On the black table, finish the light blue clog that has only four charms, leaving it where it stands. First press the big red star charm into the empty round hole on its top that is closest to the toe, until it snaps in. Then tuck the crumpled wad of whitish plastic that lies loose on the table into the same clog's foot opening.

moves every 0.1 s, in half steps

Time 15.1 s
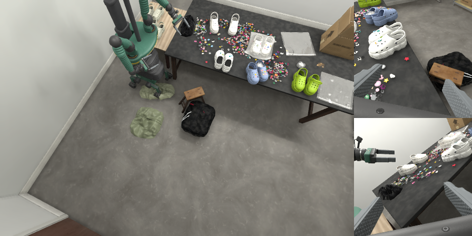C571 R430814521576514563557530424110e365729497 L510804606563556446425525438110e410713634

R499498503 L499498503500500500460
L504502498500500500460
L511510495498500501460
L523524487497498504460
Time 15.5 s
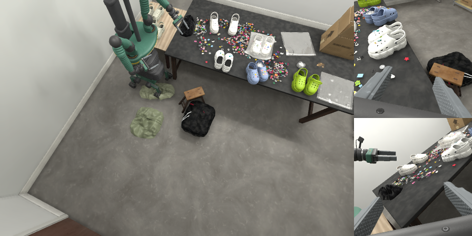C571 R430814521576514563557530424110e365729497 L512806605563556446425524438067e413713634

L536540478498498505469
L552552470498498505500
L563564465496496506500
L566570462497496508500
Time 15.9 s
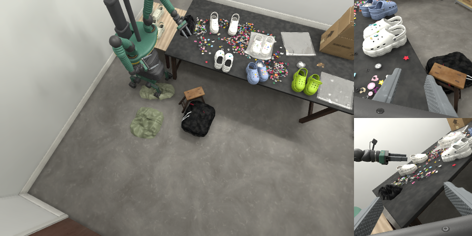C571 R430814521577514563557530424110e365729497 L523818598561558446425519436043e431716635

L568572461497496508500
L568570461496494506500
L568570461496494506500
R498496501 L567568459497496508500
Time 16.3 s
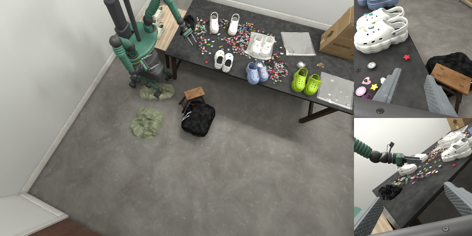C571 R430814521577514563557530424110e365729497 L538834589558560446426513434043e453726633

L567570459497496508500
L568570461495494507500
L570570460495494507500
L570568460496496506500
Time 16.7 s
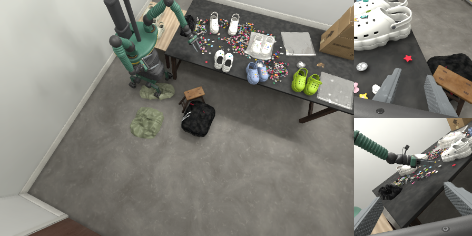C571 R430814521577514563557530424110e365729497 L551847581556562446427507432043e469741630

L568568461497496508500
L562564463496496506500
L556556469498496505500
L543540475497496504500
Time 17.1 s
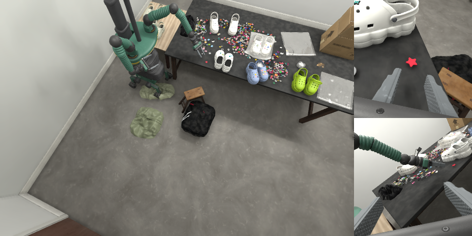C571 R430814521577514563557530424110e365729497 L565863572554564446428501430043e480758628

L529524486
L515510495500498500500
L506500499
hold
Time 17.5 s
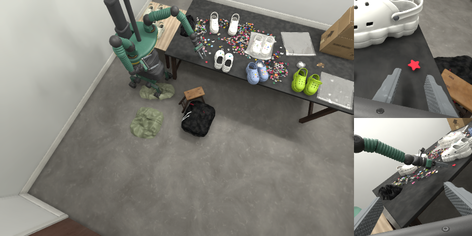C571 R430814521576514563557530424110e365729497 L568865570554564446429500429043e482764627

hold
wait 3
L499494503
hold
L496496502
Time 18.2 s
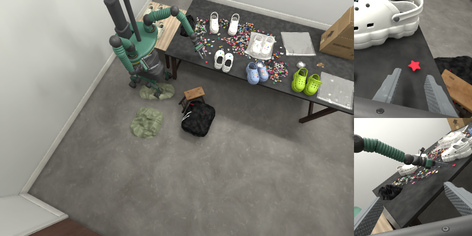C571 R430814521576514563557530424110e365729497 L568865570554564446429500429043e482763627

hold
hold
L509502491
L521510479
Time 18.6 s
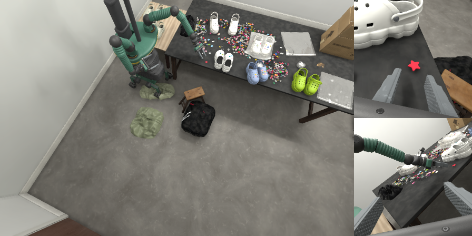C571 R430814521576514563557530424110e365729497 L569865570554564446429500429043e483764627

L534520464498500501500
L538524455
L532524465
L519520480
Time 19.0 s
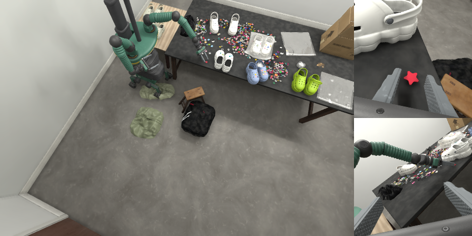C571 R430814521576514563557530424110e365729497 L576871562554564445429499430043e485775622

L508512489
L505504497
L500500500
L498498501500502500500
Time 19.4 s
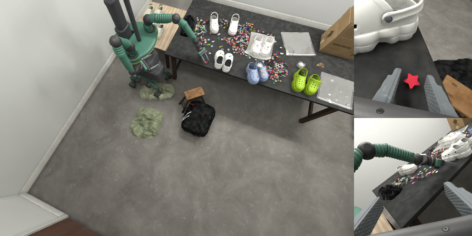C571 R430814521576514563557530424110e365729497 L578873560554564445429499429043e485778621

hold
hold
L500500500
L502500499501500497500
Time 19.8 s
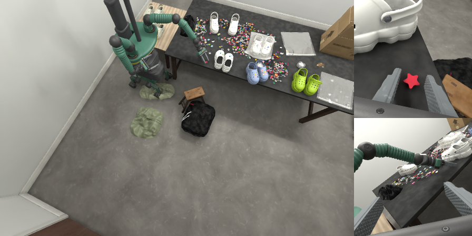C571 R430814521576514563557530424110e365729497 L578873560553564445429499430043e485779620

L502500499
L501498502
hold
hold
L499496503500500500481
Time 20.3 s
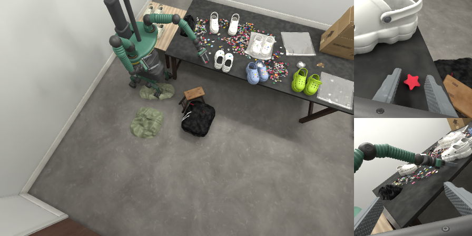C571 R430814521576514563557530424110e365729497 L578874560554564445428501430043e486780620

hold
hold
hold
hold
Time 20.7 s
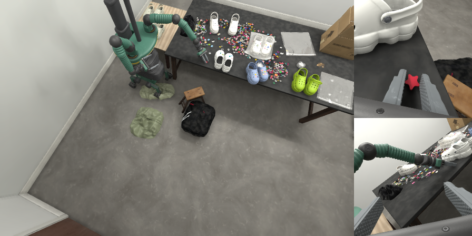C571 R430814521576514563557530424110e365729497 L578873560554564445428501430026e486780620

hold
L498490501
L496480502
L495464503
L489450505500502500500
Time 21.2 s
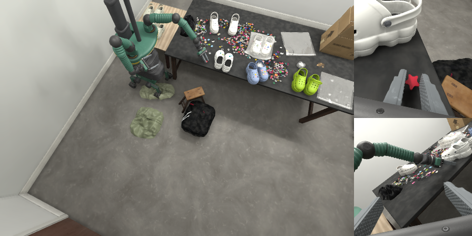C571 R430814521576514563557530424110e365729497 L578870560554564445428501430025e485776620

L471442514499506498500
L451442523497512499500
L430448534497518499500
L413454541497522499500
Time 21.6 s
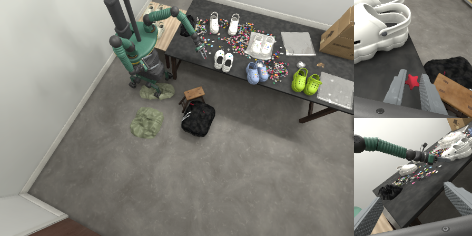C571 R430814521576514563557530424110e365729497 L569859564550563441423501436025e482762628

L402456545497524499500
L398456547496526500500
L398456547496526502500
L398458547496528502500
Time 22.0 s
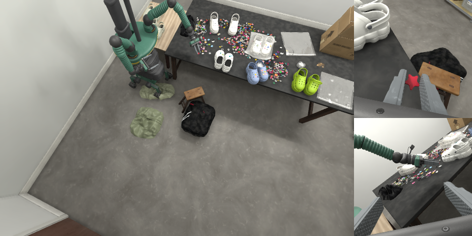C571 R430814521576514563557530424110e365729497 L549850574540561432414501449025e474748639

L398458547496528500500
L397458549496528500500
L397458549496526502500
L398458547498526501500
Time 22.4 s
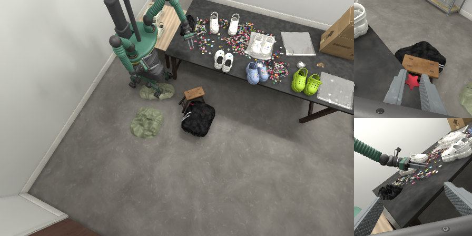C571 R430814521576514563557530424110e365729497 L528841584528560425406500466025e464737645

L398458547497528499500
L399458548496528500500
L408462544496524502500
L421466538496522502500
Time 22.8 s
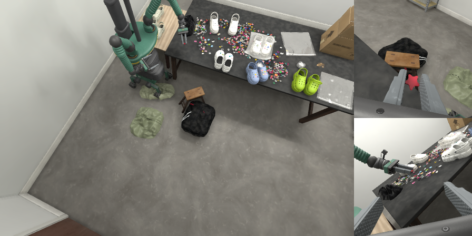C571 R430814521576514563557530424110e365729497 L507833593515558420402501482025e454728648

L442474528498518501500
L463484520498510501500
L482492509498506501500
hold
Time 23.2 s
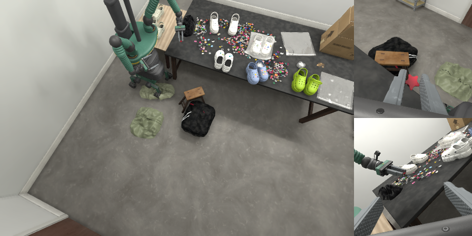C571 R430814521576514563557530424110e365729497 L499830597508557418400501490025e450726649

hold
hold
hold
hold
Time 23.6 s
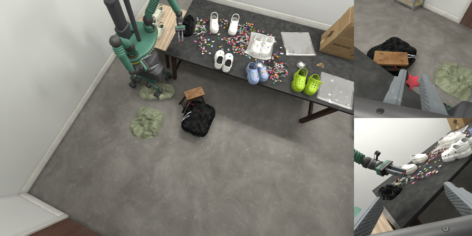C571 R430814521576514563557530424110e365729497 L499830597508557418400500491025e450726649

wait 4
B500499500
B500498500
B500497500
B500497500
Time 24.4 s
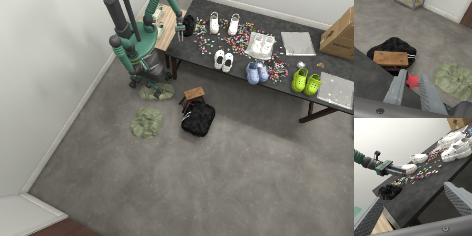C571 R430814521576514563557530424110e365729497 L499830596508557418400500491025e450726649

B500497500
B500497500
B500497500
B500496500
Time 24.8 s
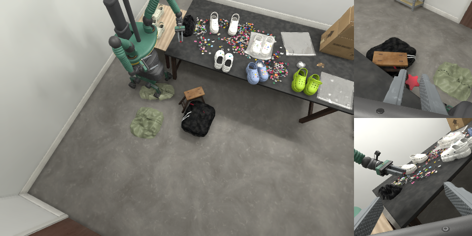C571 R429814520576514563557530424110e364729495 L498830595508557418400500491025e449726647

B500496500
B500495500
B500495500
B500495500
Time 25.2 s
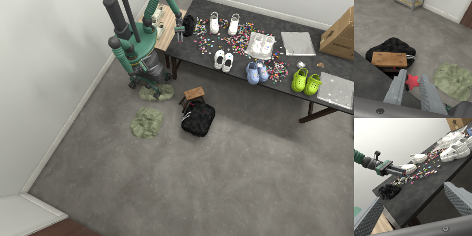C571 R429814518576514563557530424110e363729494 L497830593508557418400500491025e448726645

B500495500
B500495500
B500495500
B500495500
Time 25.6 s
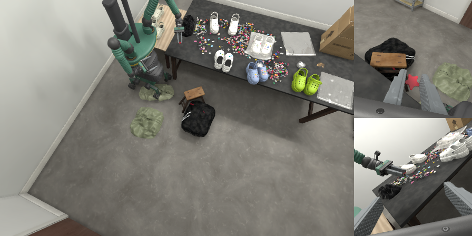C571 R428814516576514563557530424110e362729492 L496830591508557418400500491025e447726644

B500494500
B500494500
B500495500
B500495500
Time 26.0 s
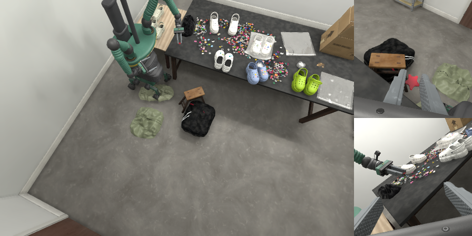C571 R426814513576514563557530424110e361729489 L495830589508557418400500491025e446726641

B500495500
B500495500
B500496500
B500496500
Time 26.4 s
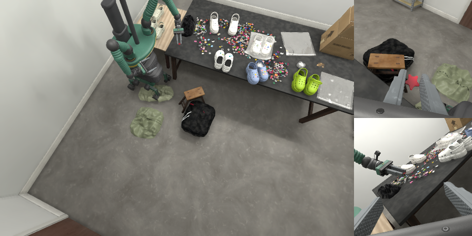C571 R426814512576514563557530424110e360729487 L494830587508557418400500491025e445726639

B500496500
B500496500
B500497500
B500497500
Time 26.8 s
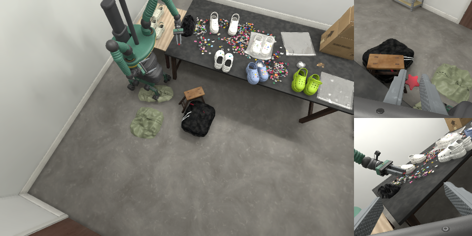C571 R425814510576514563557530424110e360729486 L494830586508557418400500491025e445726638

hold
B500498500
hold
hold
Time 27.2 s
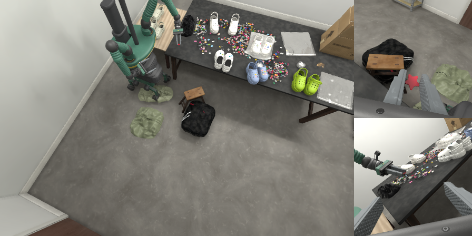C571 R425814509576514563557530424110e359729485 L493830585508557418400500491025e444726637

B500499500
hold
B500497500
B500495500
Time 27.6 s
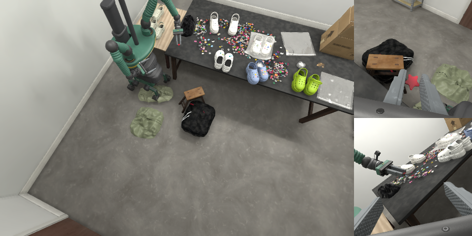C571 R424814509576514563557530424110e359729485 L493830585508557418400500491025e444726637

B500493500
R497498499 B500492500
B500492500
B500495500
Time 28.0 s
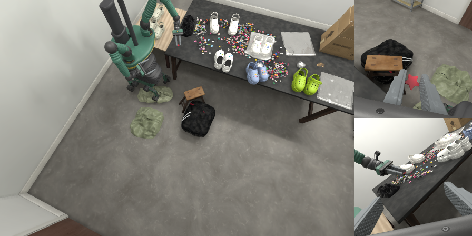C571 R423814506576514563557530424110e358729482 L492830582508557418400500491025e443726634

hold
hold
hold
hold
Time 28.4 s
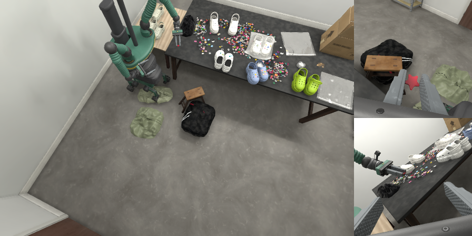C571 R423814506576514563557530424110e358729481 L491830581508557418400500491025e442726633

hold
hold
R496500497496498502500
R492502493493496503500
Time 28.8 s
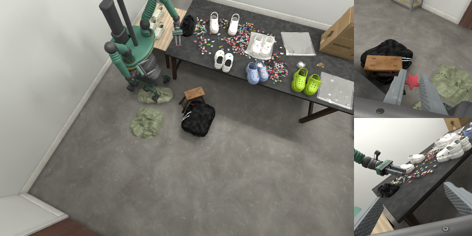C571 R423814505576515563557530424110e358729482 L491830581508557418400500491025e443726633

R486508485487494506500
R481514478482492509500
R475518470475490512500
R470520466471488514500
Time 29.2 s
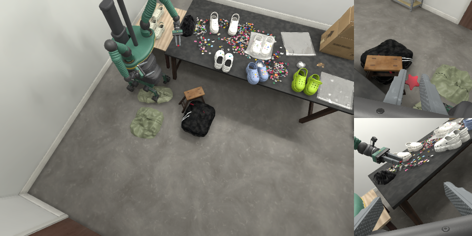C571 R419817500571528564560524424110e358726485 L491830581508557418400500491025e443726633

R468522462470488516500
R468522460470486516500
R468522460469486515500
R468524460469486515500
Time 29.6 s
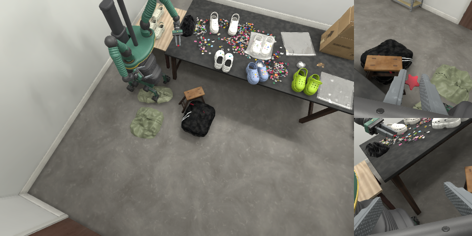C571 R412822492561549562565514425110e360723491 L491830581508557418400500491025e443726633

R468522460470486516500
R469522459470488516500
R469520457468488516500
R469520459469486515500
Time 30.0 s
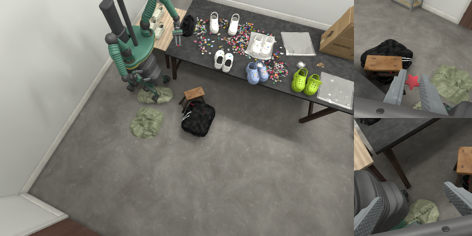C571 R406828483548569554571506430110e361721495 L491830581508557418400500491025e442726633

R471516463473488513500
R476514469477490511500
R482510477484494508500
R489504487490496507500
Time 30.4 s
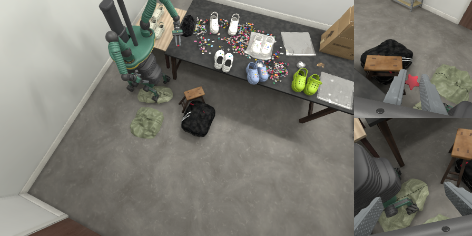C571 R401831476539580545576500435110e362720498 L491830581508557418400500491025e442726633

R493500495
R497498499
hold
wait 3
R497496504
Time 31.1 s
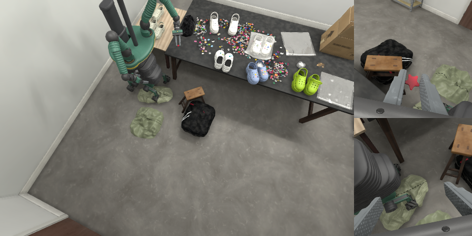C571 R400831475537582544576500435110e362719498 L491830581508557418400500491025e442726633

hold
R499496503
hold
hold
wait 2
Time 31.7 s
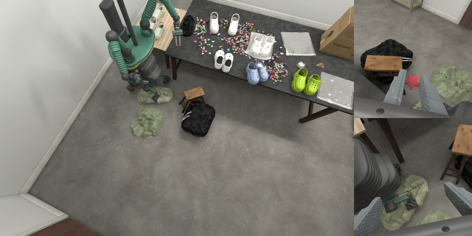C571 R400831475537582544576500435110e362719498 L491830581508557418400500491025e442726633

B500501500
hold
B500502500
hold
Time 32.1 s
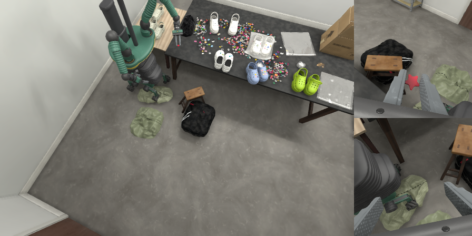C571 R401831476537582544576500435110e363719499 L492830582508557418400500491025e443726634

B500503500
B500503500
B500503500
B500503500
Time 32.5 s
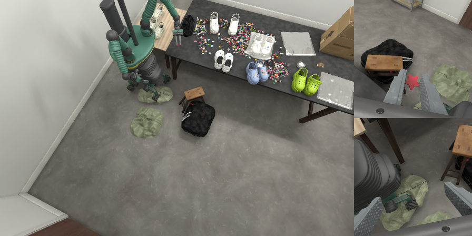C571 R401831477537582544576500435110e363719500 L492830583508557418400500491025e443726635

B500504500
B500504500
B500505500
B500505500
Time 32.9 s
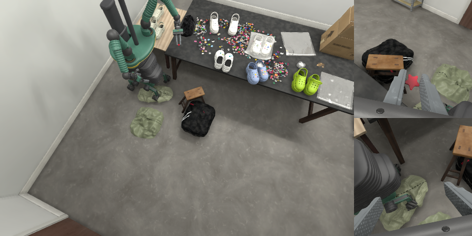C571 R402831478537582544576500435110e364719501 L493830584508557418400500491025e444726637

B500505500
B500505500
B499505500
B499505500
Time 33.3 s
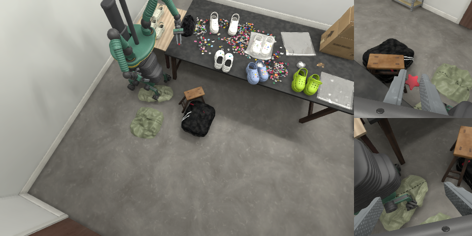C571 R403831481537582544576501435110e365719504 L494830587508557418400500491025e445726639

B500505500
B500505500
B500506500
B500506500
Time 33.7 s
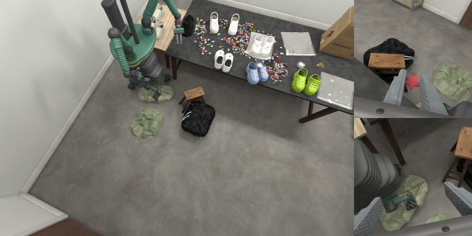C571 R404831482537582544576501435110e366719506 L495830588508557418400500491025e446726641

B500505500
B500505500
B500505500
B500505500
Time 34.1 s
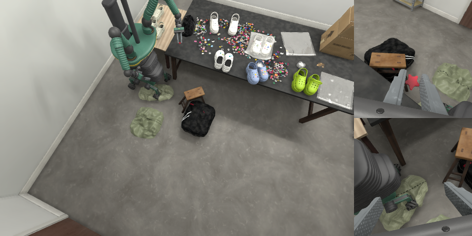C571 R405831485537582544576500435110e367719508 L496830591508557418400500491025e447726643

B500504500
B500504500
B500504500
B500504500
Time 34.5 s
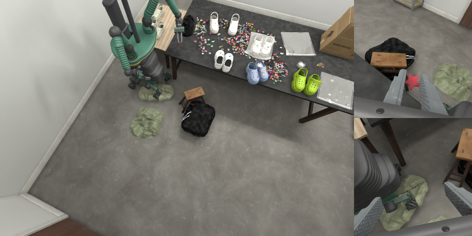C571 R405831486537582544576500435110e367719509 L496830592508557418400500491025e447726645

B500503500
B500503500
B500503500
hold
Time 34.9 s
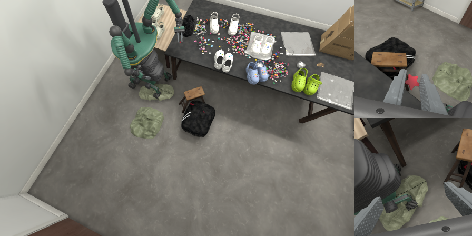C571 R406831488537582544576500435110e368719511 L497830593508557418400500491025e448726646

B500502500
hold
hold
hold
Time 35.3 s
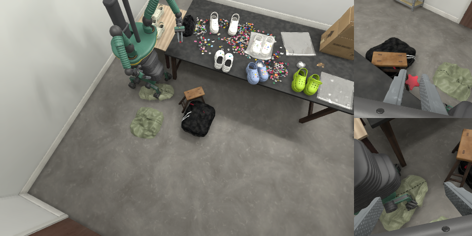C571 R406831488537582544576500435110e368719511 L497830594508557418400500491025e448726646

hold
B500501500
B499502500
B499503500
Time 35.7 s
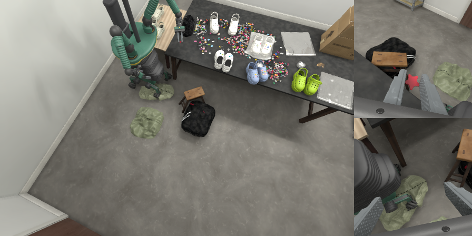C571 R406831488537582544576501435110e368719512 L497830594508557418400500491025e448726647

B500504500
B500504500
B500504500
B500505500
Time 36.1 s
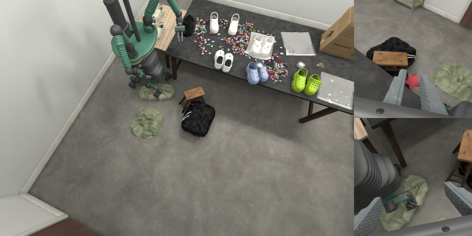C571 R407831490537582544576500435110e369719513 L498830596508557418400500491025e449726648

B500505500
B500505500
B500505500
B500505500
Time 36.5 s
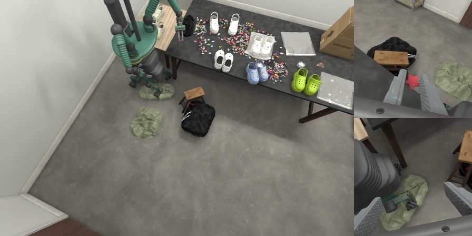C571 R408831492537582544576500435110e370719515 L499830598508557418400500491025e450726650

B500504500
B500504500
hold
B500502500
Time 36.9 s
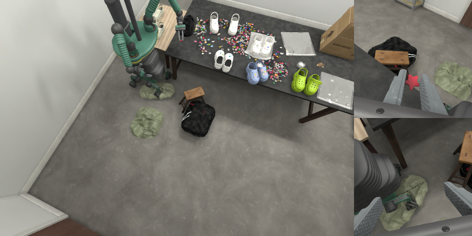C571 R409831494537582544576500435110e370719517 L500830600508557418400500491025e451726652

hold
hold
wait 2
R498500501 L498496501
R498504501e500506500 Le495504498
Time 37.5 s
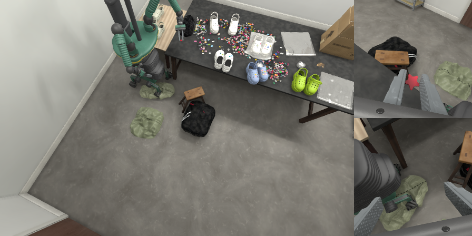C571 R409831494537582544576500435110e371719517 L500830600508557418400500491025e451726652

R498508501e500512500
R498512501e501516502 Le488508494
R498514501e500518500 Le488510494
R498518501e500520500 Le486512493
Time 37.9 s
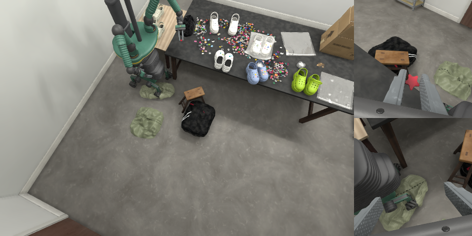C571 R408834494537582544576500435110e371722517 L500830600508557418400500491025e448728651

R498520501e500524500 Le483512493
R501524502e500526500 Le480516492
R501526502e500530500 Le480518492
R498530501e500532500 Le478520491
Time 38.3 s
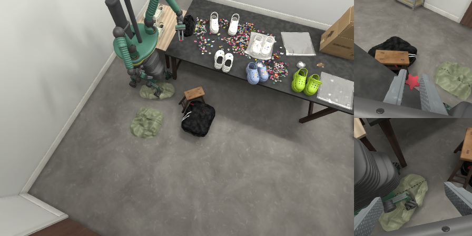C571 R409840494537582544576500435110e371728517 L500830600508557418400500491025e445731649

R498532501e500536500 Le475522490
R498534501e501538502 Le475526490
R498536501e501540502 Le475528490
R498538501e500542500 Le473530491
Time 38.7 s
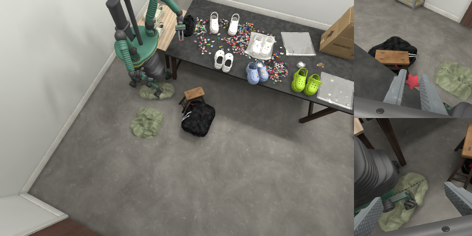C571 R408848494537582544576500435110e371736517 L500830600508557418400500491025e439736647

R499540503e500542500 Le475532490
R499542503e499542498 L498496501e475532490
R500542500e501542497 Le477532489
R500544500e500544496 Le478534491
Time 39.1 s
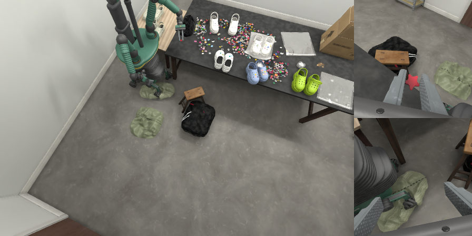C571 R408857494537582544576500435110e371745516 L500829600508557418400500491025e433742645

R498544501e500544496 Le479536492
R499544503e501544497 Le479536492
R499542503e502542499 Le480536492
R498540501e500542500 Le482536491
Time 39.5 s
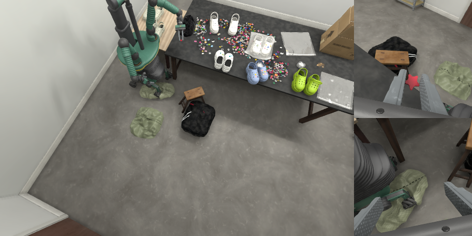C571 R409867494537582544576500435110e371754516 L500829600508557418400500491025e429750643

R498538501e500542500 Le483538493
R500538500e500542500 Le484538494
R501538502e500542500 Le484538494
R499538503e500542500 Le486538493
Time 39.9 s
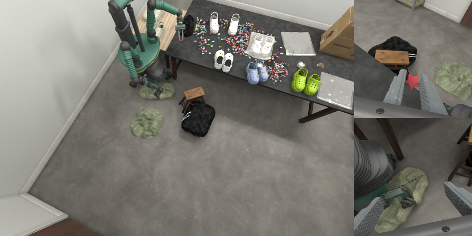C571 R409876494537582544576500435110e371763515 L500829600508557418400500491025e425758641

R498538501e500542500 Le488540494
R498536501e501542502 Le488540494
R498536501e499542503 Le489540496
R501534502e500540504 Le489540496
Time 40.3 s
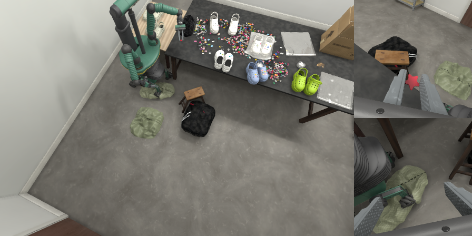C571 R408884494537582544576500435110e371772516 L500829600508557418400500491025e422766640

R501530502e501540506 Le492540497
R498526501e501536506 Le494538496
R498524501e499530503 L499500503e496530497
R500522500e499524498 Le497524499
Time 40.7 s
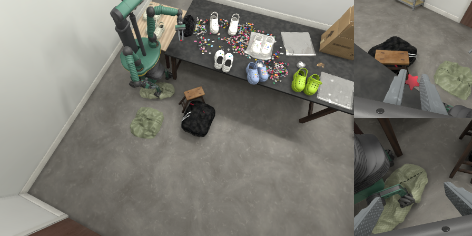C571 R408891494537582544576500435110e371779517 L499829600508557418400500491025e420774639

R500520500e499522498 Le498520501
R498516501e500518500 Le500518500
R499512503e500514500
R499508503e500510500
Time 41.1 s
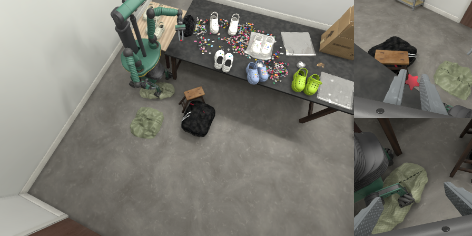C571 R408895494537582544576500435110e371783517 L499829600508557418400500491025e419778639

R500504500e500508500
R500502500
hold
R499498503
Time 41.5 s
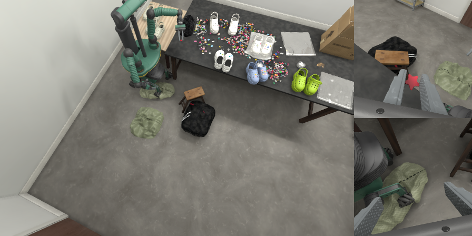C571 R409896494537582544576501435110e371784517 L500829600508557418400500491025e419779639

hold
hold
R503508505501504502460
R505522511502508504460
R511542519502512508460
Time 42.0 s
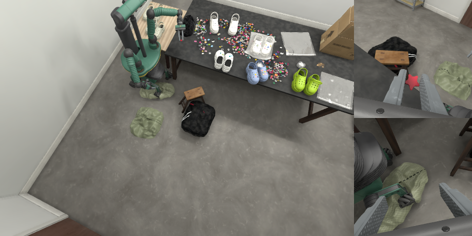C571 R409899495537582544575502433086e371785516 L500829600508557418400500491025e419779639

R518560524502518513460
R524580533503526516460
R527590538504530518460
R528594540504530518460
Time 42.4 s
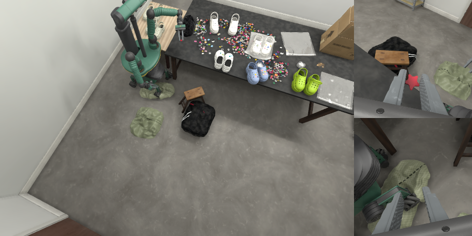C571 R414915501535585540561512422028e375789508 L500830600508557418400500491025e419779639

R528596540504530518472
R528596540504530518500
R527594538504532518500
R527594538502532519500
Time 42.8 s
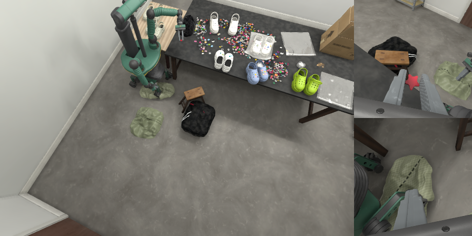C571 R420936509532587537540523411000e382801494 L500830600508557418400500491025e419779639

R528596540502530519500
R528594540504530518500
R528594540504530518500
R529594537504530518500e475642430
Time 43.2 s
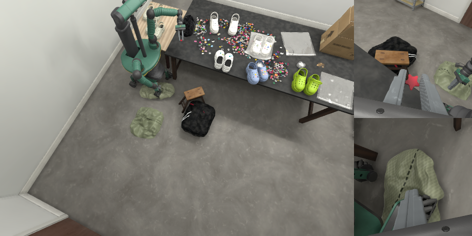C571 R426957518526590534517530406000e384823479 L500830600508557418400500491025e419779639

R529594537504532518500e479648446
R531594536502532519500e493646466
R531594536502532519500
R530594539504530518500
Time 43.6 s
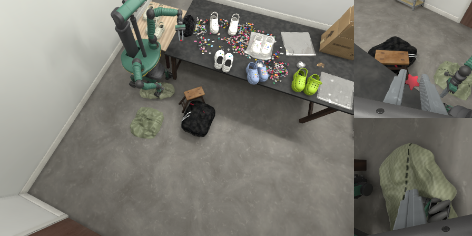C571 R432978527520593532490534407000e384853471 L500830600508557418400500491025e419779639

R527592538503530516500
R524584535502526514500
R521570530502522513500
R514550520503518510500
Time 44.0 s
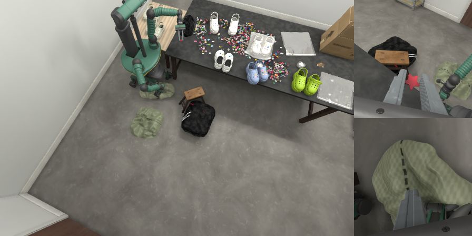C571 R438997534515594531469535412000e390875475 L500830600508557418400500491025e419779639

R508530512501512506500
R505512506
hold
hold
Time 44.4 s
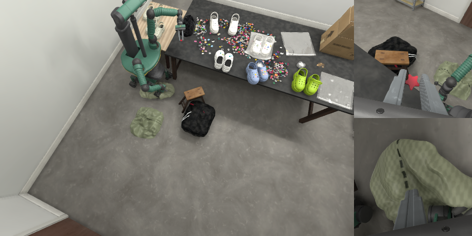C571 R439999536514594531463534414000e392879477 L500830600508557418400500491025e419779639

hold
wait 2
R501496497
hold
hold
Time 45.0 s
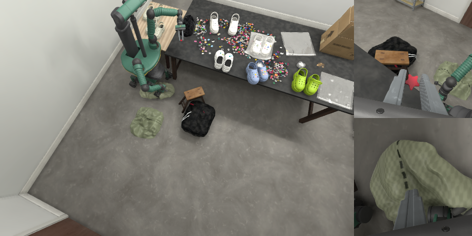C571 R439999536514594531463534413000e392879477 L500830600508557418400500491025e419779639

R500498500
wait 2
R498506505
R497518512
R497534521
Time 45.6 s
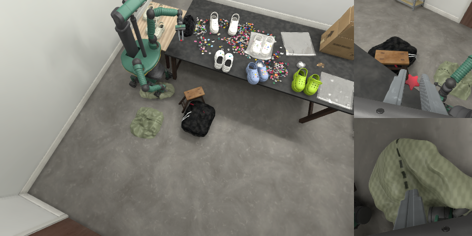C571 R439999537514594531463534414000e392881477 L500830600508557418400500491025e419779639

R496546529
R497550530
R497548530
R498540523
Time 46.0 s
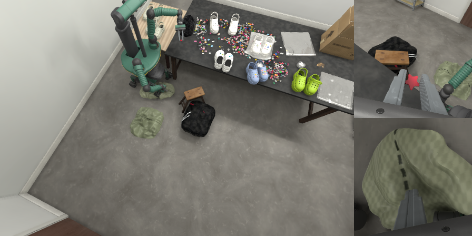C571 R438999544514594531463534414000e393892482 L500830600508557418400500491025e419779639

R500530513
R501522506
R500518504
R502516504
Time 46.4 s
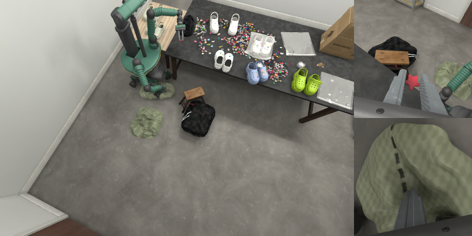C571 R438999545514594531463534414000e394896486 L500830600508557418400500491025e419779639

R504516503
R502512504
R501508502
hold
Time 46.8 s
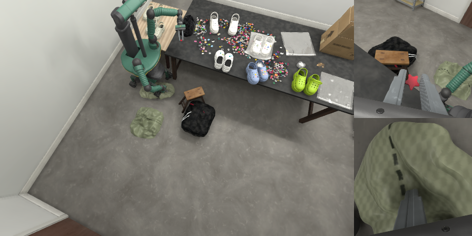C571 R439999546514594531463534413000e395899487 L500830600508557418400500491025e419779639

R500498500
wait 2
R500502500
R501508502
R502510504
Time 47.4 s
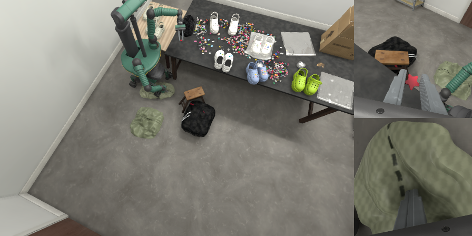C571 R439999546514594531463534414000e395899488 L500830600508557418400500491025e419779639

R501510502
hold
R500500500
hold
hold
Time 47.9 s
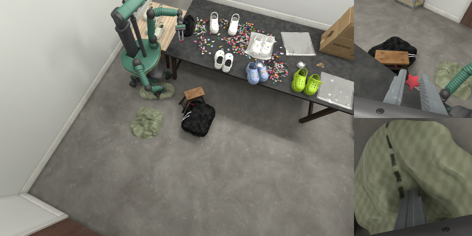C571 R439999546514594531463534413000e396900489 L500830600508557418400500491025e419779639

R501502502
R501508502
R501510502
R501510502
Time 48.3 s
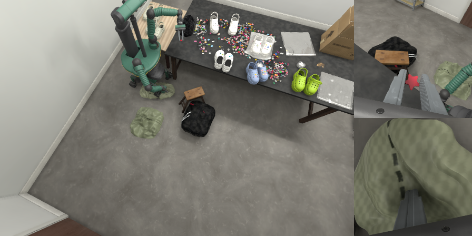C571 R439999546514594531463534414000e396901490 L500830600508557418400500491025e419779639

hold
hold
R500498500
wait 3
R500502500
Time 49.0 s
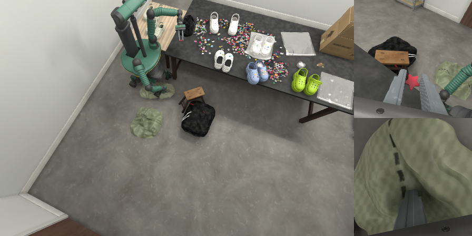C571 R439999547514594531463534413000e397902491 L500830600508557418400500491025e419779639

R501508502
R501510502
R502510504
hold
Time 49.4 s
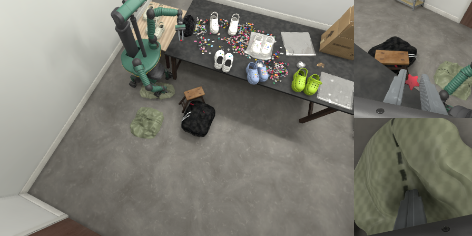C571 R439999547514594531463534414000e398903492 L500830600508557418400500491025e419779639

hold
hold
hold
hold
Re491506495 L500496500e500506500
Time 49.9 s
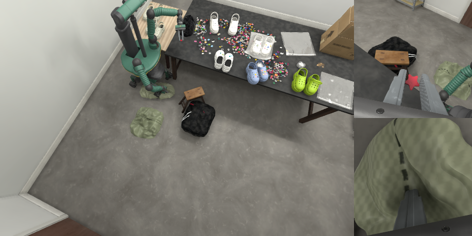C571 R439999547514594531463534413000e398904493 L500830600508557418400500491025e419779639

Re489510492 Le500514500
R500496500e491512486 L498496501e500522500
Re492512484 Le497528499
Re491514482 Le497532499
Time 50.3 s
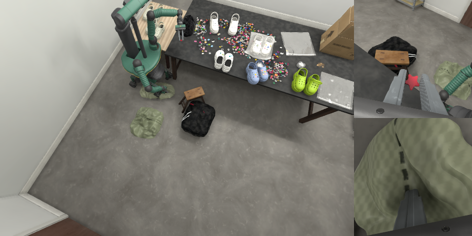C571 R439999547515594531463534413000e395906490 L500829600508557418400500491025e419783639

Re493516481 Le500536500
Re493516481 Le500540500
Re493518481 Le501542502
Re493518481 Le503542501
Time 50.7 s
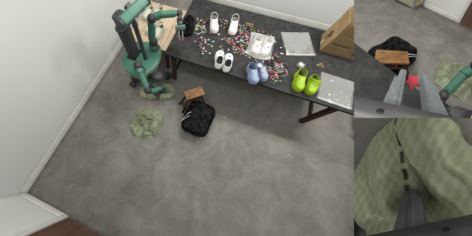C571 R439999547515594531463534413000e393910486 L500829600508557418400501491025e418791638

Re496516482 Le503542501
Re497516484 Le505542502
Re496514487 Le505538502
Re497512490 L498498501e505532502
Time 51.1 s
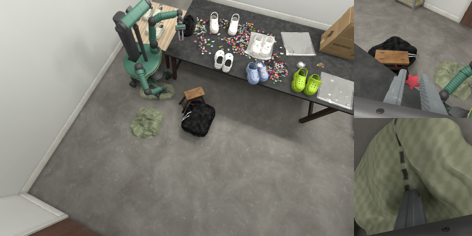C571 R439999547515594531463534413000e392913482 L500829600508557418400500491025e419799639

R499500503e498510492 Le505524502
Re500508496 L498500501e505518502
Le503512501
hold
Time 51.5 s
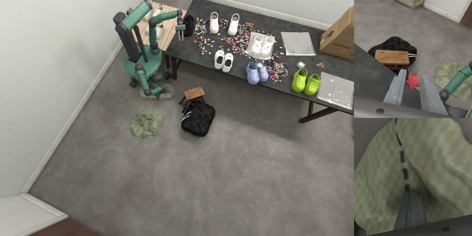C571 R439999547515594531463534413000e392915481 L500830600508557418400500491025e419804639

R500498500
hold
hold
R502502499503498505500
R507504501506498513500
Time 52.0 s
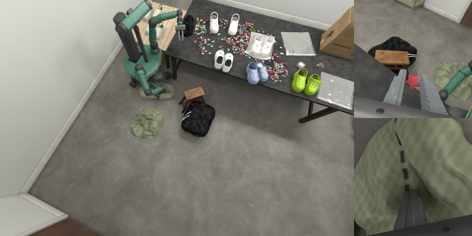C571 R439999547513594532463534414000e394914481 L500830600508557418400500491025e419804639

R512506501508498516500
R513508500508498516500
R511510499506498513500
R507512501
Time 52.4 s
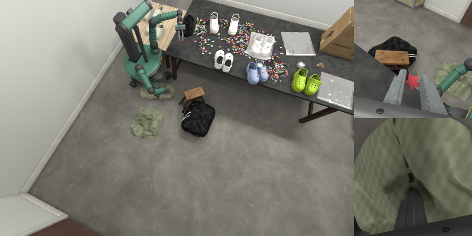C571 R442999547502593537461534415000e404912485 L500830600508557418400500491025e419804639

R503516501501500502500
R500516500
R498514501
R500510500
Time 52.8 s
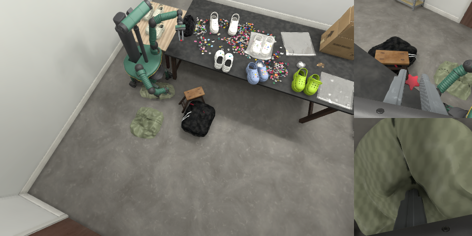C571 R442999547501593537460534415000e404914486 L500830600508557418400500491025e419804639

hold
R500502500
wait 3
R500508500
R500512500
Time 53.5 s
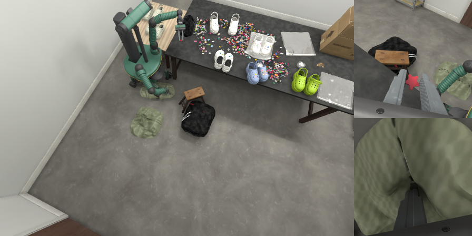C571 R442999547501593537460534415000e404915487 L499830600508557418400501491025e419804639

R500514500
hold
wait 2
R501512502 B500499500
R504512505 B499498501
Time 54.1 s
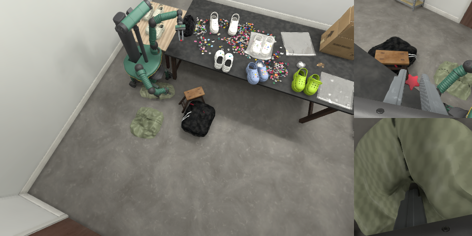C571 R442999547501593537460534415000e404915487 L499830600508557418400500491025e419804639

R507512505 B498497501
R508512507 B498495501
R509512509 B498494501
R511512510500502500500 B497494502
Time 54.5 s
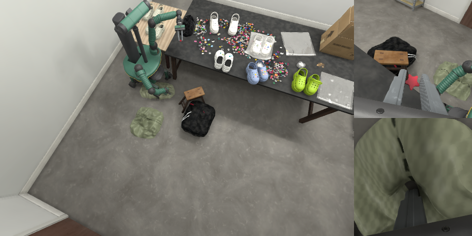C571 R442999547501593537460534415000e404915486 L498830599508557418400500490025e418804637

R513512509 B496493502
R514512511 B496492502
R516512515 B496491502
R517512516 B496491502
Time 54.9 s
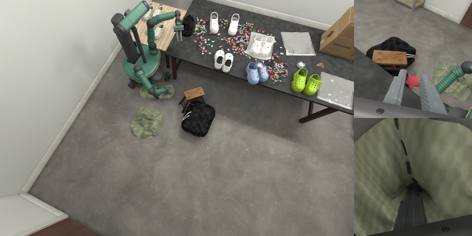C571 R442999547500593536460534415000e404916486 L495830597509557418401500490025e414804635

R519512516501502497500 B496491502
R519512516 B496490503
R519514517 B496490503
R522512518 B495490503
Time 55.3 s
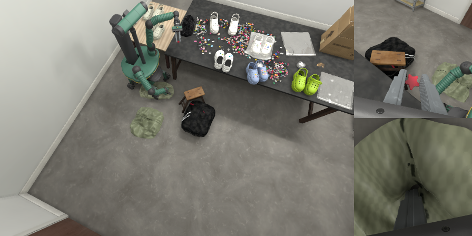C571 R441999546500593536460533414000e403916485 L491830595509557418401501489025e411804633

R523512520 B495491502
R524512522503502496500 B496492502
R520512519 B497492502
R522512518 B497492502
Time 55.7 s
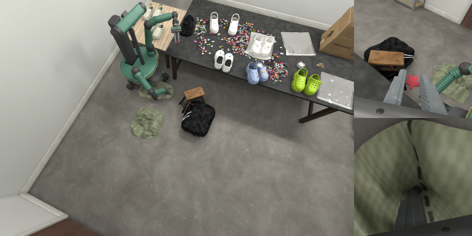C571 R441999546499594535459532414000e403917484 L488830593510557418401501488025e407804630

R523512520 B497493502
R523512520 B497494502
R523512520504502494500 B498495501
R522512518 B498496501
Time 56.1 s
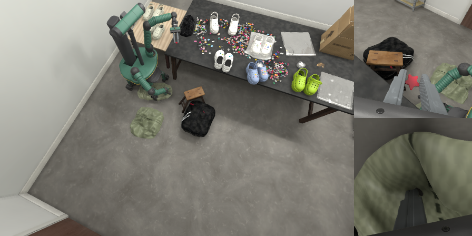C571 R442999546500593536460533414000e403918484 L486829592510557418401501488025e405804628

R500498500500500500500
hold
hold
hold
hold
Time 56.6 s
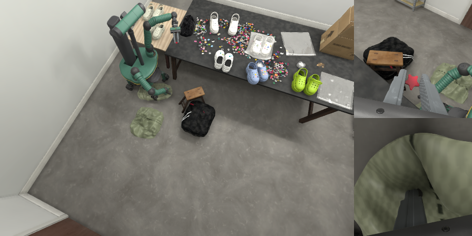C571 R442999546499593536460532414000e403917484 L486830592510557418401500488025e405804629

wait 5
R500498500
hold
hold
hold
hold
R500482500500500500540
R500460500500500500540
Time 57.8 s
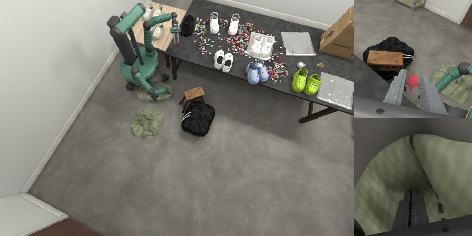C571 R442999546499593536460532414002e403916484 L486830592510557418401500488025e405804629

R501432497500500500540
R499410494500500500540
R490404483500496500540
R478412468503492501535
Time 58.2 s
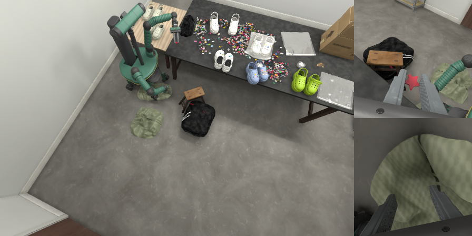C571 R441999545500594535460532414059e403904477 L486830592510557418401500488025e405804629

R461434446504486503500
R447452426504480503500
R439462414505476502500e421472451
R437466410506476504500e414476455
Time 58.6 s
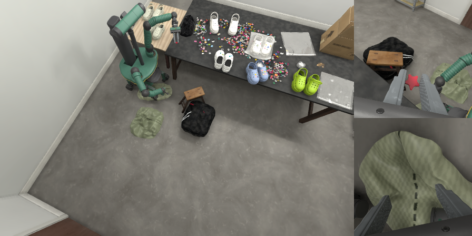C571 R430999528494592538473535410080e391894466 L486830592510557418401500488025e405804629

R437468410506478504500e421476465
R442470417505478502500e430478474
R456476437504482503500e448486483
R471484458501488502500e469490491
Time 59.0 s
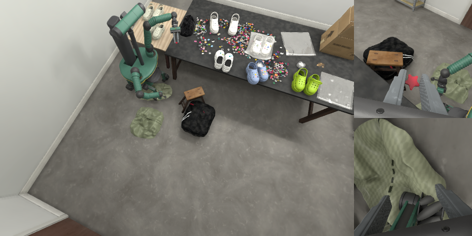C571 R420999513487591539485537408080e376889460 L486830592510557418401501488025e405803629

R486492480
hold
hold
hold
R500512500496500502500
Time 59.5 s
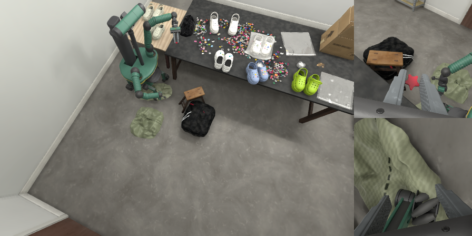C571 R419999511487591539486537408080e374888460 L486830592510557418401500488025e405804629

R501530502488500503500
R504552505480500505500
R504568505475498508500
R504568505477498507500
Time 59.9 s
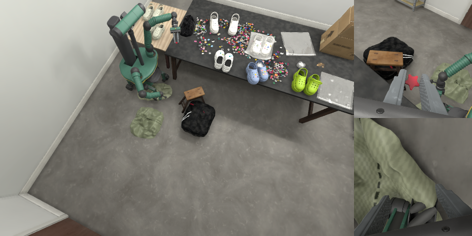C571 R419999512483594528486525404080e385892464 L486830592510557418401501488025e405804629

R502558504482500504500
R499546503
R496538506
R496534506
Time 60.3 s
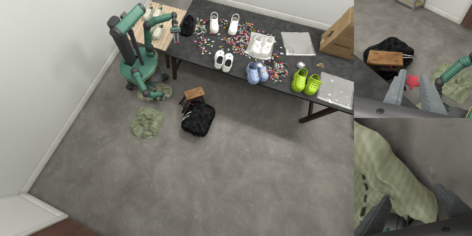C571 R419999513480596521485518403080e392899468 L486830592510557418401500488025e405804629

R495532504
R496532506
R496530506
R497524504
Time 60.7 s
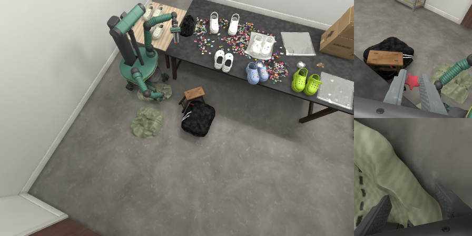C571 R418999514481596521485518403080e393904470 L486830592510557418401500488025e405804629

R498514501
R500506500
hold
hold
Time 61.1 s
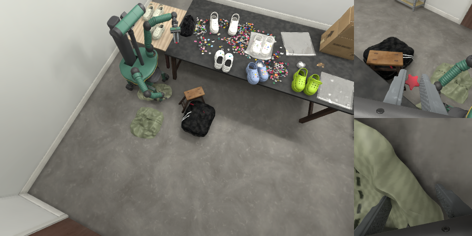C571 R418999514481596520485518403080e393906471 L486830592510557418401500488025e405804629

hold
R500496500500500500460
R500496500500500500460
R500498500498500501460
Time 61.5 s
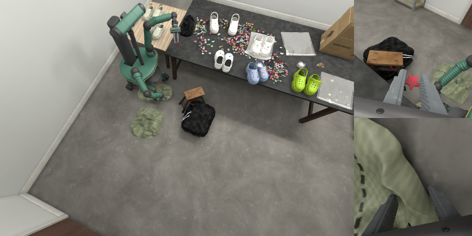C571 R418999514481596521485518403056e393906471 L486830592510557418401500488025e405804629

R500498500498500501490
R499498498500500500490
R499498498499500498490
R500498500499500498490
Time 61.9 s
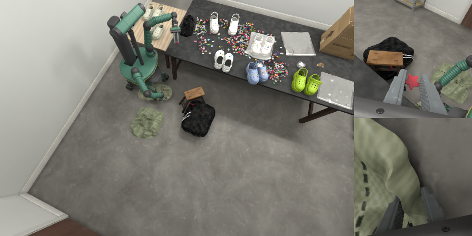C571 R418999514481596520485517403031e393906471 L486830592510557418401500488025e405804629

R500496500500500500490
hold
R502498499500500500490
R500498500500500500490
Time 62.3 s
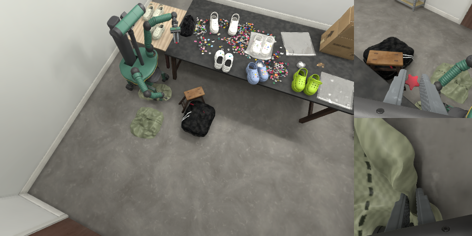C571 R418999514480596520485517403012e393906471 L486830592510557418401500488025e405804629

R500498500500500500493
R500498500499500498494
hold
hold
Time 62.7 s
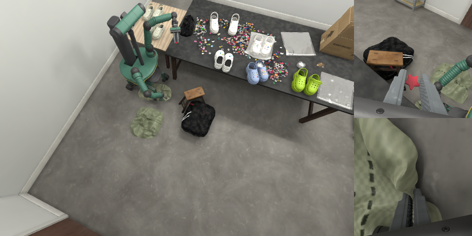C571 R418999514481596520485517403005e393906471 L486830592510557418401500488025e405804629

hold
R500498500500500500490
hold
hold
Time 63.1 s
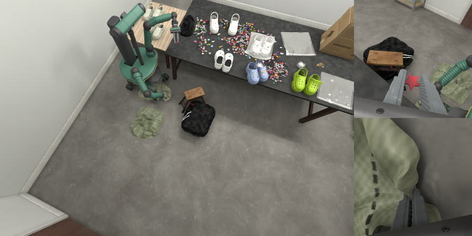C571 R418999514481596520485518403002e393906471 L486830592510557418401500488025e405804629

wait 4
R505498502
R510498506
R514500511
R519500513
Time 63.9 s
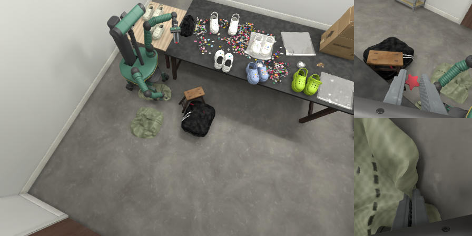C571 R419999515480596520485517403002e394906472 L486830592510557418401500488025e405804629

R525502515
R528502517
R531502518
R534502519
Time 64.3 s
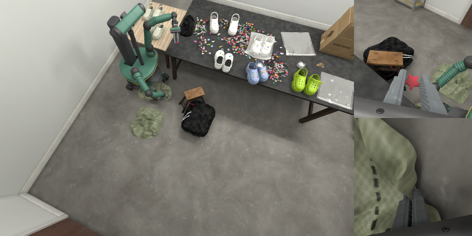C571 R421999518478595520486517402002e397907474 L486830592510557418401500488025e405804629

R538502519
R541504520
R544504523
R549504523
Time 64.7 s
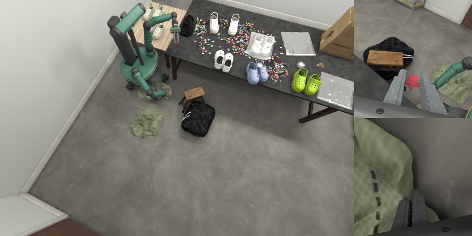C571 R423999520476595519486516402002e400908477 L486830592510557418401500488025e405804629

R548506521
R548506521
hold
R529504515
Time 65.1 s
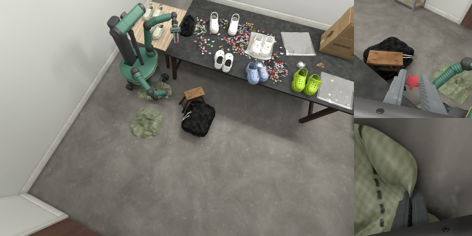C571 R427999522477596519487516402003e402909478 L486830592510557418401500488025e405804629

R524502513
hold
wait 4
R518500509502502495540
R515500508500502496540
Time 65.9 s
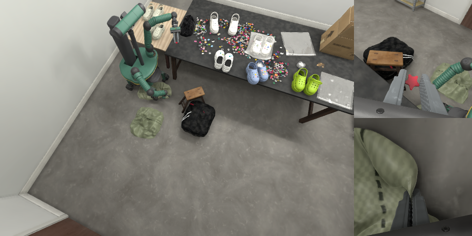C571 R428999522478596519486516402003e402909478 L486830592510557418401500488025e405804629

R512500506501502497540e497508504
R495500498500502500540e490506498
R488494494500500500540
R489488492499500503531
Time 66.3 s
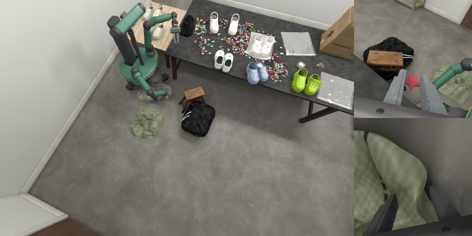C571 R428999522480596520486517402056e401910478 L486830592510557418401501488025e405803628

R498466487
R507440483498498501500
R515418480
R515410475501496497500
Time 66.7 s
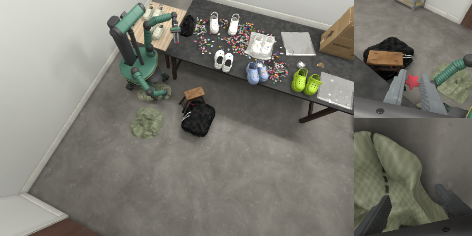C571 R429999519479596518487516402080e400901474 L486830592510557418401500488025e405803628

R503418470504490494500
R487436464506482488500
R472454460506476484500
R464464457507472481500
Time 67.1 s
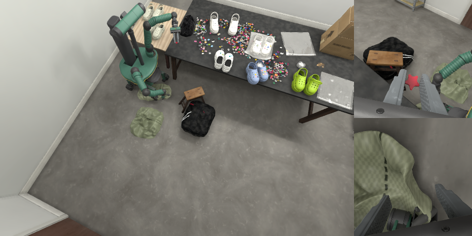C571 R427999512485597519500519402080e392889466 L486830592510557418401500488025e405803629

R460468457508468479500
R459470455509468478500e411470467
R459470455508468479500e407474472
R460470457508470479500e409472481 Le500500500
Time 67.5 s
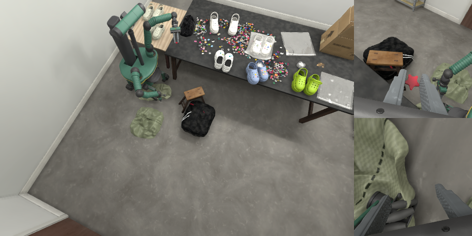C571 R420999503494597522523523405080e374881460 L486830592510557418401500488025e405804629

R460468457508470479500
R458470458508470479500
R456476463508468479500
R453484471508468479500
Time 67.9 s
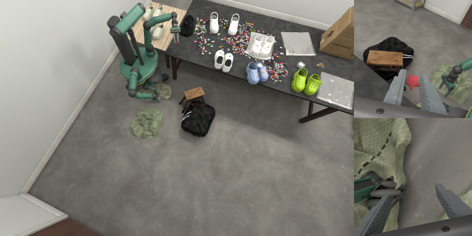C571 R410997493506596528550521416080e355876458 L486830592510557418401500488025e405804629

R447496486508468479500
R444508498507468477500
R440516504507468477500
R437518508508468479500
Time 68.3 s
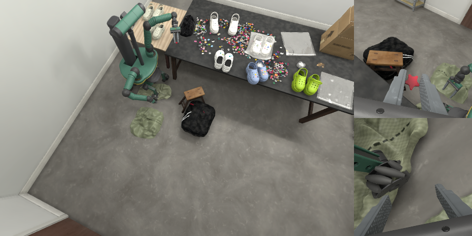C571 R400998492513593534568516429080e336879460 L486830592510557418401500488025e405804629

R437518508508468479500
R438520510508468479500
R440518509508470479500
R444516507506472480500
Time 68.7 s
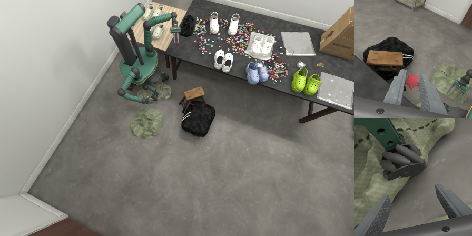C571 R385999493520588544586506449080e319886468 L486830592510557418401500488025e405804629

R456510506504478485500
R471506505502484490500
R486502502
R494500501502498499500
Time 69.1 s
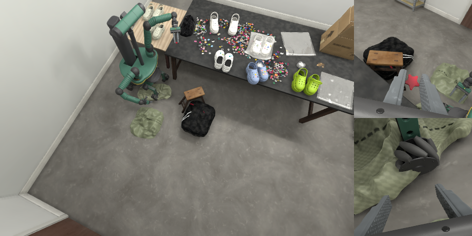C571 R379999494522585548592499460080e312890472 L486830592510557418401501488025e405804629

hold
hold
R499508512500498500500
R499522525502498499500
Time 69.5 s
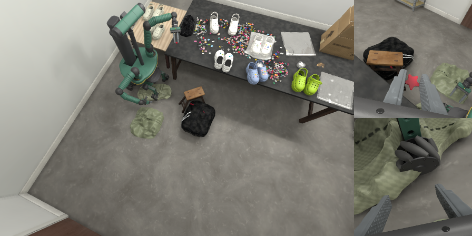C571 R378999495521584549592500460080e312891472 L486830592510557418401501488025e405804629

R497544544505500497500
R495558558507500497500
R495558555507500497500
R498552541
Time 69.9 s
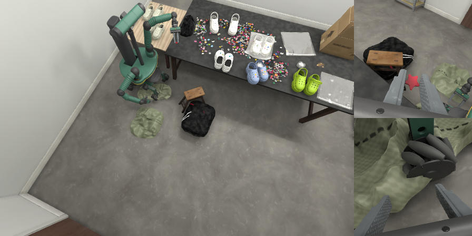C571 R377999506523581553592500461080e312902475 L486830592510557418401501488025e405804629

R500544527502500499500
R500540518
R502550523
R506556531
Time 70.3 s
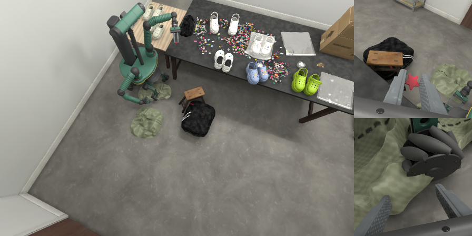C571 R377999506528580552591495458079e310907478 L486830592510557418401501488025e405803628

R507558539
R509556542
R500496500500498500500 L501498502
hold
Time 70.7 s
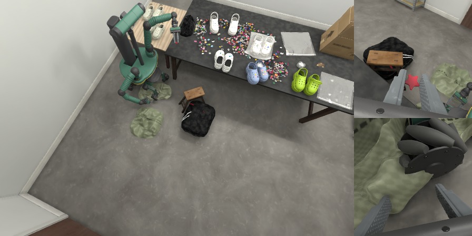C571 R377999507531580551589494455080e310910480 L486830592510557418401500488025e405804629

hold
hold
hold
R492486497
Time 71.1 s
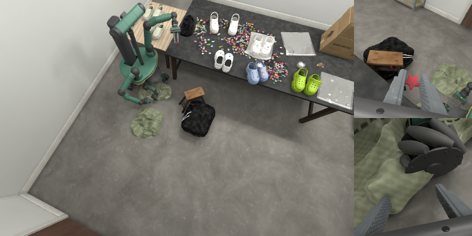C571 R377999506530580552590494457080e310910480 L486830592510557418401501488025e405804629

R484474494501502502500
R478468495501512502500
R477468502501522502500
R482476513503530501500e462466523
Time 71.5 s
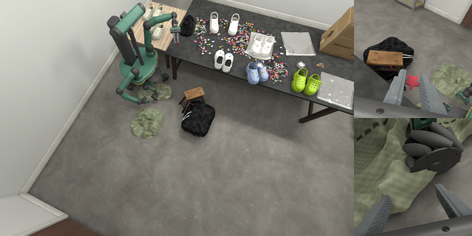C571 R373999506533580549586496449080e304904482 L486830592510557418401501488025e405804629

R485484520503534501500e471470518
R486488522503536501500e474474519
R486488522505538502500e473476522
R486490522505538502500e473482526
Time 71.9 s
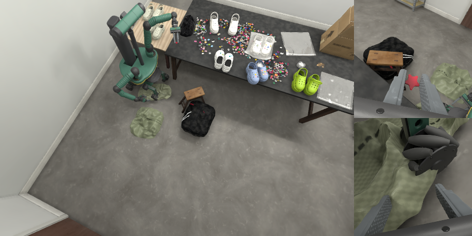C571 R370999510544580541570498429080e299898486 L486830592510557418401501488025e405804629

R488492521503536501500e472484529
R489494519503532501500e479492526
R493500517503526501500
R500510513501516502500
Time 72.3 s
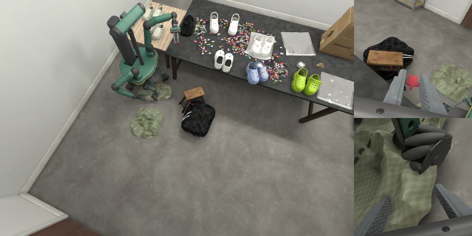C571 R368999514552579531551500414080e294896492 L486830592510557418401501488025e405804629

R507520510500508500500
R507526505
R507526505
R509526505
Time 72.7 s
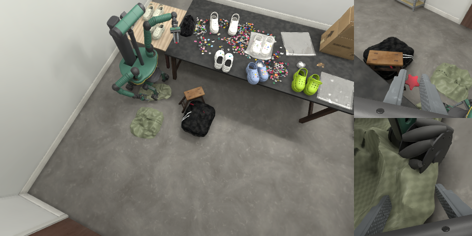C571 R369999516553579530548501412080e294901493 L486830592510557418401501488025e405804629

R509528505
R509528505
R510526506
R510526506
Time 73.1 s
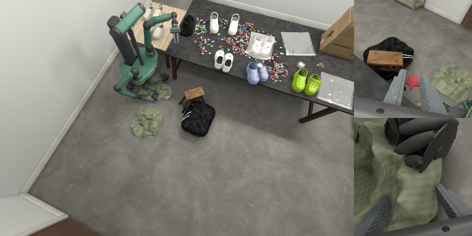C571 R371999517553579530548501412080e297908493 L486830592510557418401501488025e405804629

R509526505
R506520504
R504512503
R501506502
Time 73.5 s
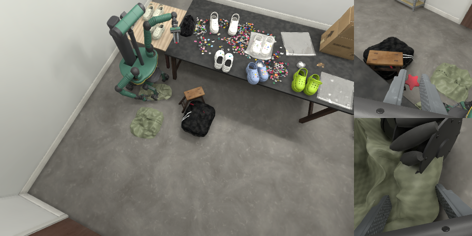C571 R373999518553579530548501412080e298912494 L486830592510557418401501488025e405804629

R500502500
hold
hold
hold
R500498500500500500490
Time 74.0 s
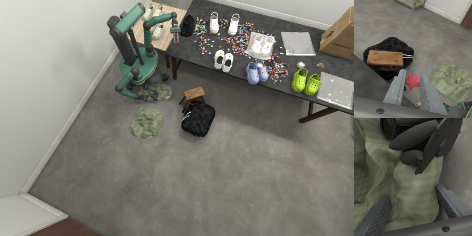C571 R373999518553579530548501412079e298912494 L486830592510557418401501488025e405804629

R500498500500500500490
R500498500498500501490
R500498500498500501490
R500498500500500500490
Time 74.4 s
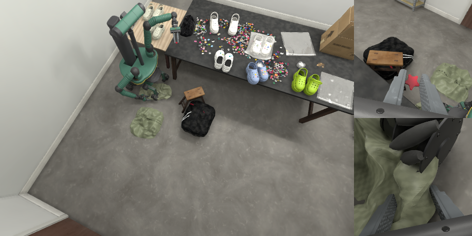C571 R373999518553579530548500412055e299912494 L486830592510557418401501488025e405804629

R500498500500500500490
R500500500500500500490
R500498500500500500490
R502498499500500500490
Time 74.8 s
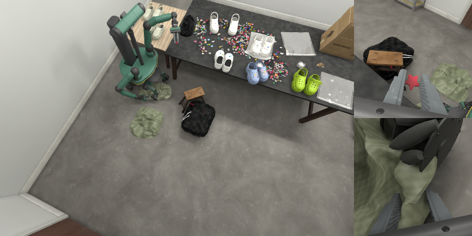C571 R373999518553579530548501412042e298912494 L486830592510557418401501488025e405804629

R500498500500498500490
R500498500500500500490
R500498500498500501490
R500498500498500501490
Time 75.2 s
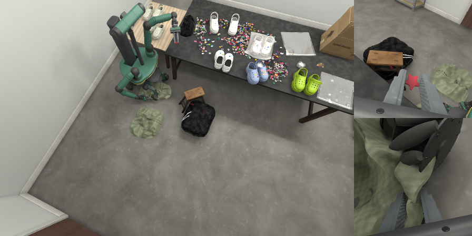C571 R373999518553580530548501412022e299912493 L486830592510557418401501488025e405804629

R498498501500500500490
R498500501500500500490
R500500500500500500492
R499500498500498500494
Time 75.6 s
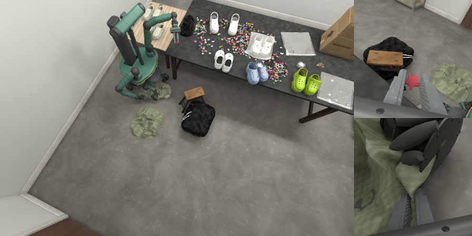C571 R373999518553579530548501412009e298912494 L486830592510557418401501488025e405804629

R499498498498498501495
R498500501498500501500
R498500501
hold
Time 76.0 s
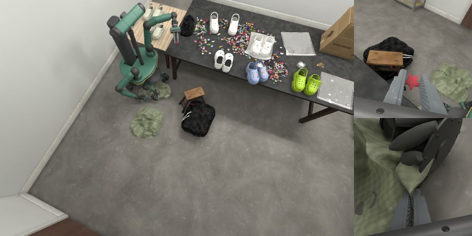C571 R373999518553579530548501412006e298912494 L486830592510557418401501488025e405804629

hold
R498500501500498500490
hold
hold
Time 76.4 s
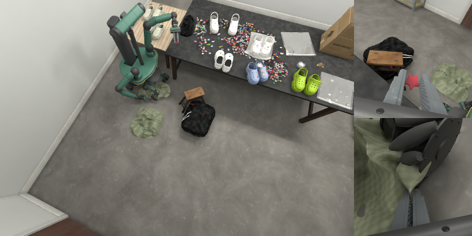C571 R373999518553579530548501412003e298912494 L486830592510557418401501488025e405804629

hold
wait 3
R492500502
R487500502e495498504
R481502502e492498511
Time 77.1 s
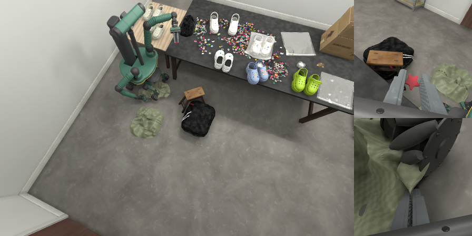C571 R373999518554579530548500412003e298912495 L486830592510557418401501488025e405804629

R476504505e490498516
R469506506e490498516
R466508507e491494509
R466508507e496494500
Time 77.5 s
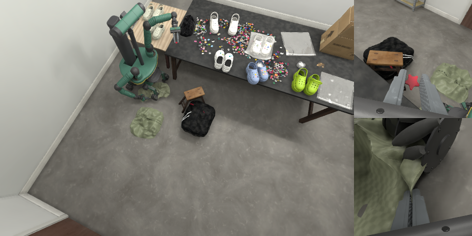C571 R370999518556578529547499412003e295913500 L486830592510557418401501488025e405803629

R465508506e499492494
R468510507e502492490
Re505492487
hold
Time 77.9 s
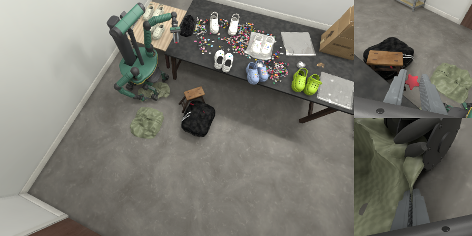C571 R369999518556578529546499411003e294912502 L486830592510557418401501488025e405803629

hold
hold
R482506504
R488506503500496504500
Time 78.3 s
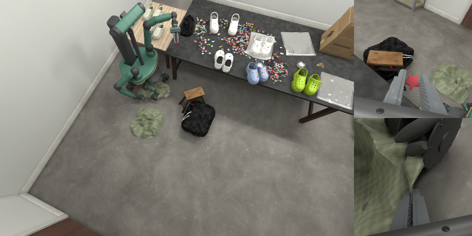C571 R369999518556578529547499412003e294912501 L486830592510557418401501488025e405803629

R499504503
R511500504503496501500
R517498507504494498500
R521496512504494494500
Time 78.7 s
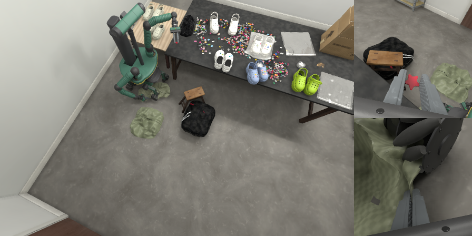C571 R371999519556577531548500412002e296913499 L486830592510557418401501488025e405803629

R521494521506494490500e503516507
R518494529507494488500e503520512
R516494532509492487500e503522516
R514494533509490487500e505522515
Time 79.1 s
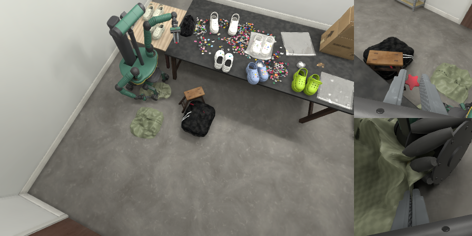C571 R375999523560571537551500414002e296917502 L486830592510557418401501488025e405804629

R513494536509490487500e510522506
R512496539509488487500e512522503
R512496539509488487500e513522500
R509496538510488489500e515520499
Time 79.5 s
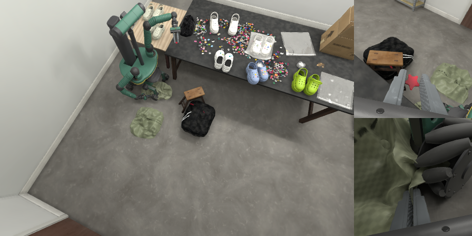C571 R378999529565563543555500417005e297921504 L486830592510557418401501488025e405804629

R506496535509490491500e514518498
R503498530506490495500e512512497
R498500523e506508495 L500500500
Re505504493
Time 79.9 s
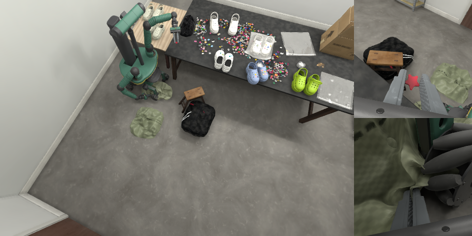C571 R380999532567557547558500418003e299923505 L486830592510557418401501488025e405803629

hold
hold
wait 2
R488504512500496504500
R482506504497500508500
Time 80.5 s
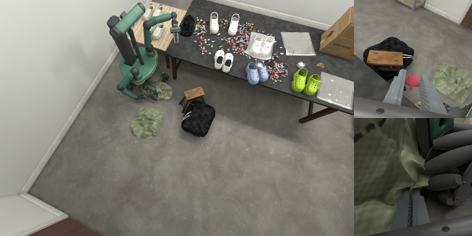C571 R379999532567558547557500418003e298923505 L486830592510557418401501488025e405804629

R474510497496502511500e496484487
R470512492493504514500
R467512487492506515500
R469512486492506515500
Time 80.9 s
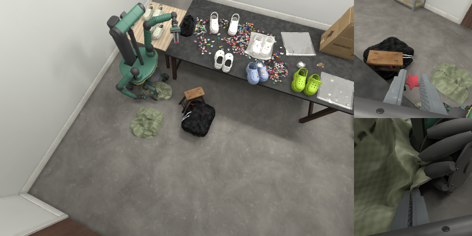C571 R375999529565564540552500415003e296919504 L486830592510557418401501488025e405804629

R467512482493506514500
R469512482495504513500
R470510479496502511500
R474506475
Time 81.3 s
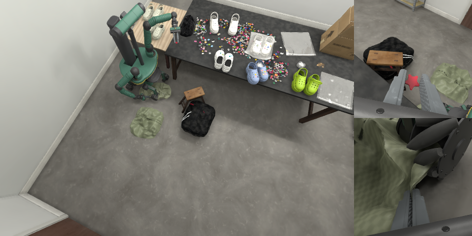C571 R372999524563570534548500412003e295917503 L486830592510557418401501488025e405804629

R475506472
R477506471e504492485
R481504474e505494487
R482504476e502494490
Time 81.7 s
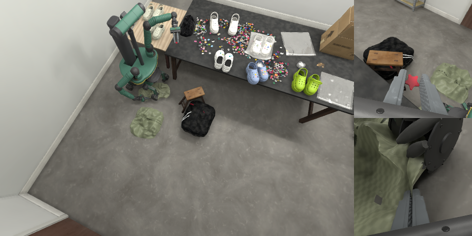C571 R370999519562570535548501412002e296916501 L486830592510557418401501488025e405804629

Re500496496
hold
hold
R489504487497496504500
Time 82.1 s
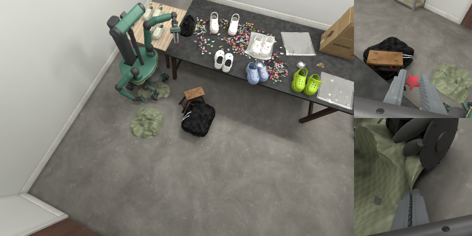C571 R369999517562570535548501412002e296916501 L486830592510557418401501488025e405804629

R491504482497494504500
R491504476497492504500
R492504470497490504500
R494504465497488504500
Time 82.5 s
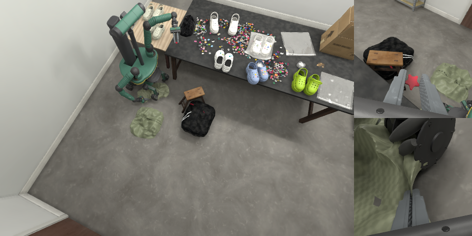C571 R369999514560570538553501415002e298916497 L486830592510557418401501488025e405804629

R494504465497488504500
R493504463497488504500
R493506463495490504500
R492506464495492504500
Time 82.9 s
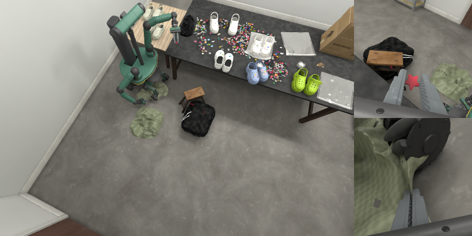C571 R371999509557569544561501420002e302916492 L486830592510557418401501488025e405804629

R489506468495494504500
R487506473
R486508476
hold
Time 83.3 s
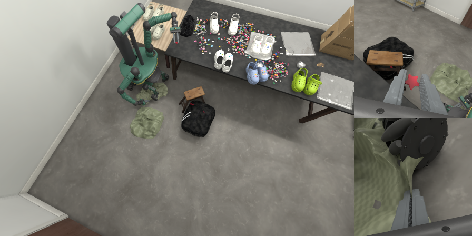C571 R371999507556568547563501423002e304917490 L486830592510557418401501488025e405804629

hold
R489508477492498506500e509490482
R495508471492494506500
R501508466494490505500
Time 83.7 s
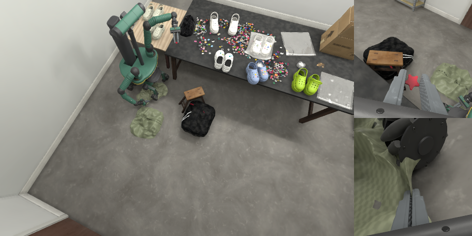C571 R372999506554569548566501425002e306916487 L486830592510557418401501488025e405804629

R507508463494488505500
R509508463492488506500
R510508460492488506500
R509508458493488503500
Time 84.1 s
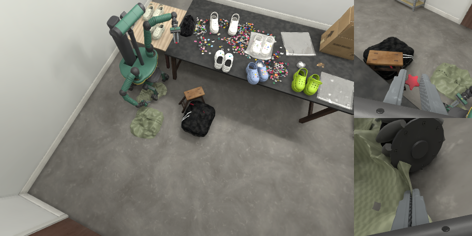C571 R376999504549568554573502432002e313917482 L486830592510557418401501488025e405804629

R511508457491488504500
R509508458491492504500e522502485
R505508460491494504500e513502494
R500510462
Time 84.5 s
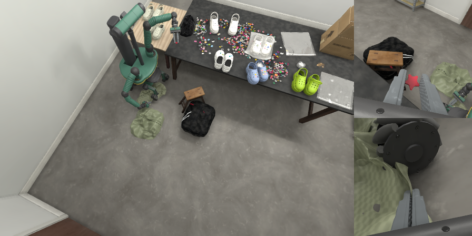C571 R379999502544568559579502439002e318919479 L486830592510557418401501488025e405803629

hold
hold
hold
R491506471489506505500
R491504477489508505500
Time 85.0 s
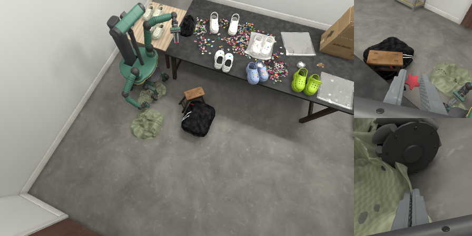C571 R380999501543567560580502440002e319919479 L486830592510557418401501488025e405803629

R494500487488512503500
R495498498490514503500
R495494507491516504500
R493492514494516505500
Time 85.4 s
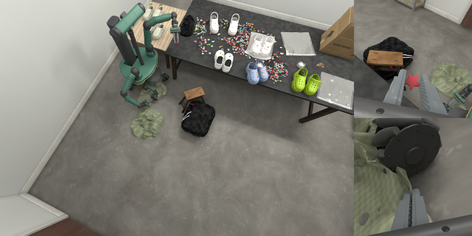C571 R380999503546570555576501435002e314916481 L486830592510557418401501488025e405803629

R492490520495516504500
R492490524495518504500
R490490529495520504500
R490490529495520504500
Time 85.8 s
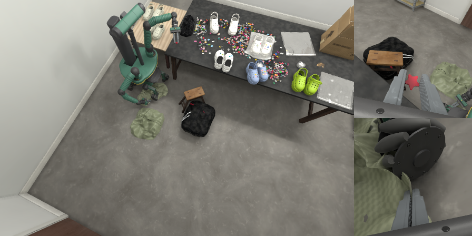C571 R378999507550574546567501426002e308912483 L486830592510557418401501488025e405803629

R489490528496518506500
R487490528496518506500
R487490528495520507500
R490490529495520504500
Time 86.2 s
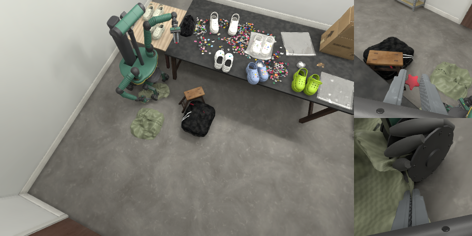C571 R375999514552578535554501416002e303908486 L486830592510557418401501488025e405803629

R493492528497516504500
R495492527499512503500
R499492525498510501500
R502494523498508501500
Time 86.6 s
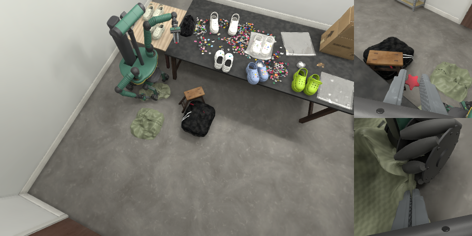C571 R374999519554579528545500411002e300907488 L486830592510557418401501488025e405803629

R502496517500506500500
R502496513500504500500
R501496506
hold
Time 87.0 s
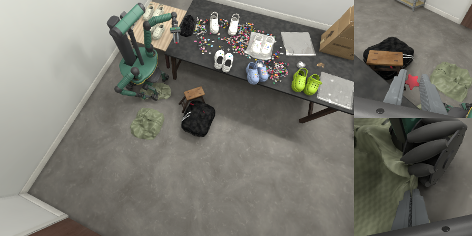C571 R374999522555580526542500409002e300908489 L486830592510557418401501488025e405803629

hold
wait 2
R498498501
hold
hold
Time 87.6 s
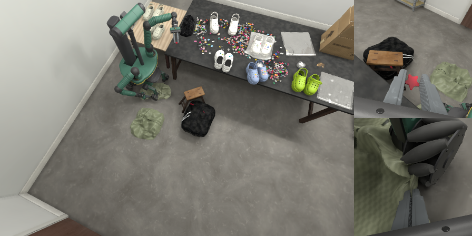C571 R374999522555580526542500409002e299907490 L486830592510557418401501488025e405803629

hold
R500498500 B499499502
B496499507
B491500514
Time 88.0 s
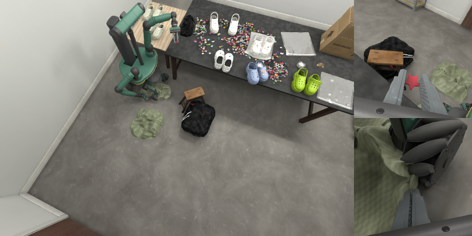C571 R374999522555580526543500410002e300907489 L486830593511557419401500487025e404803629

R500498500 B485500523
B480499531
B476499538
B472498545
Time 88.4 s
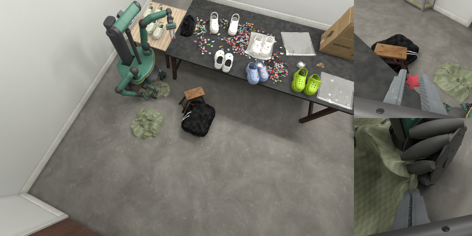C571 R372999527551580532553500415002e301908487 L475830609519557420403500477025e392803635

B468498552
B465498558
B461497563
B458496568
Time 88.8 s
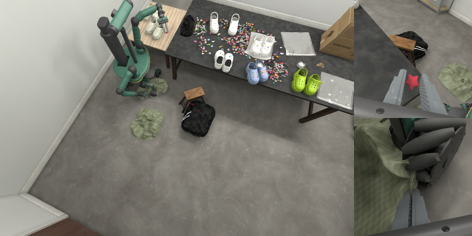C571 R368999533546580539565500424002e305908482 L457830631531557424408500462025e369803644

B455496573
B453496576
B451496579
B450496581
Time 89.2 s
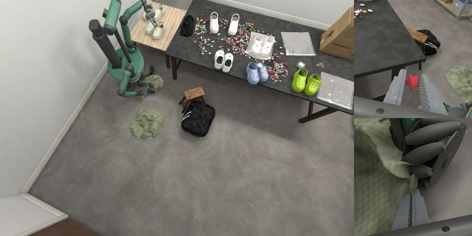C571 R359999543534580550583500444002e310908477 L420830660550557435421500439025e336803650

B450495582
B449495583
B449496583
B450496581
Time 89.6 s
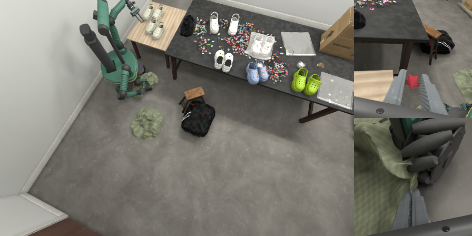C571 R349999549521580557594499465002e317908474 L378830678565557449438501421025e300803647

B451496579
R500498500501500502500 B452496577
B455496574
B457496570
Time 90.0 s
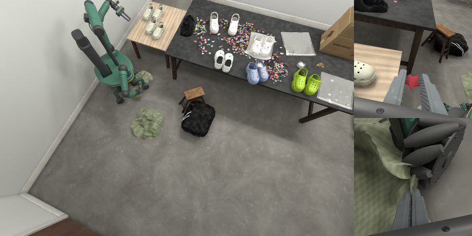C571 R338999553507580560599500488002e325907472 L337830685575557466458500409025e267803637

R500500500 B460496565
B463497559
B467498553
B471498547
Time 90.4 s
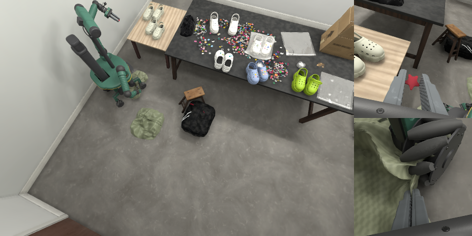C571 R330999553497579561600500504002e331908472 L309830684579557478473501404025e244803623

B475499541
B480499533
B485499525
B489499518
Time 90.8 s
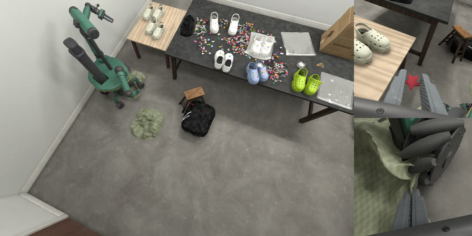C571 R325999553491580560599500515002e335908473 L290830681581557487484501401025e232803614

B494500510
hold
hold
hold
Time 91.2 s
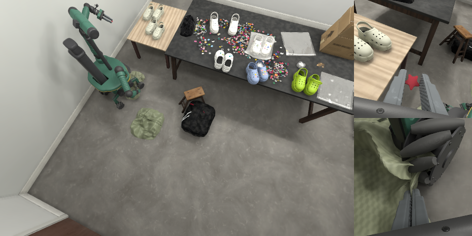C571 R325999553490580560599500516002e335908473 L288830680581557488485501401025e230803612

hold
B497499500
B489498498
B476495496
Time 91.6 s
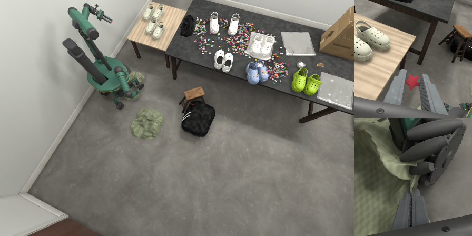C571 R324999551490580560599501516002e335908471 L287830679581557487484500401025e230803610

B463493494
B452491492
B445489491
B440488491
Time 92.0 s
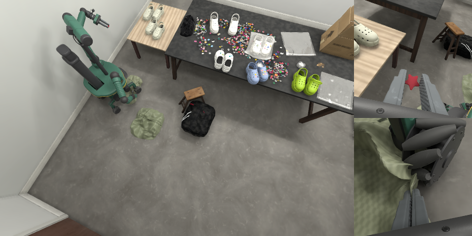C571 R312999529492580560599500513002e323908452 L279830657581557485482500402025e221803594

B439488490
B442489490
B447490491
B455492492
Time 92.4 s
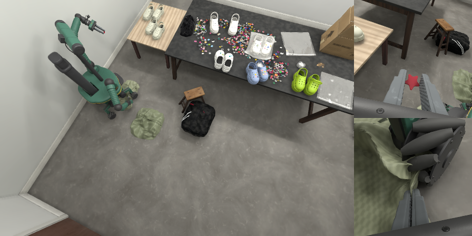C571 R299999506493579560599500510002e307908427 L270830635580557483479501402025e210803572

B466493494
B480496496
R500498500 B492498498
B495498500
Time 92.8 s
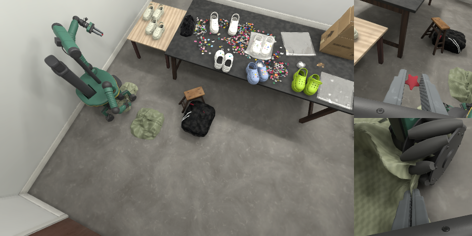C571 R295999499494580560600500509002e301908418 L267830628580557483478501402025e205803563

B490496500
B482493500
B474490499
B467487499
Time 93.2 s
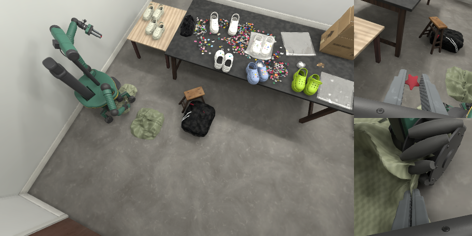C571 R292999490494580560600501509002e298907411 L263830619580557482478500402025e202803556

B461484499
B455482499
B450480499
B445479499
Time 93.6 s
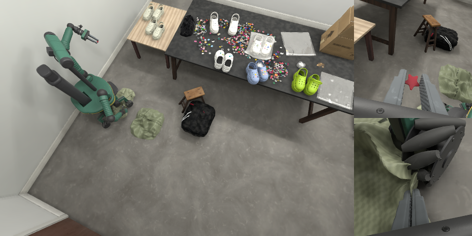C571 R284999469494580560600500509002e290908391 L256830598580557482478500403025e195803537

B441477499
B438476499
B436475499
B435474498
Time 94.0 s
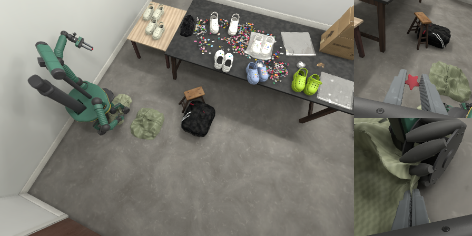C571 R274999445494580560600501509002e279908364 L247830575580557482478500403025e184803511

B434474498
B434474499
B435475499
B438476498
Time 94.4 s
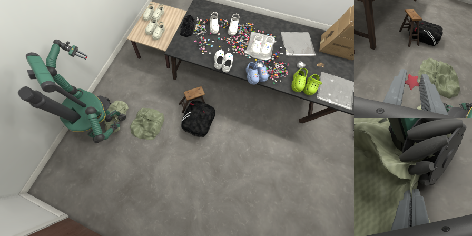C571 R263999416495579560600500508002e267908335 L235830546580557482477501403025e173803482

B441477498
B444478499
B448479499
B453481499
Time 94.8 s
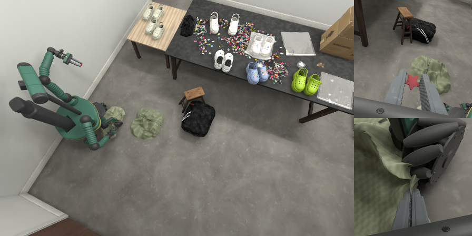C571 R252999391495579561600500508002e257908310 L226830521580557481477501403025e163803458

B458484499
B465486499
B472489500
B479491500
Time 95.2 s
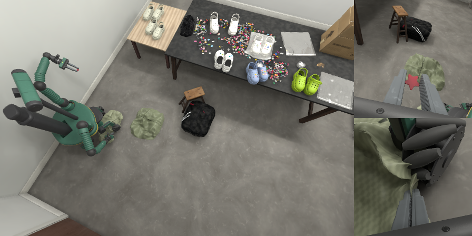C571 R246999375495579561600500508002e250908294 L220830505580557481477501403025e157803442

B485494500
hold
B497497502
B495491509
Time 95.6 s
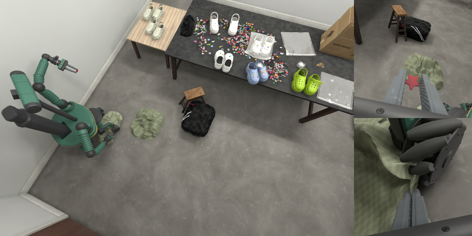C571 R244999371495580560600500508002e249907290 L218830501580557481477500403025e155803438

B489482519
B484474527
B479466535
B475459543
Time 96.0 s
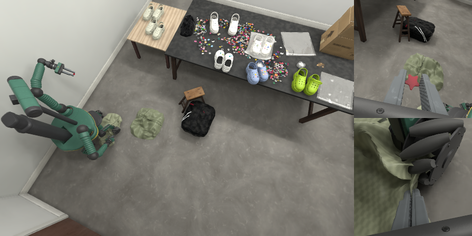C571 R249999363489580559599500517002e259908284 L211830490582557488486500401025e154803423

B472453549
B470449554
B468445557
B466442560
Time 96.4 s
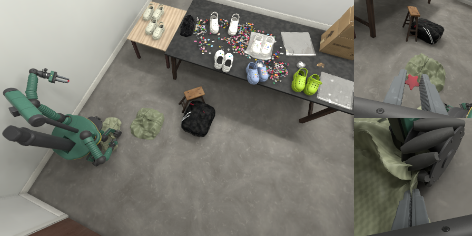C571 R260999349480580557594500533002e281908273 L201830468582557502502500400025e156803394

B466441561
B466442561
B467443559
B469446556
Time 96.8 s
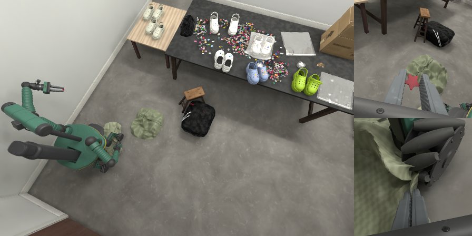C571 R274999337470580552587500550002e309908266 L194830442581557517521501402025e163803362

B471450552
B473455546
B477461540
B481469533
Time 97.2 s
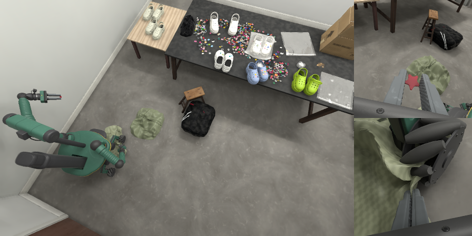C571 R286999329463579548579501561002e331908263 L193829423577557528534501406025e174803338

B485477525
B490485516
B496493508
B497496506
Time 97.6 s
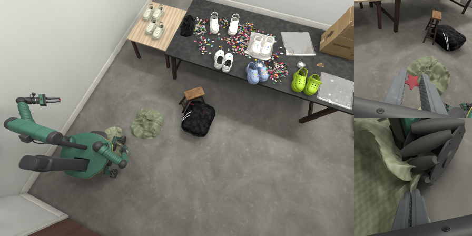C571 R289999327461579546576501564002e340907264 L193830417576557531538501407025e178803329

B493493511
B486486521
B480479532
B474472541
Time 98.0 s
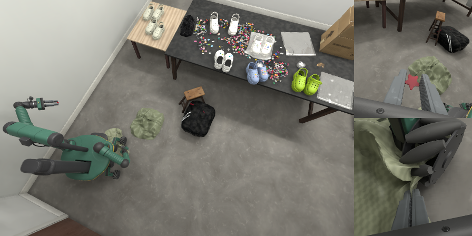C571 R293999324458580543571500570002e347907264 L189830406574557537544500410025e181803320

B469467549
B465462557
B461458564
B458455569
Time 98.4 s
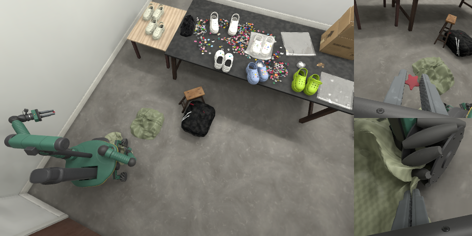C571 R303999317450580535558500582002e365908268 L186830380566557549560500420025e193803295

B456452573
B455450576
B454448577
B454448577
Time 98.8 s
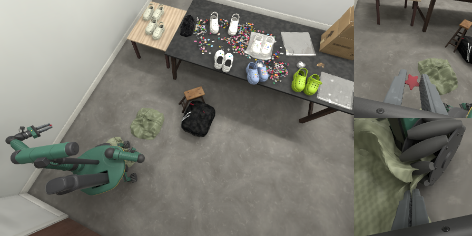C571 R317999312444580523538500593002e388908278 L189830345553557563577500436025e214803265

B454450575
B456452573
B459454569
B462458564
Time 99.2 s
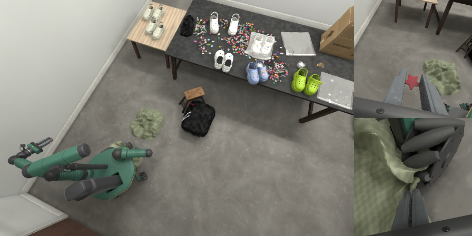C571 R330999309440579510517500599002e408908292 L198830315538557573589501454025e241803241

B465463557
B469468549
B474473541
B480479532
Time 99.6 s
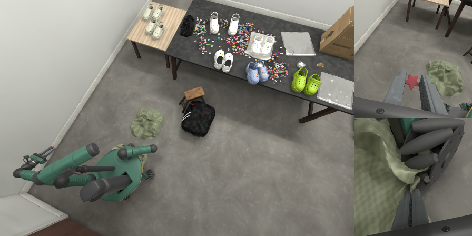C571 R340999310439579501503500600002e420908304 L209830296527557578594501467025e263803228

B486486523
B492492513
hold
hold
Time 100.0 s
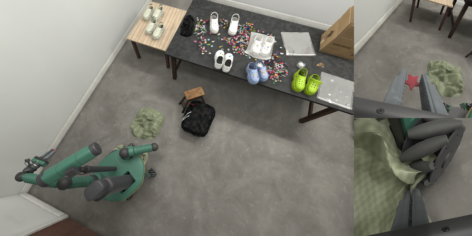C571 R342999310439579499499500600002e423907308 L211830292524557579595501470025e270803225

hold
hold
hold
R500498500500500500500 B499499500
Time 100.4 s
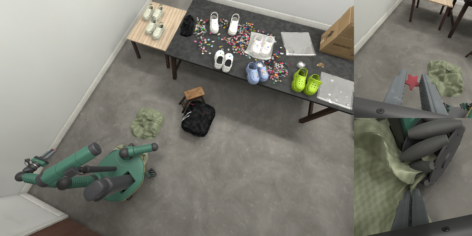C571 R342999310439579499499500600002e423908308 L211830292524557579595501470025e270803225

B494496500
B486492500
B478487499
B470482499
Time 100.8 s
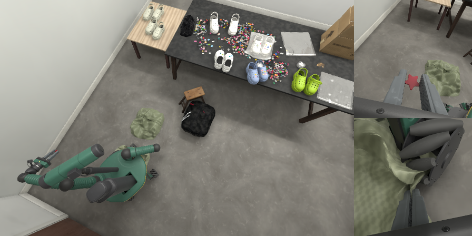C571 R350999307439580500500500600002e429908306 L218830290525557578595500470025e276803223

B464478499
B458475499
B453472499
B448469499
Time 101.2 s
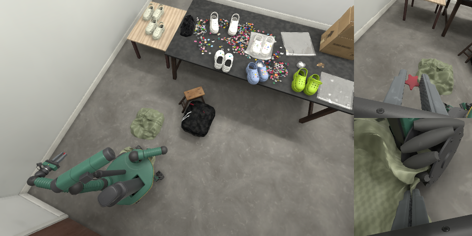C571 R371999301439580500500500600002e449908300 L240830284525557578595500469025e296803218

B445466499
B442465498
B441465498
B440465498
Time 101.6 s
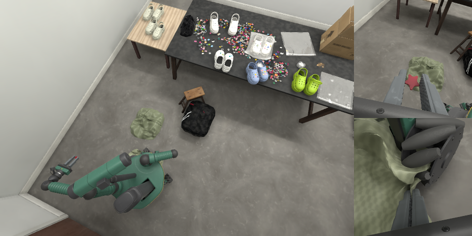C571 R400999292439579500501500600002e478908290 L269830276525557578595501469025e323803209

B441464499
B443465499
B446467498
B450470498
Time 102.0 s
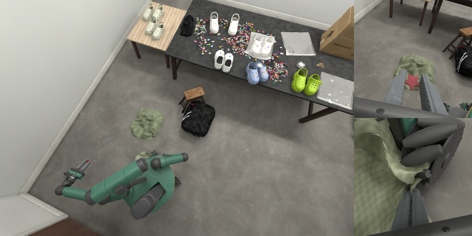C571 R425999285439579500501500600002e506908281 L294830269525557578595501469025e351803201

B455473499
B460476499
B466480499
B473484499
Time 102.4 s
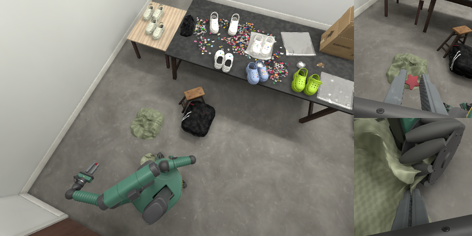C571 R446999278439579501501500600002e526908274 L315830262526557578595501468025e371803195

B480488499
B488492500
hold
B497497500
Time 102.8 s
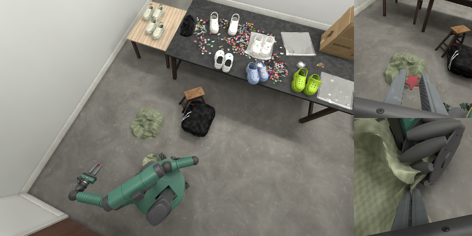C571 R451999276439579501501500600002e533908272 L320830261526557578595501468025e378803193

B492493499
B486487498
B481481498
B476476498
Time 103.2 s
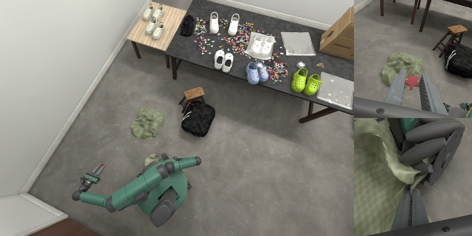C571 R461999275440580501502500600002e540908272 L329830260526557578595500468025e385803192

B471472497
B466468496
B462464496
B459461495
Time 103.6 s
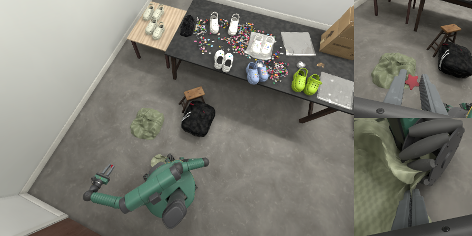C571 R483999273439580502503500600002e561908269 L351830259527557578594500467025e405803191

B456458495
B453455495
B451453495
B450452494
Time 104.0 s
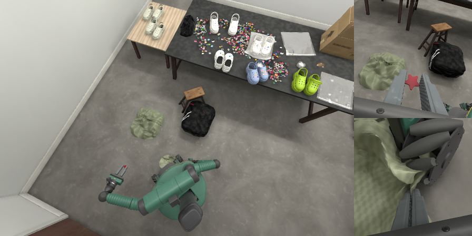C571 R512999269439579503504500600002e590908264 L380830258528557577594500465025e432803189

B449451494
B448451494
B448451494
B450452495
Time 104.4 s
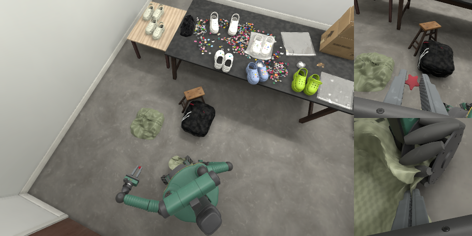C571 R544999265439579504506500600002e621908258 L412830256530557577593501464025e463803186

B451453495
B453456495
B456458495
B459461495
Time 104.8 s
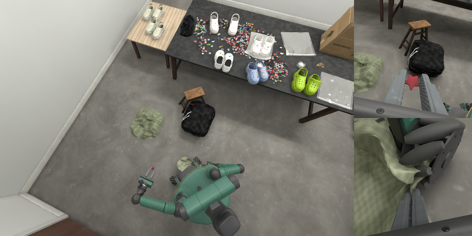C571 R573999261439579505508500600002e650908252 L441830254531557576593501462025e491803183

B463464496
B467468496
B471472497
B475477497
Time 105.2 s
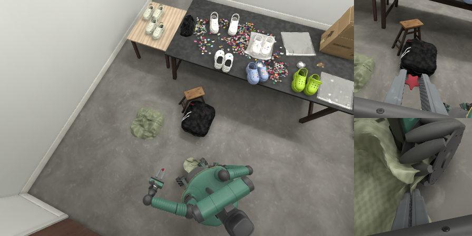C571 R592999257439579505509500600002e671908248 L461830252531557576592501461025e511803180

B481482498
B487487498
B492492499
B496496500
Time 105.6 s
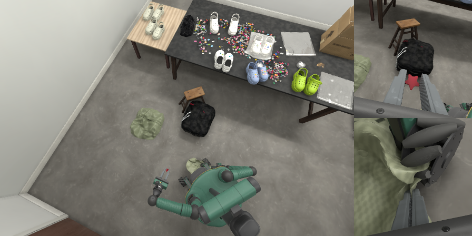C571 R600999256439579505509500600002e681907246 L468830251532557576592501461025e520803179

B498494499
B496486497
B492475494
B488465492
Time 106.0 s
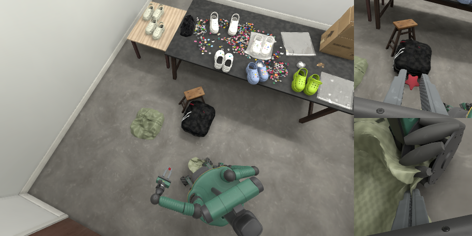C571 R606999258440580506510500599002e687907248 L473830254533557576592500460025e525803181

B486457491
B484450490
B482445488
B480441487
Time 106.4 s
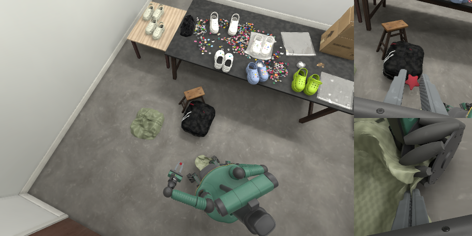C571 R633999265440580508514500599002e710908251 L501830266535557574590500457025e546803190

B479438486
B478436486
B479437486
B480439487
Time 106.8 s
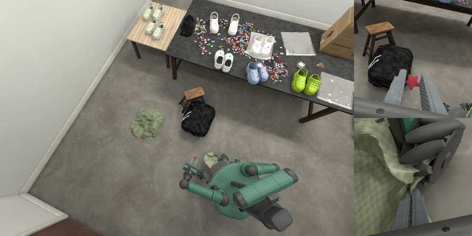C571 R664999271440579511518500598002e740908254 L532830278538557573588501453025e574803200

B481443488
B482448489
B484454490
B487461491
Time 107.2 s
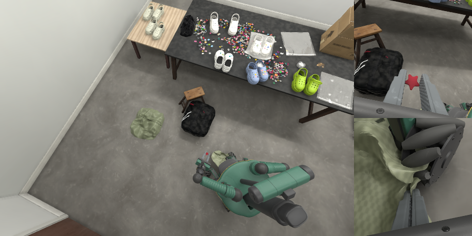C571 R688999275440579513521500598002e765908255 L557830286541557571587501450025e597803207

B490470493
B494480496
B497490498
B501495498
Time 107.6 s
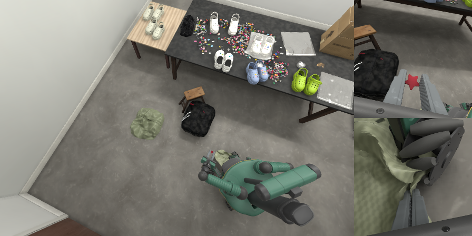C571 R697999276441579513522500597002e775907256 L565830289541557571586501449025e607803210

B505492496
B511482494
B516472490
B520464487
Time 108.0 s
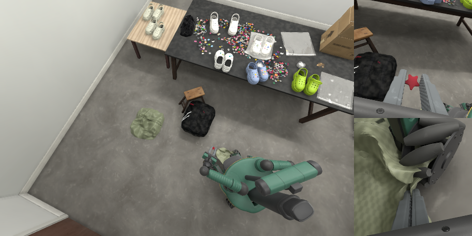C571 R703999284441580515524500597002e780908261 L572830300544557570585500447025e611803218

B524457484
B528452482
B530447480
B532444479
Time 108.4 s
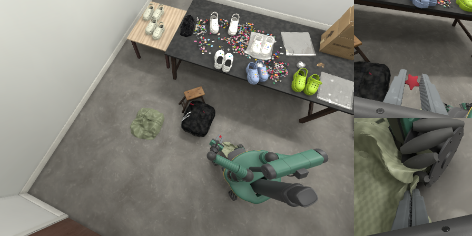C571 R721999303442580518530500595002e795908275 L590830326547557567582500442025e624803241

B533442478
B533442478
B532443478
B531445479
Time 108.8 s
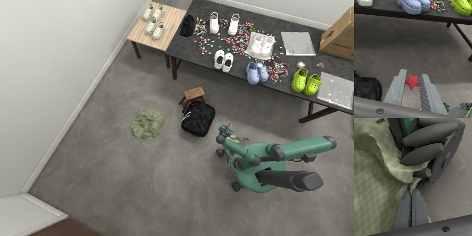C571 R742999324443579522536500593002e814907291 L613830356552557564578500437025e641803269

B529450481
B526455483
B522462486
B517470489
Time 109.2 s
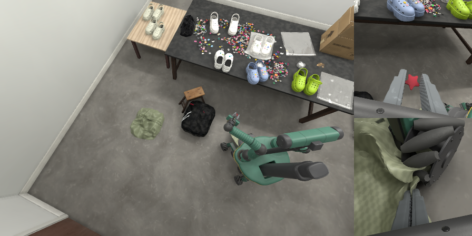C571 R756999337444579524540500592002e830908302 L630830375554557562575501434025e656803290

B512478492
B507487495
hold
hold
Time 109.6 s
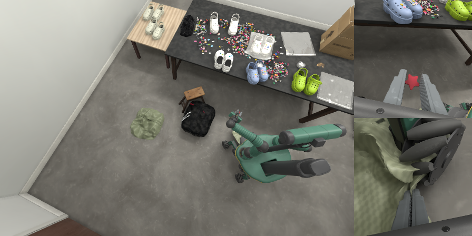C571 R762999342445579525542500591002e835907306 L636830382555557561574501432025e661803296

R500496500 B500500500
B503497500
B509493499
B516487498
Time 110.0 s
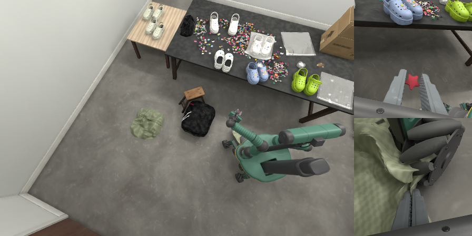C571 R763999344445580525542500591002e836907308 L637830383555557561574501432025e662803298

B524481497
B531476496
B538471495
B543467495
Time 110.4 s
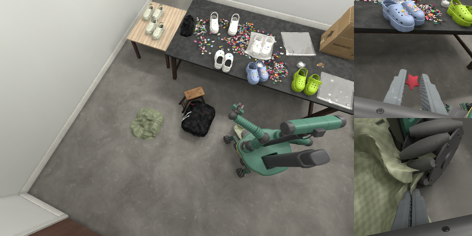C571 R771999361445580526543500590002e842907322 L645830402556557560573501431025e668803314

B547464495
B551461494
B553459493
B554459493
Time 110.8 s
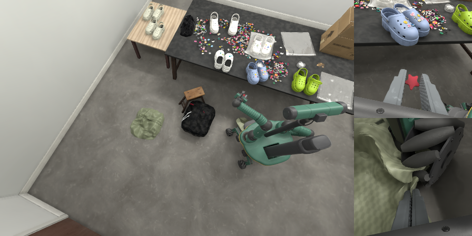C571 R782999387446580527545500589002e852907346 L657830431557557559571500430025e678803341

B554459494
B552460494
B550461494
B546464494
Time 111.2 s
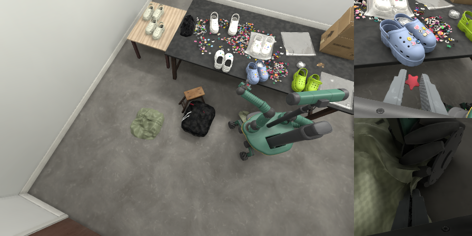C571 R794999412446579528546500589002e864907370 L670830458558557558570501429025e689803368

B542468495
B536472496
B530477496
B522483497
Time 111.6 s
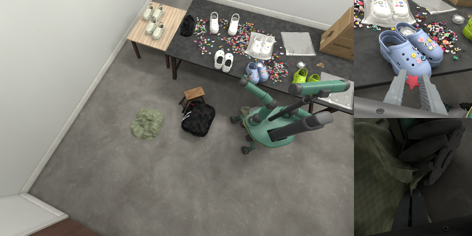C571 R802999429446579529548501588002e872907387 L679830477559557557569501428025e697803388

B515489498
B507494499
hold
hold
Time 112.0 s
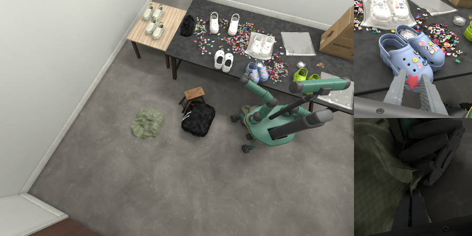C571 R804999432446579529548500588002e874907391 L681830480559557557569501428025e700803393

hold
hold
hold
hold
hold
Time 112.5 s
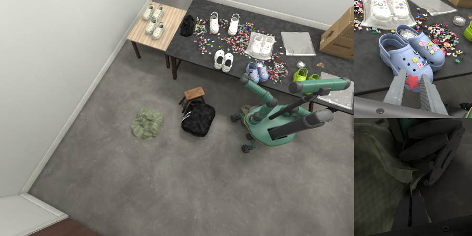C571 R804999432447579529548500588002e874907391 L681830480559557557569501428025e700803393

R500498500500500500524
hold
hold
hold
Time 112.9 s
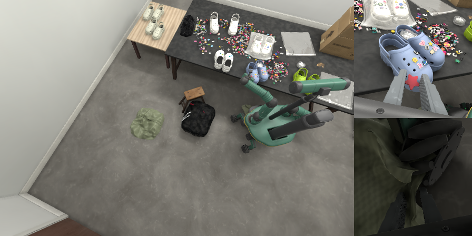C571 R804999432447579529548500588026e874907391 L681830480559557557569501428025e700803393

R503496496
R509492491499500498500
R519486484499500494500
R532480474498500492500
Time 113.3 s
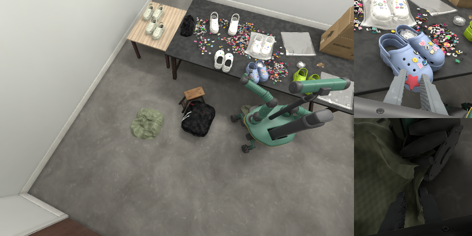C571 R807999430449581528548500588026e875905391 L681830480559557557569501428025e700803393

R539476466497500490500
R542474462497500488500
R540474463497502488500
R531480472498500492500
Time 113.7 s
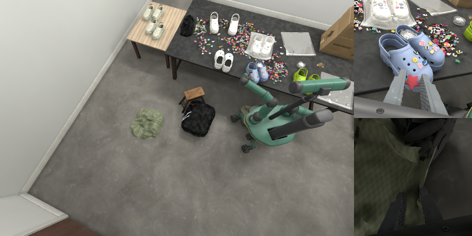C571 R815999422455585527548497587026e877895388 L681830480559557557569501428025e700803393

R522486481497500495500
R511492490
hold
R500498500
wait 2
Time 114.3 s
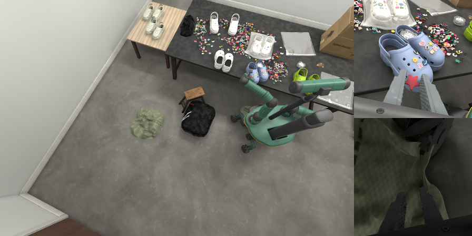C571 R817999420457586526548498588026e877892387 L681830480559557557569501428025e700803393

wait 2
R500496500
R500494500
R500490500e498492496 Le502492499
R498488501
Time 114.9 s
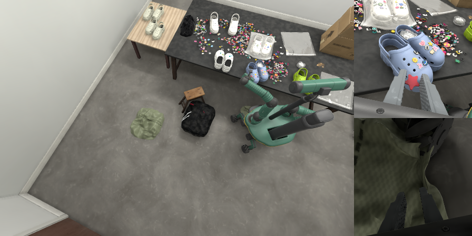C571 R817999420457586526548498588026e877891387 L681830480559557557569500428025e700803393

R498486501e498488496 Le502484499
R500482500e499486498 Le502482499
R502480499e499480498 L499500498e504478498
R500478500e500480500 Le502480499
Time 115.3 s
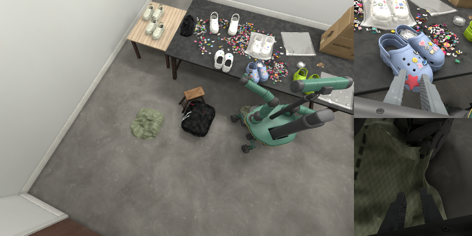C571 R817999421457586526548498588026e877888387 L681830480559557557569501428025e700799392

R500476500e500478500 Le502476499
R500474500e500476500 Le502474499
R499470498e500474500 Le502472499
R500468500e500470500 Le500470500
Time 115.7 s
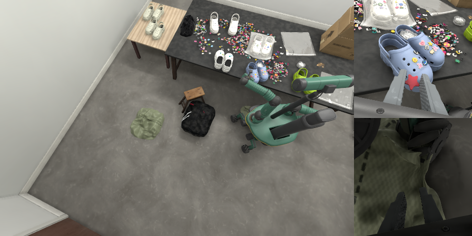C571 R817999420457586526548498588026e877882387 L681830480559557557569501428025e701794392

R500466500e500468500 Le500468500
R500466500e500468500 Le500466500
R500464500e500466500 Le498464501
R500460500e500464500 Le498462501
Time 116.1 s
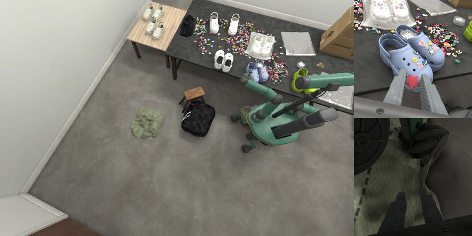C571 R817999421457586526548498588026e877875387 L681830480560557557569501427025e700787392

R500458500e500462500 Le496462502
R500458500e500460500 Le496460502
R500456500e500460500 Le495458503
R500456500e500458500 Le495458503
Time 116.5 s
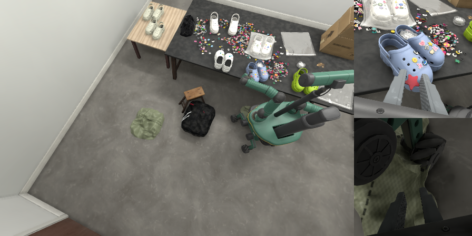C571 R817995421457586526548498588026e877867387 L681830480559557557569501428025e700778393

R500454500e500456500 Le493460503
R500452500e500456500 Le494460505
R498452501e500454500 Le492460506
R497452499e500454500 Le490460507
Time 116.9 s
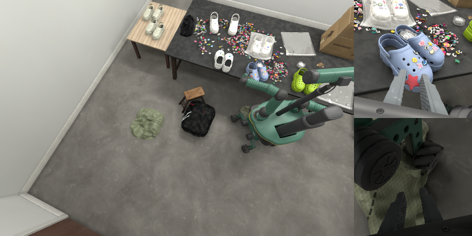C571 R817985421457586526548498588026e877857387 L681830480560557557569500427025e698770394

R499450498e500454500 Le489460505
R500452500e500454500 L500498500e487460506
R500454500e500456500 Le488460508
R500456500e499458498 Le486460509
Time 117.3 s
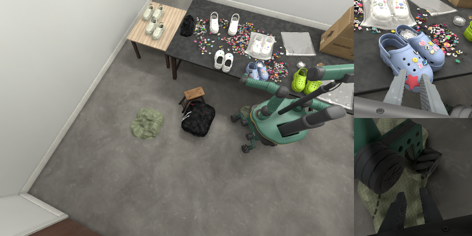C571 R817976421457586526548498588026e877847387 L681830480559557557569500428025e695761395

R500456500e499458498 Le485460510
R500456500e499458498 Le485460510
R500454500e500456500 Le483462510
R500454500e500456500 Le483462510
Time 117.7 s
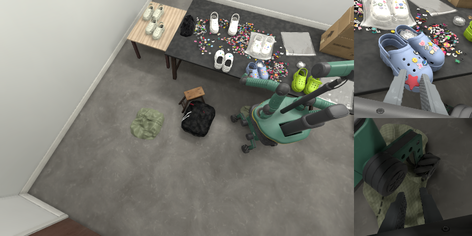C571 R817966421457586526548498588026e877838387 L681830480560557557569500427025e692753397

R500454500e500458500 Le481462511
R500454500e500456500 Le481462511
R500454500e500458500 Le479464512
R500456500e500458500 Le479466512
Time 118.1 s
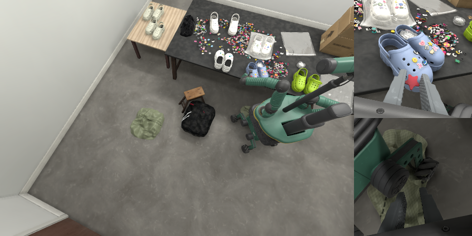C571 R817957421457586526548498588026e877829387 L681830480560557557569500427025e687745400

R499456498e500458500 Le479466512
R499456498e500458500 Le477466513
R500456500e500458500 Le476466514
R500456500e499460498 Le476468514
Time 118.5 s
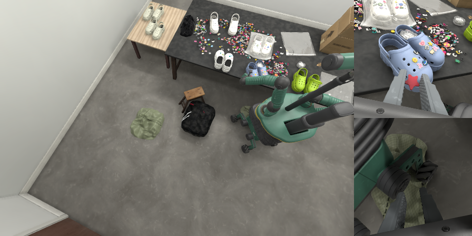C571 R817949420457586526548498588026e877820387 L681830480559557557569500427025e682738403

R500458500e499460498 Le476470514
R500460500e499462498 L499496498e476472514
R500462500e500464500 Le476472514
R498464501e500466500 Le475474517
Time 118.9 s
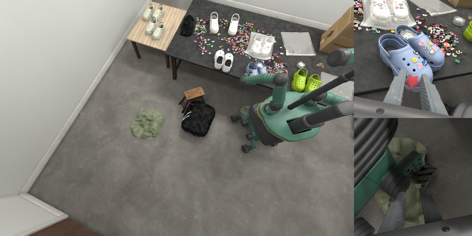C571 R817940421457586526548497588026e877812387 L681830480560557557569500427025e677732406

R497466499e500468500 Le478476515
R500468500e500470500 Le481480511
R502470499e500470500 Le482484509
R500470500e500472500 L500496500e484486508
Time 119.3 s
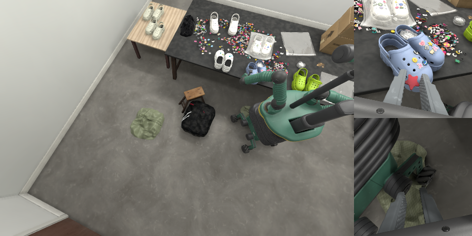C571 R817934421457586526548498588026e877805387 L681830480560557557569500427025e672728409

R499474498e500476500 Le486488509
R500476500e500478500 Le488488508
R500478500e500482500 Le490490507
R500482500e500484500 Le491492504
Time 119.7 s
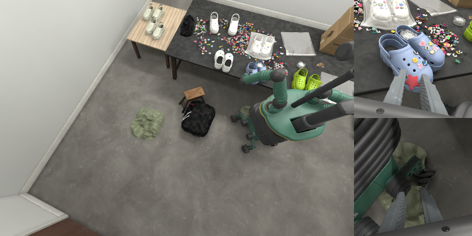C571 R817930421457586526548498588026e877801387 L681830480559557557569500427025e669726410

R499484498
R500486500e500488500 L499496498e495494503
R500488500e500490500 Le495494504
hold
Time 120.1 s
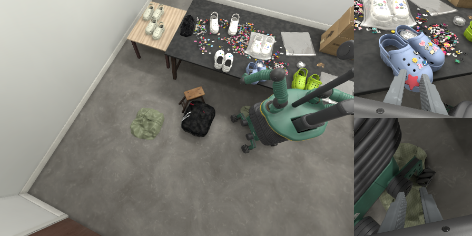C571 R817927421457586526548497588026e877798387 L681830480559557557569500427025e668724411

R499496498
hold
R500496500
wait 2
R504492489499500498500 L500498500
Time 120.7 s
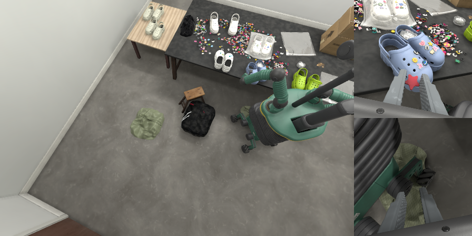C571 R817927421457586526548498588026e877798387 L681830480559557557569500427025e668724411

R508484476496500497500
R519472456496502495500 L502500499502500499500
R530462437492502493500 L503502501502498499500
R534450424491504491500 L503504501501498497500
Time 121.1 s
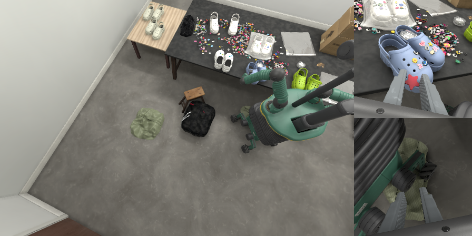C571 R821922412460589523549499587026e877790383 L681830480559557557569501428025e667725412

R538448422491504491500 L503504501
R529458444493502495500 L503502501
R520472473496502497500 L502500499500498500500
R515478489499502498500 L502500499
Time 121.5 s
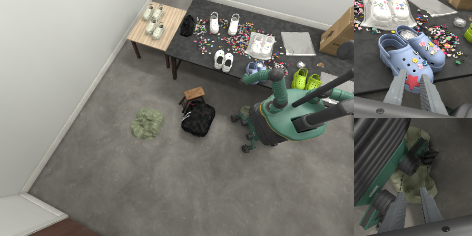C571 R827914401465591520551500586026e873777376 L681831480560556558570500428025e666726412

R515480490500500496500e496474502 L502500499
R515480490500500496500e508474525 L501500502502500499500
R514478491e511478537 L501500502
R511478490502502499500e510476535 L501502502
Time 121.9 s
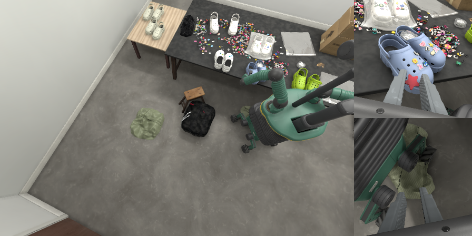C571 R831910398468592520551499586026e873772379 L682832481559555558570500429025e666726412

R520466495503502496500e512464552 L503502501501498497500
R540438505507504492500e510438582 L505506502
R554414516512506492500e498418589 L506510504501496497500
R553402523515506495500e483412575 L507512505503496496500
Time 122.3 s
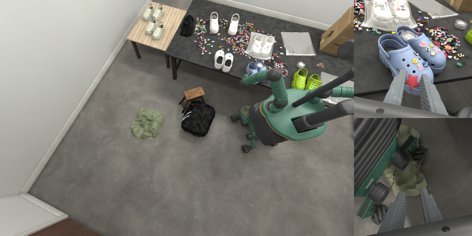C571 R838898399473593526553493584026e874759393 L683834481559554560571500430025e664727413

R542398527517502498500e470414563 L508514503502496495500
R530392530519500502500 L510514502502496495500
R520390533519500507500 L511516504502496495500
R513388532520498510500 L512518506503496496500
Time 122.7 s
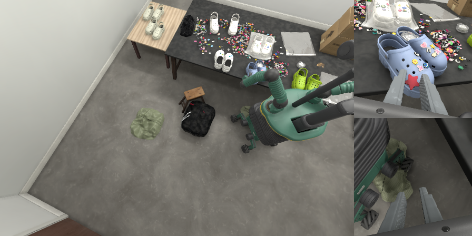C571 R845876405472589537555483582026e866741405 L685837482560551562573498432025e661731414

R508386531520496510500e445432524 L512520506504496494500
R508384531520496510500e441436515 L512518506504494494500
R505386533519498513500e441444515 L512518506504494494500
R501390539517498516500 L512520507502494495500
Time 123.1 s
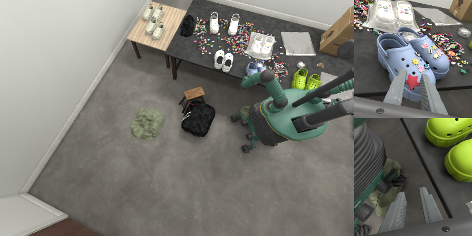C571 R847852412465581547554476580026e853727410 L688842484559547566575496434025e656736416

R495396549511500519500 L512520507502494495500
R487400557506502522500 L513520505504494494500
R480404565501502526500 L512518506
R474408570500504527500 L512516506503496496500
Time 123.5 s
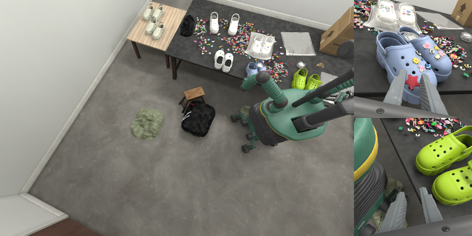C571 R844831424454573551558482579026e839718415 L690847485559543569578495437025e652742418

R473410573498504528500 L512514506502496495500
R474414575498504528500 L511514504502496495500
R471424578499504525500 L508512503503496496500
R470442585501502520500 L508512503503496496500
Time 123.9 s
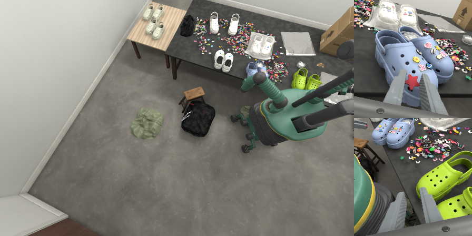C571 R838814439443565550563496578026e825713416 L693850486558540571579493439025e648747420

R466462592500500513500 L505510502503496496500
R463484600502496508500 L505508502
R462498605502496504500 L505506502501498497500
R461506608503496501500 L507506501
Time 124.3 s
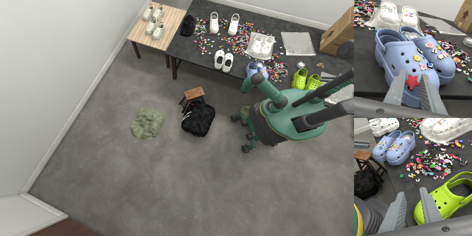C571 R831810457438562547561501579026e820712418 L694852487557538573580492441025e646751421

R462506602502496499500 L504504500502498499500
R466506592502496499500 L504502500
R474504575504496500500 L503500501
R483502552 L502500499499500498500
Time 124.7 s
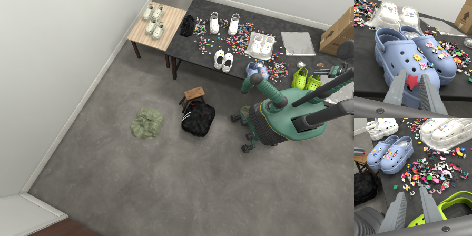C571 R823812477435562544558501582026e820712424 L695854488557537574581492441025e646753421

R492500530
R497498512
hold
hold
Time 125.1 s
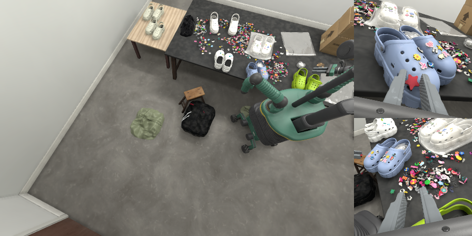C571 R821812482435561545557500582026e820713425 L695854488557536573581491442025e645753421

R502498499500500500500
hold
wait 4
R500496496
hold
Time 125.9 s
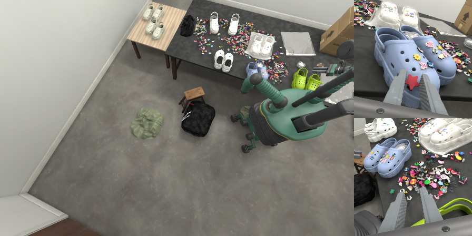C571 R822812483435561545557500582026e820713425 L695854488557537573581491442025e645753421

R501498497
hold
L502498499
L504496505
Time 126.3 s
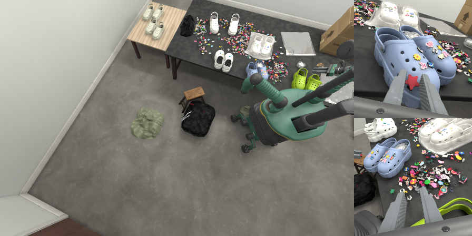C571 R822812482435561545557500582026e820713425 L695854488557537573581491442025e645753421

L510494511
L517492521
L522490527503500501500
L521492525
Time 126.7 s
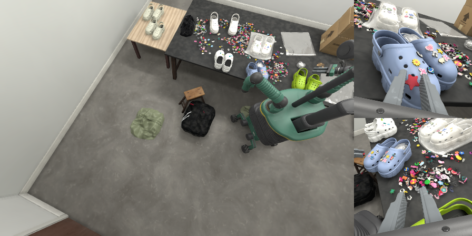C571 R822812482435561545557500582026e820713425 L698853492557536574581491441025e647753424

L518494518
L511498510500498500500
L505502506
hold
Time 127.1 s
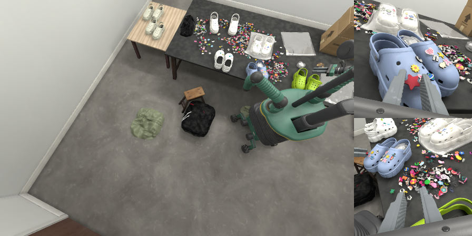C571 R822812482435561545557500582026e820713425 L700853495557536574581492442027e648754426

L500500500
hold
L501498497500500500497
hold
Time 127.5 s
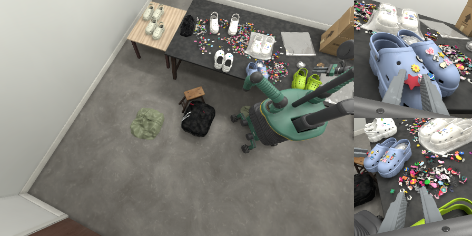C571 R822812482435561545557500582026e820713425 L700853495557536574581492442028e648754426

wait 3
L500498500500500500506
L500500500
hold
hold
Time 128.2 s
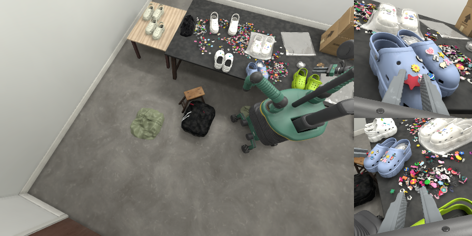C571 R822812482435561545557500582026e820713425 L700854495557536574581492442028e647755426

hold
L502500499500500500510
hold
L500498500
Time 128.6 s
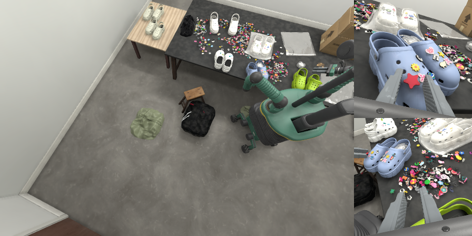C571 R822812482435561545557500582026e820713425 L701854495557536574581491442038e647755426

hold
L498488496
L495476494
L495474494
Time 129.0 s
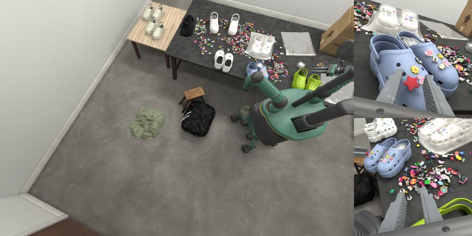C571 R822812482435561545557500582026e820713425 L700851495557536574581492442038e648753425

hold
hold
hold
L499498498494502505462
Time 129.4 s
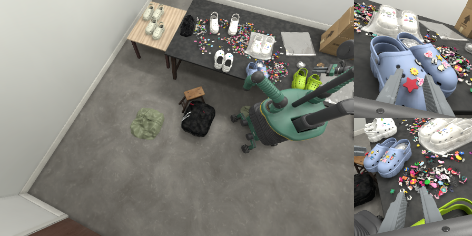C571 R822812482435561545557500582026e820713425 L700851494557536574581491442038e648751424

L501498497487502511500
L502498499478502515500
L502500499474504519500
L501500497471504523500
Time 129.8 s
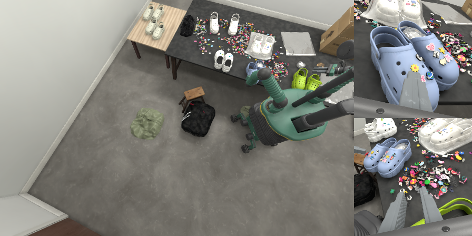C571 R822812482435561545557500582026e820713425 L700851494553554565581492441000e656742425

L501500497469504524500
L501500497468504522500
L499500498468504522500
L498502496468504522500
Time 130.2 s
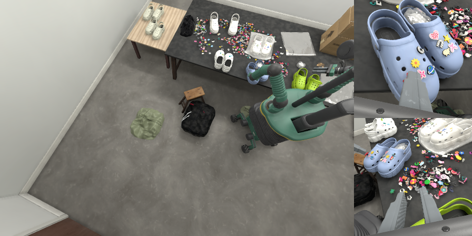C571 R822812482435561545557500582026e820713425 L700851494544575549580491441000e669731426

L498502496469502524500
L500502496469502524500
L499502498471502523500
L499502498472502520500
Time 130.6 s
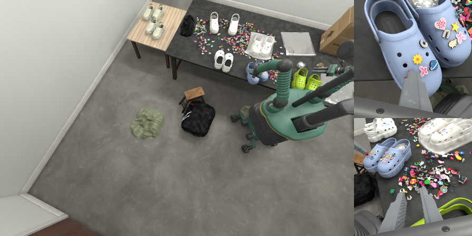C571 R822812482435561545557500582026e820713425 L699852494532590531580492441000e685726430

L498504496474502519500
L500508496482502513500
L501510497492500506500
L502512499
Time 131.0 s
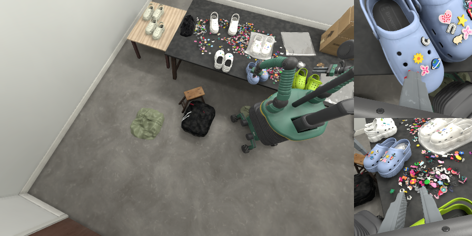C571 R822812482435561545557500582026e820713425 L700854494525595521581492441000e696727435

L503514501
L504518503
L506524504
L504520505
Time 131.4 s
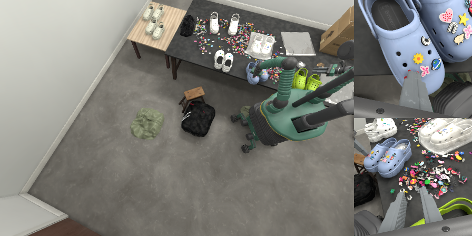C571 R822812482435561545557500582026e820713425 L700855494525595521581492441000e696728436

L505526506
L505530506
L508532507
hold
hold
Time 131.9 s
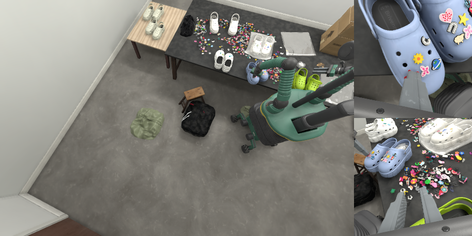C571 R822812481435561545557500582026e820713425 L700855494525594522581492441000e695728437

L508536507
L509538509
L509542509
L511544510
L497504508498500501510
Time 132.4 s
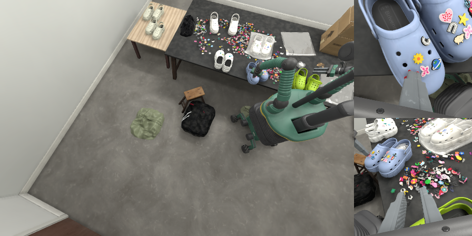C571 R822812481435561546557500582026e820713425 L700855494525594522581493441000e695728437

L497504508497500499505
L499506507
hold
R499498498
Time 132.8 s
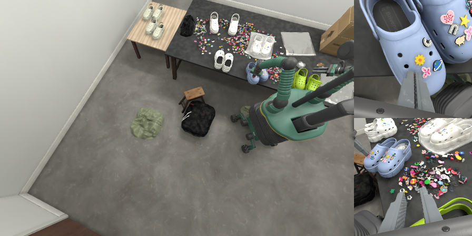C571 R822812482435561545557500582026e820713425 L700855495525595521581492441001e696728437

hold
L500502500502500499540
L497488495
L493474490
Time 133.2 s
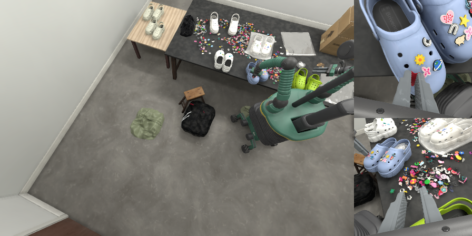C571 R822812482435561545557500582026e820713425 L700855495525594521581492441017e695727436

L491464486
L493466486
L494480492
L496492497
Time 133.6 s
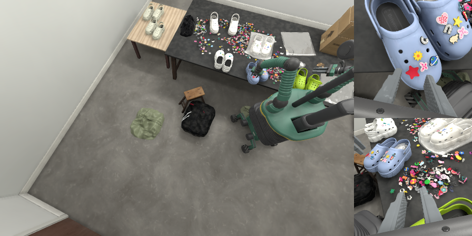C571 R822812482435561545557500582026e820713425 L698849493525594522581492441041e696724431

hold
hold
L501502497500500500460
L502506499
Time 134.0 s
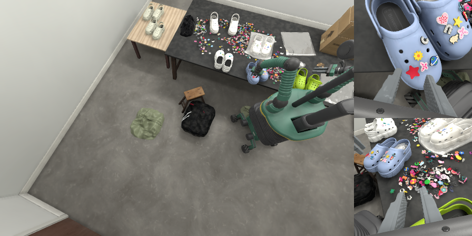C571 R822812482435561545557500582026e820713425 L698849493525594522581492441041e696724431

L503512501
L504514503
L504516503
L504516503
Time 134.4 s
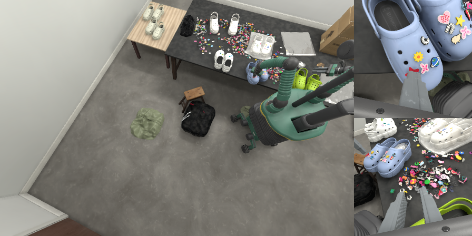C571 R822812482435561545557500582026e820713425 L699852494525594521581492442000e696726434

L504516503
L505516502
L504514503
L503512501
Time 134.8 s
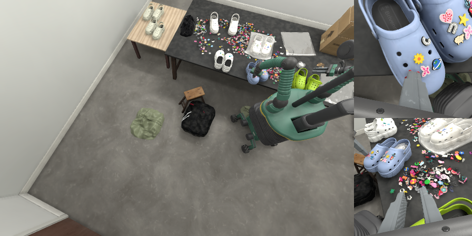C571 R822812482435561545557500582026e820713425 L700855494525594522581492441000e695727436

L504518503
L504522505
L507530505
L508534507
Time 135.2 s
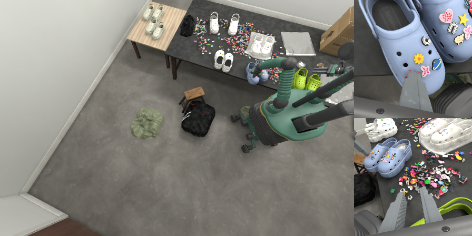C571 R822812481435561545557500582026e820713426 L700855494525594522581492442000e695728436

L509538509
L511540508
L511542508
R498502510 L497504508498500501505
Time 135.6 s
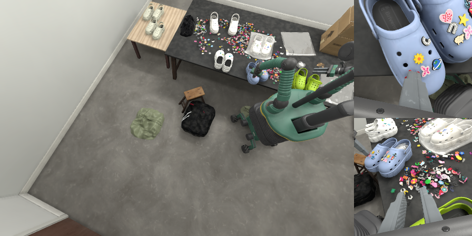C571 R822812481435561546557500582026e820713426 L700855494525594523581493442000e695728437

hold
L501506506500500500500
hold
hold
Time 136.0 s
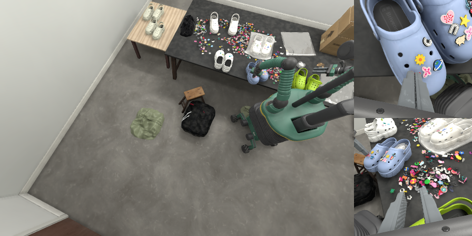C571 R822812482435561545557500582026e820713425 L700855495525594522581493442000e695728436

L502504504
L501504502
L500502500
L500500500
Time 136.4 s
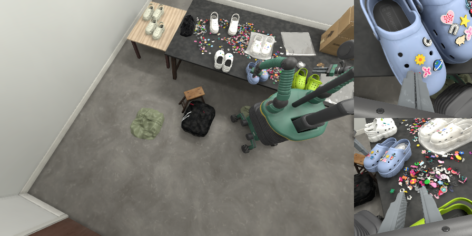C571 R822812482435561545557500582026e820713425 L700855495525594522581492442000e695728436

L499498498
R501500502500500500540 L499496498
R506502508500500500540 L498490496
R514508520499500498540 L494482492
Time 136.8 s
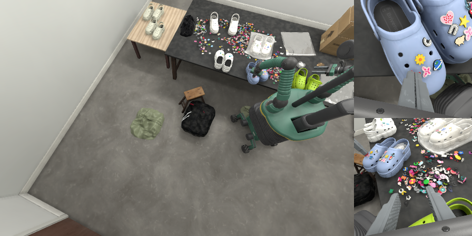C571 R822813483435561545557500582047e821713426 L700854495525594522581492442000e695727435

R524516537499502498540 L489472485501500497500
R535522554498502496539 L480464481505498496500
R545528567498504496500 L471460476510498493500
R552532575498504496500 L461458470515498490500
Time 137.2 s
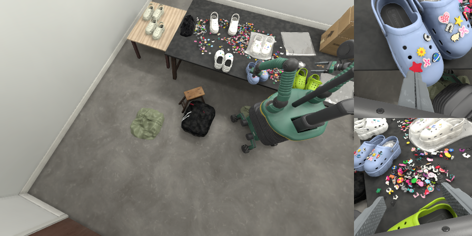C571 R831819496437563545558501581100e827718435 L695847490528592527581493442000e693723429

R553534579498504496500 L452460465520496490500
R552534581499504494500 L446462462523496489500
R552534581499504494500 L443464461524496486500
R552534581497504495500 L443466461526496485500
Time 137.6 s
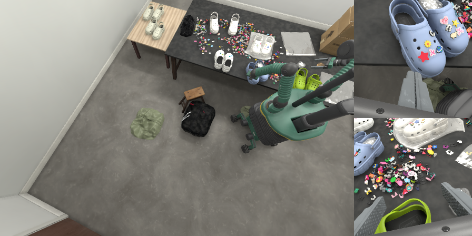C571 R842827513439566544559501581100e835727448 L683839483534583543583496444000e685718417

R553534583497504495500 L444466462527496487500
R555534582499504494500 L444466462527496487500
R554534581500506496500 L444468462527496487500
R552532577500506496500 L448470465523496489500
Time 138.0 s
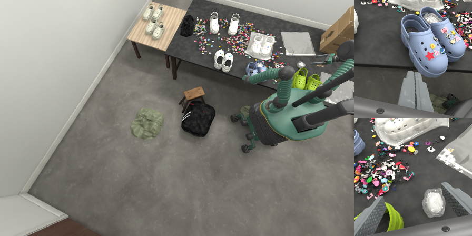C571 R853835531442569544561501579100e842741459 L672832475539570560584499446000e678718409

R546528569500504496500 L458474469519498489500
R536520556500504496500 L468480475514498491500
R524512537 L477486484511498495500
R514506520 L486492489
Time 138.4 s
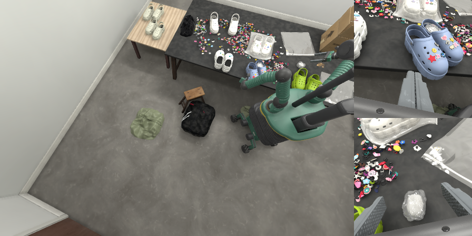C571 R860839541444570544562501579100e846754465 L666829471541562567585500448000e673719406

R508500507501502497500
hold
hold
hold
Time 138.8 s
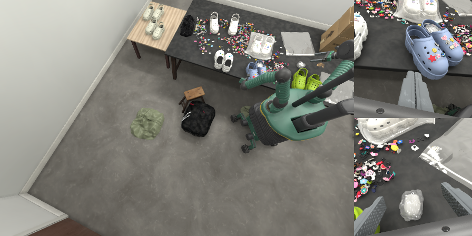C571 R861839542445571544562500578100e847755465 L666829470541562567585500448000e673720406

L499498498502500499500
hold
hold
R497494499
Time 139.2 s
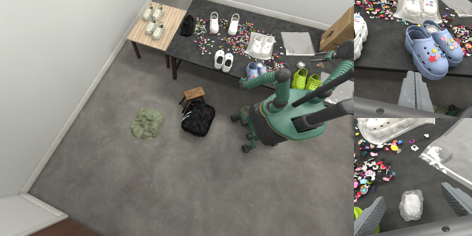C571 R861839542445571544562500578100e847755465 L666829470541561567585500448000e672720406

hold
hold
hold
R493510499 L499498498500500500540
R484526499 L499498498500500500540
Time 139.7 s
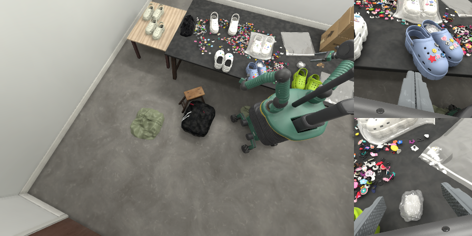C571 R860839542445571544563500578100e846755466 L666829470541561567585500448000e672720406

R471550500 L499498498500500500540
R464568504 L499498498500500500540
R462578505 L499498498500500500540
R467576505
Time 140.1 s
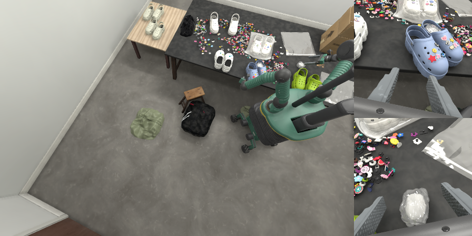C571 R853854543444571544562500578100e846760468 L666829470541561567585500448059e672720406

R475566503
R484554503 L499496498
R491536504
R495520503
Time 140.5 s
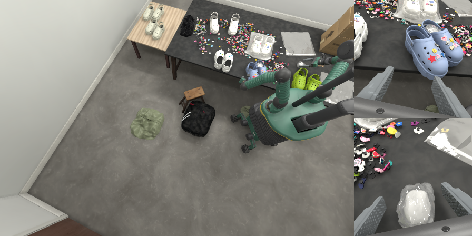C571 R850865544444571544562500578100e847767471 L666829471541561567585500448070e672720406

R498506501
hold
hold
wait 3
L499500498
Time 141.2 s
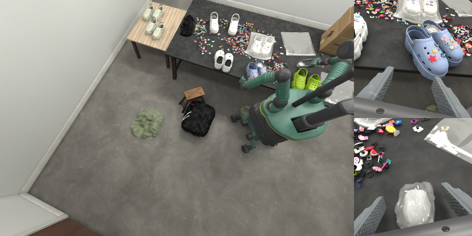C571 R849867545445571544562500578100e847768471 L666829471541561567585500448070e672720406

hold
hold
hold
R499498498500500500460
R499498498500500500460
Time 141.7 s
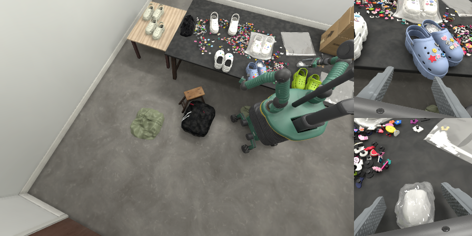C571 R849867545445571544562500578100e847768471 L666829471541561567585500448070e672720406

R499496498500500500460
R499496498500500500463
hold
hold
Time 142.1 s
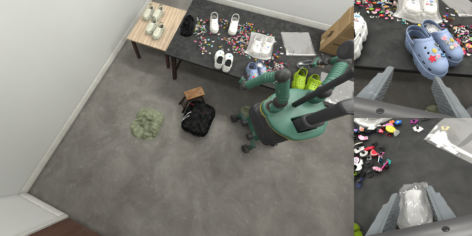C571 R849867545445571544562500578047e847768471 L666829471541561567585500448070e672720406

hold
hold
R499498498500500500497
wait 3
R499498498
hold
R499486498
R497464499
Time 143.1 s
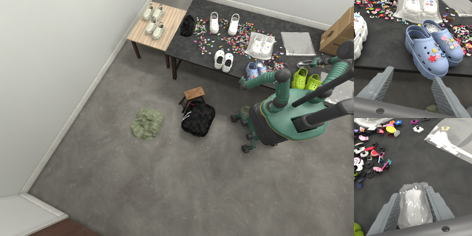C571 R849866544445571544563500578046e847767471 L666829471541561567585500448070e672720406

R493436503
R485412505
R471402509 L496498497
R459406511e459436493
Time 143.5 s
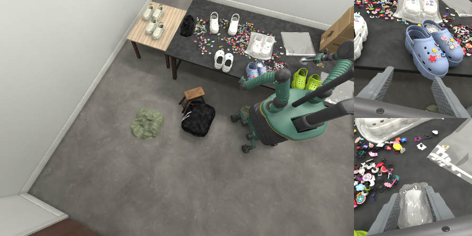C571 R845849546445571544563500578045e842755469 L665829471541561567585500448070e672720406

R456422510
R464444508
R478468506
R490486503 L501496497
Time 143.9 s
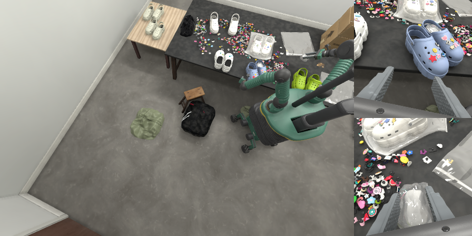C571 R839839548445571544563500578045e836747468 L665829470541561567585500448070e672720406

R497494499
hold
hold
Re509500496
Re526500485
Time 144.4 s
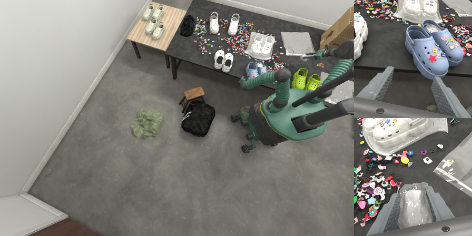C571 R839839548445571544562500578045e836746467 L665829470541561567585500448070e672720406

Re539500475
R501496497e542502471
Re542504471
Re541508474
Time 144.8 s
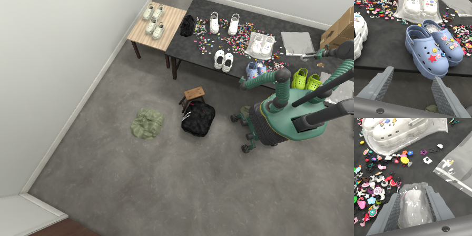C571 R839839548445571544562500578045e845747462 L665829470541561567585500448070e672720406

Re541510474
Re539514475
Re539516475
R489496496501502502500
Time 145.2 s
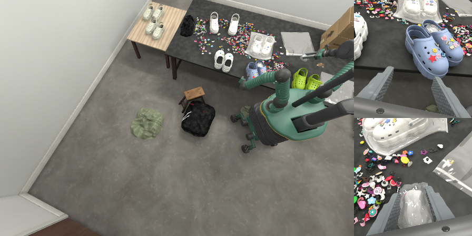C571 R839839548445571544562500578045e853749456 L665829470541561567585500448070e672720406

R475496494501504502500e507494486
R448496494502508499500e493476486
R420494490502512499500
R401492488503516501500
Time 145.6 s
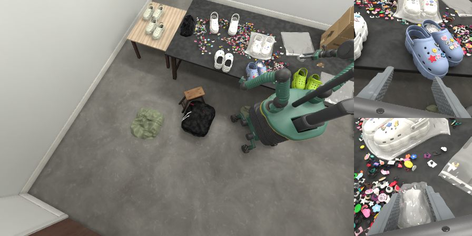C571 R829839547447570548567500574045e852744453 L665829470541562567585500448070e672720406

R391494486502518504500
R391494486501516502500
R391494486503516501500
R390496484503518501500
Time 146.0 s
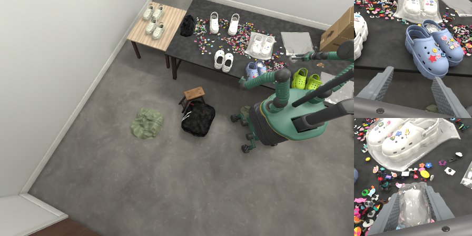C571 R809838545452569554575500567045e849739450 L665829470541561567585500448070e672720406

R392496483501518502500
R391496486501516502500e526546517
R392496487503516501500e520556533
R392492487503518501500
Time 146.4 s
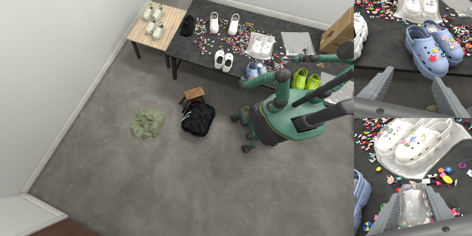C571 R782838541459568561583500556045e854747453 L665829470541561567585500448070e672720406

R394492487503518501500
R393494485503518501500
R393494485503518501500
R391496486503518501500
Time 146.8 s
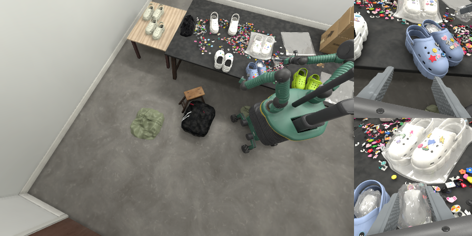C571 R759837539467567567590500544045e846756467 L665829470541561567585500448070e672720406

R391496486503518501500
R393494485503518501500
R393494485503518501500
R393496485503516501500
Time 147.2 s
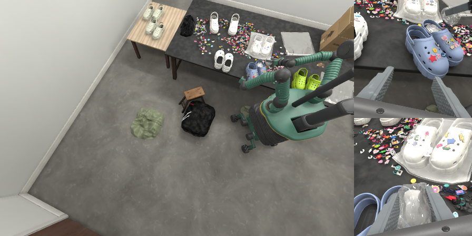C571 R739837536475566571594500534045e824760480 L665829470541561567585500448070e672720406

R393498485503514501500
R395504484503512501500
R397514483503508501500e389540513
R409524486
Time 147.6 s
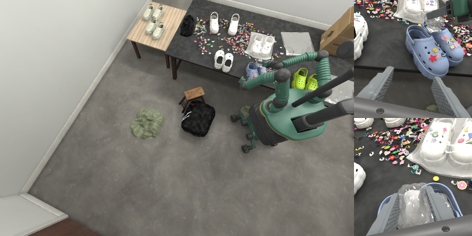C571 R716838533482565574597500524045e798767485 L665829470541561567585500448070e672720406

R428534488
R454540493
R480546496
R497540499
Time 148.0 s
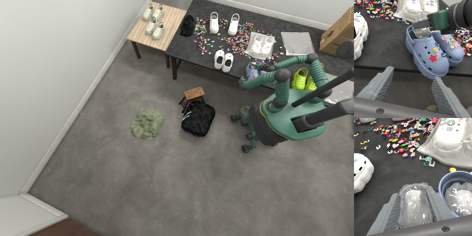C571 R702846531483564575597500523045e786774485 L665829470541561567585500448070e672720406

R502528499
R503514501
hold
hold
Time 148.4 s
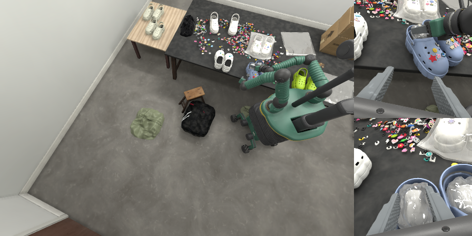C571 R702852531482564575597500523045e786777485 L665829470541561567585500448070e672720406

R504496498
hold
R502496499500500500536
R502496499
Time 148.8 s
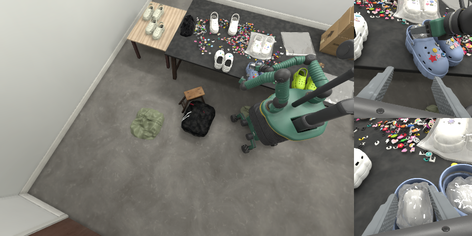C571 R702852531482564575597500523055e786777485 L665829470541561567585500448070e672720406

R502492499
R502486499
R502478499
R502470499
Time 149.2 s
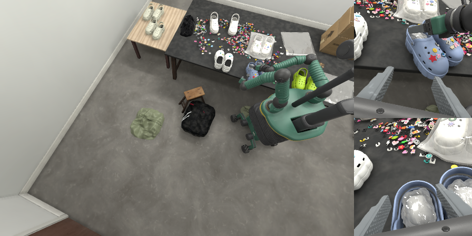C571 R702849531482564575597500523081e786776485 L665829470541561567585500448070e672720406

R502468499
R503478496
hold
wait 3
R502498499
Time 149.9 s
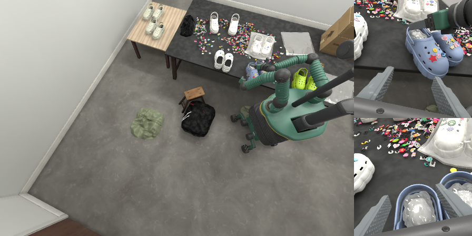C571 R702846531482564574597500523081e787773485 L665829470541561567585500448070e672720406

hold
hold
R503498501500500500460
R504498503500500500460
R503500505501500502460
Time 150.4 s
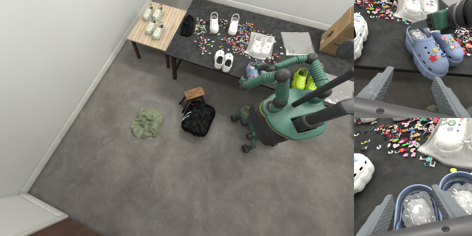C571 R702846531482564574597500523060e787773485 L665829470541561567585500448070e672720406

R502502513501500502464
R502504514
R503510510
R502518504500500500500
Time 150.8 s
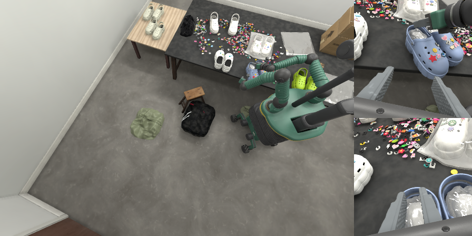C571 R702848534482564575597500523024e787775485 L665829470541561567585500448070e672720406

R502526495
R503530488
R503526488
R502518490
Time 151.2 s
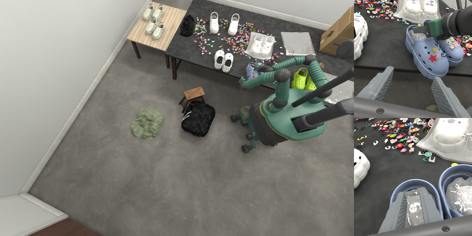C571 R702854533482564575597500523024e786778485 L665829470541561567585500448070e672720406

R502508495500500500497
R503504496500500500509
hold
hold
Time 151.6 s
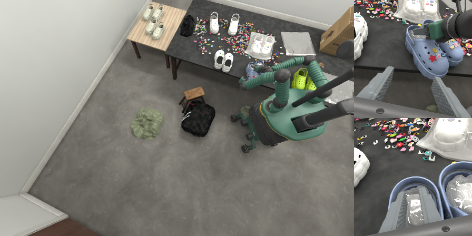C571 R702855532482563575597500523024e786779485 L665829470541561567585500448070e672720406

hold
hold
R503488496497500499514
R503472492
R506446484500498500500
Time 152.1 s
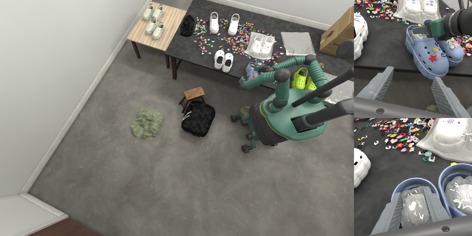C571 R703853531482564575597500523038e786777485 L665829470541561567585500448070e672720406

R512428474501494502500
R520422459501486502500
R529428444503478501500e564448496
R533436435503474501500
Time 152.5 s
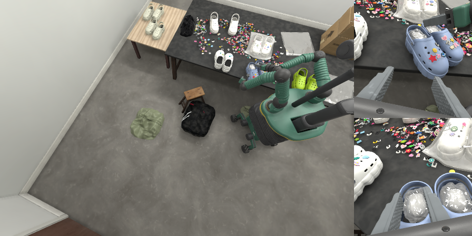C571 R707837522472563573594501535038e796766484 L665829470542561567585500448070e672720406

R534446433503474501500
R528460447503478501500
R517474465502486499500
R507486483502494499500
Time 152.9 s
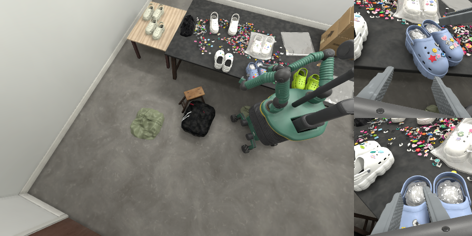C571 R712830513463561570588500547038e807759482 L665829470541561567585500448070e672720406

R504496494500498500500
R502498499
hold
R504496498500498500488
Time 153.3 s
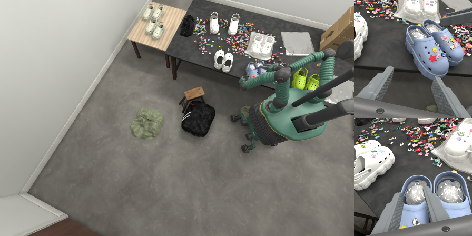C571 R712830512463561569588500547038e808758482 L665829470541561567585500448070e672720406

R513494498500496500500
R523488498500492500500
R545482496500482500500
R564476496501474502500
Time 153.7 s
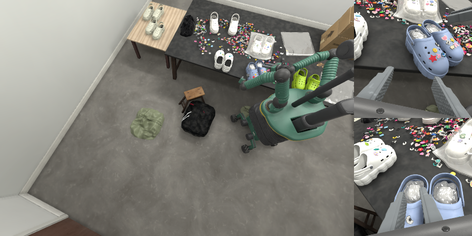C571 R718828512456562566583500556026e816756480 L665829470542561567585500447070e672720406

R583472493501468502500
R593468491500466500500 L504496498500500500500
R599470490500470500500
R603472493500476500500
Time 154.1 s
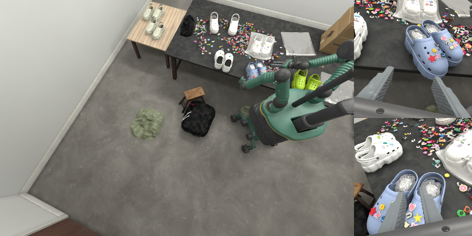C571 R738822510443561555569500572026e844749464 L665829470542561567585500447070e672720406

R606476494500482500500
R608480495498486501500
R610482494498488501500
R610482494500490500500
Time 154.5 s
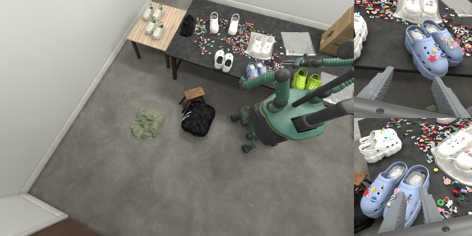C571 R758819509438561549562500578026e855736438 L665829470542561567585500447070e672720406

R609482492500492500500
R608484486500494500500
R606486476500494500500
R603488464
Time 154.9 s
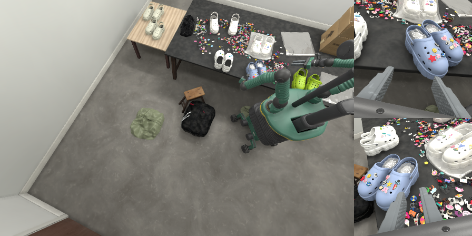C571 R783815505436561546558500582026e849725419 L665829470542561567585500447070e672720406

R599488452
R598488444
R598490440
R596490441
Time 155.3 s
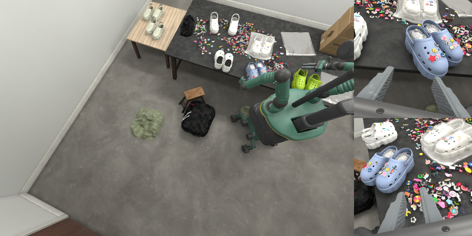C571 R803814494436561546558500581026e844721405 L665829470542561567585500447070e672720406

R594492437e464482475
R591490434e443468505
R581488428e431464527
R568488419500502500500e436470528
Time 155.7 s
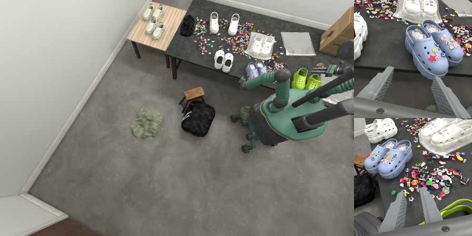C571 R821812479436561546558500581026e834715403 L665829470542561567585500448070e672720406

R556488409500504500500e444478522
R547488400497504499500e454484515
R543488395497504499500e468490507
R541488396498506501500e483496497
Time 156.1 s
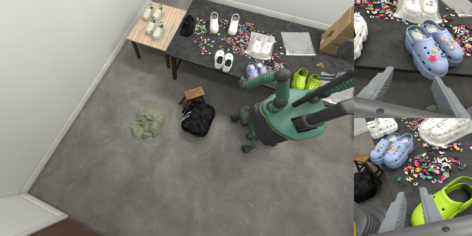C571 R830810461438561549561500579026e823712406 L665829470542561567585500448070e672720406

R538490404500504500500e495500494
R534492417500504500500e502502495
R522494440498502501500
R515496462 L500498500
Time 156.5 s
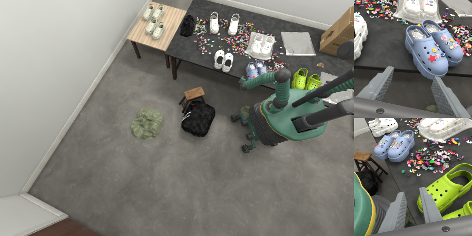C571 R837808443439561551564500577026e823712405 L665829470542561567585500448070e672720406

R507498481
hold
hold
R502498499
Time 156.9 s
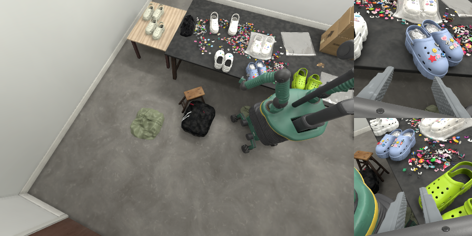C571 R837808442439561551564500577026e823712404 L665829470542561567585500448070e672720406

R502500499
R503506492501500497500
R507518483501500493500
R511536468503498488500e515504499
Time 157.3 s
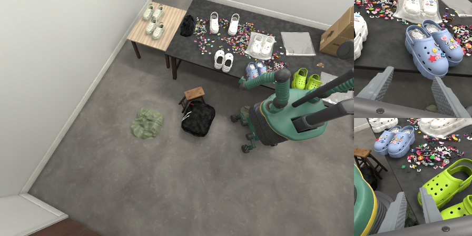C571 R838810441441562551564498577026e824712403 L665829470542561567585500447070e672720406

R516552455503498483500e525506497
R522568443503496479500e532510493
R526578434503496474500e542516491
R526582430504494471500e548520493
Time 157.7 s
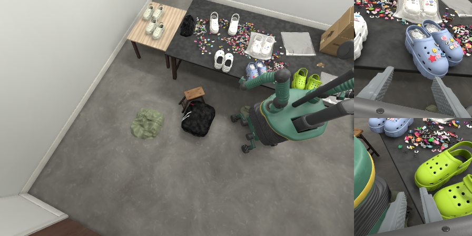C571 R843826428450569552561485578026e831715402 L665829470542561567585500447070e672720406

R524582431502494472500e552524493
R521586437500496476500e558530497
R516590441496498478500e562536499
R509596449489500481500e559540494
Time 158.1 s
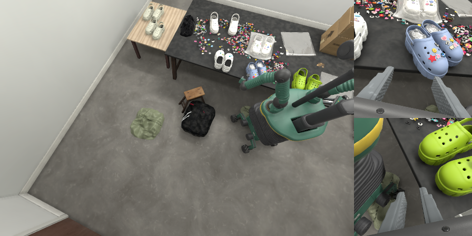C571 R847845415461577551555475579026e844722400 L665829470542561567585500447070e672720406

R502602457484500485500
R495604467482502486500e557548486
R492604469481502487500e557554490
R492604469480502490500
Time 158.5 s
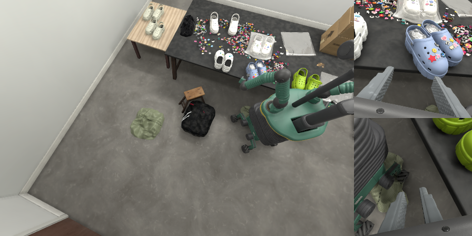C571 R846865408468584544554479581026e858733397 L665829470542561567585500447070e672720406

R492604469480504490500e551566471
R485602469480504492500e551574476
R476600469481500493500e549580481
R466596472481498498500e545588483
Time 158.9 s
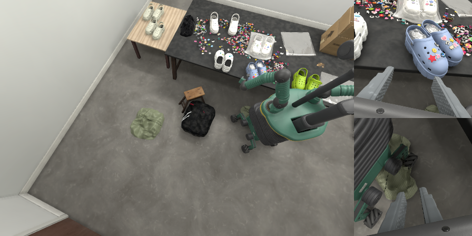C571 R841890401473591531554488583026e869749392 L665829470542561567585500447070e672720406

R457592474483496502500e540592485
R448586480485496505500e536594496
R443580492488496508500e535600521
R447574510494494510500e531600541
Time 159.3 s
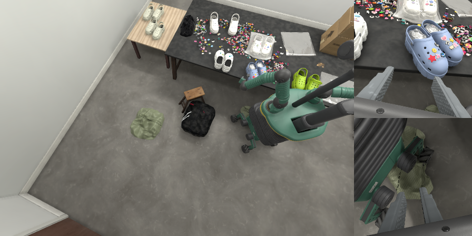C571 R830909399467592522552499585026e877770393 L665829470542561567585500447070e672720406

R453568531498494510500e523590542
R457558558503496507500e513580536
R460552574508498507500
R466544576509498509500
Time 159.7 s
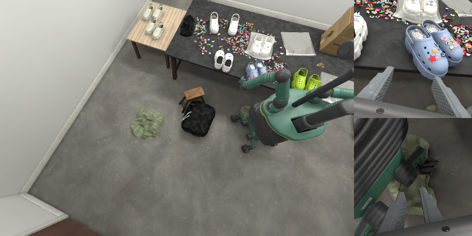C571 R821922411460589523550499587026e881789400 L665829470542561567585500448070e672720406

R470536567508498507500
R480524547506498504500
R487514528505498502500
R495506513
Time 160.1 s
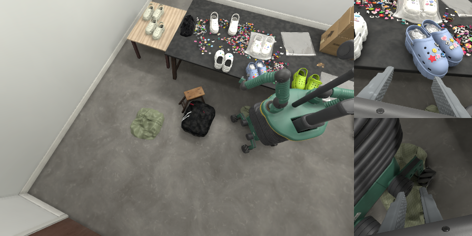C571 R817927420457586526548498588026e880798405 L665829470542561567585500447070e672720406

hold
hold
hold
R503496496500508500500
R503496492500514500500e495502462
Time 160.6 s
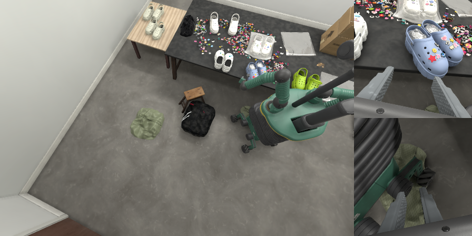C571 R817927420457586527550497587026e880798405 L665829470542561567585500448070e672720406

R505498487500522500500e495502452
R507498481500528500500e493508461
R507498483500526500500e495506476
R506498488500518500500e497504490
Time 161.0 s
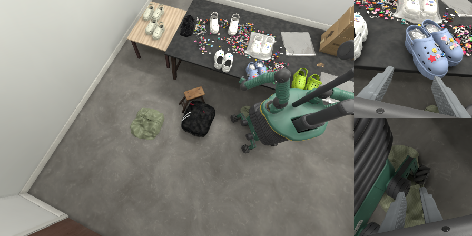C571 R818927417462586533563497578026e879799397 L665829470542561567585500448070e672720406

R502498495500510500500e499504498
Re499502498
R500498500
hold
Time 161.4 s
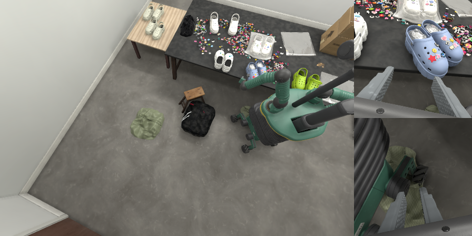C571 R819927416464586536568497574026e879799396 L665829470542561567585500447070e672720406

hold
R500500500
R500502500
R500504500e501508502 Le505504497
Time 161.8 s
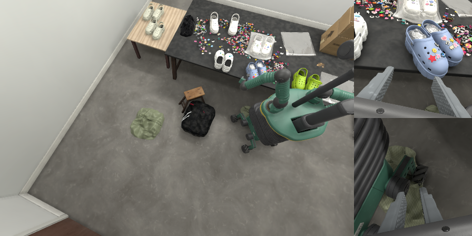C571 R819928416464586536568498574026e879800396 L665829470542561567585500448070e672720406

R500506500e500510500
R499510498e500514500 L500496500
R499512498e500514500
R500514500e501518502 Le513508494
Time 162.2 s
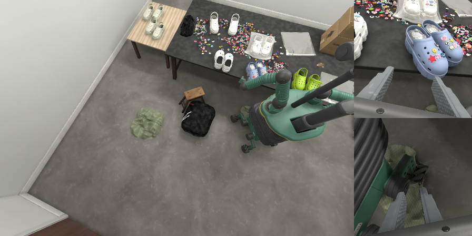C571 R818930416464586536567497574026e879802396 L665829470542561567585500448070e674721405

R500518500e500520500 Le514512493
R500520500e500524500 Le517514490
R500522500e500526500 Le517514490
R500524500e500528500 Le520516490
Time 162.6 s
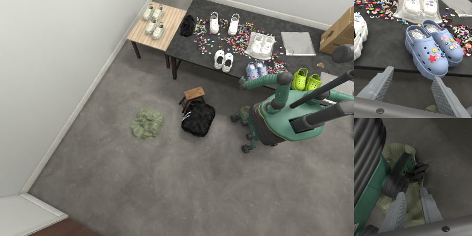C571 R819935416464586536567497574026e879807396 L665829470541561567585500448070e678724403

R500528500e500530500 Le522520490
R500530500e500532500 Le523522487
R500530500e500534500 Le524524486
R500532500e500536500 Le524526486
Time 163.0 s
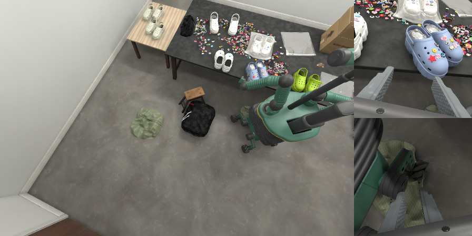C571 R819942417464586536567497574026e879814396 L665829470541561567585500448070e682728400

R499534498e500538500 Le524528486
R499536498e500540500 Le524530486
R500538500e500542500 Le526532485
R500540500e500544500 L499496498e526534485
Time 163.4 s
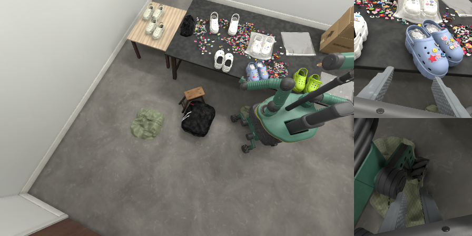C571 R819951416464586536567497574026e879822396 L665829470541561567585500448070e688735397

R500542500e500544500 Le524536486
R500542500e500546500 Le523536487
R500542500e500546500 Le521536488
R500544500e500546500 Le520536490
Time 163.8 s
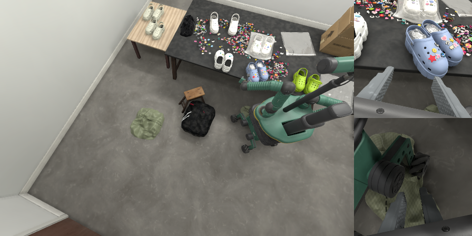C571 R819959416464586536568497574026e879831396 L665828470541561567585500448070e693742394

R500546500e498548501 Le520538490
R500546500e500548500 Le517540490
R500544500e500546500 Le517540490
R500540500e500542500 Le515540490
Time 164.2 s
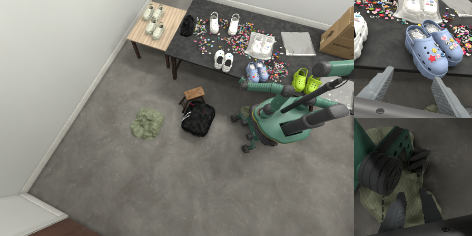C571 R818971417464586536567498574026e879841396 L665828470541561567585500448070e698750392

R500538500e500542500 Le514540491
R500538500e500540500 Le514540491
R500540500e500542500 Le513540494
R500538500e500542500 Le511540495
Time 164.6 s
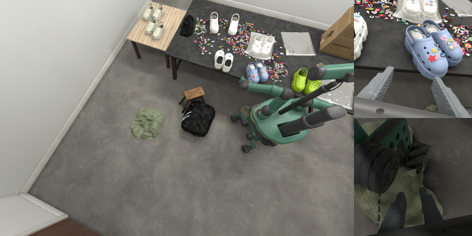C571 R818978417464586536567497574026e879850396 L665828470541561567585500448070e701758390

R499538498e500542500 Le510540493
R499538498e500542500 Le508540494
R500538500e500540500 Le507540497
R500538500e500540500 Le507540497
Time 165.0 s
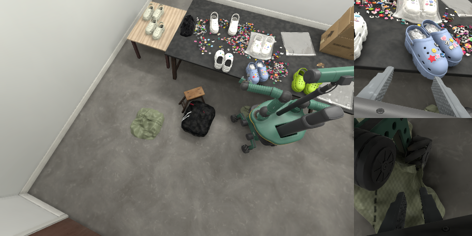C571 R818988416464586536567497574026e879859396 L665828470541561567585500448070e703767389

R500538500e500540500 L498500501e505540497
R500536500e500540500 Le505540497
R500538500e500540500 Le504540498
R500538500e500540500 Le503540496
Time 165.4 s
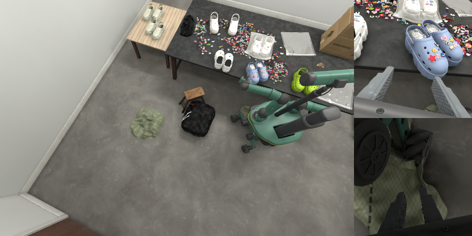C571 R818995416464586536567497574026e879867396 L665829470541561567585500448070e705775388

R500536500e500540500 Le501540497
R500534500e500538500 Le502542499
R500534500e501538502 Le502542499
R500534500e501536502 Le500542500
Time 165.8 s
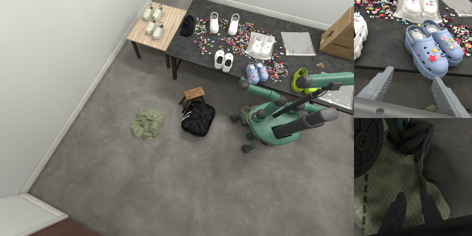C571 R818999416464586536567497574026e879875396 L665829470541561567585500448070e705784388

R500530500e502534499 Le498542501
R500528500e502532499 Le498536501
R500526500e500530500 Le498530501
R500524500e500528500 L499500498e496524502
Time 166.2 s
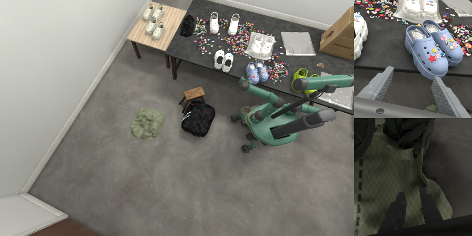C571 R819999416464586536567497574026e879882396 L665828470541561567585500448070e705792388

R500522500e500526500 Le496524502
R500520500e500522500 Le496520502
R500516500e500520500 Le497518504
R500514500e500516500
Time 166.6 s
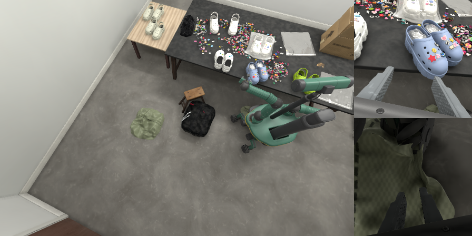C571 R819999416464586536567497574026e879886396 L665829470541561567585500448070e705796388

R500512500e500514500
R500510500e500512500 L500500500
R500506500e500508500
R500502500e500504500 L498500501
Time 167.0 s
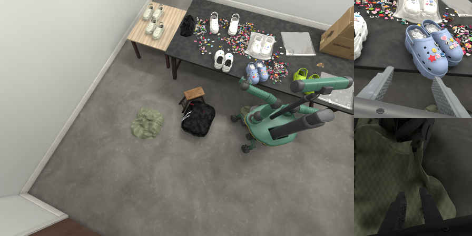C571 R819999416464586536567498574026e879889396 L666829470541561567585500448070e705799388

R499500498e500502500
Re500502500
hold
hold
hold
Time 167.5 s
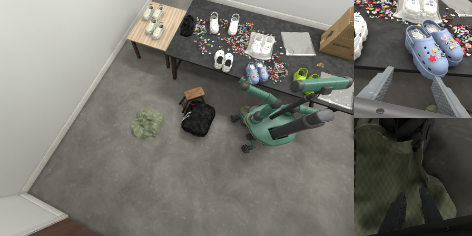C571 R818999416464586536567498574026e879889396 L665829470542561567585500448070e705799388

R496500515504502505516
R489502532506504508500
R483506548508508512500
R479510559509508514500
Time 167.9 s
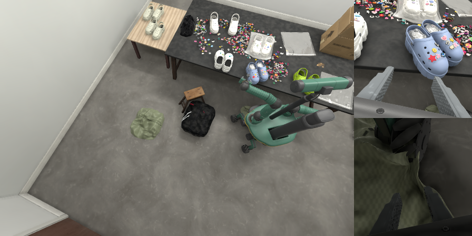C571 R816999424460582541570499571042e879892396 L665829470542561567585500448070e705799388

R479518550507506510500
R482526533504502505500
R485530520502502504500
R486532518
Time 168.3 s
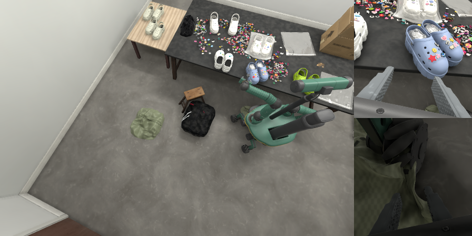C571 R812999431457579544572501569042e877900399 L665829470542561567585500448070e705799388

R487532515
R488528512502500499500
R493520508
R495512504
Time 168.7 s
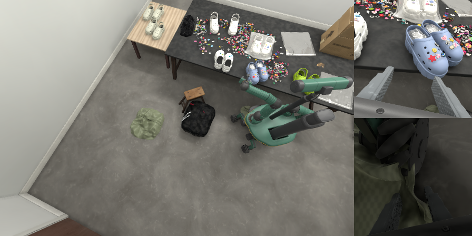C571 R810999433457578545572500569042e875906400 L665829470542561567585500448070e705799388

R497506504
hold
hold
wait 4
R498500501
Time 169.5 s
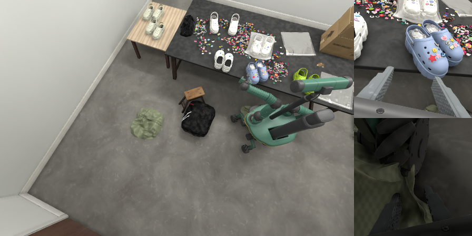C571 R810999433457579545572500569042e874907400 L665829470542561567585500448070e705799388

hold
hold
hold
R500498500500500500460
R500498500500500500460
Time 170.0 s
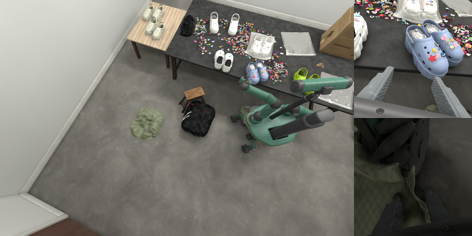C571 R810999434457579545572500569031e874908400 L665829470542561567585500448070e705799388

R500498500500500500462
hold
hold
hold
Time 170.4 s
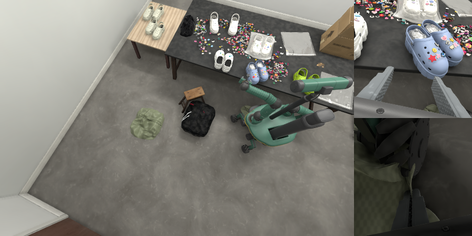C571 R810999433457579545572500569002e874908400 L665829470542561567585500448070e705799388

hold
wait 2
B497502500
B491507501
B483513502
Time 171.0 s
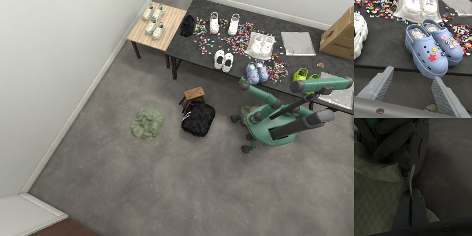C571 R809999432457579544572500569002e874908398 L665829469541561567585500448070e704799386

B476519503
B469524503
B462528504
B456532505
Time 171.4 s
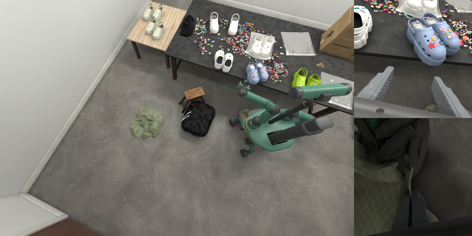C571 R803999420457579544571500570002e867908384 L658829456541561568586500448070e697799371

B452536505
B449539506
B446540506
B445541506
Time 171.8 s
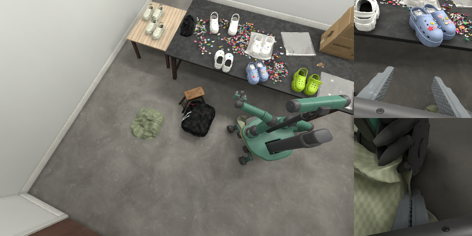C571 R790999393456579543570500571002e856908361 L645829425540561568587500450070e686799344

B446540506
B447539506
L500498500 B450538506
B454535505
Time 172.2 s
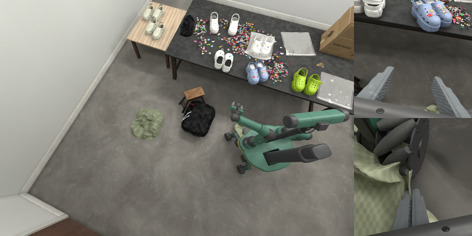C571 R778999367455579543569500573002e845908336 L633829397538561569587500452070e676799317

B458531504
B464527504
B471522504
B478517503
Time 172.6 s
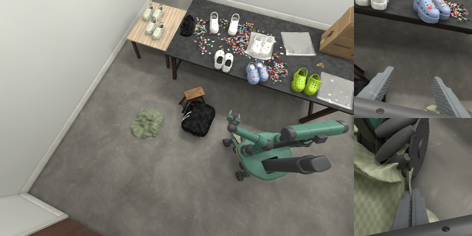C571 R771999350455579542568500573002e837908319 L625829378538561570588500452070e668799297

B485511501
B493505501
B497504502
B494510504
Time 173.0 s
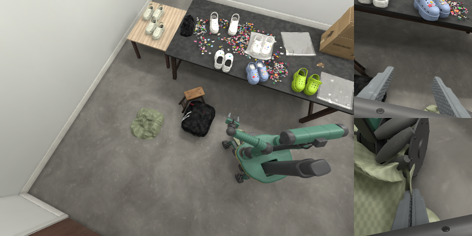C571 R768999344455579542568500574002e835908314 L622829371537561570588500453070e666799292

B487520507
B481529510
B476536513
B471542515
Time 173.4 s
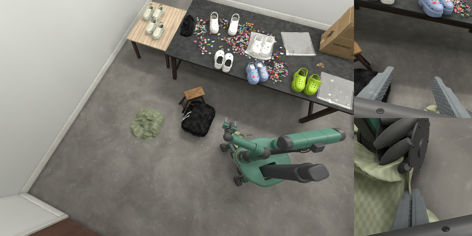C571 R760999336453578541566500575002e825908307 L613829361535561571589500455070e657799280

B467547517
B465551519
B463554520
B462555520
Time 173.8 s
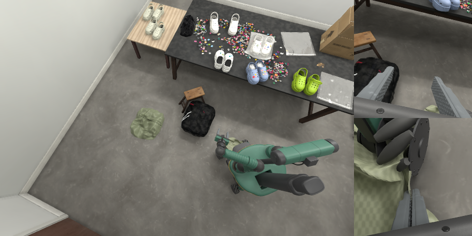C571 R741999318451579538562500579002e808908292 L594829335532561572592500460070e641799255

B462555520
B464553520
B466550518
B469545516
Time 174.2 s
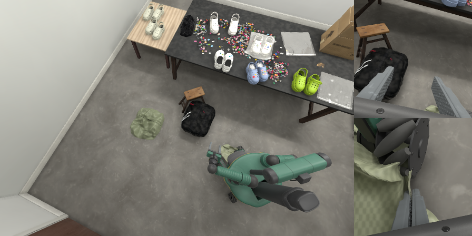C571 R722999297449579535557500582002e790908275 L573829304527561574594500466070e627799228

R500498500 B473539515
B478532512
B484525509
B489516506
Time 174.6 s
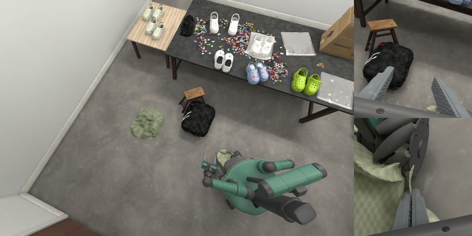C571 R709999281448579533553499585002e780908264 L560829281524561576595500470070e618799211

B495508503
B500505502
B504511503
B507522505
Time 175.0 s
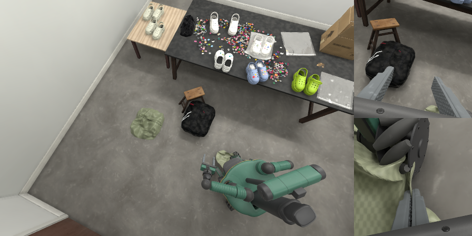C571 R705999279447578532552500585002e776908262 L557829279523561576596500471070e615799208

B510533507
B512541509
B514548511
B516554513
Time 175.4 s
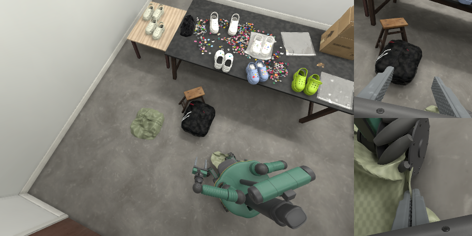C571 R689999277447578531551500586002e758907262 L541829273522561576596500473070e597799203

B517559514
B518562515
B519564516
B519564516
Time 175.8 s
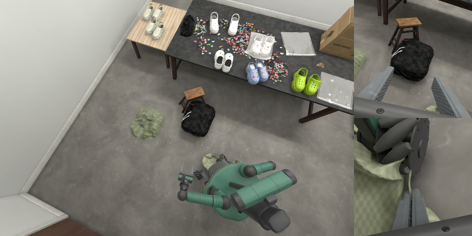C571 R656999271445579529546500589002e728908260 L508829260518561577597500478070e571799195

B518563515
B517560514
B516555513
B514549512
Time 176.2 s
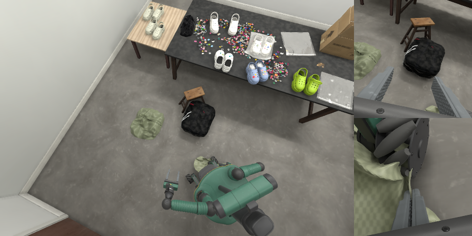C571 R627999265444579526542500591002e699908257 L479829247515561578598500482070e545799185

B512542510
B510534508
B507524506
B504514503
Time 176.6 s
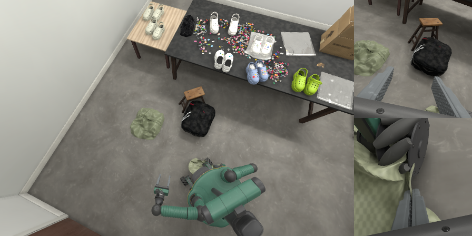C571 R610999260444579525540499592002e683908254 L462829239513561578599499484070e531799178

B502505501
B504504501
B508508501
B514514502
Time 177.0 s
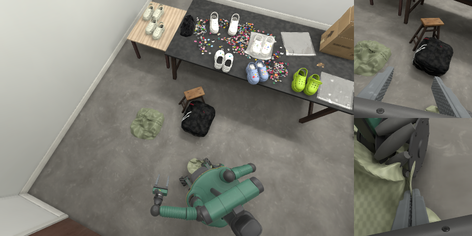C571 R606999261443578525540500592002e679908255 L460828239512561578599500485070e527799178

B519520502
B524525503
B529529504
B534533504
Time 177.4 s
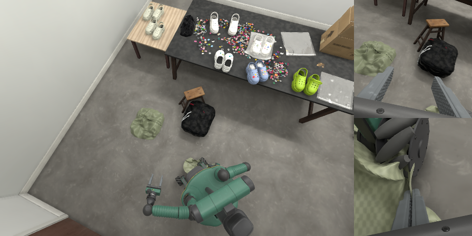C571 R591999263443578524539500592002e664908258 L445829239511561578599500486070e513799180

B537537504
B540541505
B543544506
B546546506
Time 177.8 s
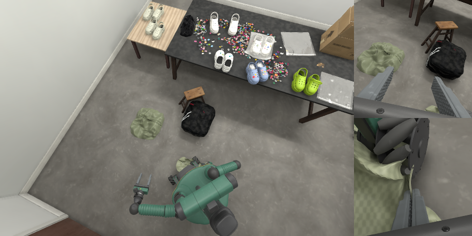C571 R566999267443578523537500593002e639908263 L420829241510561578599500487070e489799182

B548548506
B549549506
B550550507
B550551507
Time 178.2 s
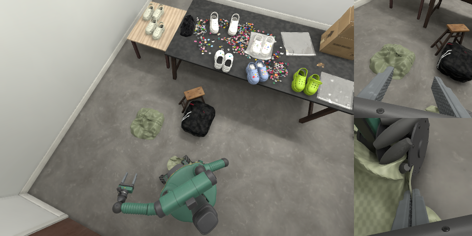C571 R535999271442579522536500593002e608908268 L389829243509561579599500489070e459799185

B550551506
B549550506
B547548506
B545545506
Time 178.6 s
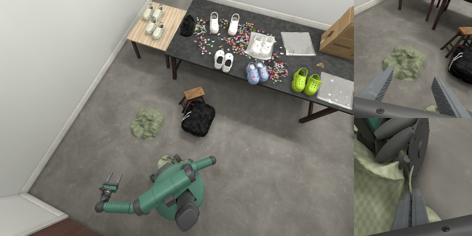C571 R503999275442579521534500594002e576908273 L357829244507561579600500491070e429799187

B543543506
B540540505
B536536504
B532532504
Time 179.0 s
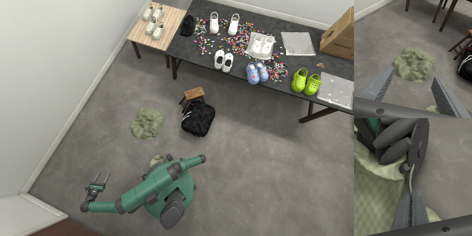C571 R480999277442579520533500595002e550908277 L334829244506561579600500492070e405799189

B528528504
B523523503
B518518502
B513513502
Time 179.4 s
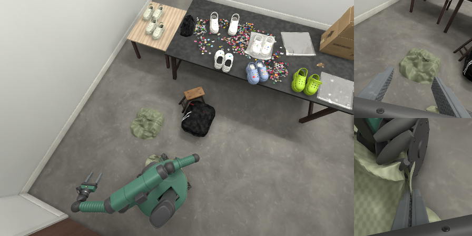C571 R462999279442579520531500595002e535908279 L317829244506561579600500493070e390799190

B507508501
B503503500
B506503500
B513508500
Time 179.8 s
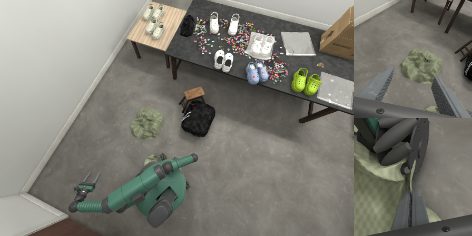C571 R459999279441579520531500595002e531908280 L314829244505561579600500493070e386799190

B522514500
B530519500
B538523500
B544526500
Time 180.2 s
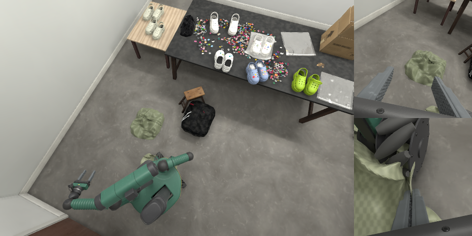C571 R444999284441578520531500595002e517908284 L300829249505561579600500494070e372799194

B550529500
B554532500
B556534500
B557535500
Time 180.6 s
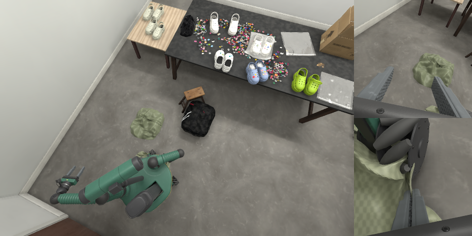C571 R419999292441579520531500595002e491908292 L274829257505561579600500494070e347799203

B558535500
B558534500
B555533500
B551531500
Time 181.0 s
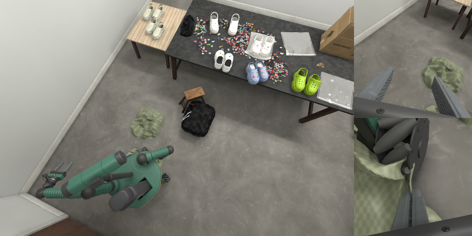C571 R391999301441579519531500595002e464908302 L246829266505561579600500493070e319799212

B546528500
B541525500
B534521500
B527516500
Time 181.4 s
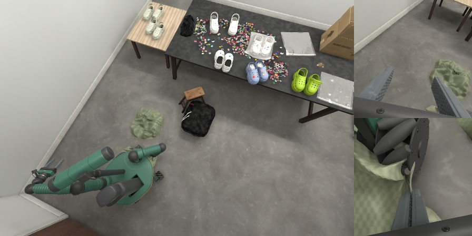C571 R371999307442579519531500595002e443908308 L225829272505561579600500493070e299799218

B518510500
B509505500
hold
hold
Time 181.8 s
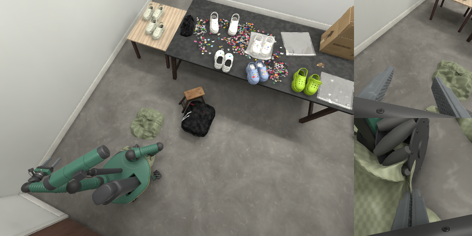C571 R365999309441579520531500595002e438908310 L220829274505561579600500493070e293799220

hold
hold
hold
R500498500 B502502498
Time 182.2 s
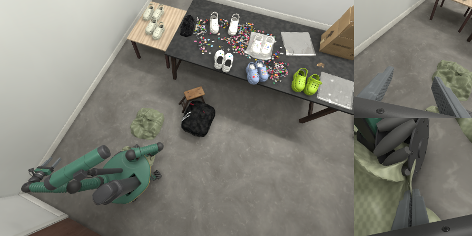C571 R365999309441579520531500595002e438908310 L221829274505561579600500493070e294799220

B509509493
B520518486
B529527480
B537533474
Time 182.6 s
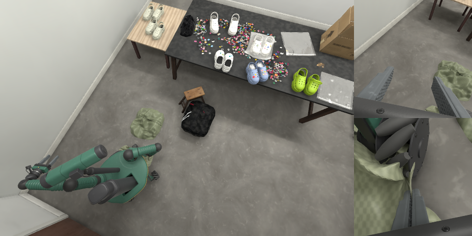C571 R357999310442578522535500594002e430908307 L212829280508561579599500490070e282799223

B542538470
B545540467
B545540467
B543538469
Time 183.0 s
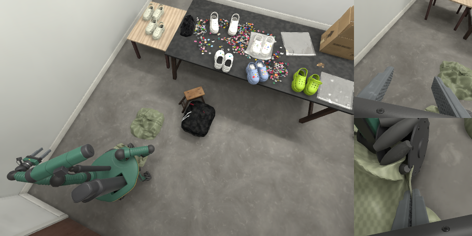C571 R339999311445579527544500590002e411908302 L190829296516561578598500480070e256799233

B538534472
B531528477
B522520484
B512511492
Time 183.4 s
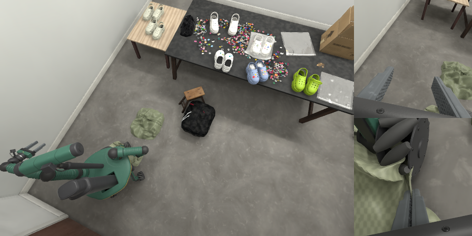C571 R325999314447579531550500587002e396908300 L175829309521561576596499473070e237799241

B505504495
B505505489
B511511478
B518518466
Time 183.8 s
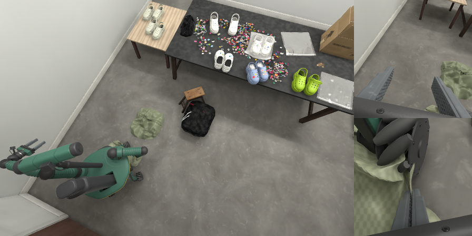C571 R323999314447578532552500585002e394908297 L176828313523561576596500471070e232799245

B525524455
B530528445
B534531437
B537533430
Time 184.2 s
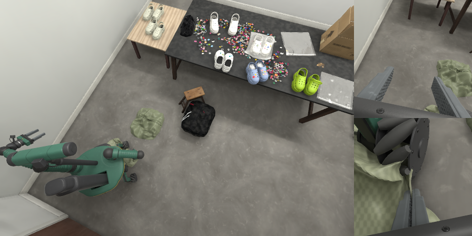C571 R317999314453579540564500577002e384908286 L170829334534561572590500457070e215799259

B540535426
B542536424
B543537423
B542536424
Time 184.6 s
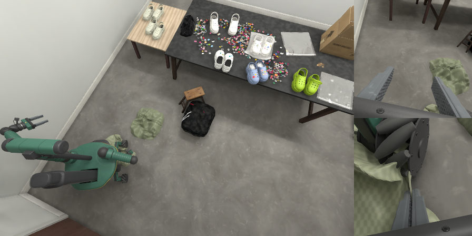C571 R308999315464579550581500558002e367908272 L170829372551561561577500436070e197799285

B539534428
B536532434
B532529441
B527525449
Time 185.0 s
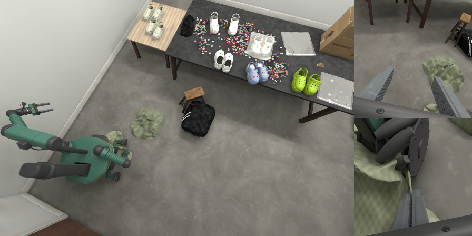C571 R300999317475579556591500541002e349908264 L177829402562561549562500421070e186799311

B521520459
B515514471
B509508483
B504504492
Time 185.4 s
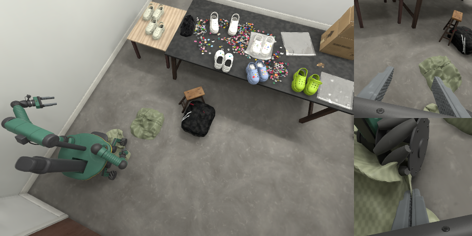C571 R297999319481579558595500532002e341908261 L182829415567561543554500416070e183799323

B503507492
B507515484
B514525473
B519534463
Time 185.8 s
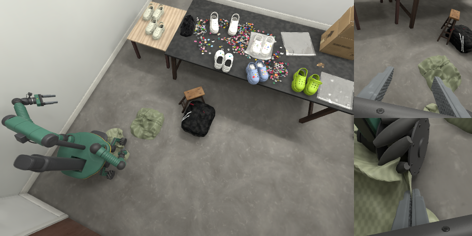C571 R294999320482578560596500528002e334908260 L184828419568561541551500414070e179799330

B523541454
B527546446
B531551440
B533554436
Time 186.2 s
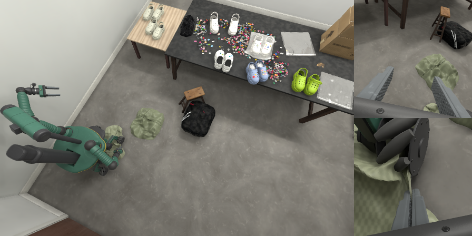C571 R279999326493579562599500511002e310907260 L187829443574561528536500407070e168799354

B534556434
B535557433
B534556435
B532553438
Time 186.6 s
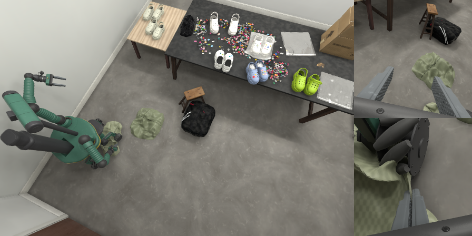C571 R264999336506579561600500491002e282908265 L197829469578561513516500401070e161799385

B529548443
B526543449
B522536458
B516529467
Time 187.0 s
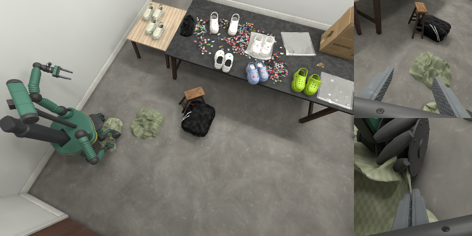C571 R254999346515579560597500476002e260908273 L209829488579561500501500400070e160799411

B511520477
B506511487
B504504496
B507504500
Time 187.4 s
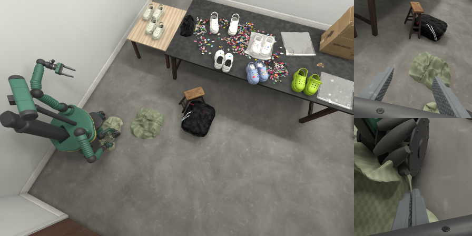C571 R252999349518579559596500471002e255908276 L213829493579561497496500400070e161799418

B514509501
B523515500
B531520500
B538523500
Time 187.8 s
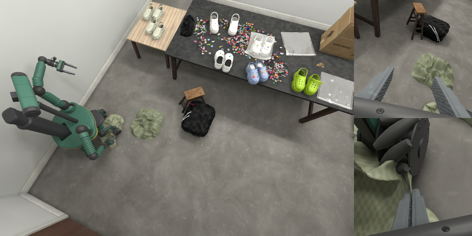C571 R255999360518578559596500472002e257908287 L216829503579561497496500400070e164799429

B544526499
B549529499
B553532499
B556535499
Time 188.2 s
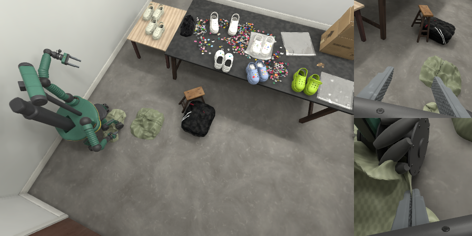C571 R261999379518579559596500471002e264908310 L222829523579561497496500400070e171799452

B558536499
B559536499
B558535500
B557535500
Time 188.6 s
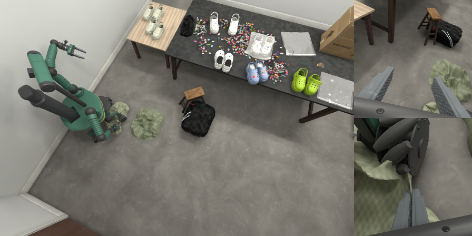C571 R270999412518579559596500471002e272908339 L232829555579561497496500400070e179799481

B554533499
B550531499
B545528499
B540525499
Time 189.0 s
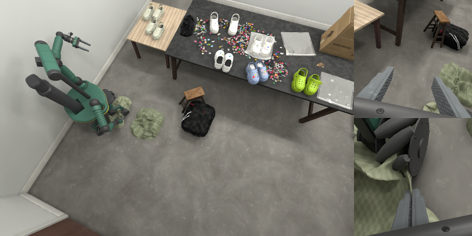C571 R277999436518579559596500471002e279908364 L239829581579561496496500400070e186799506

B534521500
B527516500
B519511500
B510506500
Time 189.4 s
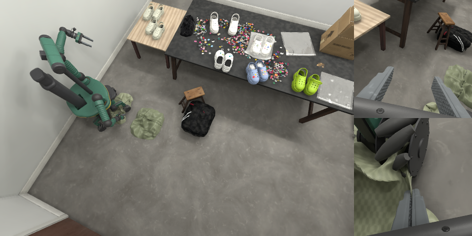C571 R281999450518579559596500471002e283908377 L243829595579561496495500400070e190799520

B505503500
B507504499
B516508497
B527513496
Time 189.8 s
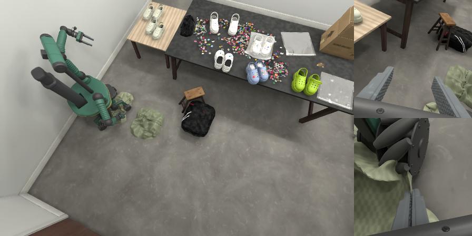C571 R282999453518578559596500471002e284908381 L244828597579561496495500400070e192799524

B537517495
B544521493
B550524492
B555526492
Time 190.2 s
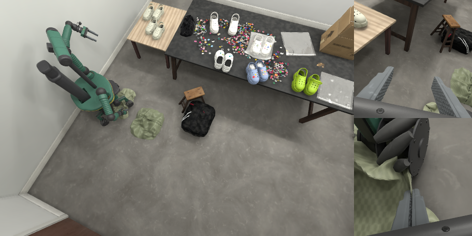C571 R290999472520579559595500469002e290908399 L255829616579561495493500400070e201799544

B559527492
B560527491
B560527491
B557526492
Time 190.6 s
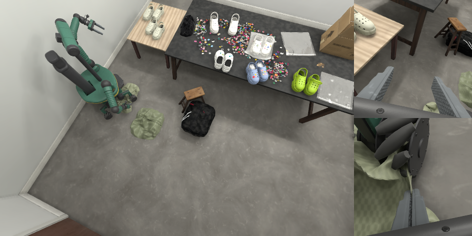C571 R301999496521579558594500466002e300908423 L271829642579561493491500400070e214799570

B553525492
B547522493
B540519494
B532515495
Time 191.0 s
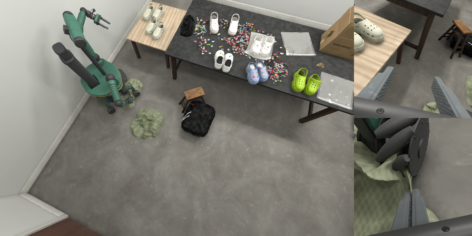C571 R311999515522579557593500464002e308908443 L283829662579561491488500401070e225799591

B523511497
B512506498
hold
hold
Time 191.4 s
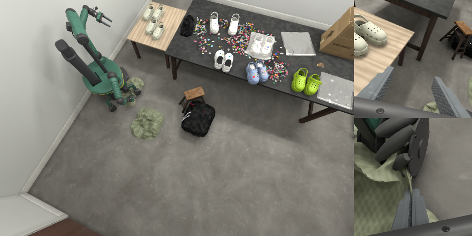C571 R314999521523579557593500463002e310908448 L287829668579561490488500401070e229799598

hold
hold
hold
hold
B504503495
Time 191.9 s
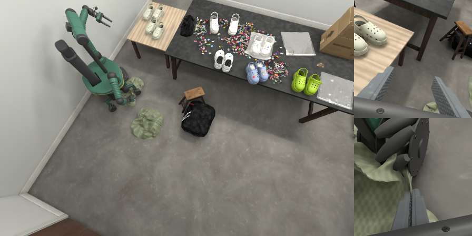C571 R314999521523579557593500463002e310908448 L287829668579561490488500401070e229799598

B513508485
B523514473
B533519463
B541524454
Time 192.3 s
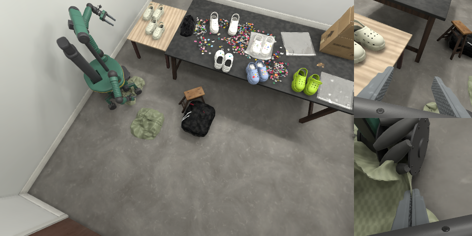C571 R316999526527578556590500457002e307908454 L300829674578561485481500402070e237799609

B548528446
B552530440
B556531436
B557532435
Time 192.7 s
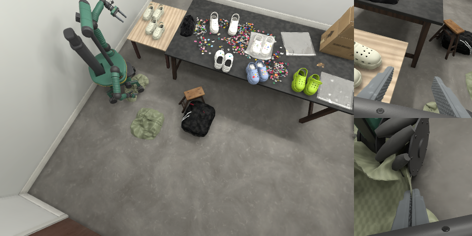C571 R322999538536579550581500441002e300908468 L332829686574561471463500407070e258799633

B556532435
B554530438
B549528444
B543525451
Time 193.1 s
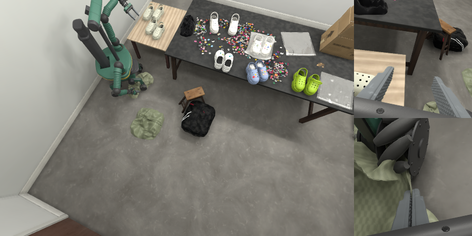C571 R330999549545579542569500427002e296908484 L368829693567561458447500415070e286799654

B535520460
B526515470
B516510481
B507504491
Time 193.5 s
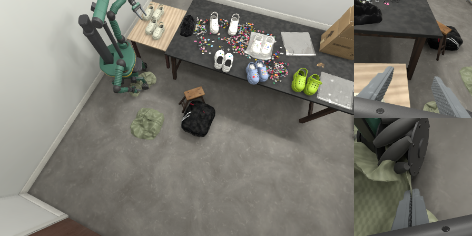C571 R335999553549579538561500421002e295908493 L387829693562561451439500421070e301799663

B507500492
B516499483
B528498470
B539497459
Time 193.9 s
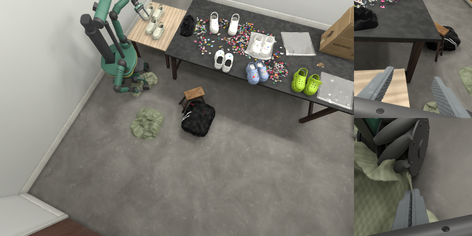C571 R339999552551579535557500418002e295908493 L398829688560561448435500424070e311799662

B548496449
B555495441
B561494435
B564493431
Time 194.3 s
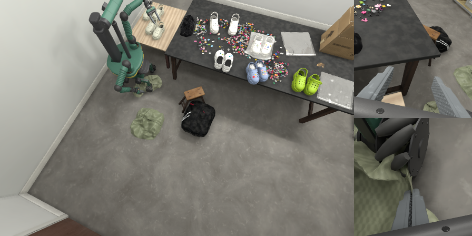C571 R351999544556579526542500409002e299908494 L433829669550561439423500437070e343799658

B565493430
B563493432
B560494436
B554494442
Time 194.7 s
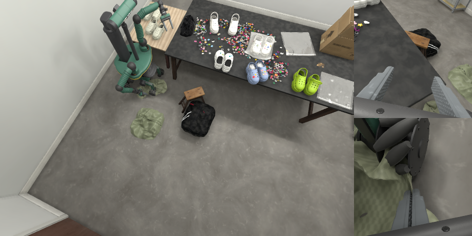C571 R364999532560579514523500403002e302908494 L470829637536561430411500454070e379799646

B546495450
B537497460
B526499471
B514499484
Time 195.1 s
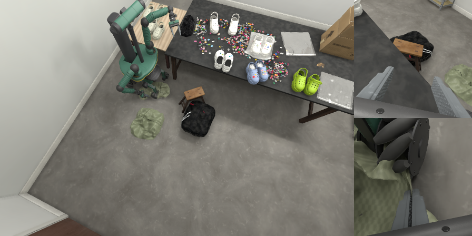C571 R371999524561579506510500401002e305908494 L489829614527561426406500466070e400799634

hold
hold
hold
hold
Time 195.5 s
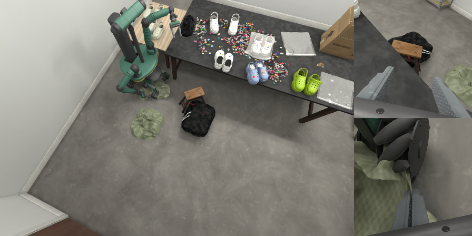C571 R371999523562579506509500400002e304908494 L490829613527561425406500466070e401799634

hold
hold
B507505506
B517513515
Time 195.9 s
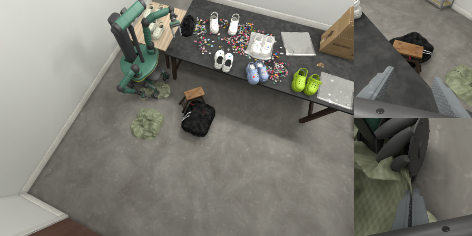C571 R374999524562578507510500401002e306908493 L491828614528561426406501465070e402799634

B525520521
B524519520
B515511513
hold
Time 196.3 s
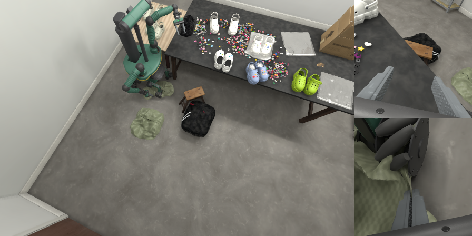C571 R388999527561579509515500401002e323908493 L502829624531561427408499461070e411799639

hold
hold
hold
hold
R500498500500500500540
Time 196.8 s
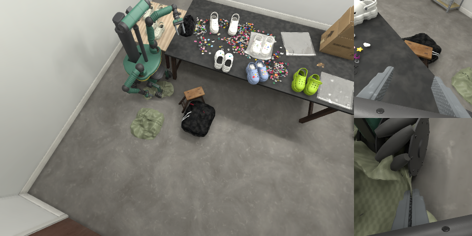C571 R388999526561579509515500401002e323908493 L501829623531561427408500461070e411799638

R500498500500500500540
R500498500500500500540
R500496500500500500529
hold
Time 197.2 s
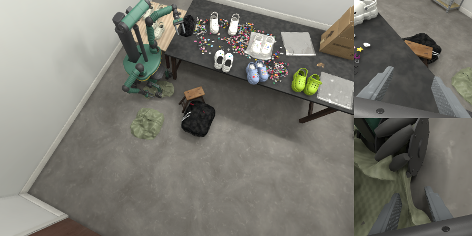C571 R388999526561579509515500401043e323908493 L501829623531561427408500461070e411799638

R500498500
hold
R497492499
R493484499
R483468497
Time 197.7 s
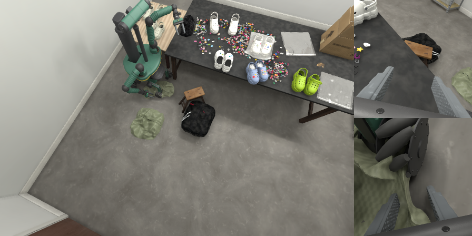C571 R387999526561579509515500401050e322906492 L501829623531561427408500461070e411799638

R477454493498500501500
R472444491499500503500
R470440492
R470434488501498502500
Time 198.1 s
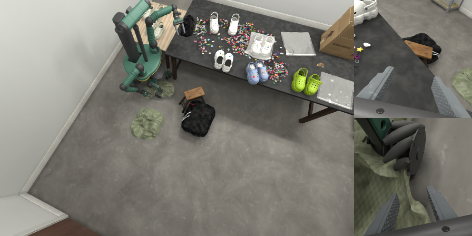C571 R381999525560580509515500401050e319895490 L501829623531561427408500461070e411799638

R471426481
R474416473498496501500
R477406467498494501500
R479400461501494502500
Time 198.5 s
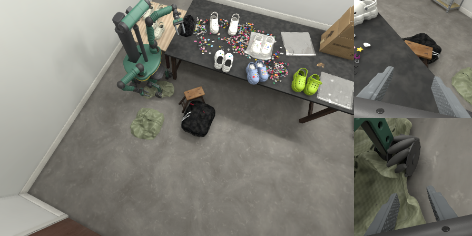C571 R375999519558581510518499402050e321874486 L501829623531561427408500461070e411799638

R481398460501494502500
R481400460
R482404462500496500500
R484422470500496500500
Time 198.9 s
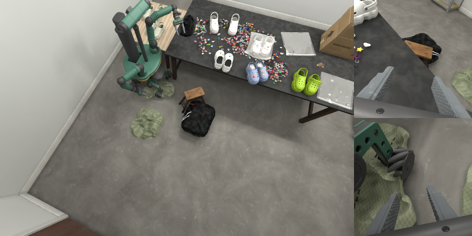C571 R371984512556582512520500402050e333850484 L501829623531561427408500461070e411799638

R490446480500496500500
R495470489
hold
hold
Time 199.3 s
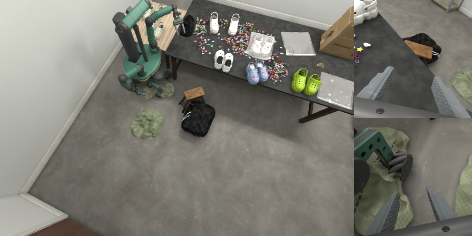C571 R369974508556582513522500403050e339842484 L501829623531561427408500461070e411799638

hold
hold
B499499500
B497499500
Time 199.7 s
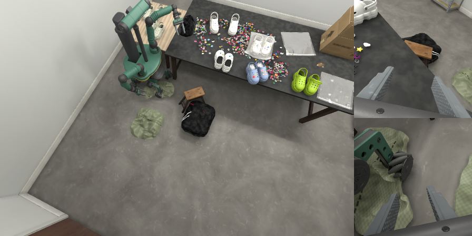C571 R369974508556582513523500403050e338842484 L500829623531561427408500461070e411799638

B494499500
B492499500
B491499500
B492499500
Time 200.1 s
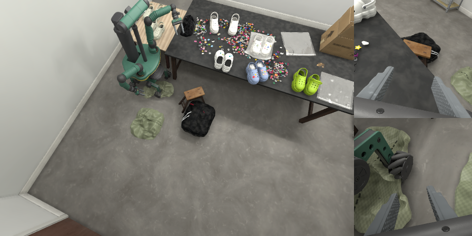C571 R366974509556582513523500403050e335842485 L498829624531561427408500461070e408799639

B493499500
B495499500
hold
hold
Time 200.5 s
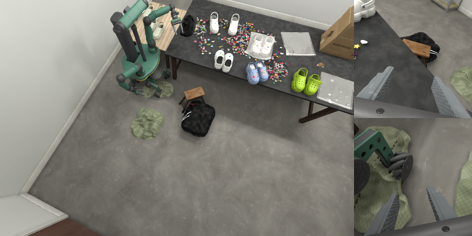C571 R364974509556582513523500403050e333842485 L495829624531561427408500461070e406799640

hold
hold
hold
hold
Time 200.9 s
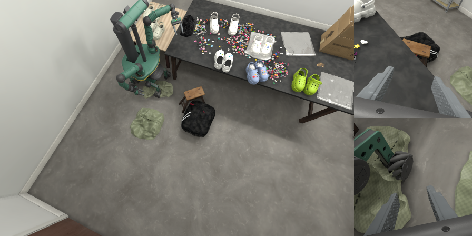C571 R364974509556582513523500403050e333842485 L495829624531561427408500461070e406799640

hold
hold
hold
hold
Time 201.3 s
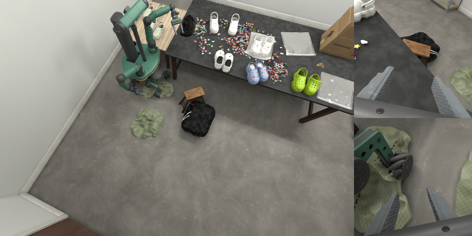C571 R364974509556582513523500403050e333842485 L495829624531561427408500461070e406799640

done
